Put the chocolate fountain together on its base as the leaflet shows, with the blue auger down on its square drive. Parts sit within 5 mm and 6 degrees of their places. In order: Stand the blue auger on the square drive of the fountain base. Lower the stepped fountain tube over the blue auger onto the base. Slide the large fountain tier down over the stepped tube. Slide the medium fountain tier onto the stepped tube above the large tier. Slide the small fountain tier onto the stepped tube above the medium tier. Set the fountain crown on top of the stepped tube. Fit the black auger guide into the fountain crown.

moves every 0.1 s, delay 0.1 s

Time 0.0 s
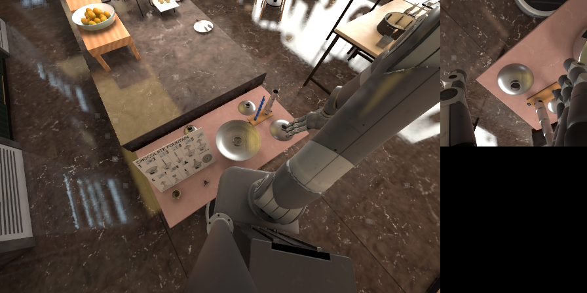C567 R620682347500600500401500516152t500408676i530590678m500590678r470590678e580536300

hold
B495500500
B482500500
B466500500
B456500499
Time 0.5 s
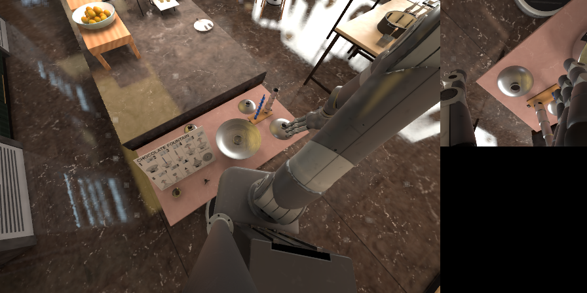C568 R619683347500600500401500516152t500408676i530590678m500590678r470590678e580536299

B453500499
B458500499
B471500500
B488500500
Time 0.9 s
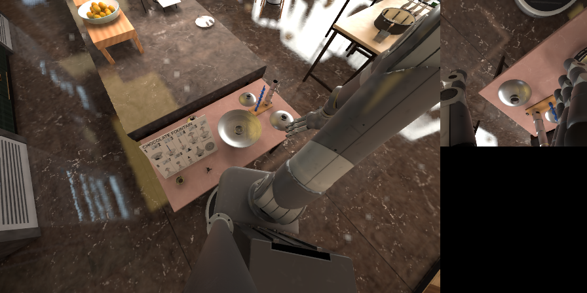C567 R620682348500600500401500516152t500408676i530590678m500590678r470590678e580536301

hold
hold
R497503507497507501500t500508500i500492500m500492500r500492500 B499500500
R493506513493515502500t500512500i500488500m500488500r500488500
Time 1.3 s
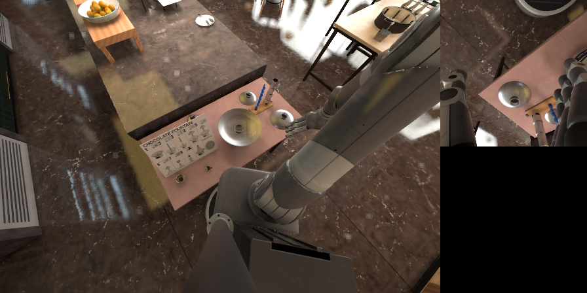C567 R619683348499600499402500521152t500409676i530588678m500588678r470588678e580537302

R489511523490520503500i500489500m500489500r500489500
R489514528488524504500t500509499i500490499m500490499r500490499
R489514528488526506500t500507499i500489499m500489499r500489499
R490513527489527508500t500507500i500489500m500489500r500489500
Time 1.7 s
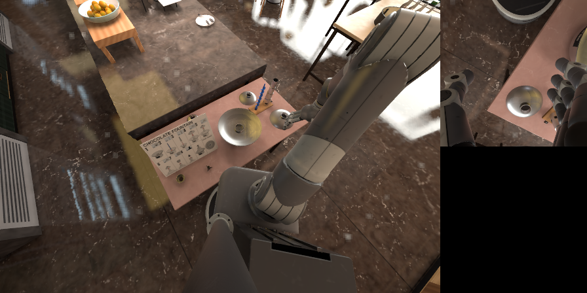C567 R614688359489598484416500554127t500422676i530573678m500573678r470573678e580548317

R491514526490526509500t500507500i500488500m500488500r500488500
R491515527490526510500t500507500i500488500m500488500r500488500
R492514526491526511500t500508500i500495500m500495500r500495500
R494514524493526512500t500508499i500495500m500495500r500495500
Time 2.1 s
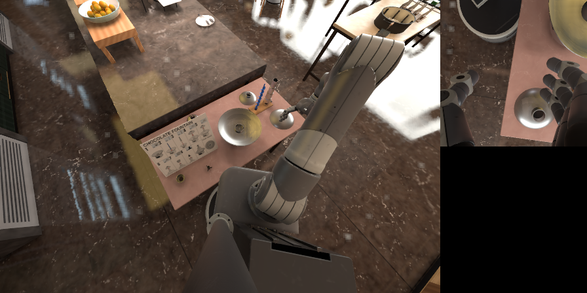C567 R610694370467592477444501583107t500430676i530560678m500560678r470560678e586565328

R495514524495526514500t500509499i500497500m500497500r500497500
R495514524496526515500t500504500i500499500m500499500r500499500
R495514524497525515500t500504500i500495500m500495500r500495500
R494513524498525516500t500502500i500499500m500499500r500499500
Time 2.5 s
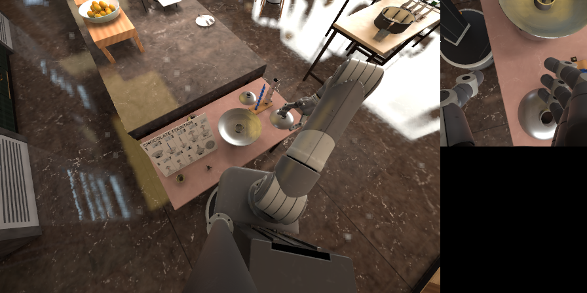C567 R606700381442580487479501598098t500436676i530557678m500557678r470557678e597582331

R493513524500526516500t500504500i500498500m500498500r500498500
R492513525502526516500t500513500i500495500m500495500r500495500
R491512525503526516500t500503500i500499500m500499500r500499500e517522493
R489512525505526516500i500502500m500502500r500502500
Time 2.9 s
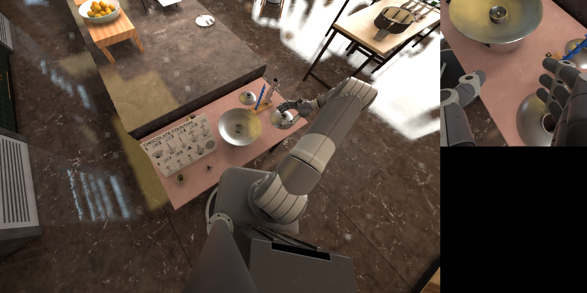C567 R602705393424564513518501598086t500444676i530553678m500553678r470553678e605595330

R488512525506527515500i500503500m500503500r500503500
R487512525507527515500
R486512526509526514500
R485513526510526512500
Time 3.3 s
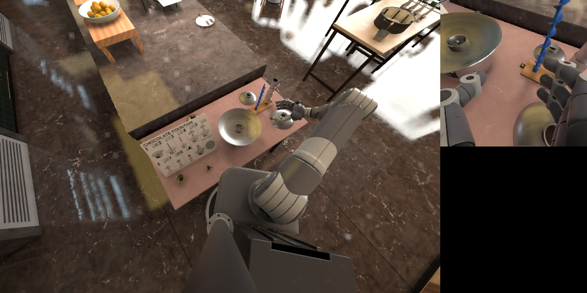C567 R596710406423542548553501585091t500442676i530556678m500556678r470556678e612602325

R484513527511527511500
R483512527512527511500e512523490
R482512526512524509500e509526491
R483511525510521506500
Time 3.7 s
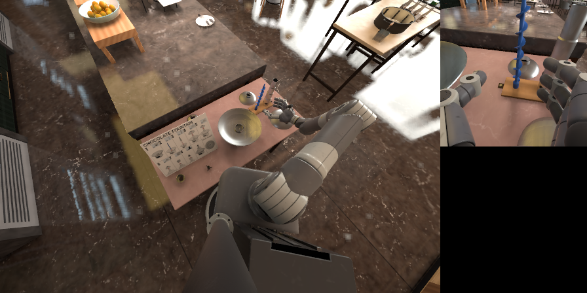C567 R589715418442520579581500559092t500441676i530556678m500556678r470556678e616613321

R486507521508516504500
R490505516505511502500
R494502509502506501500
hold
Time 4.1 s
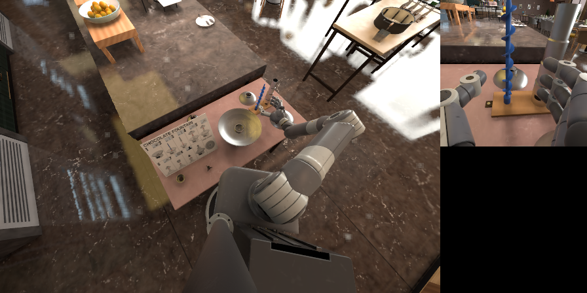C567 R585718426455510589589500545092t500441676i530556678m500556678r470556678e617622320

hold
hold
R492501508t500504500i500496500m500496500r500496500
R484501516t500512500i500488500m500488500r500488500
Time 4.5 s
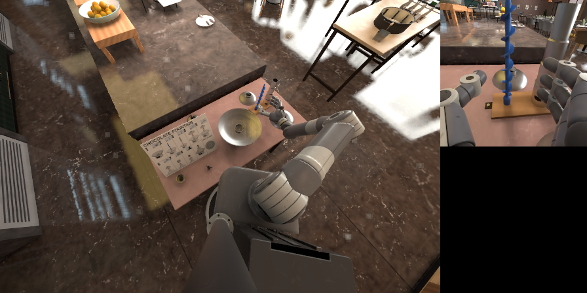C567 R584718427456511589590500544091t500442676i530556678m500556678r470556678e616622321

R483501520t500512500i500488500m500488500r500488500
R486501520t500512500i500488500m500488500r500488500
R489500518t500511500i500488500m500488500r500488500
R492499515t500512500i500488500m500488500r500488500
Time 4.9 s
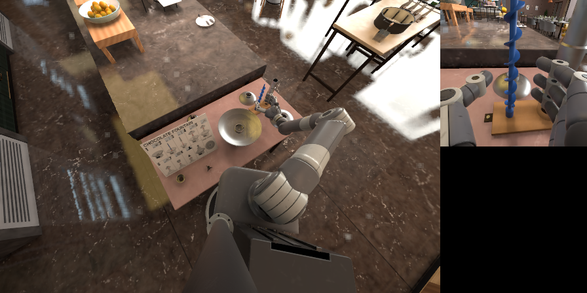C567 R577718436456510589589500545063t500455676i530541678m500541678r470541678e611625326

R496500508t500512500i500488500m500488500r500488500
Rt500512500i500488500m500488500r500488500
Rt500512500i500488500m500488500r500488500
Rt500512500i500488500m500488500r500488500
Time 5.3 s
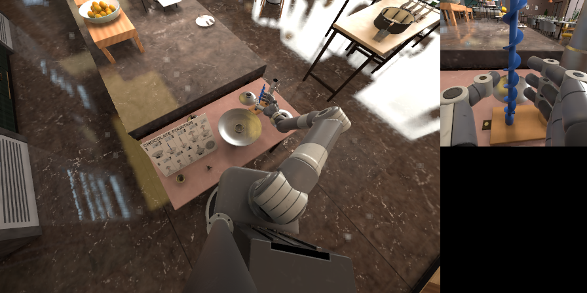C567 R576718438456511589590500545036t500468676i530527678m500527678r470527678e610625327

Rt500512500i500488500m500488500r500488500
R500500500501500500500t500512500i500495500m500495500r500495500
Rt500505500i500494500m500494500r500494500
Rt500501500i500499500m500499500r500499500
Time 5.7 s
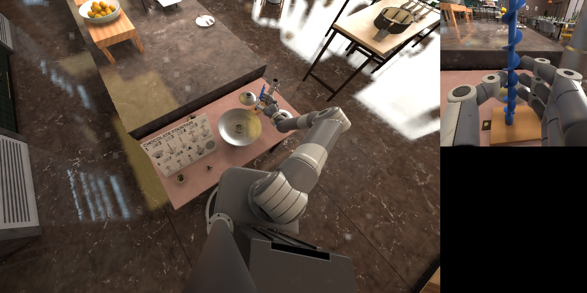C567 R576718438456510589590500544016t500479676i530518678m500518678r470518678e610625327

Rt500506497i500495498m500494498r500495498
Rt500514494i500493497m500491496r500493497
Rt500518492i500491497m500489496r500491497
R500498500t500518492i500492497r500491497
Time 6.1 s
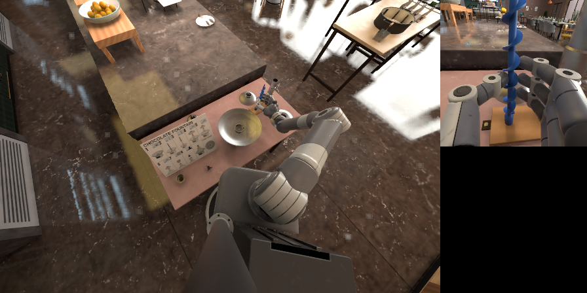C567 R576718438456510589590500544013t500480675i530515678m500517678r470516678e610625327

R500491500i500491497m500489496
R500484500
R500479500r500491496
R500478500
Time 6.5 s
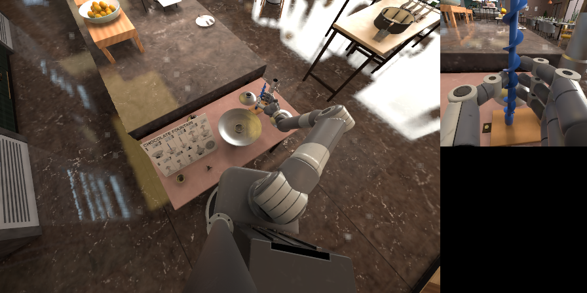C567 R577713438456510589590500544013t500481675i530515678m500517678r470515678e611622327

R500480501
R500485500
R500491500
hold
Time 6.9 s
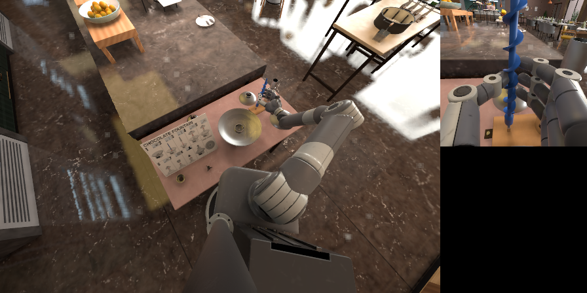C567 R577705438456510589590500544013t500481675i530515678m500517678r470515678e612614326

hold
hold
R497487495
R494473490
R490463483500499500500
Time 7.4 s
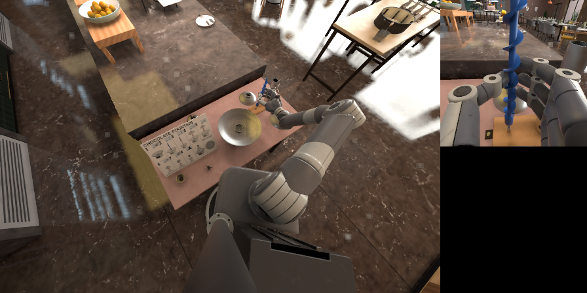C567 R576702436456510589590500544013t500481675i530515678m500517678r470515678e613608324

R484459477
R480457473
R477460470
R474465468
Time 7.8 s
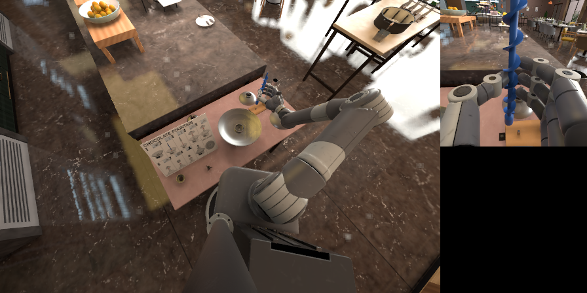C567 R569684426456511589590500545013t500481675i530515678m500517678r470515677e615588318

R470471466
R467480462
R466489459501500500500
R467501458501502500500m500488495r500491497
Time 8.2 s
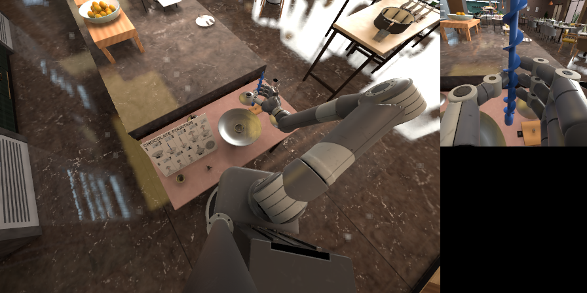C567 R555673410456511589590499545013t500481675i530515678m500517678r470515677e614577312

R469510457500502501500e510517496
R471518458500502501500
R475521459501502501500
R479523464501502501500
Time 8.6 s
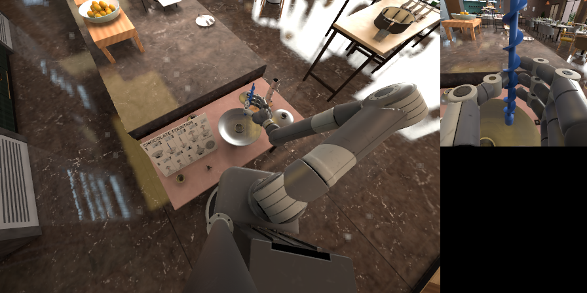C567 R544676393459511591591500541013t500481675i530515678m500517678r470515678e618583312

R483523471500502500500
R488521480e508536499
R493516488
R498509494
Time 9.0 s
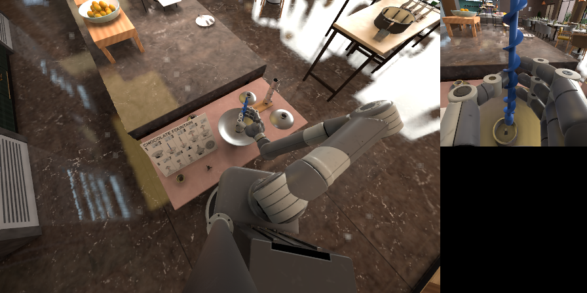C567 R536687380462510592592500538013t500481675i530515678m500517678r470515678e623603312

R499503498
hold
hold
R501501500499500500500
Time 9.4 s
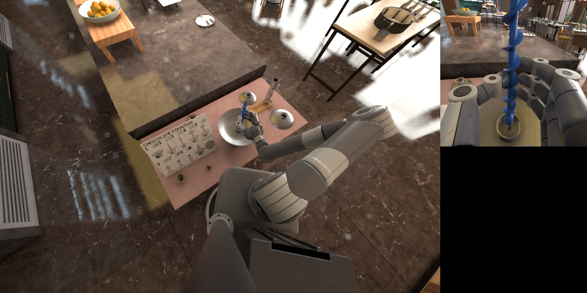C567 R536689379462510592592500539013t500481675i530515678m500517678r470515678e623604312

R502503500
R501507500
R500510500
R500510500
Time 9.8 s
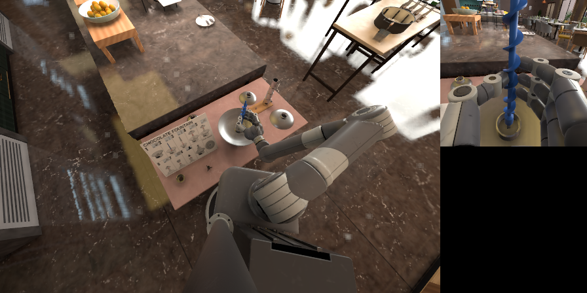C567 R536691379462511592592500539013t500481675i530515678m500517678r470515678e623606312

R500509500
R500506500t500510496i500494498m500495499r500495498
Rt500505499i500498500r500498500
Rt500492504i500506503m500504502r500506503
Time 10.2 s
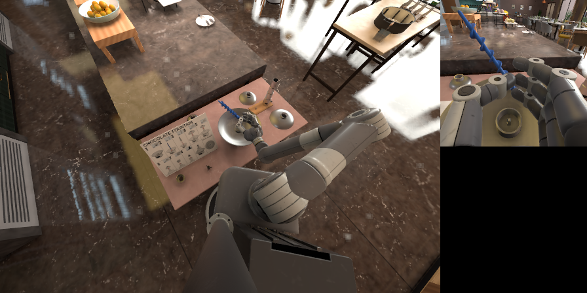C567 R536694379462511592592500539000t500492671i530506675m500511676r470506674e623608313

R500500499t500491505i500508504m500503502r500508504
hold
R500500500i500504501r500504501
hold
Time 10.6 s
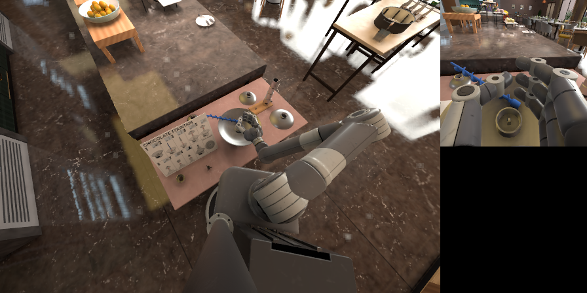C567 R536694379462511592592500539006t500485675i530513678m500514678r470513678e623608313

hold
R500506500
R500511500
R500509500
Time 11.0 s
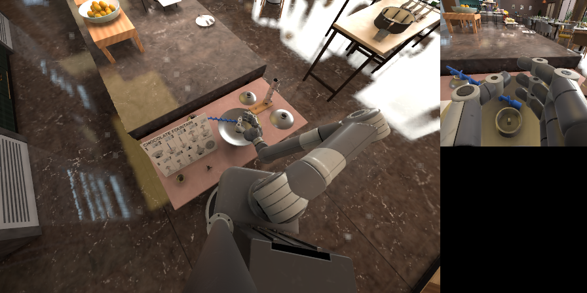C567 R536695379462511592592500539007t500484676i530514678m500514678r470514678e623609313

hold
hold
hold
R494493506497495499500t500491500i500508500m500509500r500508500
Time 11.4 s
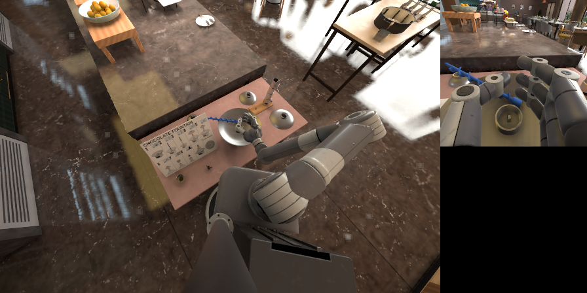C567 R536697379462511592592500539007t500484676i530514678m500514678r470514678e623612313

R488488512494489497500t500483500i500517500m500517500r500517500
R482488518491484495500t500476500i500517500m500522500r500518500
R478491521490481494500t500472500i500522500m500526500r500522500
R476493522490480492500t500471500i500523501m500528500r500524501e461445517
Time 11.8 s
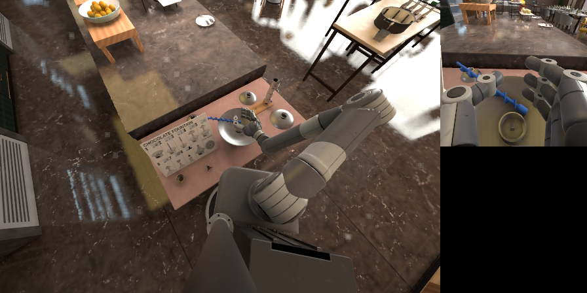C567 R528693386444524579581500558049t500463676i530532678m500535678r470533678e611588322

R476494521489480491500i500524500m500522500r500524500
R475494520489480490500m500513500
R474495520490481489500
R473495518491481487500
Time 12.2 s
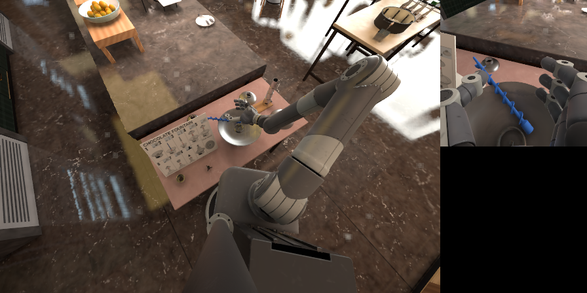C567 R518691393429541558563500578089t500443676i530554679m500556678r470555678e598574326

R473495514491482486500
R474496510491484484500
R475497506492485483500
R478497502492486482500
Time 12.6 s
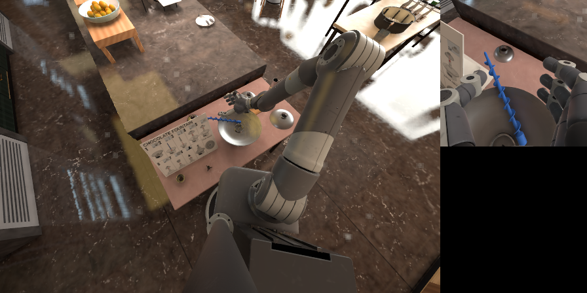C567 R505690398430565529538500593091t500442676i530556678m500556678r470556678e572560332

R482498499493487481500
R485500497494488480500
R488502495495488480500e447489497
R489503494496488480500e449493496
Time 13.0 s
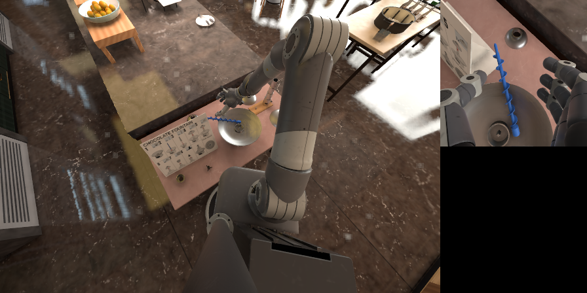C567 R499691397448585510519500598091t500442676i530556678m500556678r470556678e547553331

R491504494497488480500
R491506493497488481500
R492508493498490482500
R495511494499492486500
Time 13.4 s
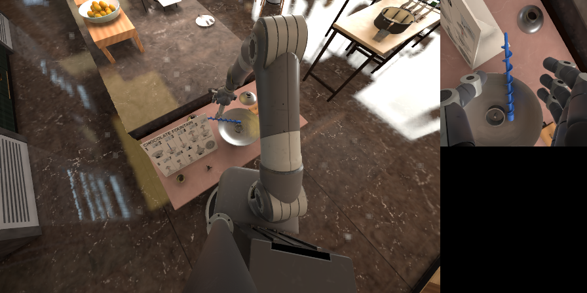C567 R496693394472596501502500600091t500442676i530556678m500556678r470556678e526553329

R496512495499494491500
R499509496499497495500
hold
hold
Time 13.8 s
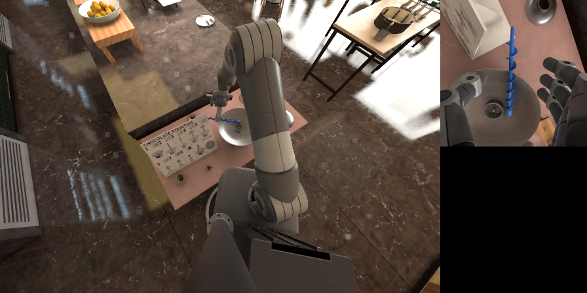C567 R495696393481598499496500600091t500442676i530556678m500556678r470556678e519555329

hold
hold
hold
R497513500t500507500i500493500m500493500r500492500
R495525500t500512500i500488500m500488500r500488500
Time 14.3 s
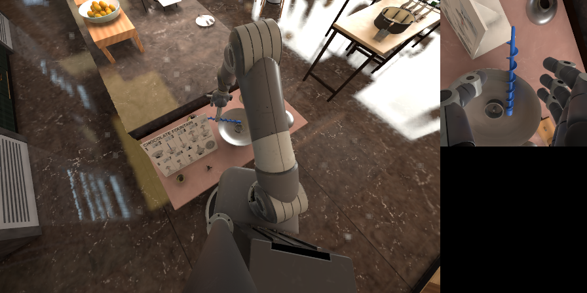C567 R494698393481598499496500600090t500443676i530555678m500555678r470555678e518556330

R494530500m500488500r500488500
R494527500t500511500i500488500m500488500r500488500
R495524499t500512500i500488500m500488500r500488500
R497520499t500512500i500488500m500488500r500488500
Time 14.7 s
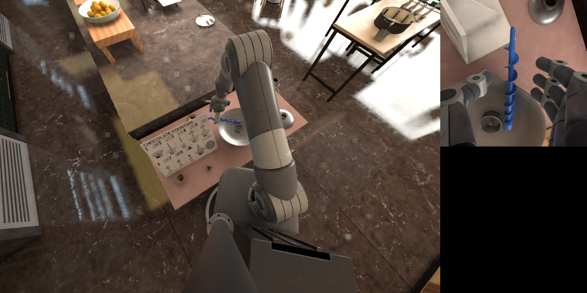C567 R492711393481598498496501600062t500456676i530540678m500540678r470540678e517565335

R498512500501500500500t500512500i500487500m500488500r500488500
Rt500513500i500487500m500487500r500488500
Rt500513500i500487500m500487500r500488500
Rt500513500i500487500m500487500r500488500
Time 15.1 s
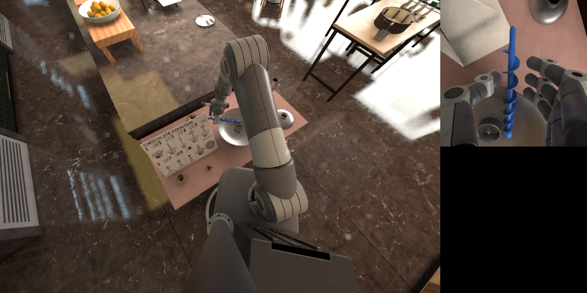C567 R491714393481598499496500600032t500470676i530525679m500526679r470526678e517567336

Rt500513500i500493500m500489500r500488500
Rt500506500i500494500m500494500r500494500
Rt500506500i500496500m500496500r500495500
Rt500504498i500496499m500497499r500499499
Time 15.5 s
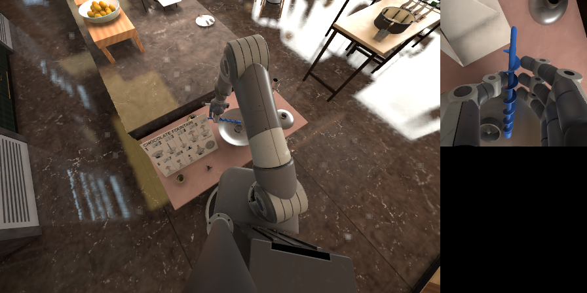C567 R491714393481598499496500600016t500479677i530518679m500517679r470516678e517566336

Rt500511495i500494497m500493497r500496498
Rt500516493i500491496m500490496r500494497
Rt500514494i500492497m500491496
R500499500t500515494i500491497m500490496r500495498
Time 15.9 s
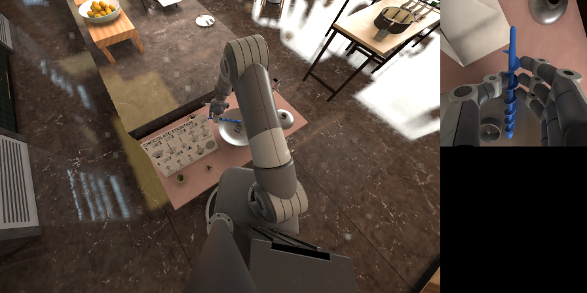C567 R491714393481598499496500600013t500481675i530517678m500517679r470513677e517566336

R500492500t500516493i500490496m500489495
R500484500t500517493i500489496m500488496r500496499
R500479500m500487495
R501478499t500517493i500489496
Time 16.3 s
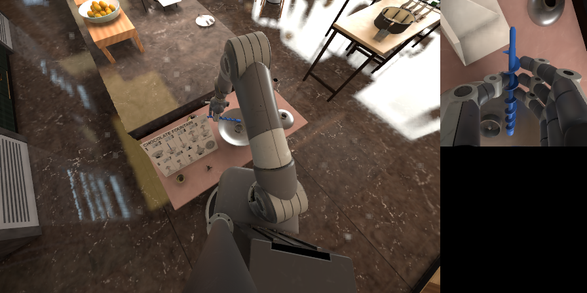C567 R491708393480598499496500600012t500482675i530517678m500517679r470511676e517562334

R501480500
R500484500
R500491500
hold
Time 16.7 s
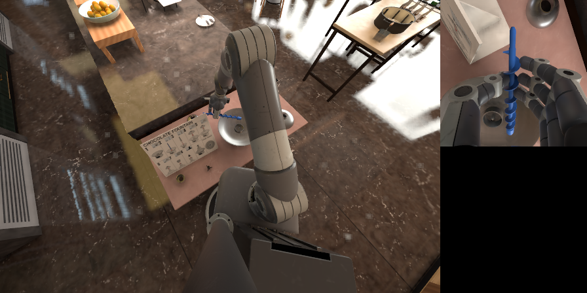C567 R491701393481598499496500600012t500482675i530517678m500517678r470511676e517558331

hold
hold
R502488508500501503500
R503476518500501507500
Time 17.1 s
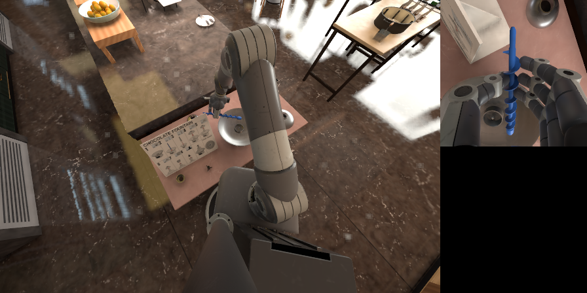C567 R491699394479598499497500600012t500482675i530517678m500517678r470511676e519558331

R507467529500502511500
R510465536499502515500
R512463540499501519500t500516493r500498499
R514463539499501521500
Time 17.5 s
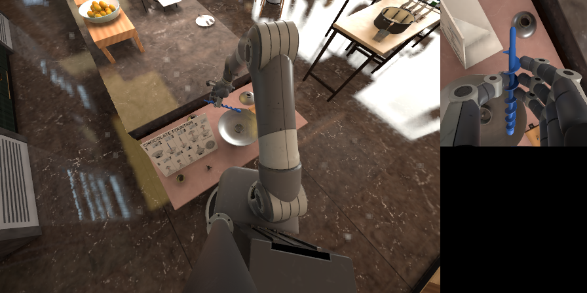C567 R494684409459591499499500600012t500482675i530517678m500517678r470511676e534558334

R517465533500500522500
R519469524500498523500e545519512
R522476510499496524500e546521510
R526483497499495524500e548521507
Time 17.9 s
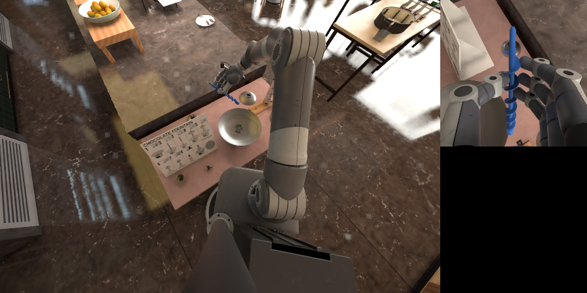C567 R502670419432573496495501600012t500482675i530517678m500517678r470511676e553565339

R531490483499494524500
R534496471498494523500
R536501462497494522500
R536504458497494521500
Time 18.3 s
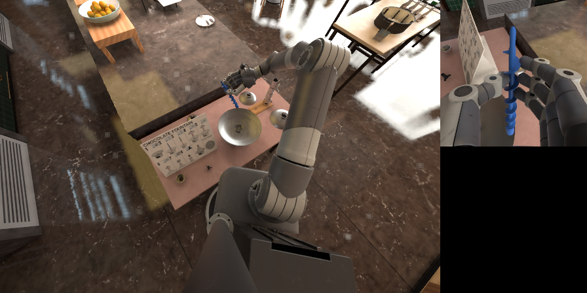C567 R515667408413547489487500599012t500482675i530517678m500517678r470511676e574573339

R536508456497494520500
R535510456496494518500
R530511461496495516500
R525511467497496513500
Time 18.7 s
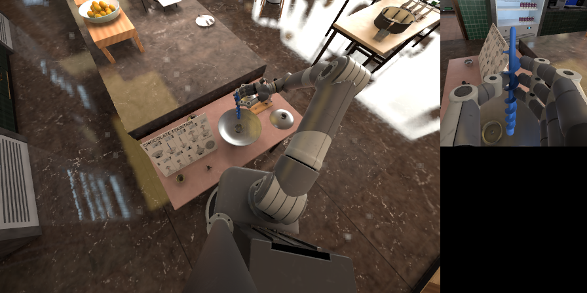C567 R530670390404522481480500598012t500482675i530517678m500517678r470511676e593584335

R518513475497497509500m500486494r500499500
R511512483498498506500
R505508491499498504500
hold
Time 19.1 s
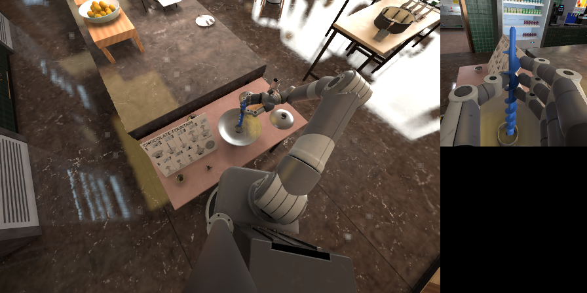C567 R536675382403512478478500597012t500482675i530517678m500517678r470511676e600591333

hold
R499500500
hold
hold
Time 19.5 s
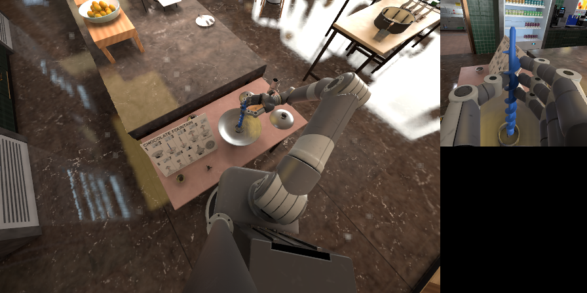C567 R536675382403512477477500597012t500482675i530517678m500517678r470511676e600592333

R500501500499502500500
R501503500498503500500
R501505500498502500500
R500506500
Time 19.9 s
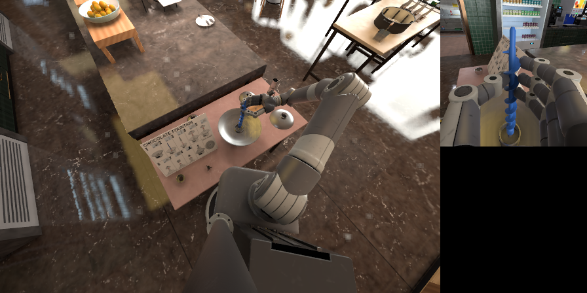C567 R536676382403511480480502598012t500482675i530517678m500517678r470511676e600592333

R499507500
R500507499
R500506499
R500506500
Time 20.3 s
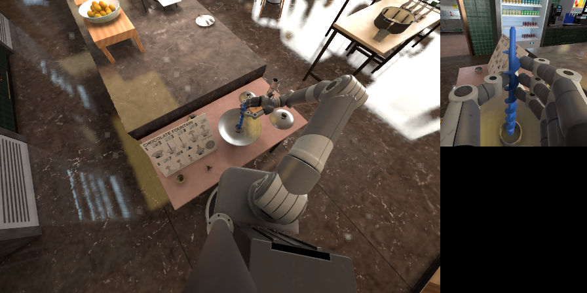C567 R536679382403511480480502598012t500482675i530517678m500517678r470511676e600595333

hold
R500501500
hold
hold
R500504500
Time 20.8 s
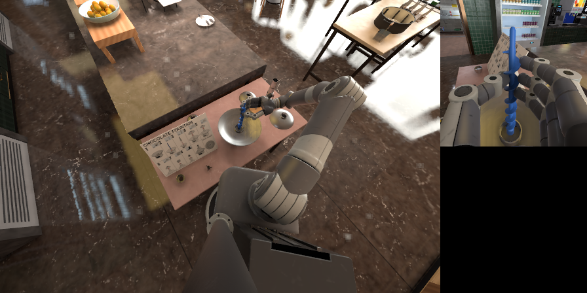C567 R536680382403511480480502598012t500482675i530517678m500517678r470511676e600596333

R500507500
R500508500
R500506500
Rt500516494i500488496m500485494
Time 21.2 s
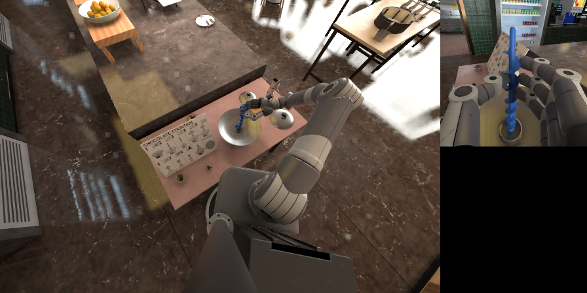C567 R536683382403511480480502598012t500482675i530517678m500517678r470511676e600598334

hold
R500502500
Rr500500501
Rt500512496i500492497m500489496
R500501500t500504499i500497499m500496499r500500501
Rt500499500i500501500m500501500r500501500
Rt500498500i500502500m500502500r500503500
R502501500t500497500i500503500m500503500r500504500
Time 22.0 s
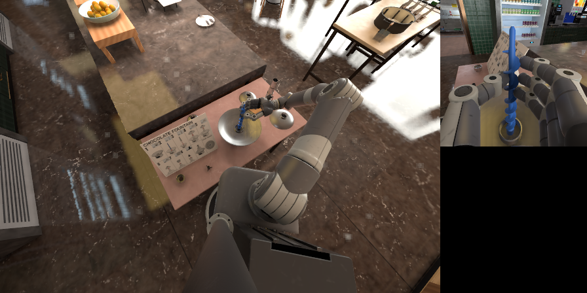C567 R536683382403511480480502598014t500480676i530517678m500518679r470511677e600598334

R513501502t500496500i500504500m500504500r500506500e501502499
R526501505500501500500t500487499i500512499m500512499r500513500
R534503508500504500500t500480500i500518500m500518499r500521501
R538505510500509501500t500474500i500520500m500524499r500528501
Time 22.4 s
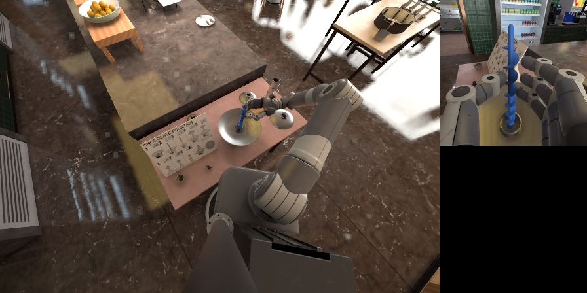C567 R544683383403512481481502598030t500473676i530525678m500526678r470520676e603601332

R540509512500516502500t500472500i500524501m500527500r500525502
R540513513501521502500t500471500i500528500m500528500r500529501
R538514513501524502500i500523500r500523500
R535514513500525502500i500515499
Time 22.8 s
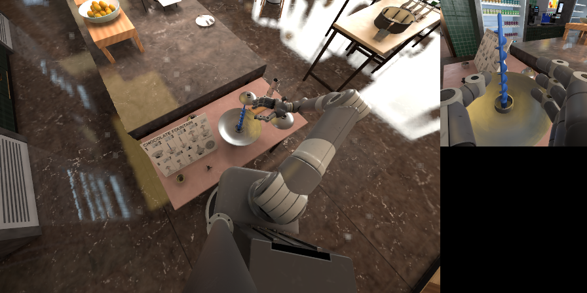C567 R559687389400510501502501600084t500446676i530550679m500553679r470548679e610605327

R532513513501525501500
R530512513501525501500m500502500r500503500
R527511514501525500500e513495483
R523511515501525500500e509494487
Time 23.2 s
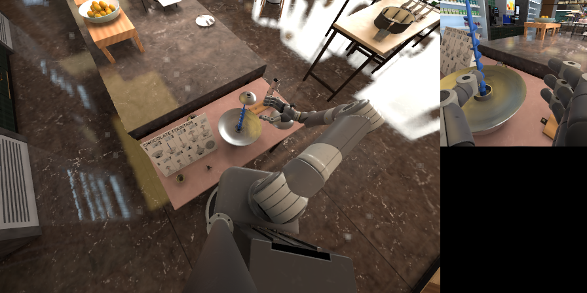C567 R575693396409506541542501591107t500434676i530564678m500564678r470564678e620606317

R518511518500525499500e508494488
R515513520499525499500e507497490
R513513523499525499500
R513515526498526498500
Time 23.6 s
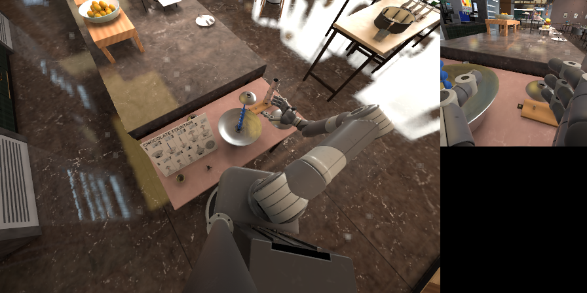C567 R584699405430507571571500570108t500434676i530565678m500564678r470565678e623606313

R513516529497526498500
R512517530497525498500
R512518532497525499500
R512518533497525499500
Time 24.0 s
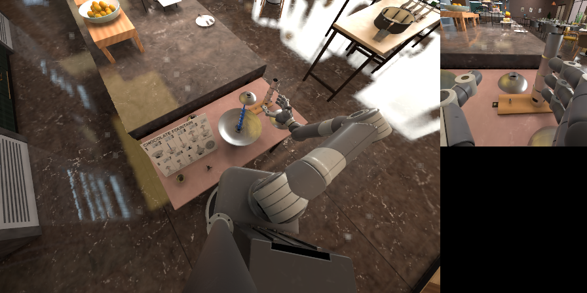C567 R591706419461510591592500540108t500433676i530565678m500564678r470565678e623611313

R510517532497523499500
R508515530498520499500
R506511525498515500500
R504507520498510500500
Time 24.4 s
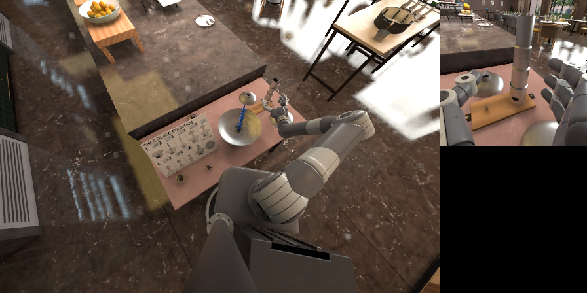C567 R596713432490513599600500510108t500433676i530565678m500564678r470565678e618619319

R501502512499506500500
R499501504
hold
hold
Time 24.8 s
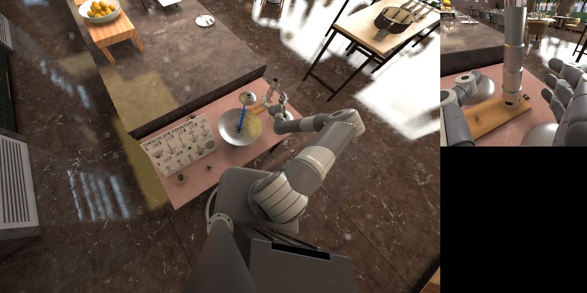C567 R597714437497514599600500503108t500433676i530565678m500564678r470565678e617620321

hold
hold
R499499500
hold
hold
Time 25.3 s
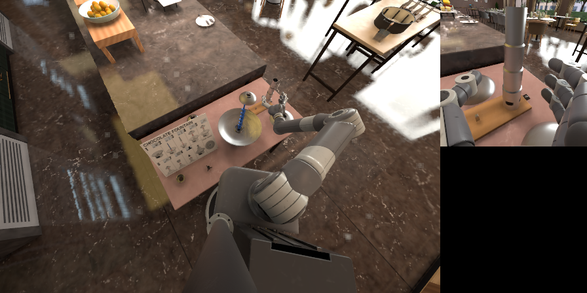C567 R597714437497514599600500503108t500433676i530565678m500564678r470565678e616619321

hold
R500500511t500510500i500492500m500492500r500492500
R500501522t500514500i500488500m500489500r500489500
R499501526t500512500i500488500m500489500r500489500
R499500524i500488500m500488500r500488500
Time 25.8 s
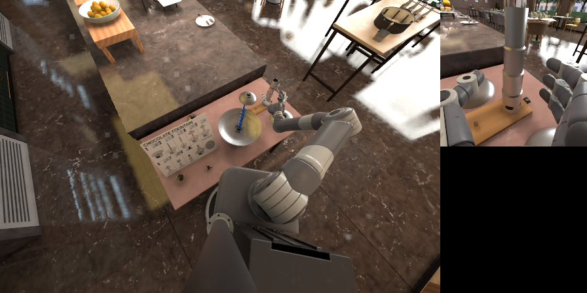C567 R597714442497514599600500503096t500440676i530559678m500559678r470559678e614621323

R500499520t500503500i500488500m500488500r500488500
R500500517t500503500i500488500m500488500r500488500
R500500510t500506500i500488500m500488500r500488500
Rt500511500i500488500m500488500r500488500
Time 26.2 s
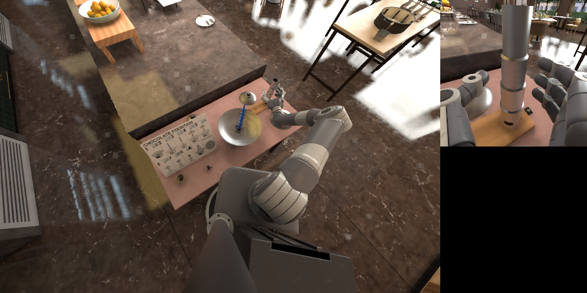C567 R597714452497514599600500503073t500447676i530543678m500543678r470543678e609624328

Rt500511500i500488500m500488500r500488500
Rt500512500i500488500m500487500r500487500
Rt500512500i500495500m500494500r500494500
Rt500512500i500495500m500495500r500500499
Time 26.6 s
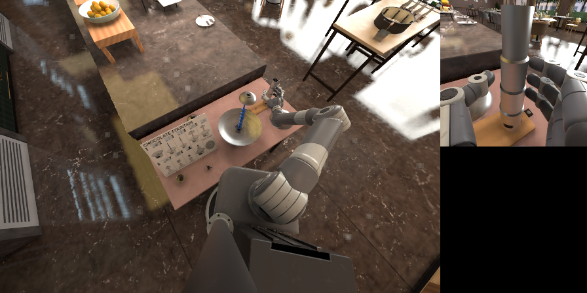C567 R596714452497514599600500503051t500457676i530531678m500531678r470532679e609624328

Ri500499500m500499500r500499500
Rt500504498i500496499m500496499r500494499
Rt500510496i500492498m500490497r500487497
Rt500519493i500488496m500486495r500484495
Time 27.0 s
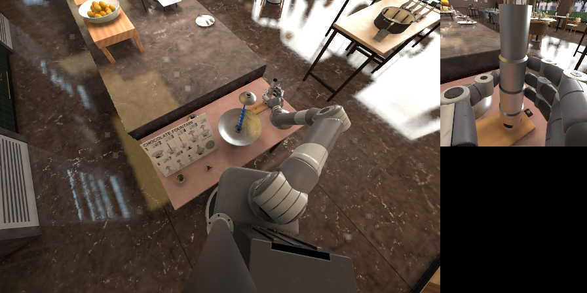C567 R596714452497514599600500503039t500465676i530527678m500527678r470530679e609624328

Ri500490497
R500498500t500522493i500489497m500487496r500484496
R500492500
R500483500e505488497
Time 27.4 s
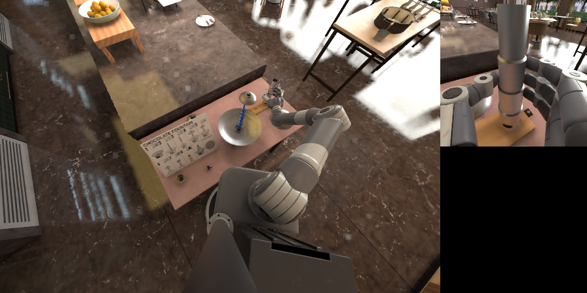C567 R596714452497514599600500503036t500466675i530524677m500525677r470528678e609622328

R500477500i500490497m500487497e506483496
R500477500e505481496
R500479501
R500483500
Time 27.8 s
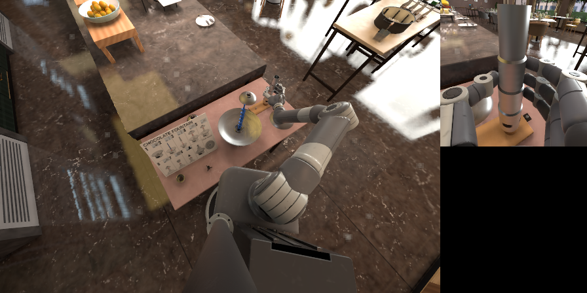C567 R596705452497514599600500503036t500466675i530524677m500525678r470528678e612615326

R500490499
hold
hold
hold
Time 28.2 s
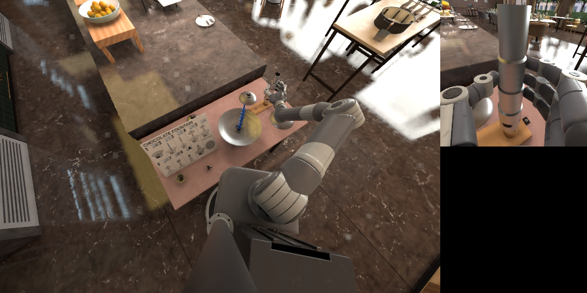C567 R596702452497514599600500503036t500466675i530524677m500525678r470528678e612613326

hold
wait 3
R498485495500496500500
R496469489500491500500
R494455483500487500500
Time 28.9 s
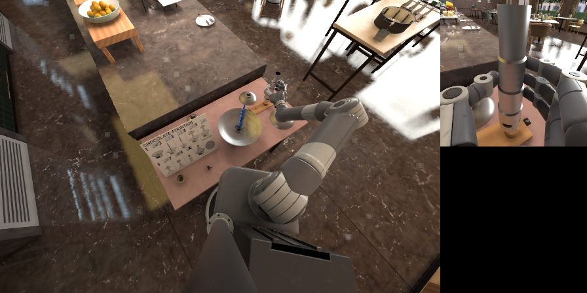C567 R595696449491514599600500509036t500466675i530524677m500525678r470528678e614607323

R490449479500483500500e514456475
R488446478501480500500
R487446477501479500500
R486447478500478500500
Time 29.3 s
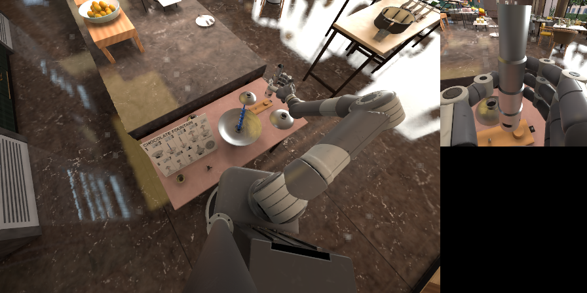C567 R590673440466514593594500535036t500466675i530524677m500525678r470528678e618587313

R485447479500478500500
R485447480500478500500
R483447480500477500500
R480448481500476500500
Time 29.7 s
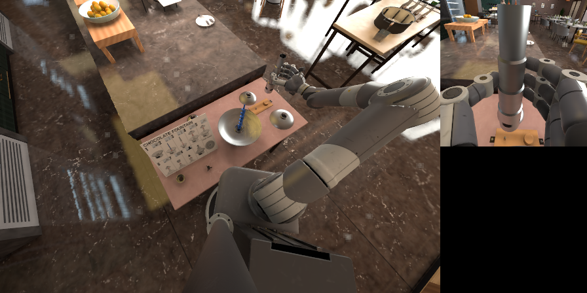C567 R583651431438514577578500563036t500466675i530524677m500525678r470528678e614571308

R477450480500476501500
R474453478500476501500
R471457475501476501500
R467464470501477501500
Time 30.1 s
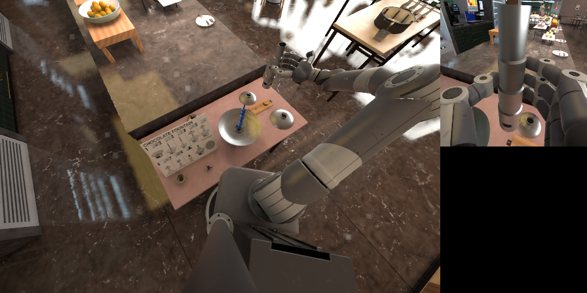C567 R573633422418514555556500583036t500466675i530524677m500525678r470527678e610564307

R464472466500478500500
R463478462500479500500
R462483460500480501500
R462488459500482501500
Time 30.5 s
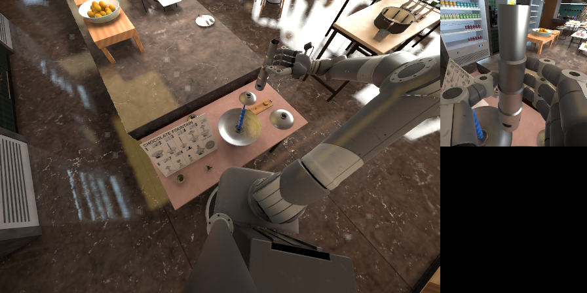C567 R555621404404515524525500597036t500466675i530524677m500525678r470528678e605557305

R463492458500483501500
R466495460500484501500
R470499465500487500500
R478504475500490500500
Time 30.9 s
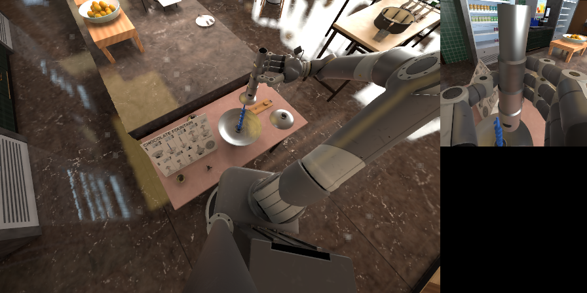C567 R542619388401514505505500600036t500466675i530524677m500525678r470527678e603554304

R485506483500493501500
R493504491
hold
hold
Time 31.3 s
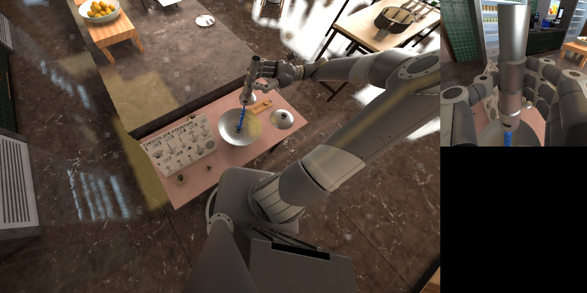C567 R536621381401514498498500600036t500466675i530524677m500525678r470528678e602553303

hold
R499501500499499499500
R499504500499499497500
R499514500
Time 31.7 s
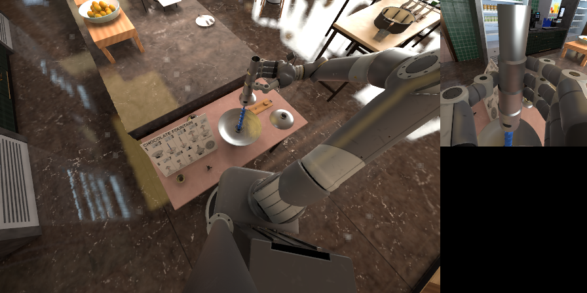C567 R536622381401515497497500600036t500466675i530524677m500525678r470528678e602553304

R499525500
R500534500
R501538500
R500544500
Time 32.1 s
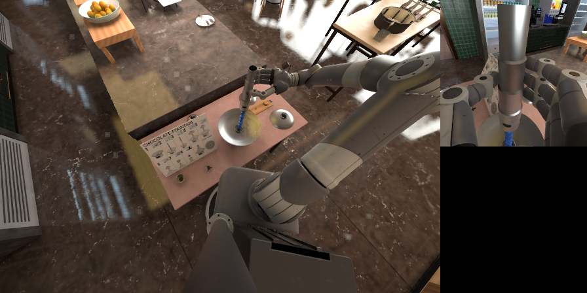C567 R536636381401516496496501600036t500466675i530524677m500525678r470528678e605561309

R500549500500501500500
R500553500
R500552499
R500552499
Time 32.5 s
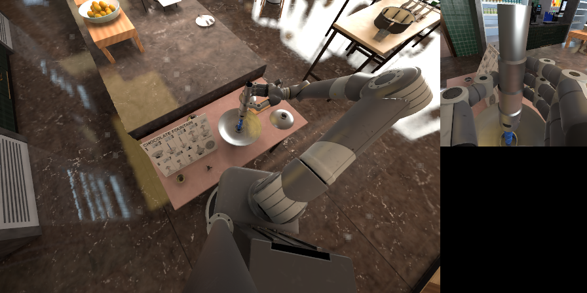C567 R536659381401515497497501600036t500466675i530524677m500525678r470528678e610577316

R500551500
R500546500t500521494i500491498m500486496r500484495
R500539499
R500528499
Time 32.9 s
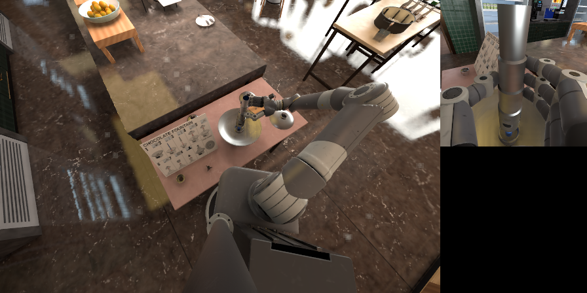C567 R536680381401515497497501600036t500466675i530524678m500525678r470527678e613593322

R500520500
R500515500
R500512500e497507505
R500512499
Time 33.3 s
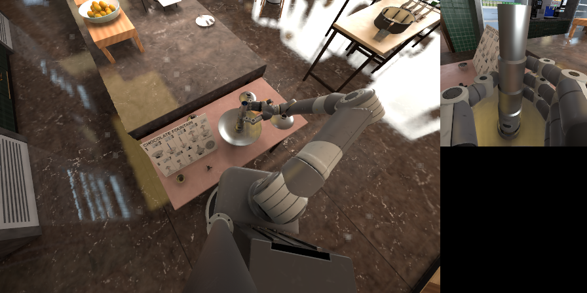C567 R536688382401516497497501600036t500466675i530524678m500525678r470527678e612599324

R500512500
R501514500
R500514500
R499508499
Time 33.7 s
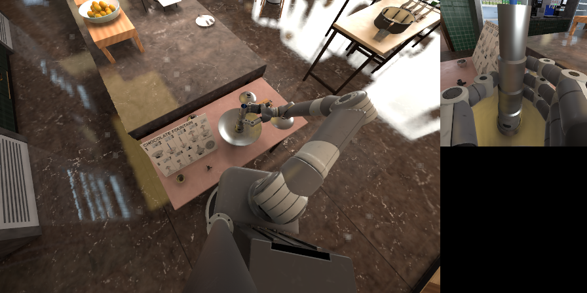C567 R536694382401516497497501600036t500466675i530524678m500525678r470527678e612604325

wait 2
R500502500
Rt500517495i500494498m500487495r500491497
Rt500510500i500507503m500497500r500500501
Rt500485507i500544505m500523506r500532506
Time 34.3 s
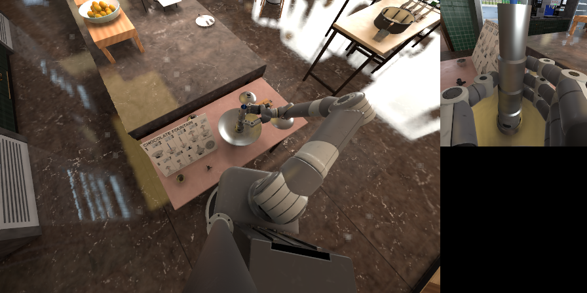C567 R536694382401516497497501600036t500465675i530524678m500525678r470528678e612604325

Rt500458505i500578494m500543506r500567497
Rt500445500i500586479m500552501r500582483
Rt500454495i500560475m500546494r500560479
Rt500475494r500531484
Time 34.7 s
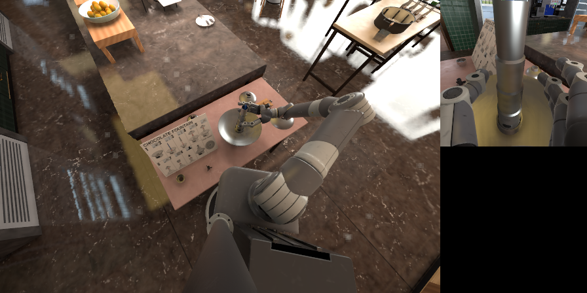C567 R536695382401516497497501600121t500426681i530605671m500570684r470598675e612604325

Rt500488496i500511491r500515489
Ri500505495m500505498r500510492
Rt500495498i500503497r500508493
Rt500498499r500505497
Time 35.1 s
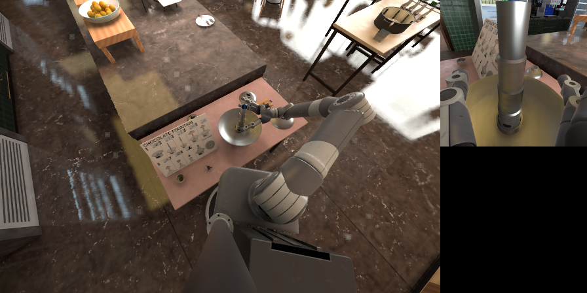C567 R536695382401516497497501600152t500409677i530623659m500589678r470619661e612604325

hold
hold
hold
hold
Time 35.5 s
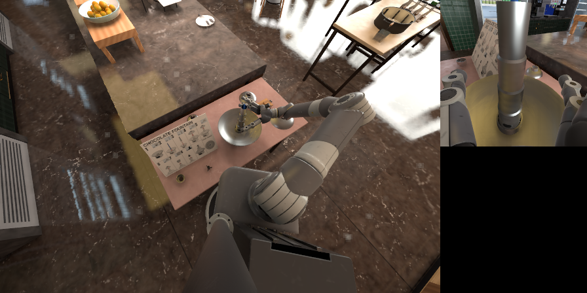C567 R536695382401516497497501600152t500408676i530624657m500590678r470624657e612604325

hold
R512500500t500508500m500492500
R525500501t500512500m500488500
R534500502500501500500t500511500m500489500
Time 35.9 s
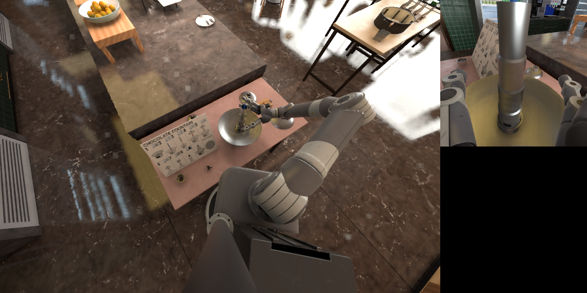C567 R540695382401516497497501600151t500412676i530624657m500585679r470624657e614605324

R538501503500504499500t500509499m500489499
R544502505500509497500t500508500m500489500
R550502507500513495500t500507500m500489500
R554502508499516494500t500507500m500488500
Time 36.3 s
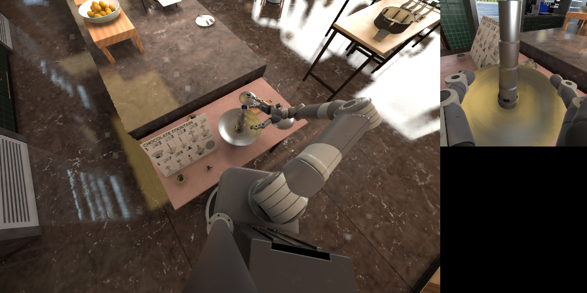C567 R558695384402519507507501600124t500424676i530624657m500571678r470624657e619604317

R554503508499518494500t500507500m500495500
R553504508499519494500t500507499m500495500
R552503509498520494500t500508499m500497500
R551505509497521493500t500501500m500498500
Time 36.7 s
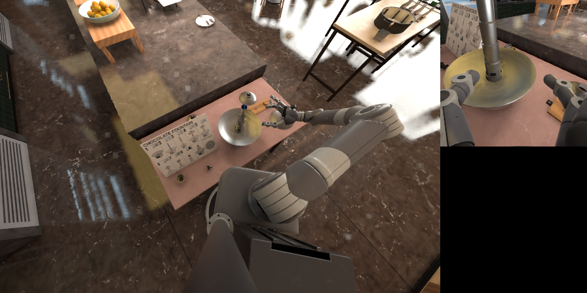C567 R582697388410528532534500594108t500432676i530624657m500563678r470624657e625599307

R549507509497522493500t500503501i500498502m500488500r500498502
R545512510497522494500t500501500i500501500m500499500r500500499
R542518513496522494500t500504500
R538524517495522494500t500504499r500501499e502501497
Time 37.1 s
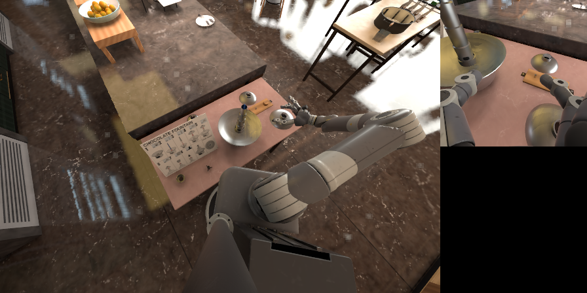C567 R603701394427538557562500579099t500434676i530625657m500556678r470623659e629596301

R536528520495522494500r500505496e501506501
R535532522495521495500r500505496
R533533523495520496500i500502498
R527532522496518496500
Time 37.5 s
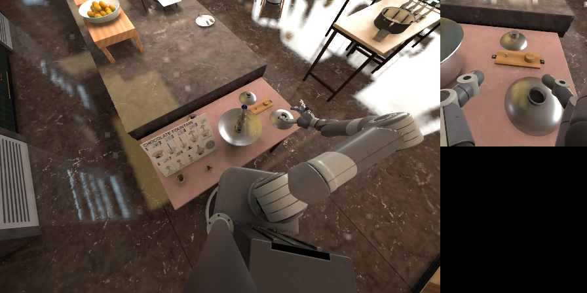C567 R618712401447546571581501559099t500438676i530623659m500560678r470625657e629599302

R520528519496515497500
R513523514497510498500
R507518511498507498500
R502510506
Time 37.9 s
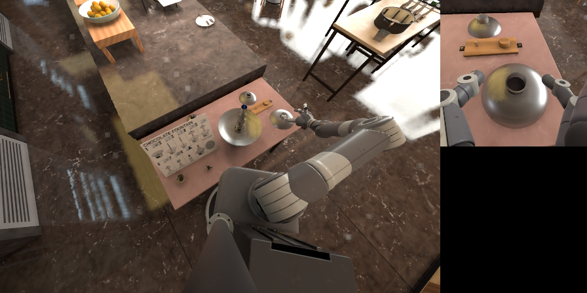C567 R629726410465552578592501540099t500438676i530623659m500560678r470624658e628609305

R500503502
hold
hold
hold
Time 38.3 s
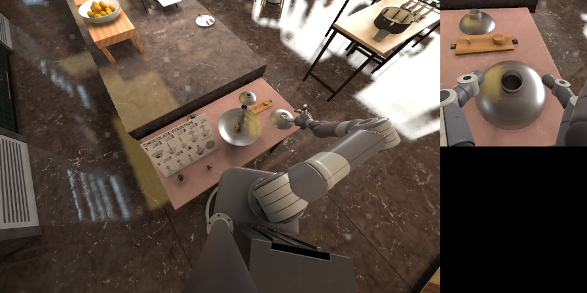C567 R629727411468553578593500538099t500438676i530623659m500560678r470624658e628610305

hold
R499500501
hold
hold
hold
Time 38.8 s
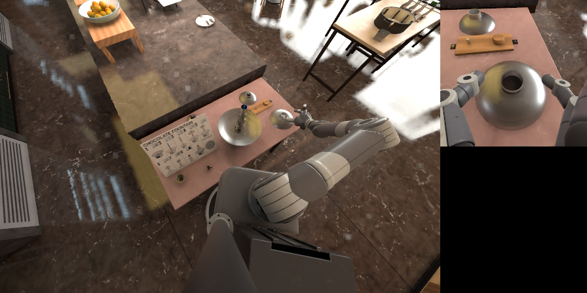C567 R629727411468553578593500538099t500438676i530623659m500560678r470624658e628610305

R498509503t500504500i500502498m500496500r500501499
R497519507t500512500m500488500
R496524508
R497522507m500488500
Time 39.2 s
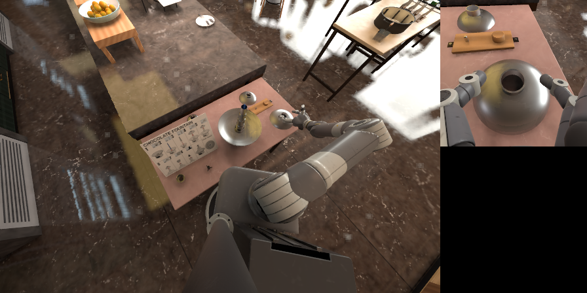C567 R628733413467553578592500538086t500444676i530622659m500553678r470623659e627614307

R497519506t500506500m500488500
R497516505t500511500m500488500
R499509503t500511500m500488500
R500503501t500512500m500488500
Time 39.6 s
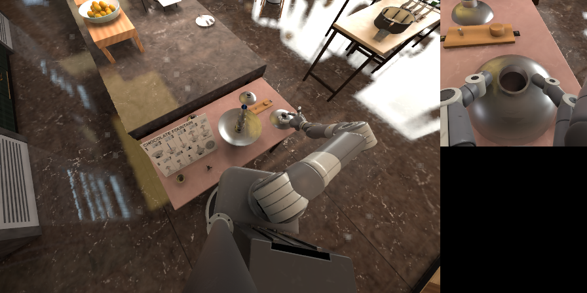C567 R627741416467553578592500538059t500455676i530622660m500538678r470623659e625624310

Rt500512500m500489500
Rt500512500m500500499
Rt500503499i500502498m500492497
R500498500t500511497i500499501m500477493r500498501
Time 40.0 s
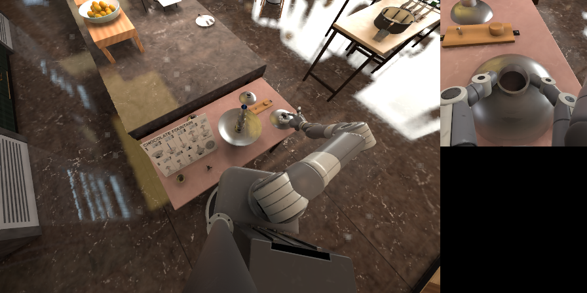C567 R627741416468553578593500538051t500463676i530622660m500536678r470623659e625624310

R501492500t500518494i500495504m500463487r500494505
R500484500t500522493i500492506m500462486r500492507
R500477500t500524493i500491507r500493505
R500475500i500492506r500495504
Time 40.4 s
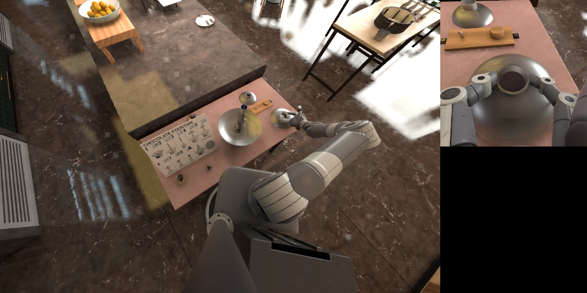C567 R627735416468553578593500538048t500462676i530614666m500533678r470613667e626618309

R500478500i500492505r500495503
R500484500i500496503m500463486r500494504
R500491500i500497502
Ri500496502r500495503
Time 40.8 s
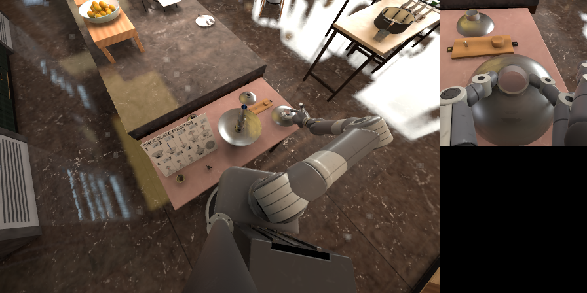C567 R627728416468553578593500538048t500462676i530608670m500533678r470607671e627612308

Ri500499501
Ri500499501
R499497500i500497501r500497501
R495484499500498500500i500500499
R491468497500496500500i500502499r500497501
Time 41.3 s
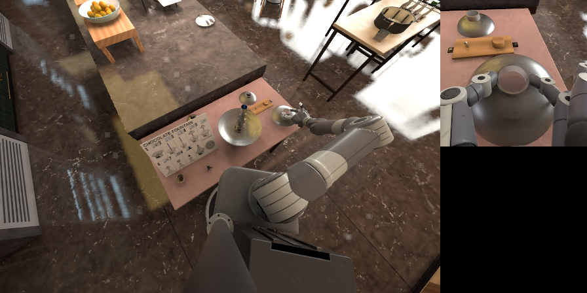C567 R626727416467553578592500538048t500462676i530603673m500533678r470602673e626609308

R485454494500493500500r500496502
R480447492500491500500r500495502
R477444492500490500500
R475444492500490501500r500496501
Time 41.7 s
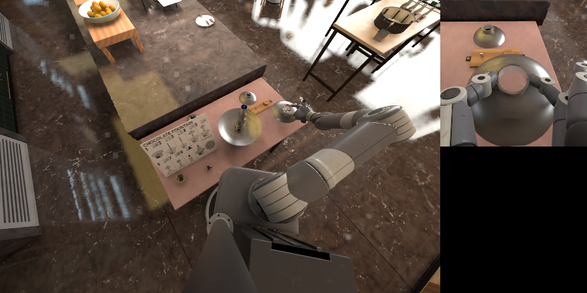C567 R619707413460553575588499548048t500462676i530605672m500533678r470597675e624589306

R474446491500490501500
R472446490500489501500
R471447489500489501500
R469448489500490501500
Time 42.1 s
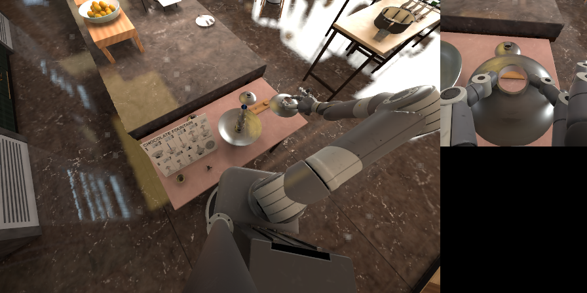C567 R607684409450553568580500560048t500462676i530606672m500533678r470594676e616569302

R467450488500490500500
R465451486500490500500
R463453485500490501500
R461456484500491501500
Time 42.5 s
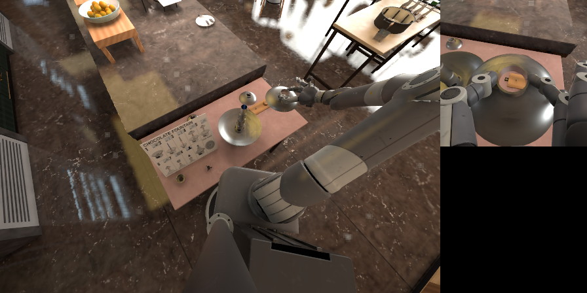C567 R593662403441553561572499570048t500462676i530606672m500533678r470594676e606552297

R458460483500491501500
R454464481500492501500
R451470480500492501500
R449476479500492501500
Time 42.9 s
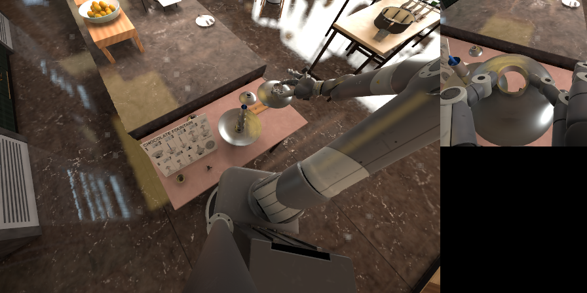C567 R576647396435553555564499577048t500462676i530606672m500533678r470594676e596541292

R447485479499493501500
R445495479499493501500
R447510479500494500500
R453523482500495500500
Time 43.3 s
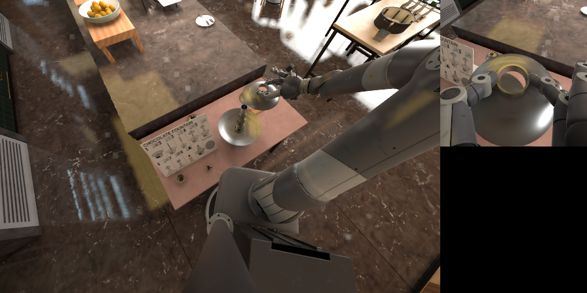C567 R553641387430553547556500583048t500462676i530606672m500533678r470594676e585532288

R466533486500497501500
R479538491500498501500
R490534495
R496525498
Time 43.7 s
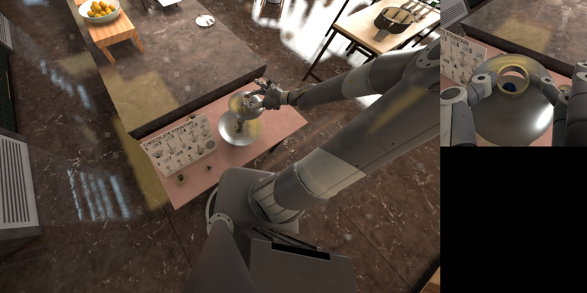C567 R536656380427553544552500586048t500462676i530606672m500533678r470594676e591539295

R499512499
R500503499
hold
hold
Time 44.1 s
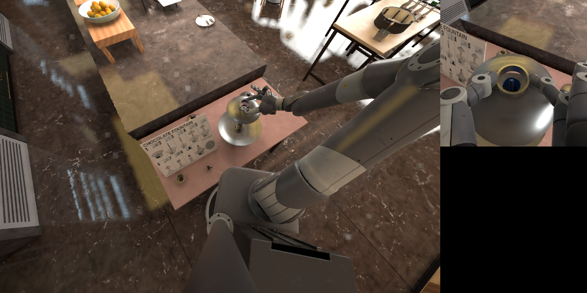C567 R536661380427553544551500586048t500462676i530606672m500533678r470594676e593541297

hold
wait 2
R501499499
hold
hold
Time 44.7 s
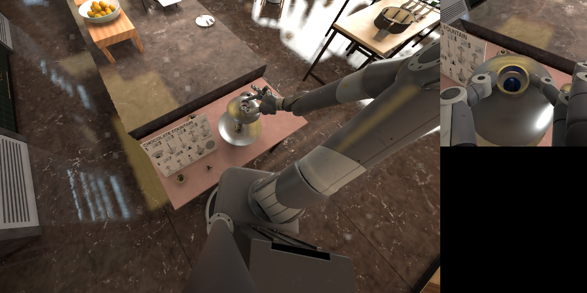C567 R536661380427553544552500586048t500462676i530606672m500533678r470594676e593541297

hold
R499501500499500499500
R499504500499500498500
R499512500499500498500
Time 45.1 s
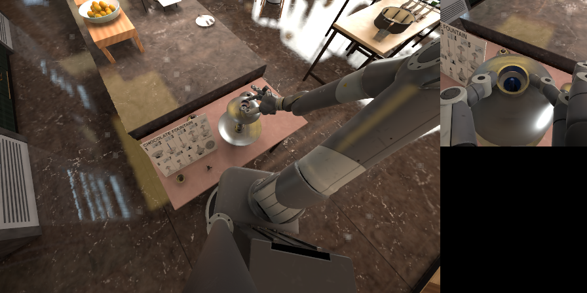C567 R536662380428554543552500586048t500462676i530606672m500533678r470594676e592541298

R500521500
R501528500
R501533500
R500537500
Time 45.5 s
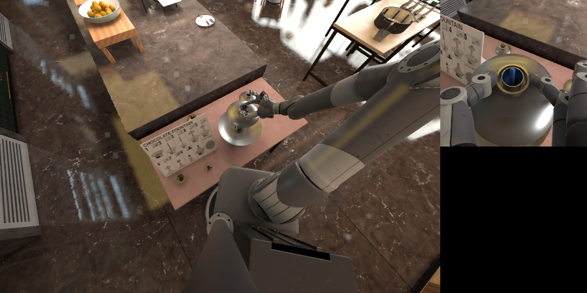C567 R536674380428555543551501586048t500462676i530606672m500533678r470594676e599550304

R500539499
R501535499
R501528499
R500522499
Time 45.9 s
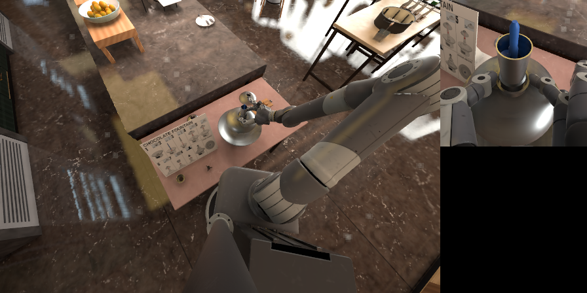C567 R536690380428555543551500586048t500462676i530606672m500533678r470594676e607564310

R500521500
R500523500
R500525499
R500522500
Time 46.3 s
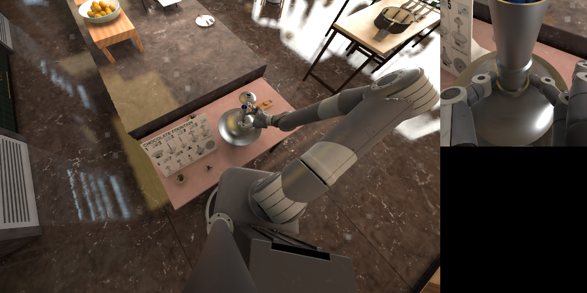C567 R536699380428555543551500586048t500462676i530606672m500533678r470594676e610571313

R501518500
R501514499
R500511499
hold
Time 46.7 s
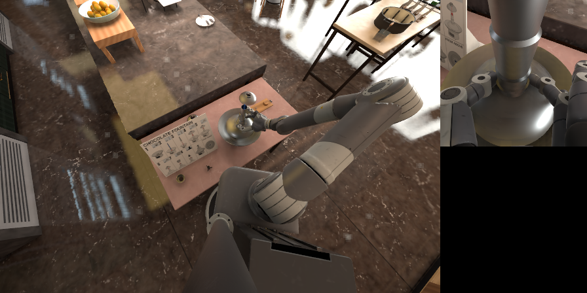C567 R536707380428555543551500586048t500462676i530606672m500533678r470594676e614581315

R500501500
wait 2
Rt500512497i500501499m500481495
Rt500501500i500501500m500499500
Rt500498500m500501500
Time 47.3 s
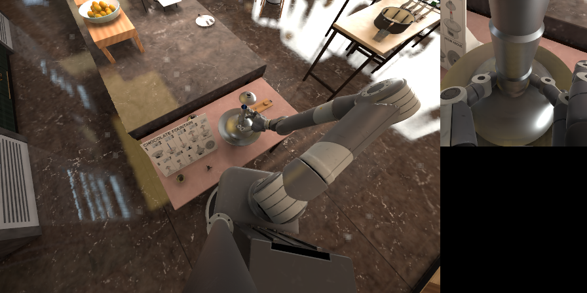C567 R536707380428555543552500586048t500462676i530605672m500533678r470594676e614581316

R502499499t500497500i500501499m500502500
R509493495t500497500m500503500
R518487491t500493500i500505497m500509500r500509496
R528484491t500483500i500512491m500517500r500519490
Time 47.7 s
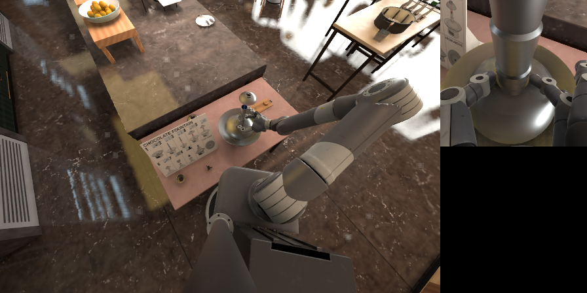C567 R539705378428555543552500586055t500458676i530606672m500536678r470594676e614577313

R537485497t500482500i500512491m500519500r500518490
R544488508501500501500t500487500i500507495r500516490
R549491518501501502500i500506495r500513491
R549494527501502502500t500498500r500511492
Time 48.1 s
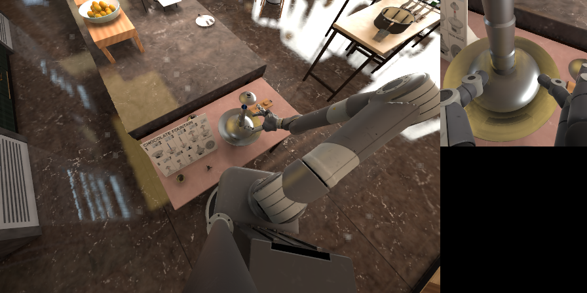C567 R556699379429554544552500585090t500442676i530615665m500555678r470615665e614572309

R545497533501504502500i500507494r500507494
R537501540501507502500i500507494
R530503546501509501500i500506495r500502498
R522506550502511501500r500504497
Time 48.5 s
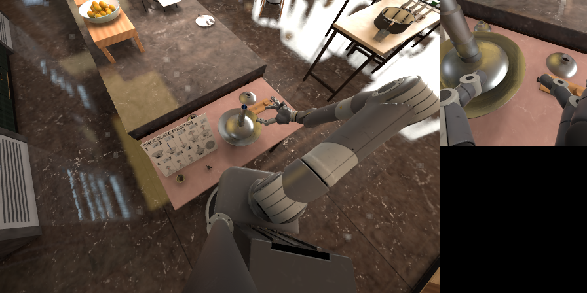C567 R573698393430552549557501582092t500441676i530622660m500556678r470622659e615576311

R515509553502513501500
R508511554502513501500r500502498
R503513555502513501500e491524520
R497515555501513500500
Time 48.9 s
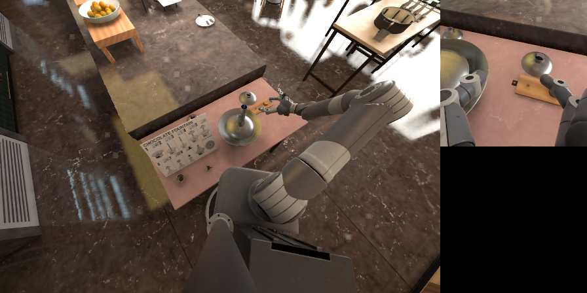C567 R580702419438549562571501570092t500441676i530625657m500556678r470625657e612590321

R493518553501513499500
R488520551500512499500
R484523549500511499500
R479526547499510498500
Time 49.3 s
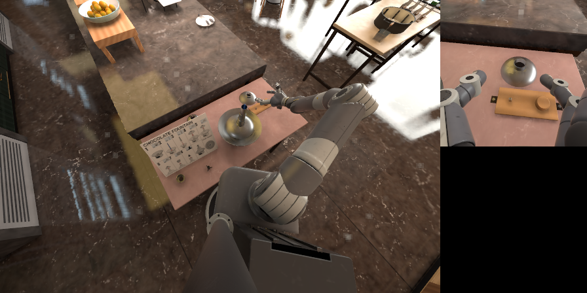C567 R577710442449549571581501558092t500441676i530625657m500556678r470625657e604602332

R477528543498510498500
R477527537498508498500
R479526530499506498500
R484522521499504498500
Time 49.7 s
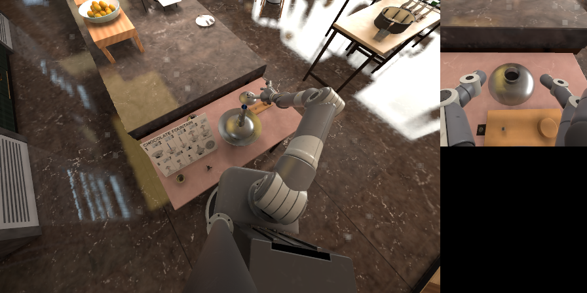C567 R569721458457551574587501550092t500441676i530625657m500556678r470625657e595613339

R489517513499503498500
R495509507
R498504502
hold
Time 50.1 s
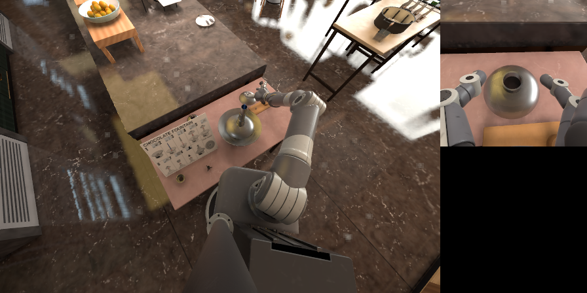C567 R564728465461553575589500546092t500441676i530625657m500556678r470625657e588622343

hold
R498510503t500504500m500496500
R496520506t500511500m500488500
R494524507t500511500m500488500
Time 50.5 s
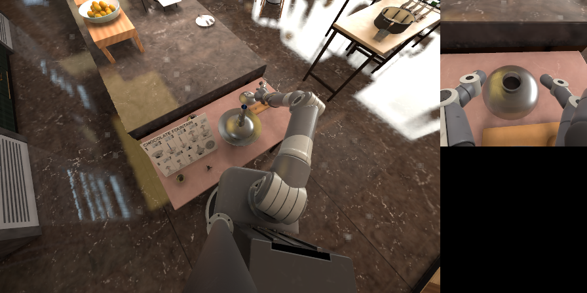C567 R563731466461553575589500546089t500442676i530625657m500555678r470625657e585627344

R496522507t500511500m500488500
R497520506t500511500m500488500
R497516505t500511500m500488500
R498509503t500512500m500488500
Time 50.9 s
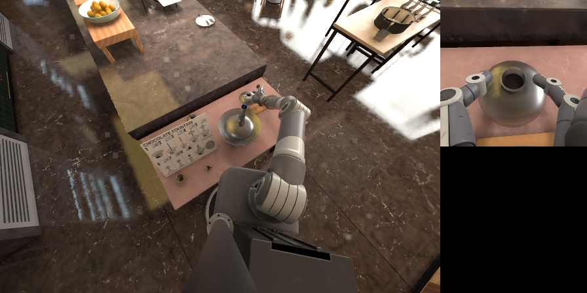C567 R562741468461553575589500546061t500455676i530625657m500540678r470625657e579638344

Rt500512500m500488500
R501500500t500512500m500500499
Rt500503499m500494498r500499501
Rt500511496i500496503m500480493r500494505
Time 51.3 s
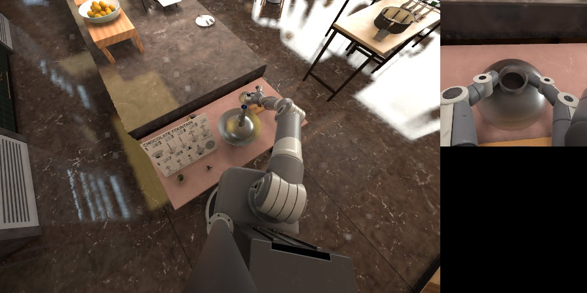C567 R561742469461553575589500546046t500464677i530625657m500533679r470625657e578639344

R501499500t500518493i500493506m500465487r500493506
R500492500t500521493i500493506m500463486r500493506
R500483500t500522493i500492506r500492506
R500477501i500492506r500492506
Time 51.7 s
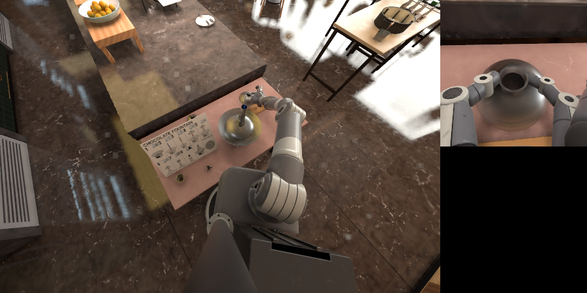C567 R561740469461553575589500546043t500466675i530618662m500532677r470618663e580635344

R500476499i500492506r500492506
R500479499i500492505r500492505
R500484500i500492505r500492505
R500492500
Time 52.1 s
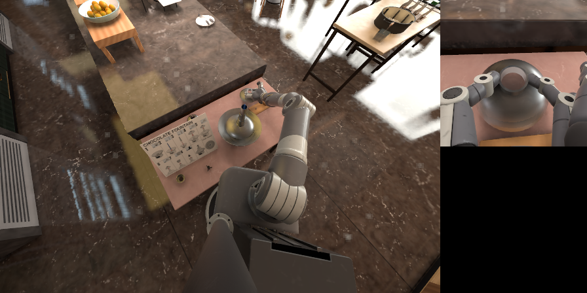C567 R561731469461553575589500546043t500466675i530608670m500532677r470608670e583626344

Ri500493504r500494503
hold
Ri500495503r500495502
R499497499i500496502r500495502
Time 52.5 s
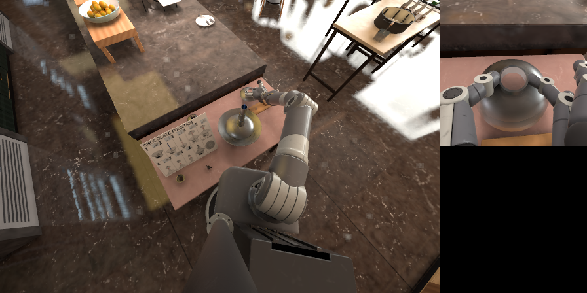C567 R561730469461553575589500546043t500466675i530601674m500532677r470601674e583626344

R499484496500499500500r500495502
R498469491500497500500
R497455485500495500500
R494448481500493501500i500498500
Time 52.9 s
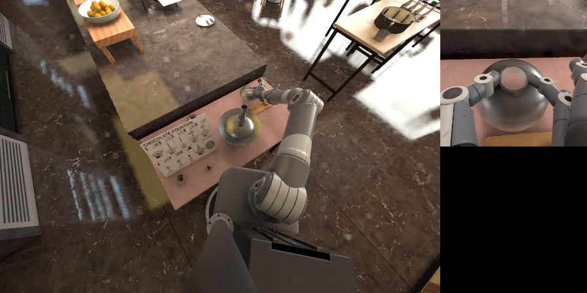C567 R561721466459553574588500548043t500466675i530598675m500531677r470596676e588613343

R494444478500492501500
R494445476500491500500
R493445475500491500500i500499501
R493446474499491500500e494447486
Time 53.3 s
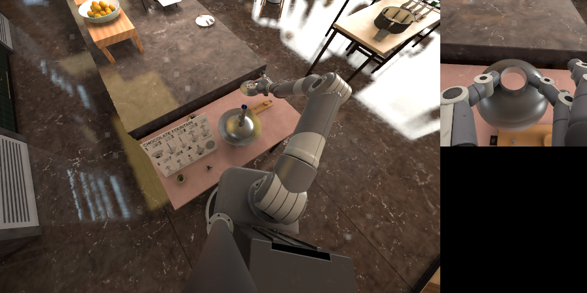C567 R558697456452553570582499558043t500466675i530596676m500531677r470595676e592589337

R493447473499491501500e492449484
R492448472499491501500
R492449469500491500500
R491450467500491500500
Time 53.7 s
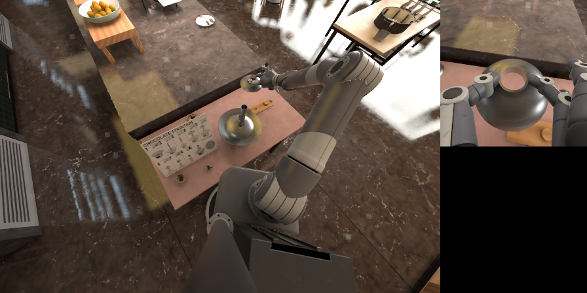C567 R555675444444553563575500567043t500466675i530595677m500531677r470595676e590567328

R490453465499491501500
R490456462499491501500
R489459459500491501500
R488462455500491501500
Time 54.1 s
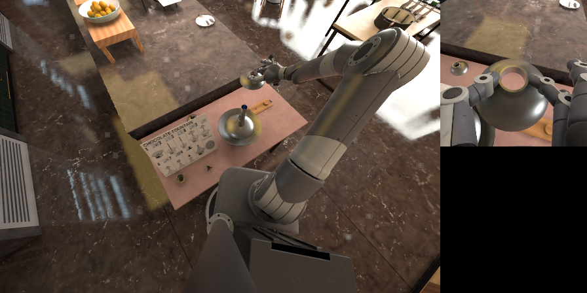C567 R551657430438553557567500574043t500466675i530595677m500531677r470595676e587553318

R487469451499491500500
R485477449499492500500
R483487446500493501500
R483497445500493501500
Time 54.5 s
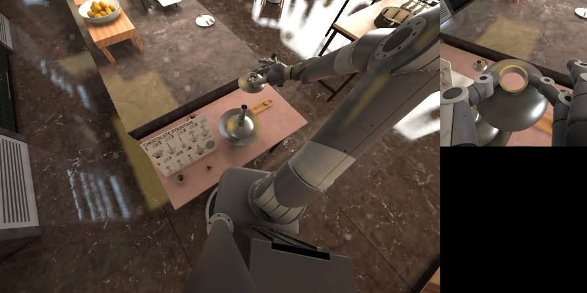C567 R544643407431553549558499581043t500466675i530595677m500531677r470595676e581536300

R484510447499494501500
R484522452499495501500
R487531463
R492536475
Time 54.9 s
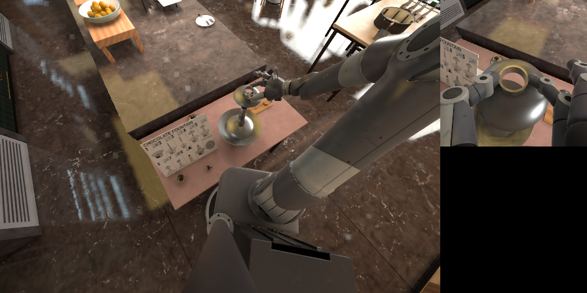C567 R538647387428553545553499585043t500466675i530595677m500531677r470595676e580533295

R496532487
R498524494
R499512497
hold
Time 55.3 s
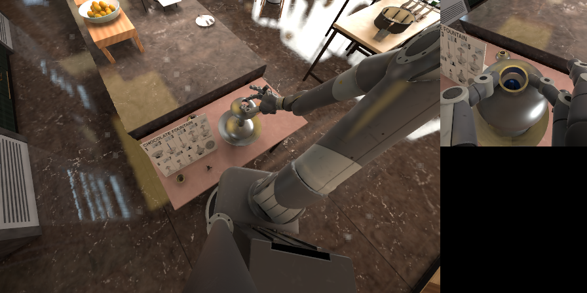C567 R536661380427553544552500585043t500466675i530595677m500531677r470595676e587539299

hold
hold
R500501501
R500503501500499499500
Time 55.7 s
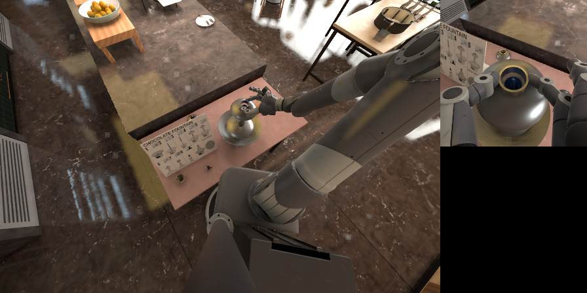C567 R536662379427553544552500586043t500466675i530595677m500531677r470595676e588540300

R500508500
R500514500500500500500
R500519500
R501521500
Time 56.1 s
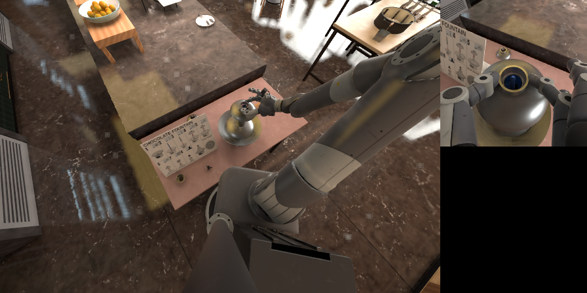C567 R536667380427553543551500586043t500466675i530595677m500531677r470595676e591544304

R501523499
R501524499
R500522500
R500519500
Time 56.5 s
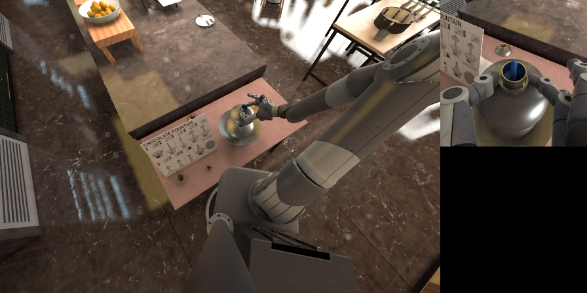C567 R536677380427553543551500586043t500466675i530595677m500531677r470595676e597552309

R500520499
R500523499
R500521500
R500518500
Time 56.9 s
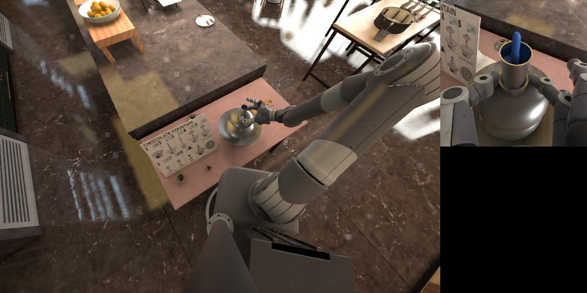C567 R536687380427553543551500586043t500466675i530595677m500531677r470595676e601561313

R500514499
R500511499
R501506500
hold
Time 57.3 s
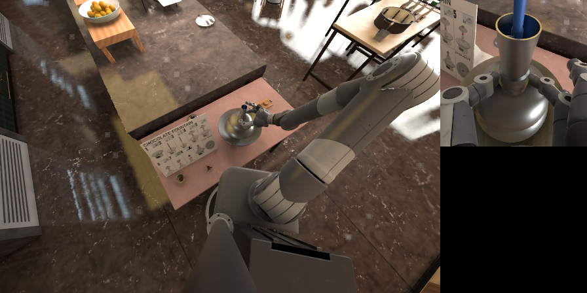C567 R536693380427553543551500586043t500466675i530595677m500532677r470595676e603565315

hold
Rt500517495m500473491
Rt500506499m500490498
Rt500499500m500501500
R502500499t500498500m500502500
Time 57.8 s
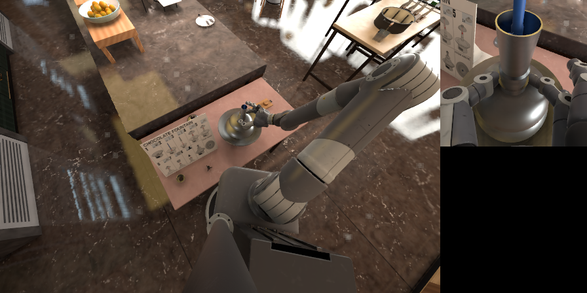C567 R536693380427553543551500586045t500465676i530595677m500533678r470595676e603565315

R510493495t500497500m500503500
R518484490t500496500m500503500
R518473489499497499500t500487500i500515492m500512500r500514493
R511464494498494497500t500481500i500517491m500519500r500520489
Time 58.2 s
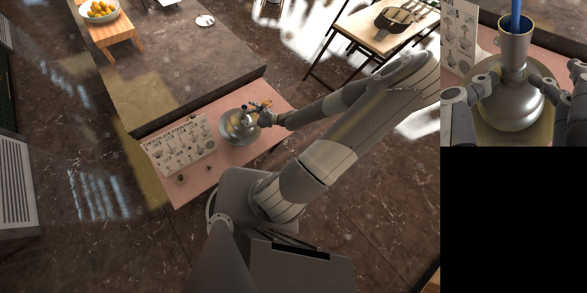C567 R542686377427554542550500587055t500460676i530597676m500538678r470598675e601558310

R500454502497490495500i500517490r500520488
R492446507496487493500i500513491r500515489
R483444512496486491500i500509493r500511491
R473447518496486489500i500509493
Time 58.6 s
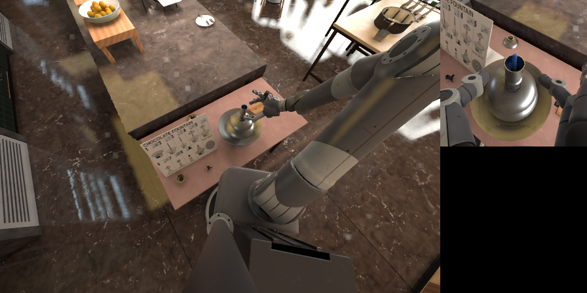C567 R540664378428563528535499594086t500444676i530618663m500553678r470620661e582539304

R462457524495487488500i500505495
R453469528496490487500r500502498
R448485530497493487500i500505496
R446498531497495488500r500501499
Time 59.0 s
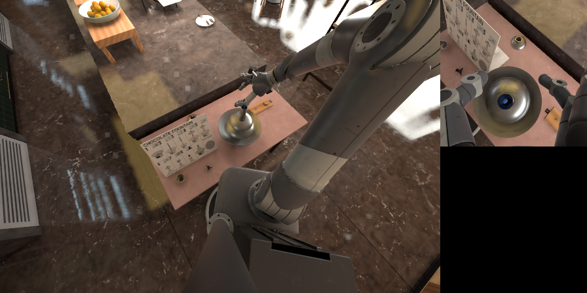C567 R521651389438578513521500598087t500444676i530618662m500554678r470624657e563533306

R446508530498498489500i500505496
R446515528499500489500i500505496
R447521526499502490500
R449526525499503491500i500502498
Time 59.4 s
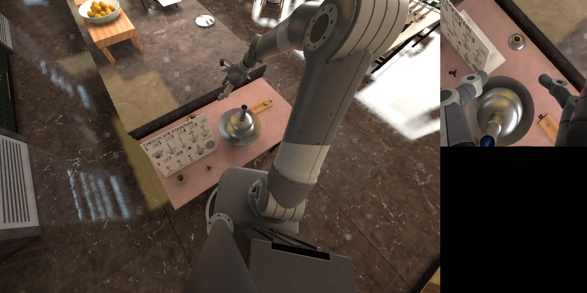C567 R498657402451587508520501598087t500444676i530623658m500554678r470624657e548539318

R451530523500504492500i500502498
R453534521500505492500
R455537518500506492500
R457541515499507493500
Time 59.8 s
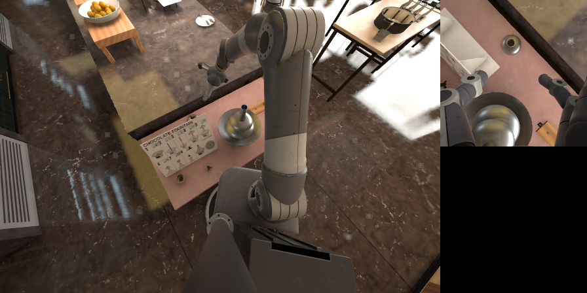C567 R477672411463592509526501596087t500444676i530623659m500554678r470624657e529551328

R460545512499508494500
R463549509500509495500
R467551505500510496500
R470553502500511496500
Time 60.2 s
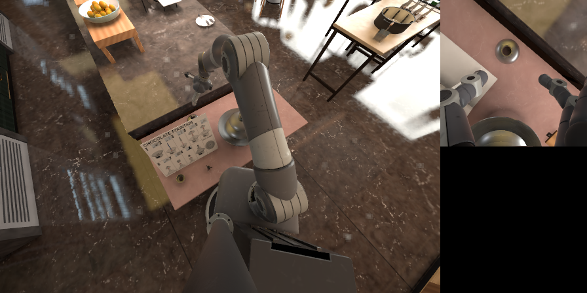C567 R461692415472595511539501592087t500444676i530623659m500554678r470624657e511568335

R474556499500512497500
R478557496500512498500
R483554495500511499500
R487548495501509499500
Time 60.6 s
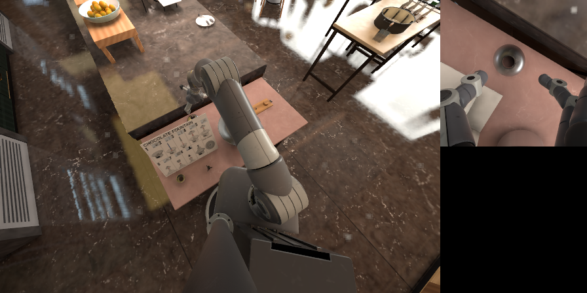C567 R451716414478597513554501584087t500444676i530623659m500554678r470624657e498586336

R492538495501507500500
R496528496501505500500
R500515498
R501506499
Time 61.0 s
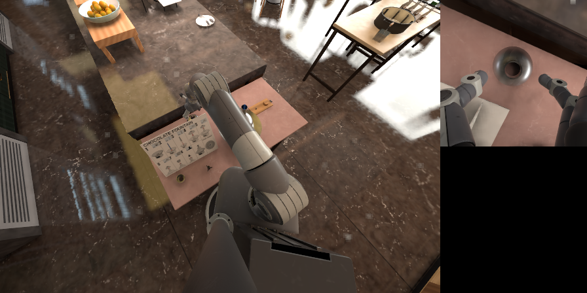C567 R448729413480597515560500580087t500444676i530623659m500554678r470624657e493595336

hold
hold
hold
R499510500t500504500i500502498m500496500
R498520501t500512500m500488500
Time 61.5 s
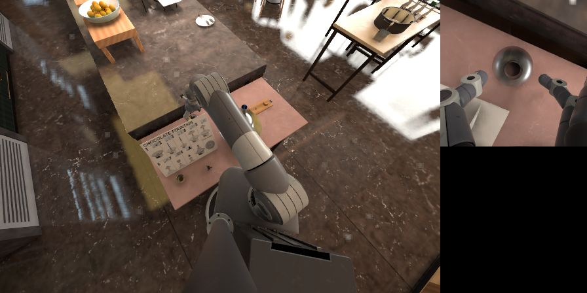C567 R448729413479597516560500580087t500444676i530623659m500554678r470624657e493596337

R498524501t500512500m500488500
R498522501t500512500m500488500
R499519501t500512500m500488500
R499516501t500512500m500488500
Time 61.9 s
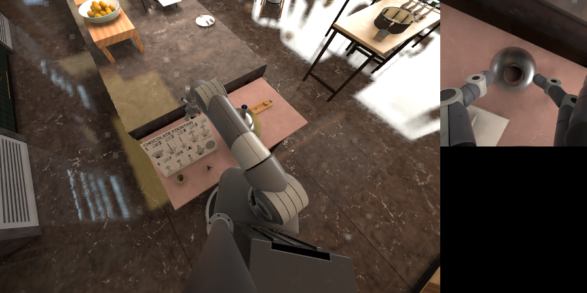C567 R447739413480597515560500580062t500456676i530622659m500541678r470624657e492606338

R500509500t500512500m500488500
Rt500512500m500488500
Rt500512500m500489500
R500500500t500502499m500495498
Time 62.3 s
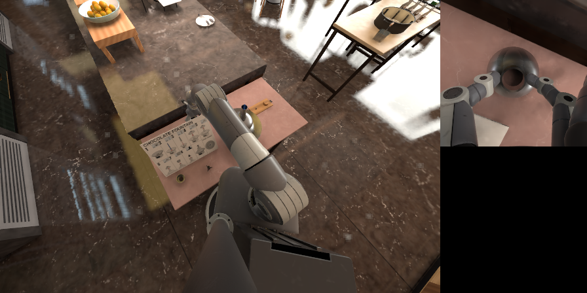C567 R447742413479597516560500580039t500467676i530622659m500530679r470624657e492608338

Rt500509497i500499500m500484494r500495504
R500500500t500516494i500496504m500473489r500493506
R500492500t500518494i500493506m500471489r500492506
R500484500t500520494i500493505m500470489r500492506
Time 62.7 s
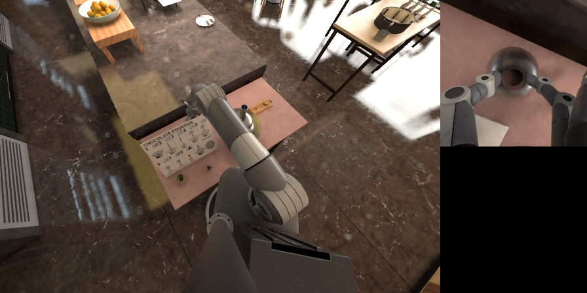C567 R447742413480597516560500580037t500468676i530618663m500528678r470620661e492607338

R500477500t500519494i500493505r500492506
R500476500i500493505r500492505
R500479500i500493505r500492505
R500485500i500494504r500492505
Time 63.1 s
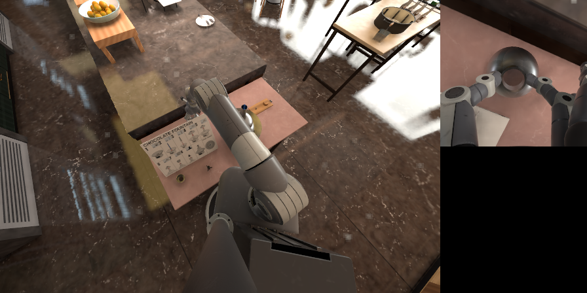C567 R447733413479597516560500580036t500469676i530610669m500528678r470610668e493598337

R500492500i500498501r500492505
Ri500501499r500492504
Ri500499500r500492504
R500499500i500497502r500493504
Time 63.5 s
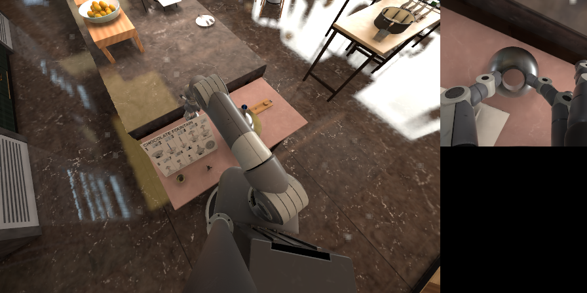C567 R447730413479597516560500580036t500469676i530607671m500528678r470600673e493597337

R501496500
R503484500500501500500i500496502
R507470500500503500500i500499500
R511456499500504500500
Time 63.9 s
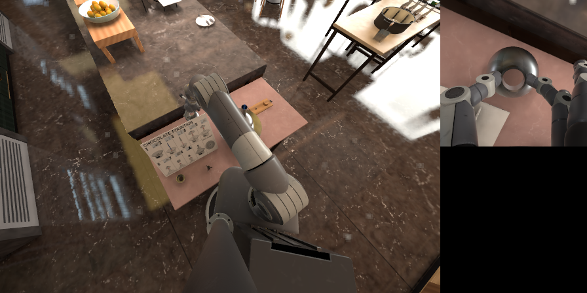C567 R447728413480597516560500580036t500469676i530603673m500528678r470595676e493594336

R515448499499505500500i500498501
R518445499499505500500i500496502
R520445497500505500500
R521445496500506499500
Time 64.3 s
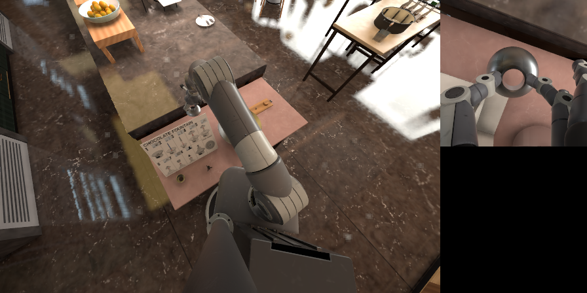C567 R453706413480596517566500575036t500469676i530601674m500528678r470595676e496576331

R522446496499506499500i500497501
R523448495499506500500
R526448494499506500500
R528449492499506499500i500498501
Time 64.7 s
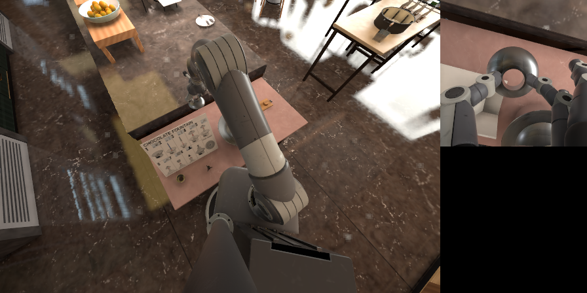C567 R464680411482596520573500568036t500469676i530596676m500528678r470595676e503554320

R530451490499506499500
R532453488499506499500
R535456486499506499500
R538459483499506500500
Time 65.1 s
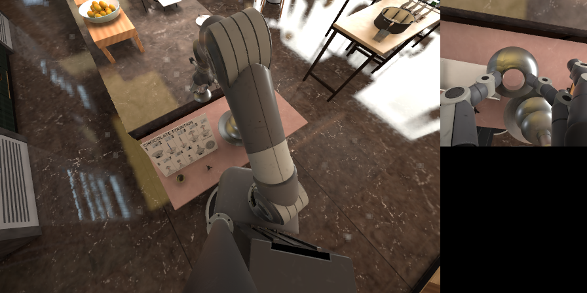C567 R476662407484596521579500562036t500469676i530595676m500528678r470595676e509543311

R541463481499506500500
R544468480499505499500
R546473479499505499500
R549479477499505500500
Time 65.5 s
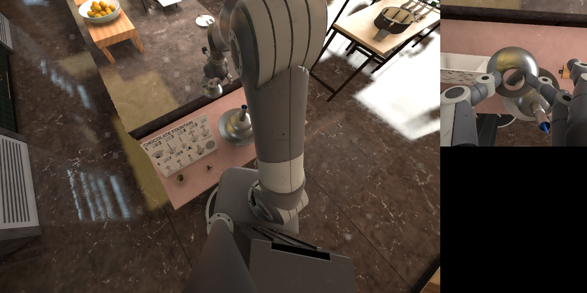C567 R495644398486596522584500554036t500469676i530595677m500528678r470595676e522529295

R552486476499504500500
R552495476499504499500
R551504477499504499500
R547517479
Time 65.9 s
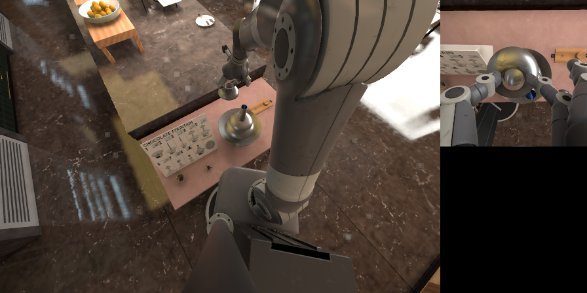C567 R517639388487596523588500548036t500469676i530595677m500528678r470595676e532523285

R542529482499502500500
R530536488
R517537493500501499500
R507532496e494508517
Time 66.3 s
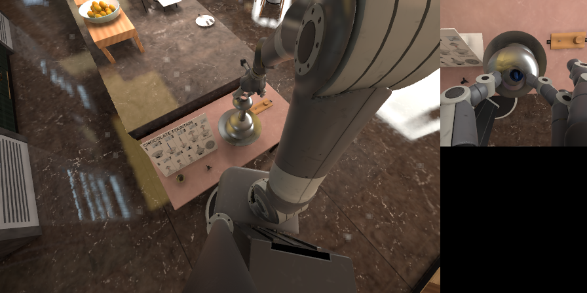C567 R532650381487597523589501546036t500469676i530595677m500528678r470595676e535523288

R503523498e494507514
R502512499
hold
hold
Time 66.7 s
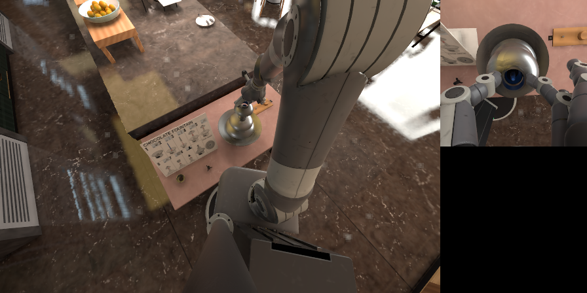C567 R535661380488597523589500546036t500469676i530595677m500528678r470595676e533526294

hold
R499500500500500499500
R499502500500500498500
R499505499
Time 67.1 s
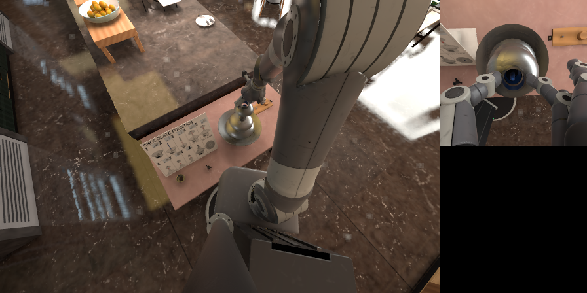C567 R535661380489597523589499546036t500469676i530595677m500528678r470595676e532526294

R500507499
R501508500
R501507500
R500504500
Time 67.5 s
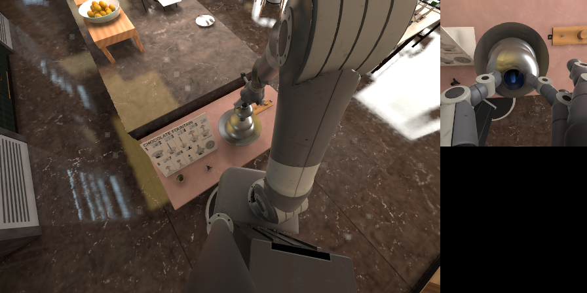C567 R535664380490597523589498546036t500469676i530595677m500528678r470595676e532527295

hold
hold
R500510499
R500520499
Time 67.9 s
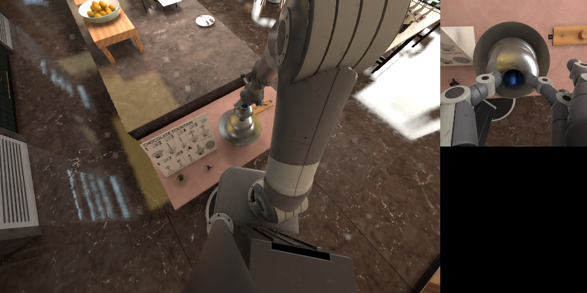C567 R534666380490597523589498546036t500469676i530595677m500528678r470595676e532528298

R500523500
R500520500
R500516499
R500513499
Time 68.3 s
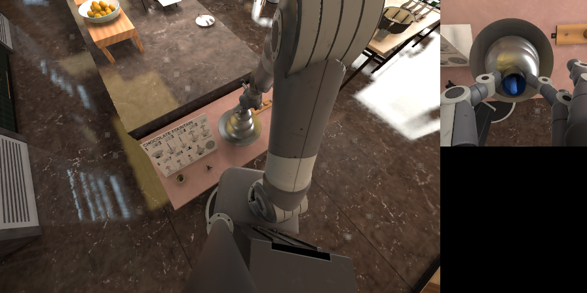C567 R535674380490597523589498546036t500469676i530595677m500528678r470595676e532530303

hold
R500502499
hold
hold
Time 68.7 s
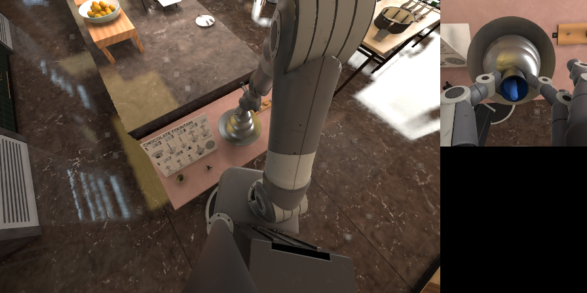C567 R535678380490597523589498546036t500469676i530595677m500528678r470595676e533532305

Rt500510497m500485495
R500501500t500499500m500499500
Rt500498500m500501500
R500499500t500497500m500502500
R500488500t500496500m500503500
R499474500t500492500i500509496m500508500r500508496
R495460497t500485500i500517491m500516500r500517491
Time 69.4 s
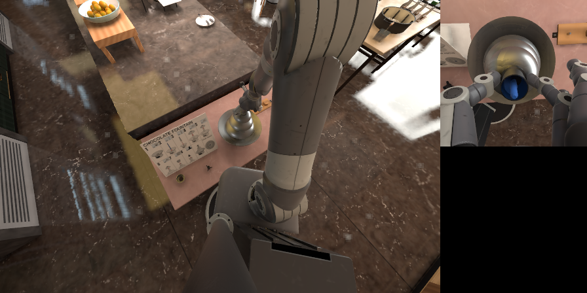C567 R534674380490597523589498546044t500465676i530595676m500532678r470595676e532529301

R490453494500499500500t500478500i500518489m500522500r500517490
R480453488499498500500t500476500i500514490m500524500r500516490
R469459483499497500500i500512491r500512491
R459471478499495500500i500511491r500511491
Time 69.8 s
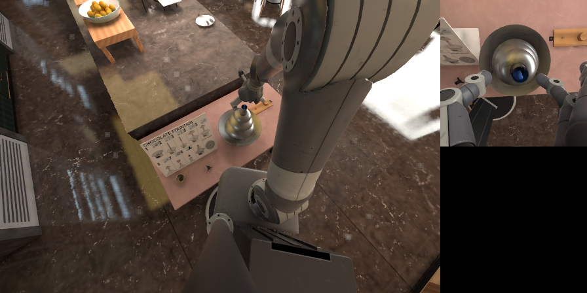C567 R528654376489597523588499547089t500443676i530614665m500556678r470615665e533522283

R452483476499494500500i500508493r500508493
R449497475499494500500i500505496
R448508476499493501500
R449517478500492501500
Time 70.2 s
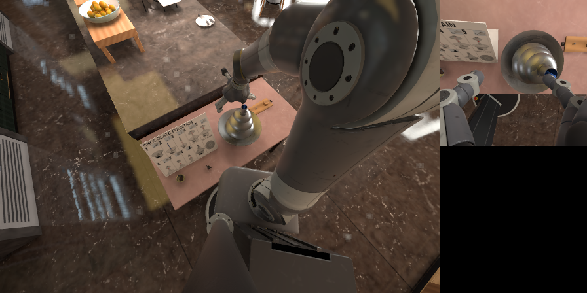C567 R510649367488597522584499554101t500437676i530624658m500561678r470624658e534520276

R450523480500492502500
R453529481500493502500
R456533482501493502500
R458536481502494502500
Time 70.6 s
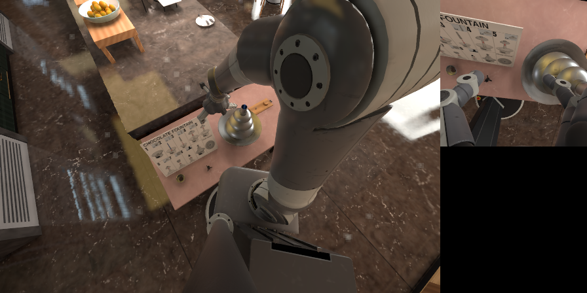C567 R486660357484597520577500564102t500437676i530625657m500561678r470624657e523523281

R460538480502495502500
R463540479502496503500
R465540478502497503500
R467540475503499503500
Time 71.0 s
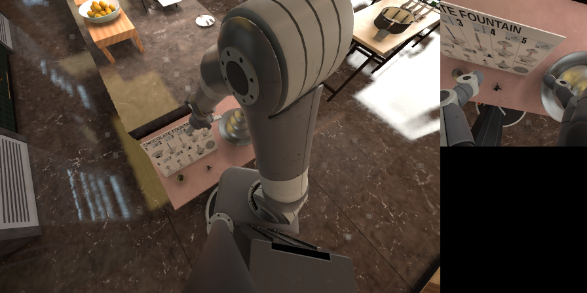C567 R468677348480596521572500569102t500437676i530625657m500561678r470624657e511530289

R468540472503500503500
R470540468503502503500
R473539466504504504500
R475537462504505504500
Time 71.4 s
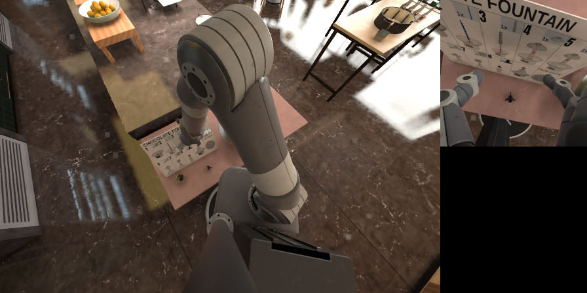C567 R454695335477594525573500568102t500437676i530625657m500561678r470624657e497540295

R477536460504507504500
R479535457504509503500
R480534455504509503500
R481534453505510503500
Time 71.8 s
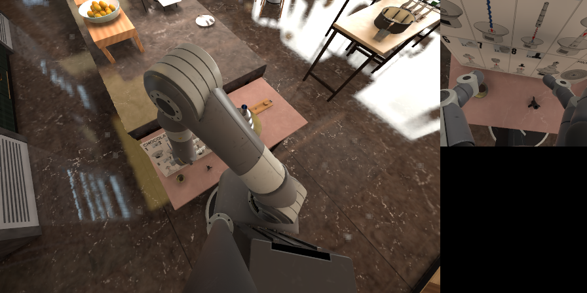C567 R444711317476591533581500559102t500437676i530625657m500561678r470624657e479553292

R484533454505511503500
R486530458504510503500
R489526464504509502500
R493522473503507501500
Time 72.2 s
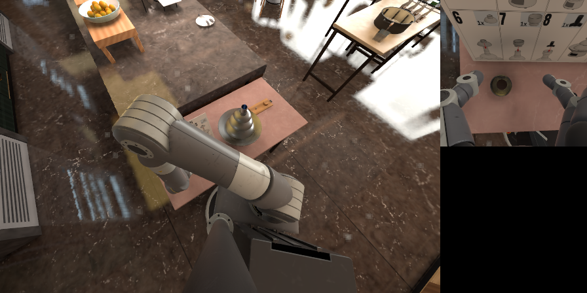C567 R438725298478588542589500546102t500437676i530625657m500561678r470624657e462568279

R495517482502504501500
R498509492
hold
R500500500
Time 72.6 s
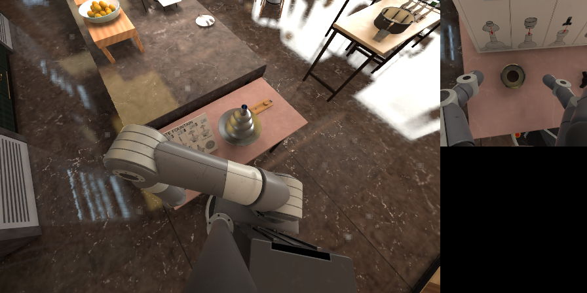C567 R436731292480586546591500541102t500437676i530625657m500561678r470624657e458573274

hold
hold
hold
R500509501500501500500t500509500m500492500
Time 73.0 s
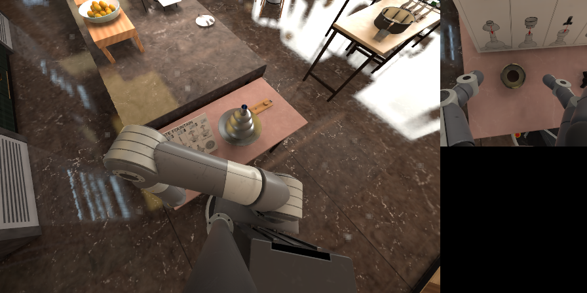C567 R436731292480587546591500541102t500437676i530625657m500561678r470624657e458573274

R500520502t500513500m500488500
R500524503m500488500
R499522502m500488500
R500519501t500504500m500488500
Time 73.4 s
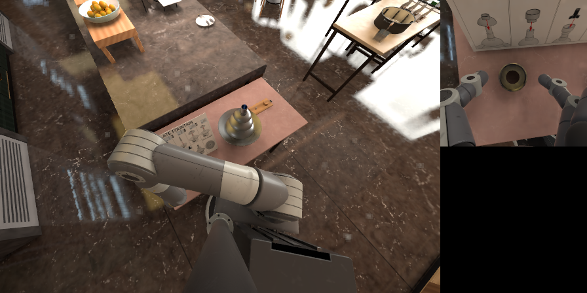C567 R436739293480587546592500540080t500447676i530625657m500550678r470624657e455583276

R500515501t500506500m500488500
R500509501t500511500m500488500
Rt500512500m500488500
Rt500512500m500495500
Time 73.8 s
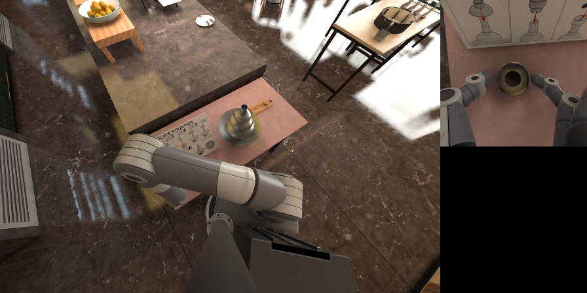C567 R435744293480587546592500540062t500453676i530625657m500538678r470624657e453587276

Rm500502500
Rt500504499i500499501m500491497r500498502
R501499500t500508498i500495504m500480495r500493506
R500492500t500511497i500491507m500472492
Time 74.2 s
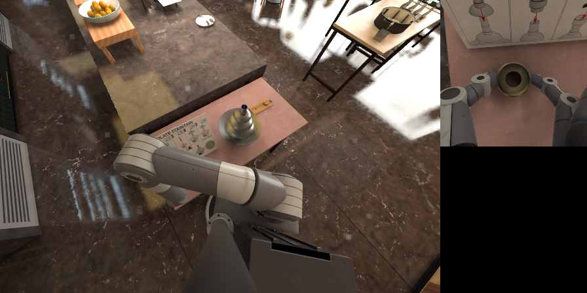C567 R435744293480587546592500540053t500460676i530624658m500536678r470624658e453587276

R500484500t500513497i500492507m500476493r500492506
R500478500t500516496i500492506m500476493r500492506
R500476500i500492506m500477493r500492506
R500479500i500492505r500492505
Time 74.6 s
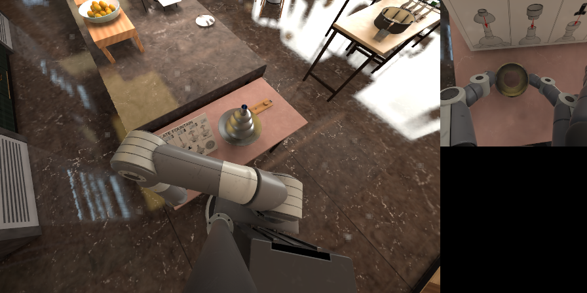C567 R435737293480587546592500540051t500459676i530614666m500533678r470614666e456578276

R501485500i500492505r500492505
R500492500t500515497i500492505r500492505
Ri500492505r500492505
Rr500492504
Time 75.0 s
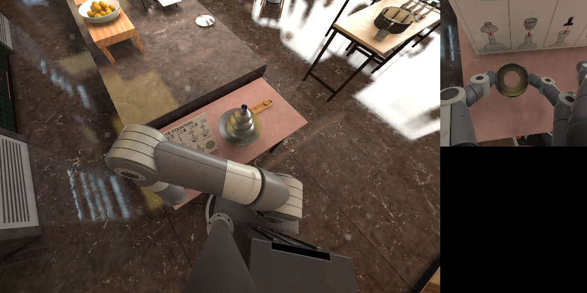C567 R435732293480587546592500540051t500459676i530604672m500533678r470605672e458574275

hold
R501497501
R502488509500503500500r500496501
R503477519500507500500
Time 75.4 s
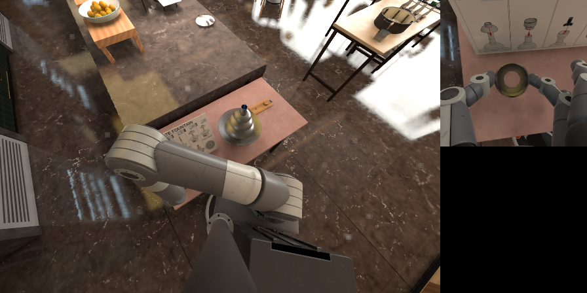C567 R436731294480587546592500540051t500459676i530600675m500533678r470597675e459572276

R506469530500511500500
R509465538500514500500
R512463541500515500500
R514462541500515500500
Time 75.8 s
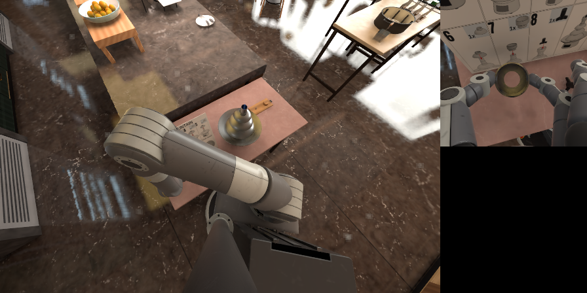C567 R438719306487587548597500526051t500459676i530600675m500533678r470594676e465562279

R515461540500515500500
R516461539500514499500
R518461537500514499500
R520460535500513500500
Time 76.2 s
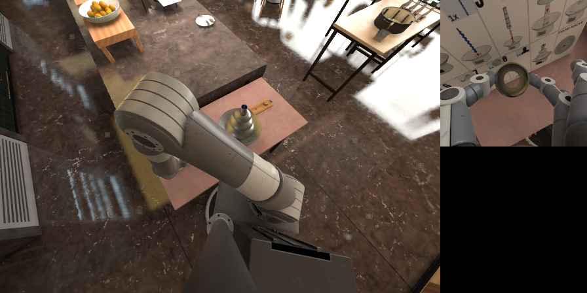C567 R446700325499587550600500501051t500459676i530600675m500533678r470594676e482546285

R523458532501512500500
R525457530501512499500
R527458528500511499500
R529459527500510499500
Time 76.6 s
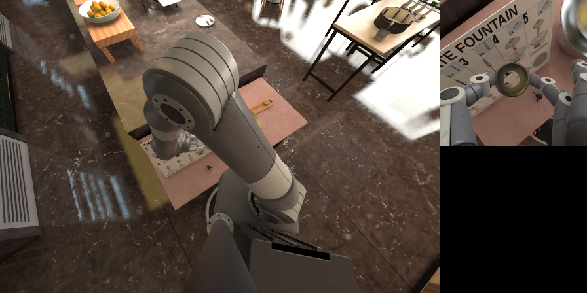C567 R456682339508587549598500483051t500459676i530600675m500533678r470594676e498535286

R532460525500510499500
R533460524500510500500
R536462524500510500500
R539464523501510499500
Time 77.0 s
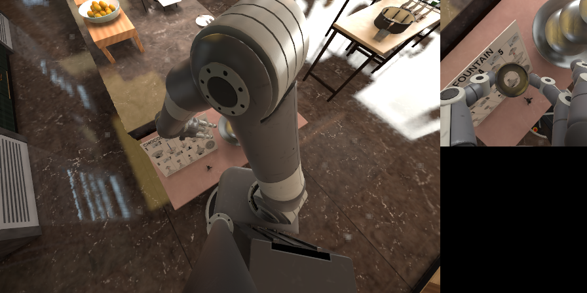C567 R470664350515587547595501468051t500459676i530600675m500533678r470594676e514526283

R541467523501510499500
R543471523500510499500
R546476523500510499500
R549481523500510500500
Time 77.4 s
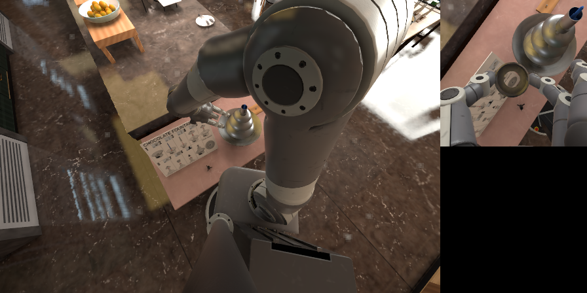C567 R489651360522587544589500455051t500459676i530600675m500533678r470594676e525522279

R551487522500511500500
R551492522500511499500
R551498522500510499500
R551502522500510500500
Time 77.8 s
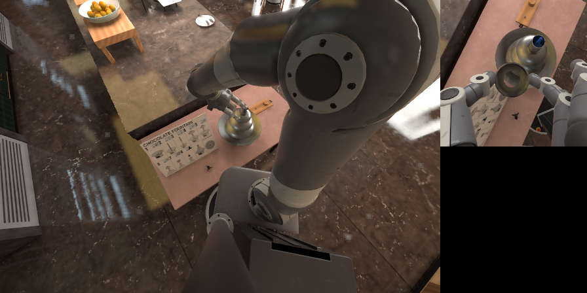C567 R512646370529587540581500441051t500459676i530600675m500533678r470594676e531521279

R547506519501509500500
R539508515501508499500
R528510511500506499500
R517511507500503500500
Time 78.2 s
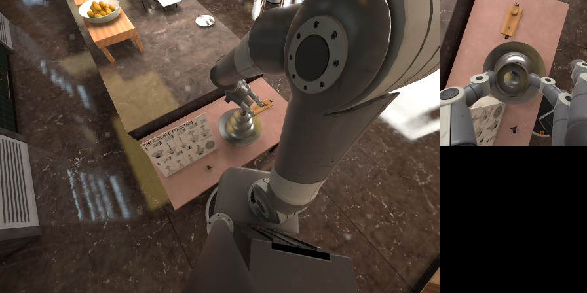C567 R531649378534587536572500431051t500459676i530600675m500533678r470594676e532523285

R508506503501502500500
R503501500
hold
hold
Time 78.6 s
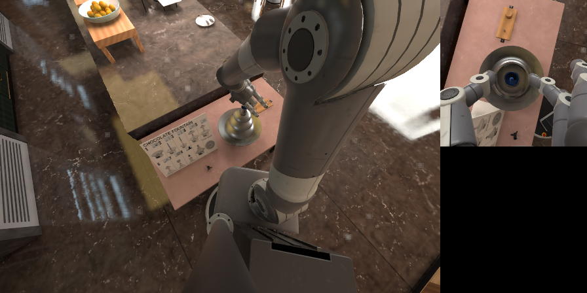C567 R534651379535587535571500429051t500459676i530600675m500533678r470594676e532523287

R500501500
R500504500500500499500
R499510500
R499515500
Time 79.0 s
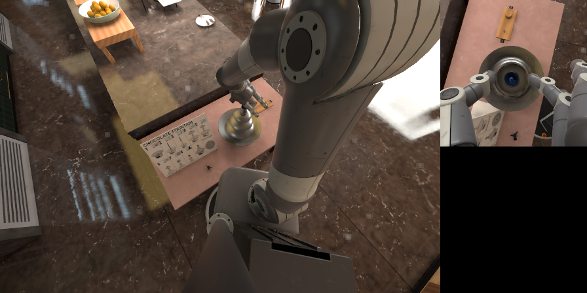C567 R534653379536586535571500429051t500459676i530600675m500533678r470594676e531524289

R500515499
R500511499
R500509499
R500510500
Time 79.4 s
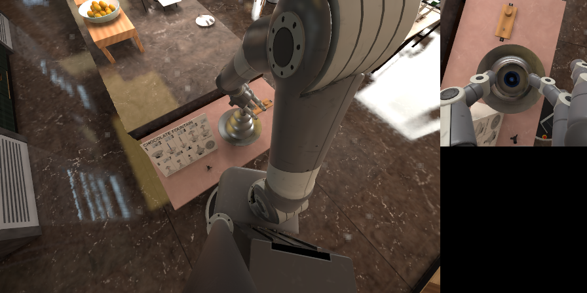C567 R534659379536586535571499429051t500459676i530600675m500533678r470594676e528526292

R500511500
R500510500
R501506499
hold
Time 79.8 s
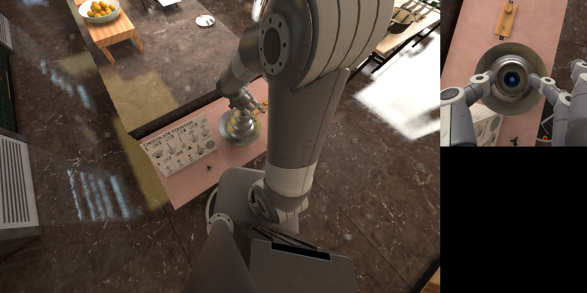C567 R534663379536586535571500429051t500459676i530600675m500533678r470594676e527527295

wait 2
Rt500508499m500488498
R500501500t500499500m500499500
Rt500498500m500501500
R500499500t500497500m500502500
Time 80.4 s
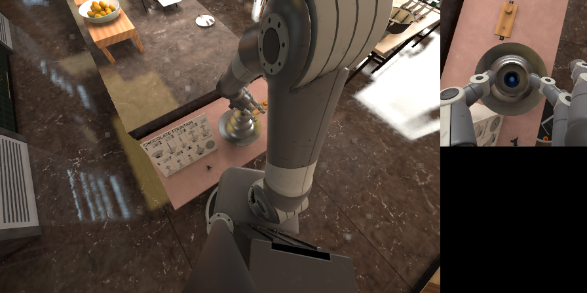C567 R534663379536586536571500429053t500458676i530600675m500534678r470594676e527527295

R500489500t500497500m500503500
R498480498500499500500t500494500i500507496m500510500r500509496
R488483490501497499500t500495500i500514491m500511500r500519490
R476492481502494498500t500498500i500514491m500507500r500518490
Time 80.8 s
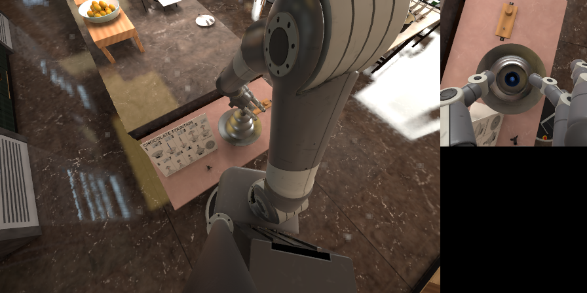C567 R533658379536586536571500430064t500454676i530603673m500540678r470598674e529525289

R463503473503492497500i500513491m500502500r500516490
R457511466504490497500t500501500i500512490r500513490
R456516464504489497500i500510492r500511492
R458519465503489498500r500507494e477503493
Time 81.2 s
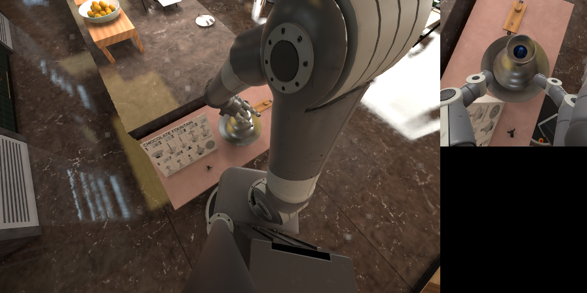C567 R519659368534583544579500439069t500452676i530618663m500545678r470617663e526524285

R459523466502488499500i500504497r500504497
R460525466501488499500
R464528466500488500500
R467532466498487501500
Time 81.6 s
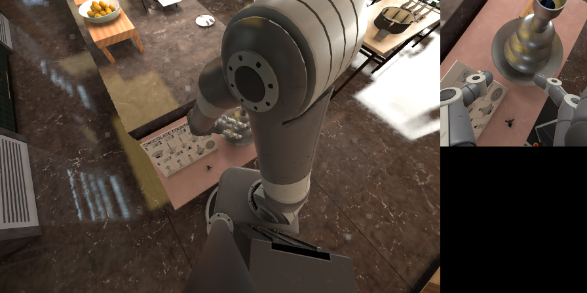C567 R499670351527580553590500455069t500453676i530624657m500545678r470625657e512527283

R470536467496486502500
R473539468495486502500
R478542469494486502500
R482544469493486502500
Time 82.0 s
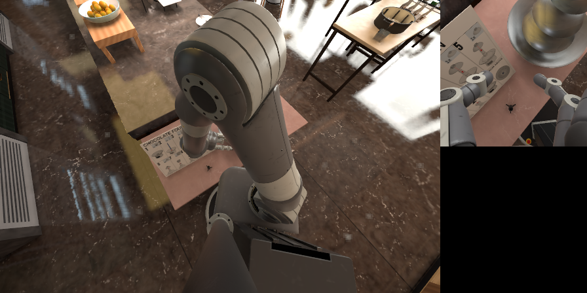C567 R485687336514584553597499475069t500453676i530625657m500545678r470625657e498535287

R487545470492486502500
R491547470492486502500
R496548471491486501500
R499548471491486501500
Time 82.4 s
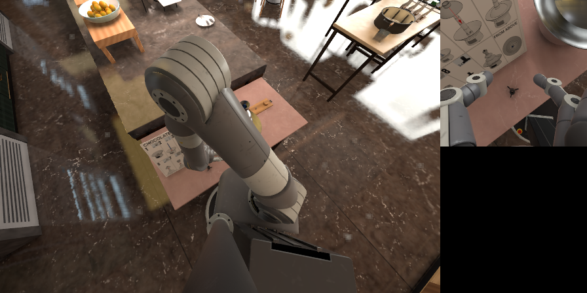C567 R480707323503589545600499496069t500453676i530625657m500545678r470625657e485549296

R502544475492488501500
R503539480493490501500
R503530487495493500500
R502522493497496500500
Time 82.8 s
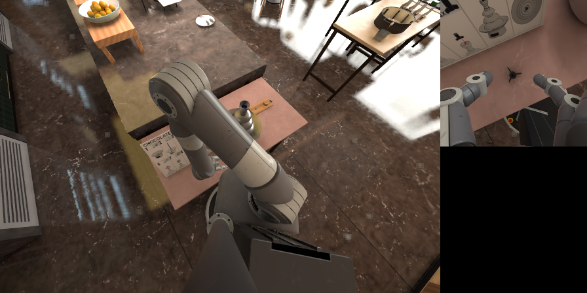C567 R481726312496594535599499512069t500453676i530625657m500545678r470625657e478566308

R501512498
hold
hold
hold
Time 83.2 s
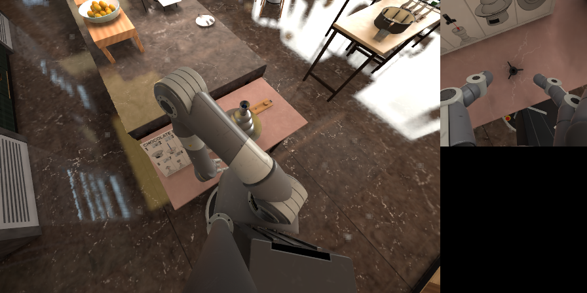C567 R481730311495594534599500515069t500453676i530625657m500545678r470625657e478569311

R501510502t500504500m500496500
R501520503t500512500m500488500
R500523504t500512500m500488500
R500522503t500512500m500488500
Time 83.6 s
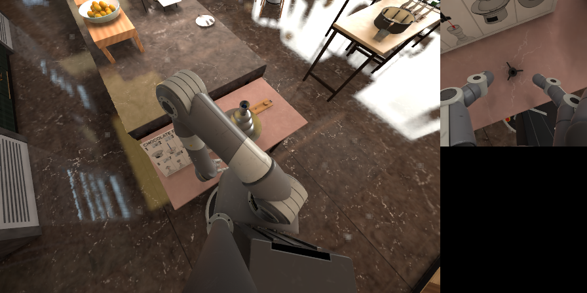C567 R481736312495594534599500515057t500458676i530625657m500538678r470625657e476577314

R500519502t500512500m500487500
R500515502t500512500m500487500
R500509501t500512500m500487500
Rt500512500m500488500
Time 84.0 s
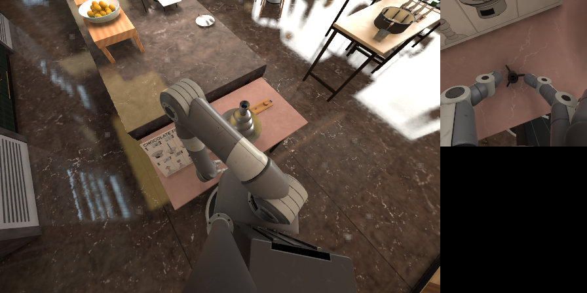C567 R481743313495594534599500515032t500470676i530625657m500525679r470625657e475584317

Rt500511500m500494500
Rt500506500m500495500
Rt500502499m500494498
Rt500504497i500497503m500487494r500497503
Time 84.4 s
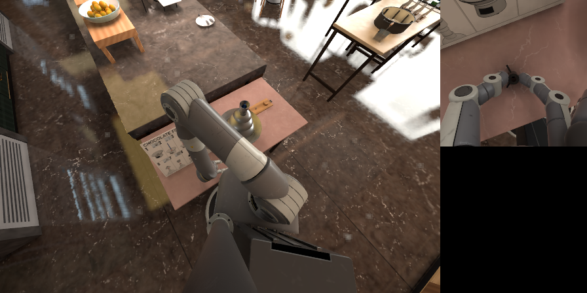C567 R481744313495594534599500515015t500480677i530625657m500518680r470625657e475584317

Rt500508496i500492506m500482492r500492506
Rt500509496i500492506m500484493r500491508
Rt500510496i500492506r500492506
R501498500i500492506r500492506
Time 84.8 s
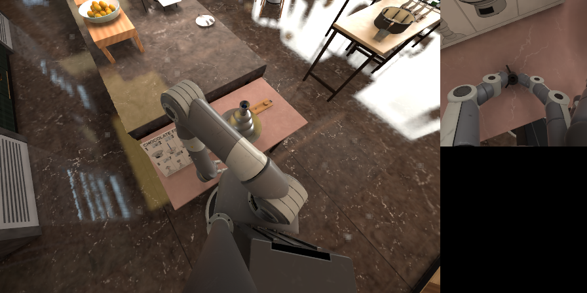C567 R481744313495594534599500515013t500479676i530617663m500515678r470617663e475584317

R501492500i500492505r500492506
R500484500i500492505r500492505
R500479500i500492505r500492505
R500477500i500492505r500495503
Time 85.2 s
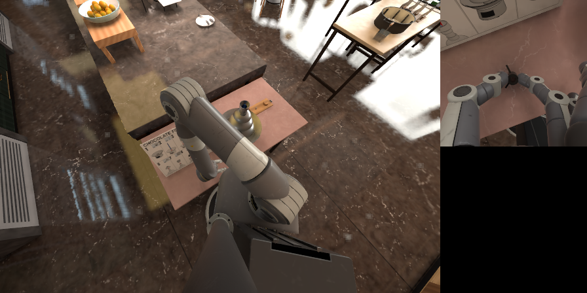C567 R481740313495594534599500515013t500480676i530609669m500515678r470609669e476581316

R500481500i500492505r500494503
R500486500i500492504
R500492499
Ri500496502r500496502
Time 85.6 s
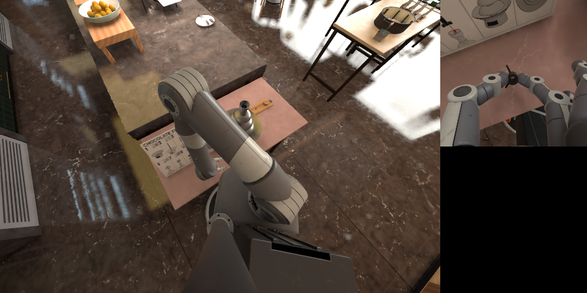C567 R481732313495594534599500515013t500480676i530598675m500515678r470601674e479570313

R500500500
Ri500498501r500496502
hold
hold
R497486509500497500500
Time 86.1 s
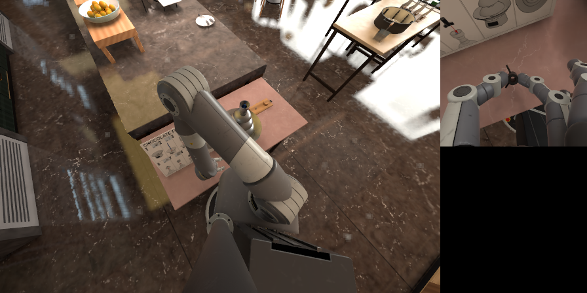C567 R481731313495594534599500515013t500480676i530595676m500515678r470596676e479570313

R494471518500494500500
R493461528500492500500
R491456535500490500500
R491453538500488500500
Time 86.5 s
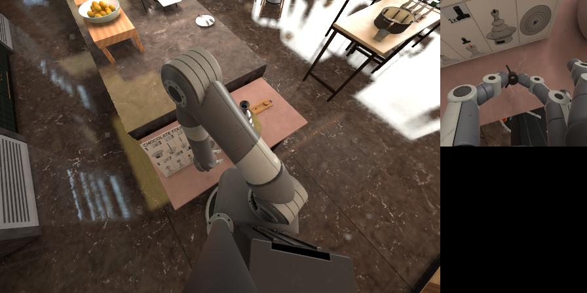C567 R477716324491594533596500527013t500480676i530595676m500515678r470596676e490552308

R492452537500488500500
R496451536500489500500
R498450534500490500500
R502449532500491500500
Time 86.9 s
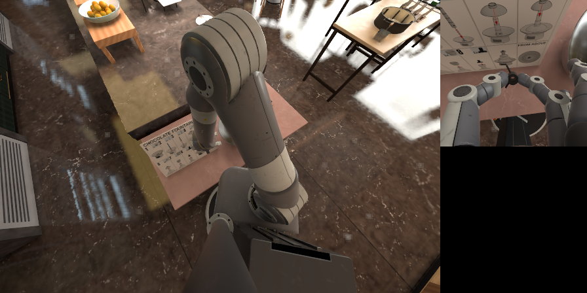C567 R475694340485594531590500543013t500480676i530595676m500515678r470596676e505535295

R507448530500492500500
R512447528500493500500
R517448526500495500500
R524451524500496500500e531485477
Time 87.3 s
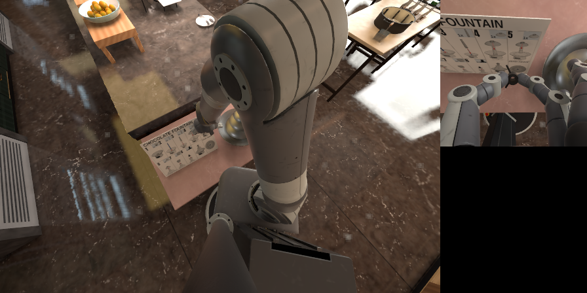C567 R480671352481594529585500552013t500480676i530595676m500515678r470596676e517525281

R531455524500497499500e534487483
R539460524e531491487
R543466524e526494490
R548475524
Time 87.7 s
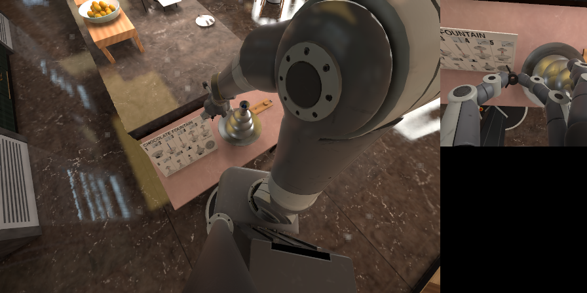C567 R496653363481594529584500555013t500480676i530595676m500515678r470596676e531520274

R552483525
R554490525499502500500
R554495524500503500500
R551501522500503499500
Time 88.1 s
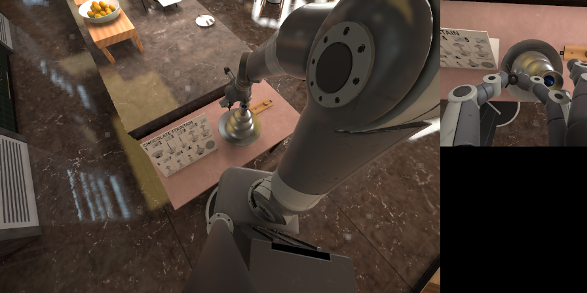C567 R516647372481594529584501554013t500480676i530595676m500515678r470596676e535520275

R544505519500503499500
R532509514
R521510508500502500500
R510506504
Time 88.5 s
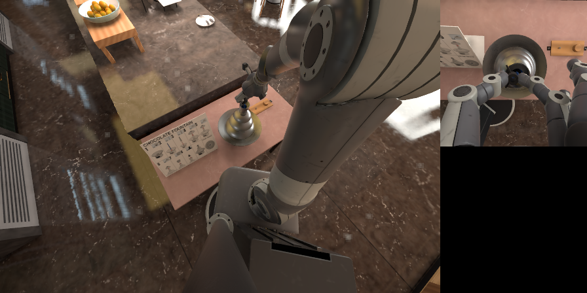C567 R533650379482594529586501551013t500480676i530595676m500515678r470596676e535522283

R503502501
R500500500501500499500
hold
hold
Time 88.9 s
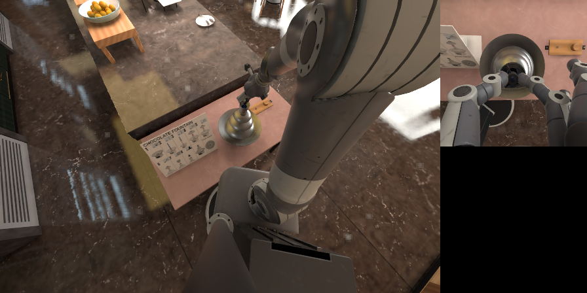C567 R535651380483594530586500550013t500480676i530595676m500515678r470596676e535522285

R500501500
R500503499
R500505499
R500507500
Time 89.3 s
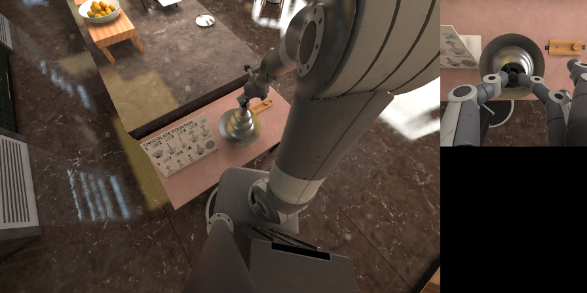C567 R535652380483594530587500550013t500480676i530595676m500515678r470596676e535522285

R501509500
R501509500
R500509500
R499509499
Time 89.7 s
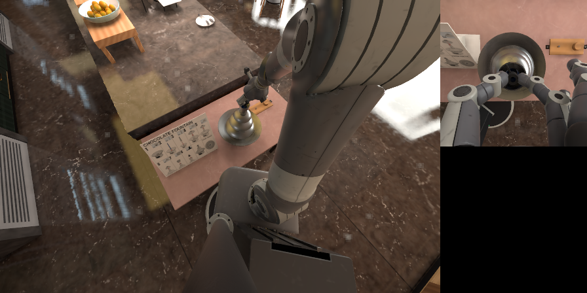C567 R535656380483594530587500550013t500480676i530595676m500515678r470596676e534523288

R500506499
hold
hold
hold
Rt500508497m500489496r500499500
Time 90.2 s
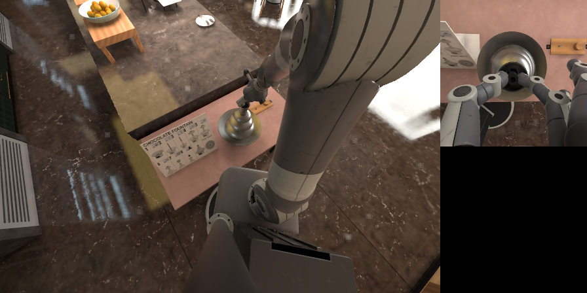C567 R535658380483594530587500550013t500480676i530595676m500515678r470596676e534524289

Rt500503499m500496499
Rt500499500m500501500r500501500
Rt500498500m500502500r500501500
Rt500496500m500503499
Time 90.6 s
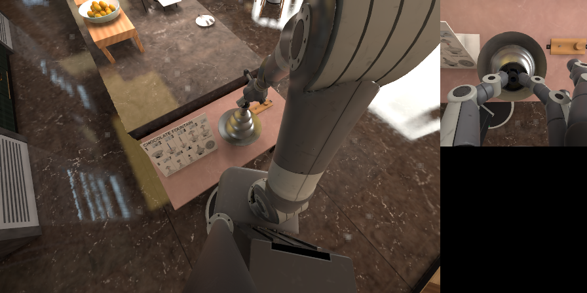C567 R535658380483594530587500550016t500478676i530595676m500518678r470597676e534524289

Rt500495500m500503500
Rt500492500i500515492m500509500r500514492
Rt500492500i500519489m500507500r500520487
Rt500492500i500519489r500520487
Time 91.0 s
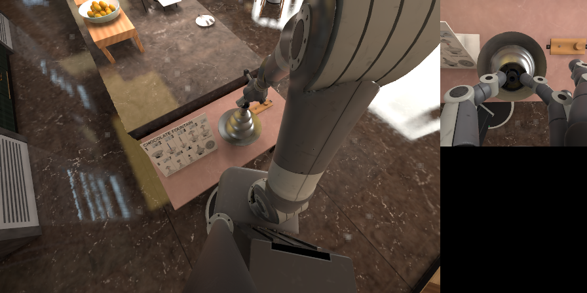C567 R535658380483594530587500550027t500473675i530606671m500523678r470607670e534524289

Ri500516489m500504500r500515489
R500498500t500494501i500512491r500510492
R500486499m500504501r500507495
R501472497t500499501i500504496
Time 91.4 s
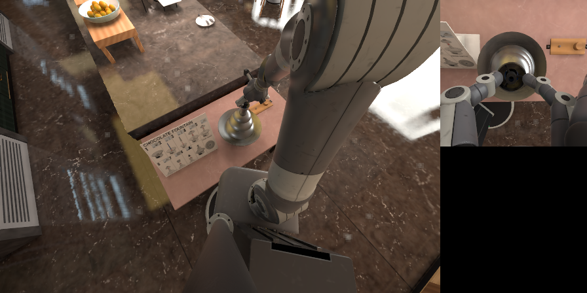C567 R535655379483594530587500550036t500468676i530622660m500527678r470622659e535523287

R507461489t500503500i500503497m500500501r500502498
R512458480t500504500i500503497m500499500
R515462474i500505496m500499500
R516468473
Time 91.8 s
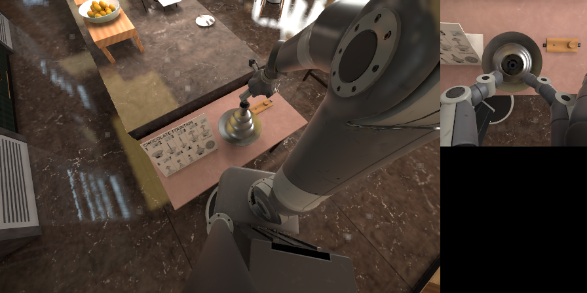C567 R539638372483594531587499550033t500470676i530622660m500527678r470624657e543518269

R513476478i500503497
R510483484
R505491492
hold
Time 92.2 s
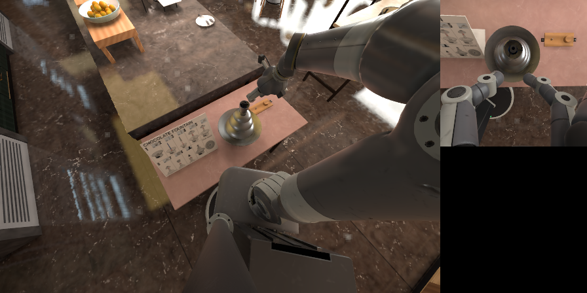C567 R543630365483594531587499550033t500471676i530625657m500527678r470624657e550518258

hold
hold
hold
hold
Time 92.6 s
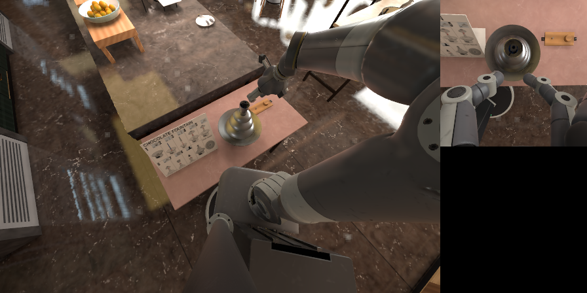C567 R543630365483594530587500550032t500471676i530625657m500527678r470624657e550518258

hold
hold
hold
hold
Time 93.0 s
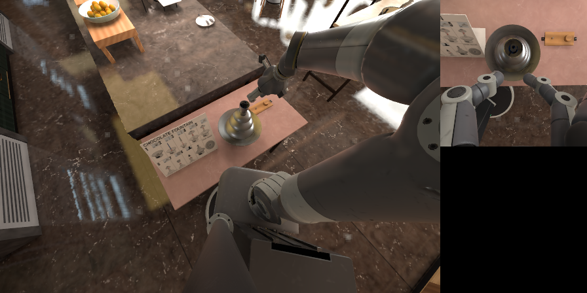C567 R543630365483594530587500550032t500471676i530625657m500527678r470624657e550518258

hold
hold
hold
hold
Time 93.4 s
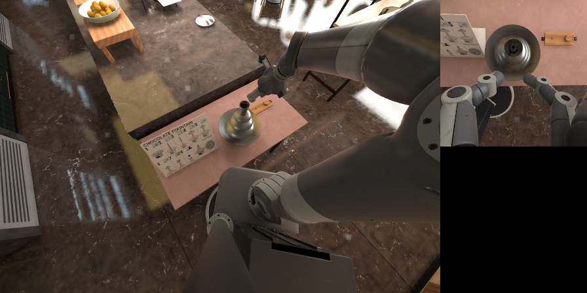C567 R543630365483594530587500550032t500471676i530625657m500527678r470624657e550518258

done
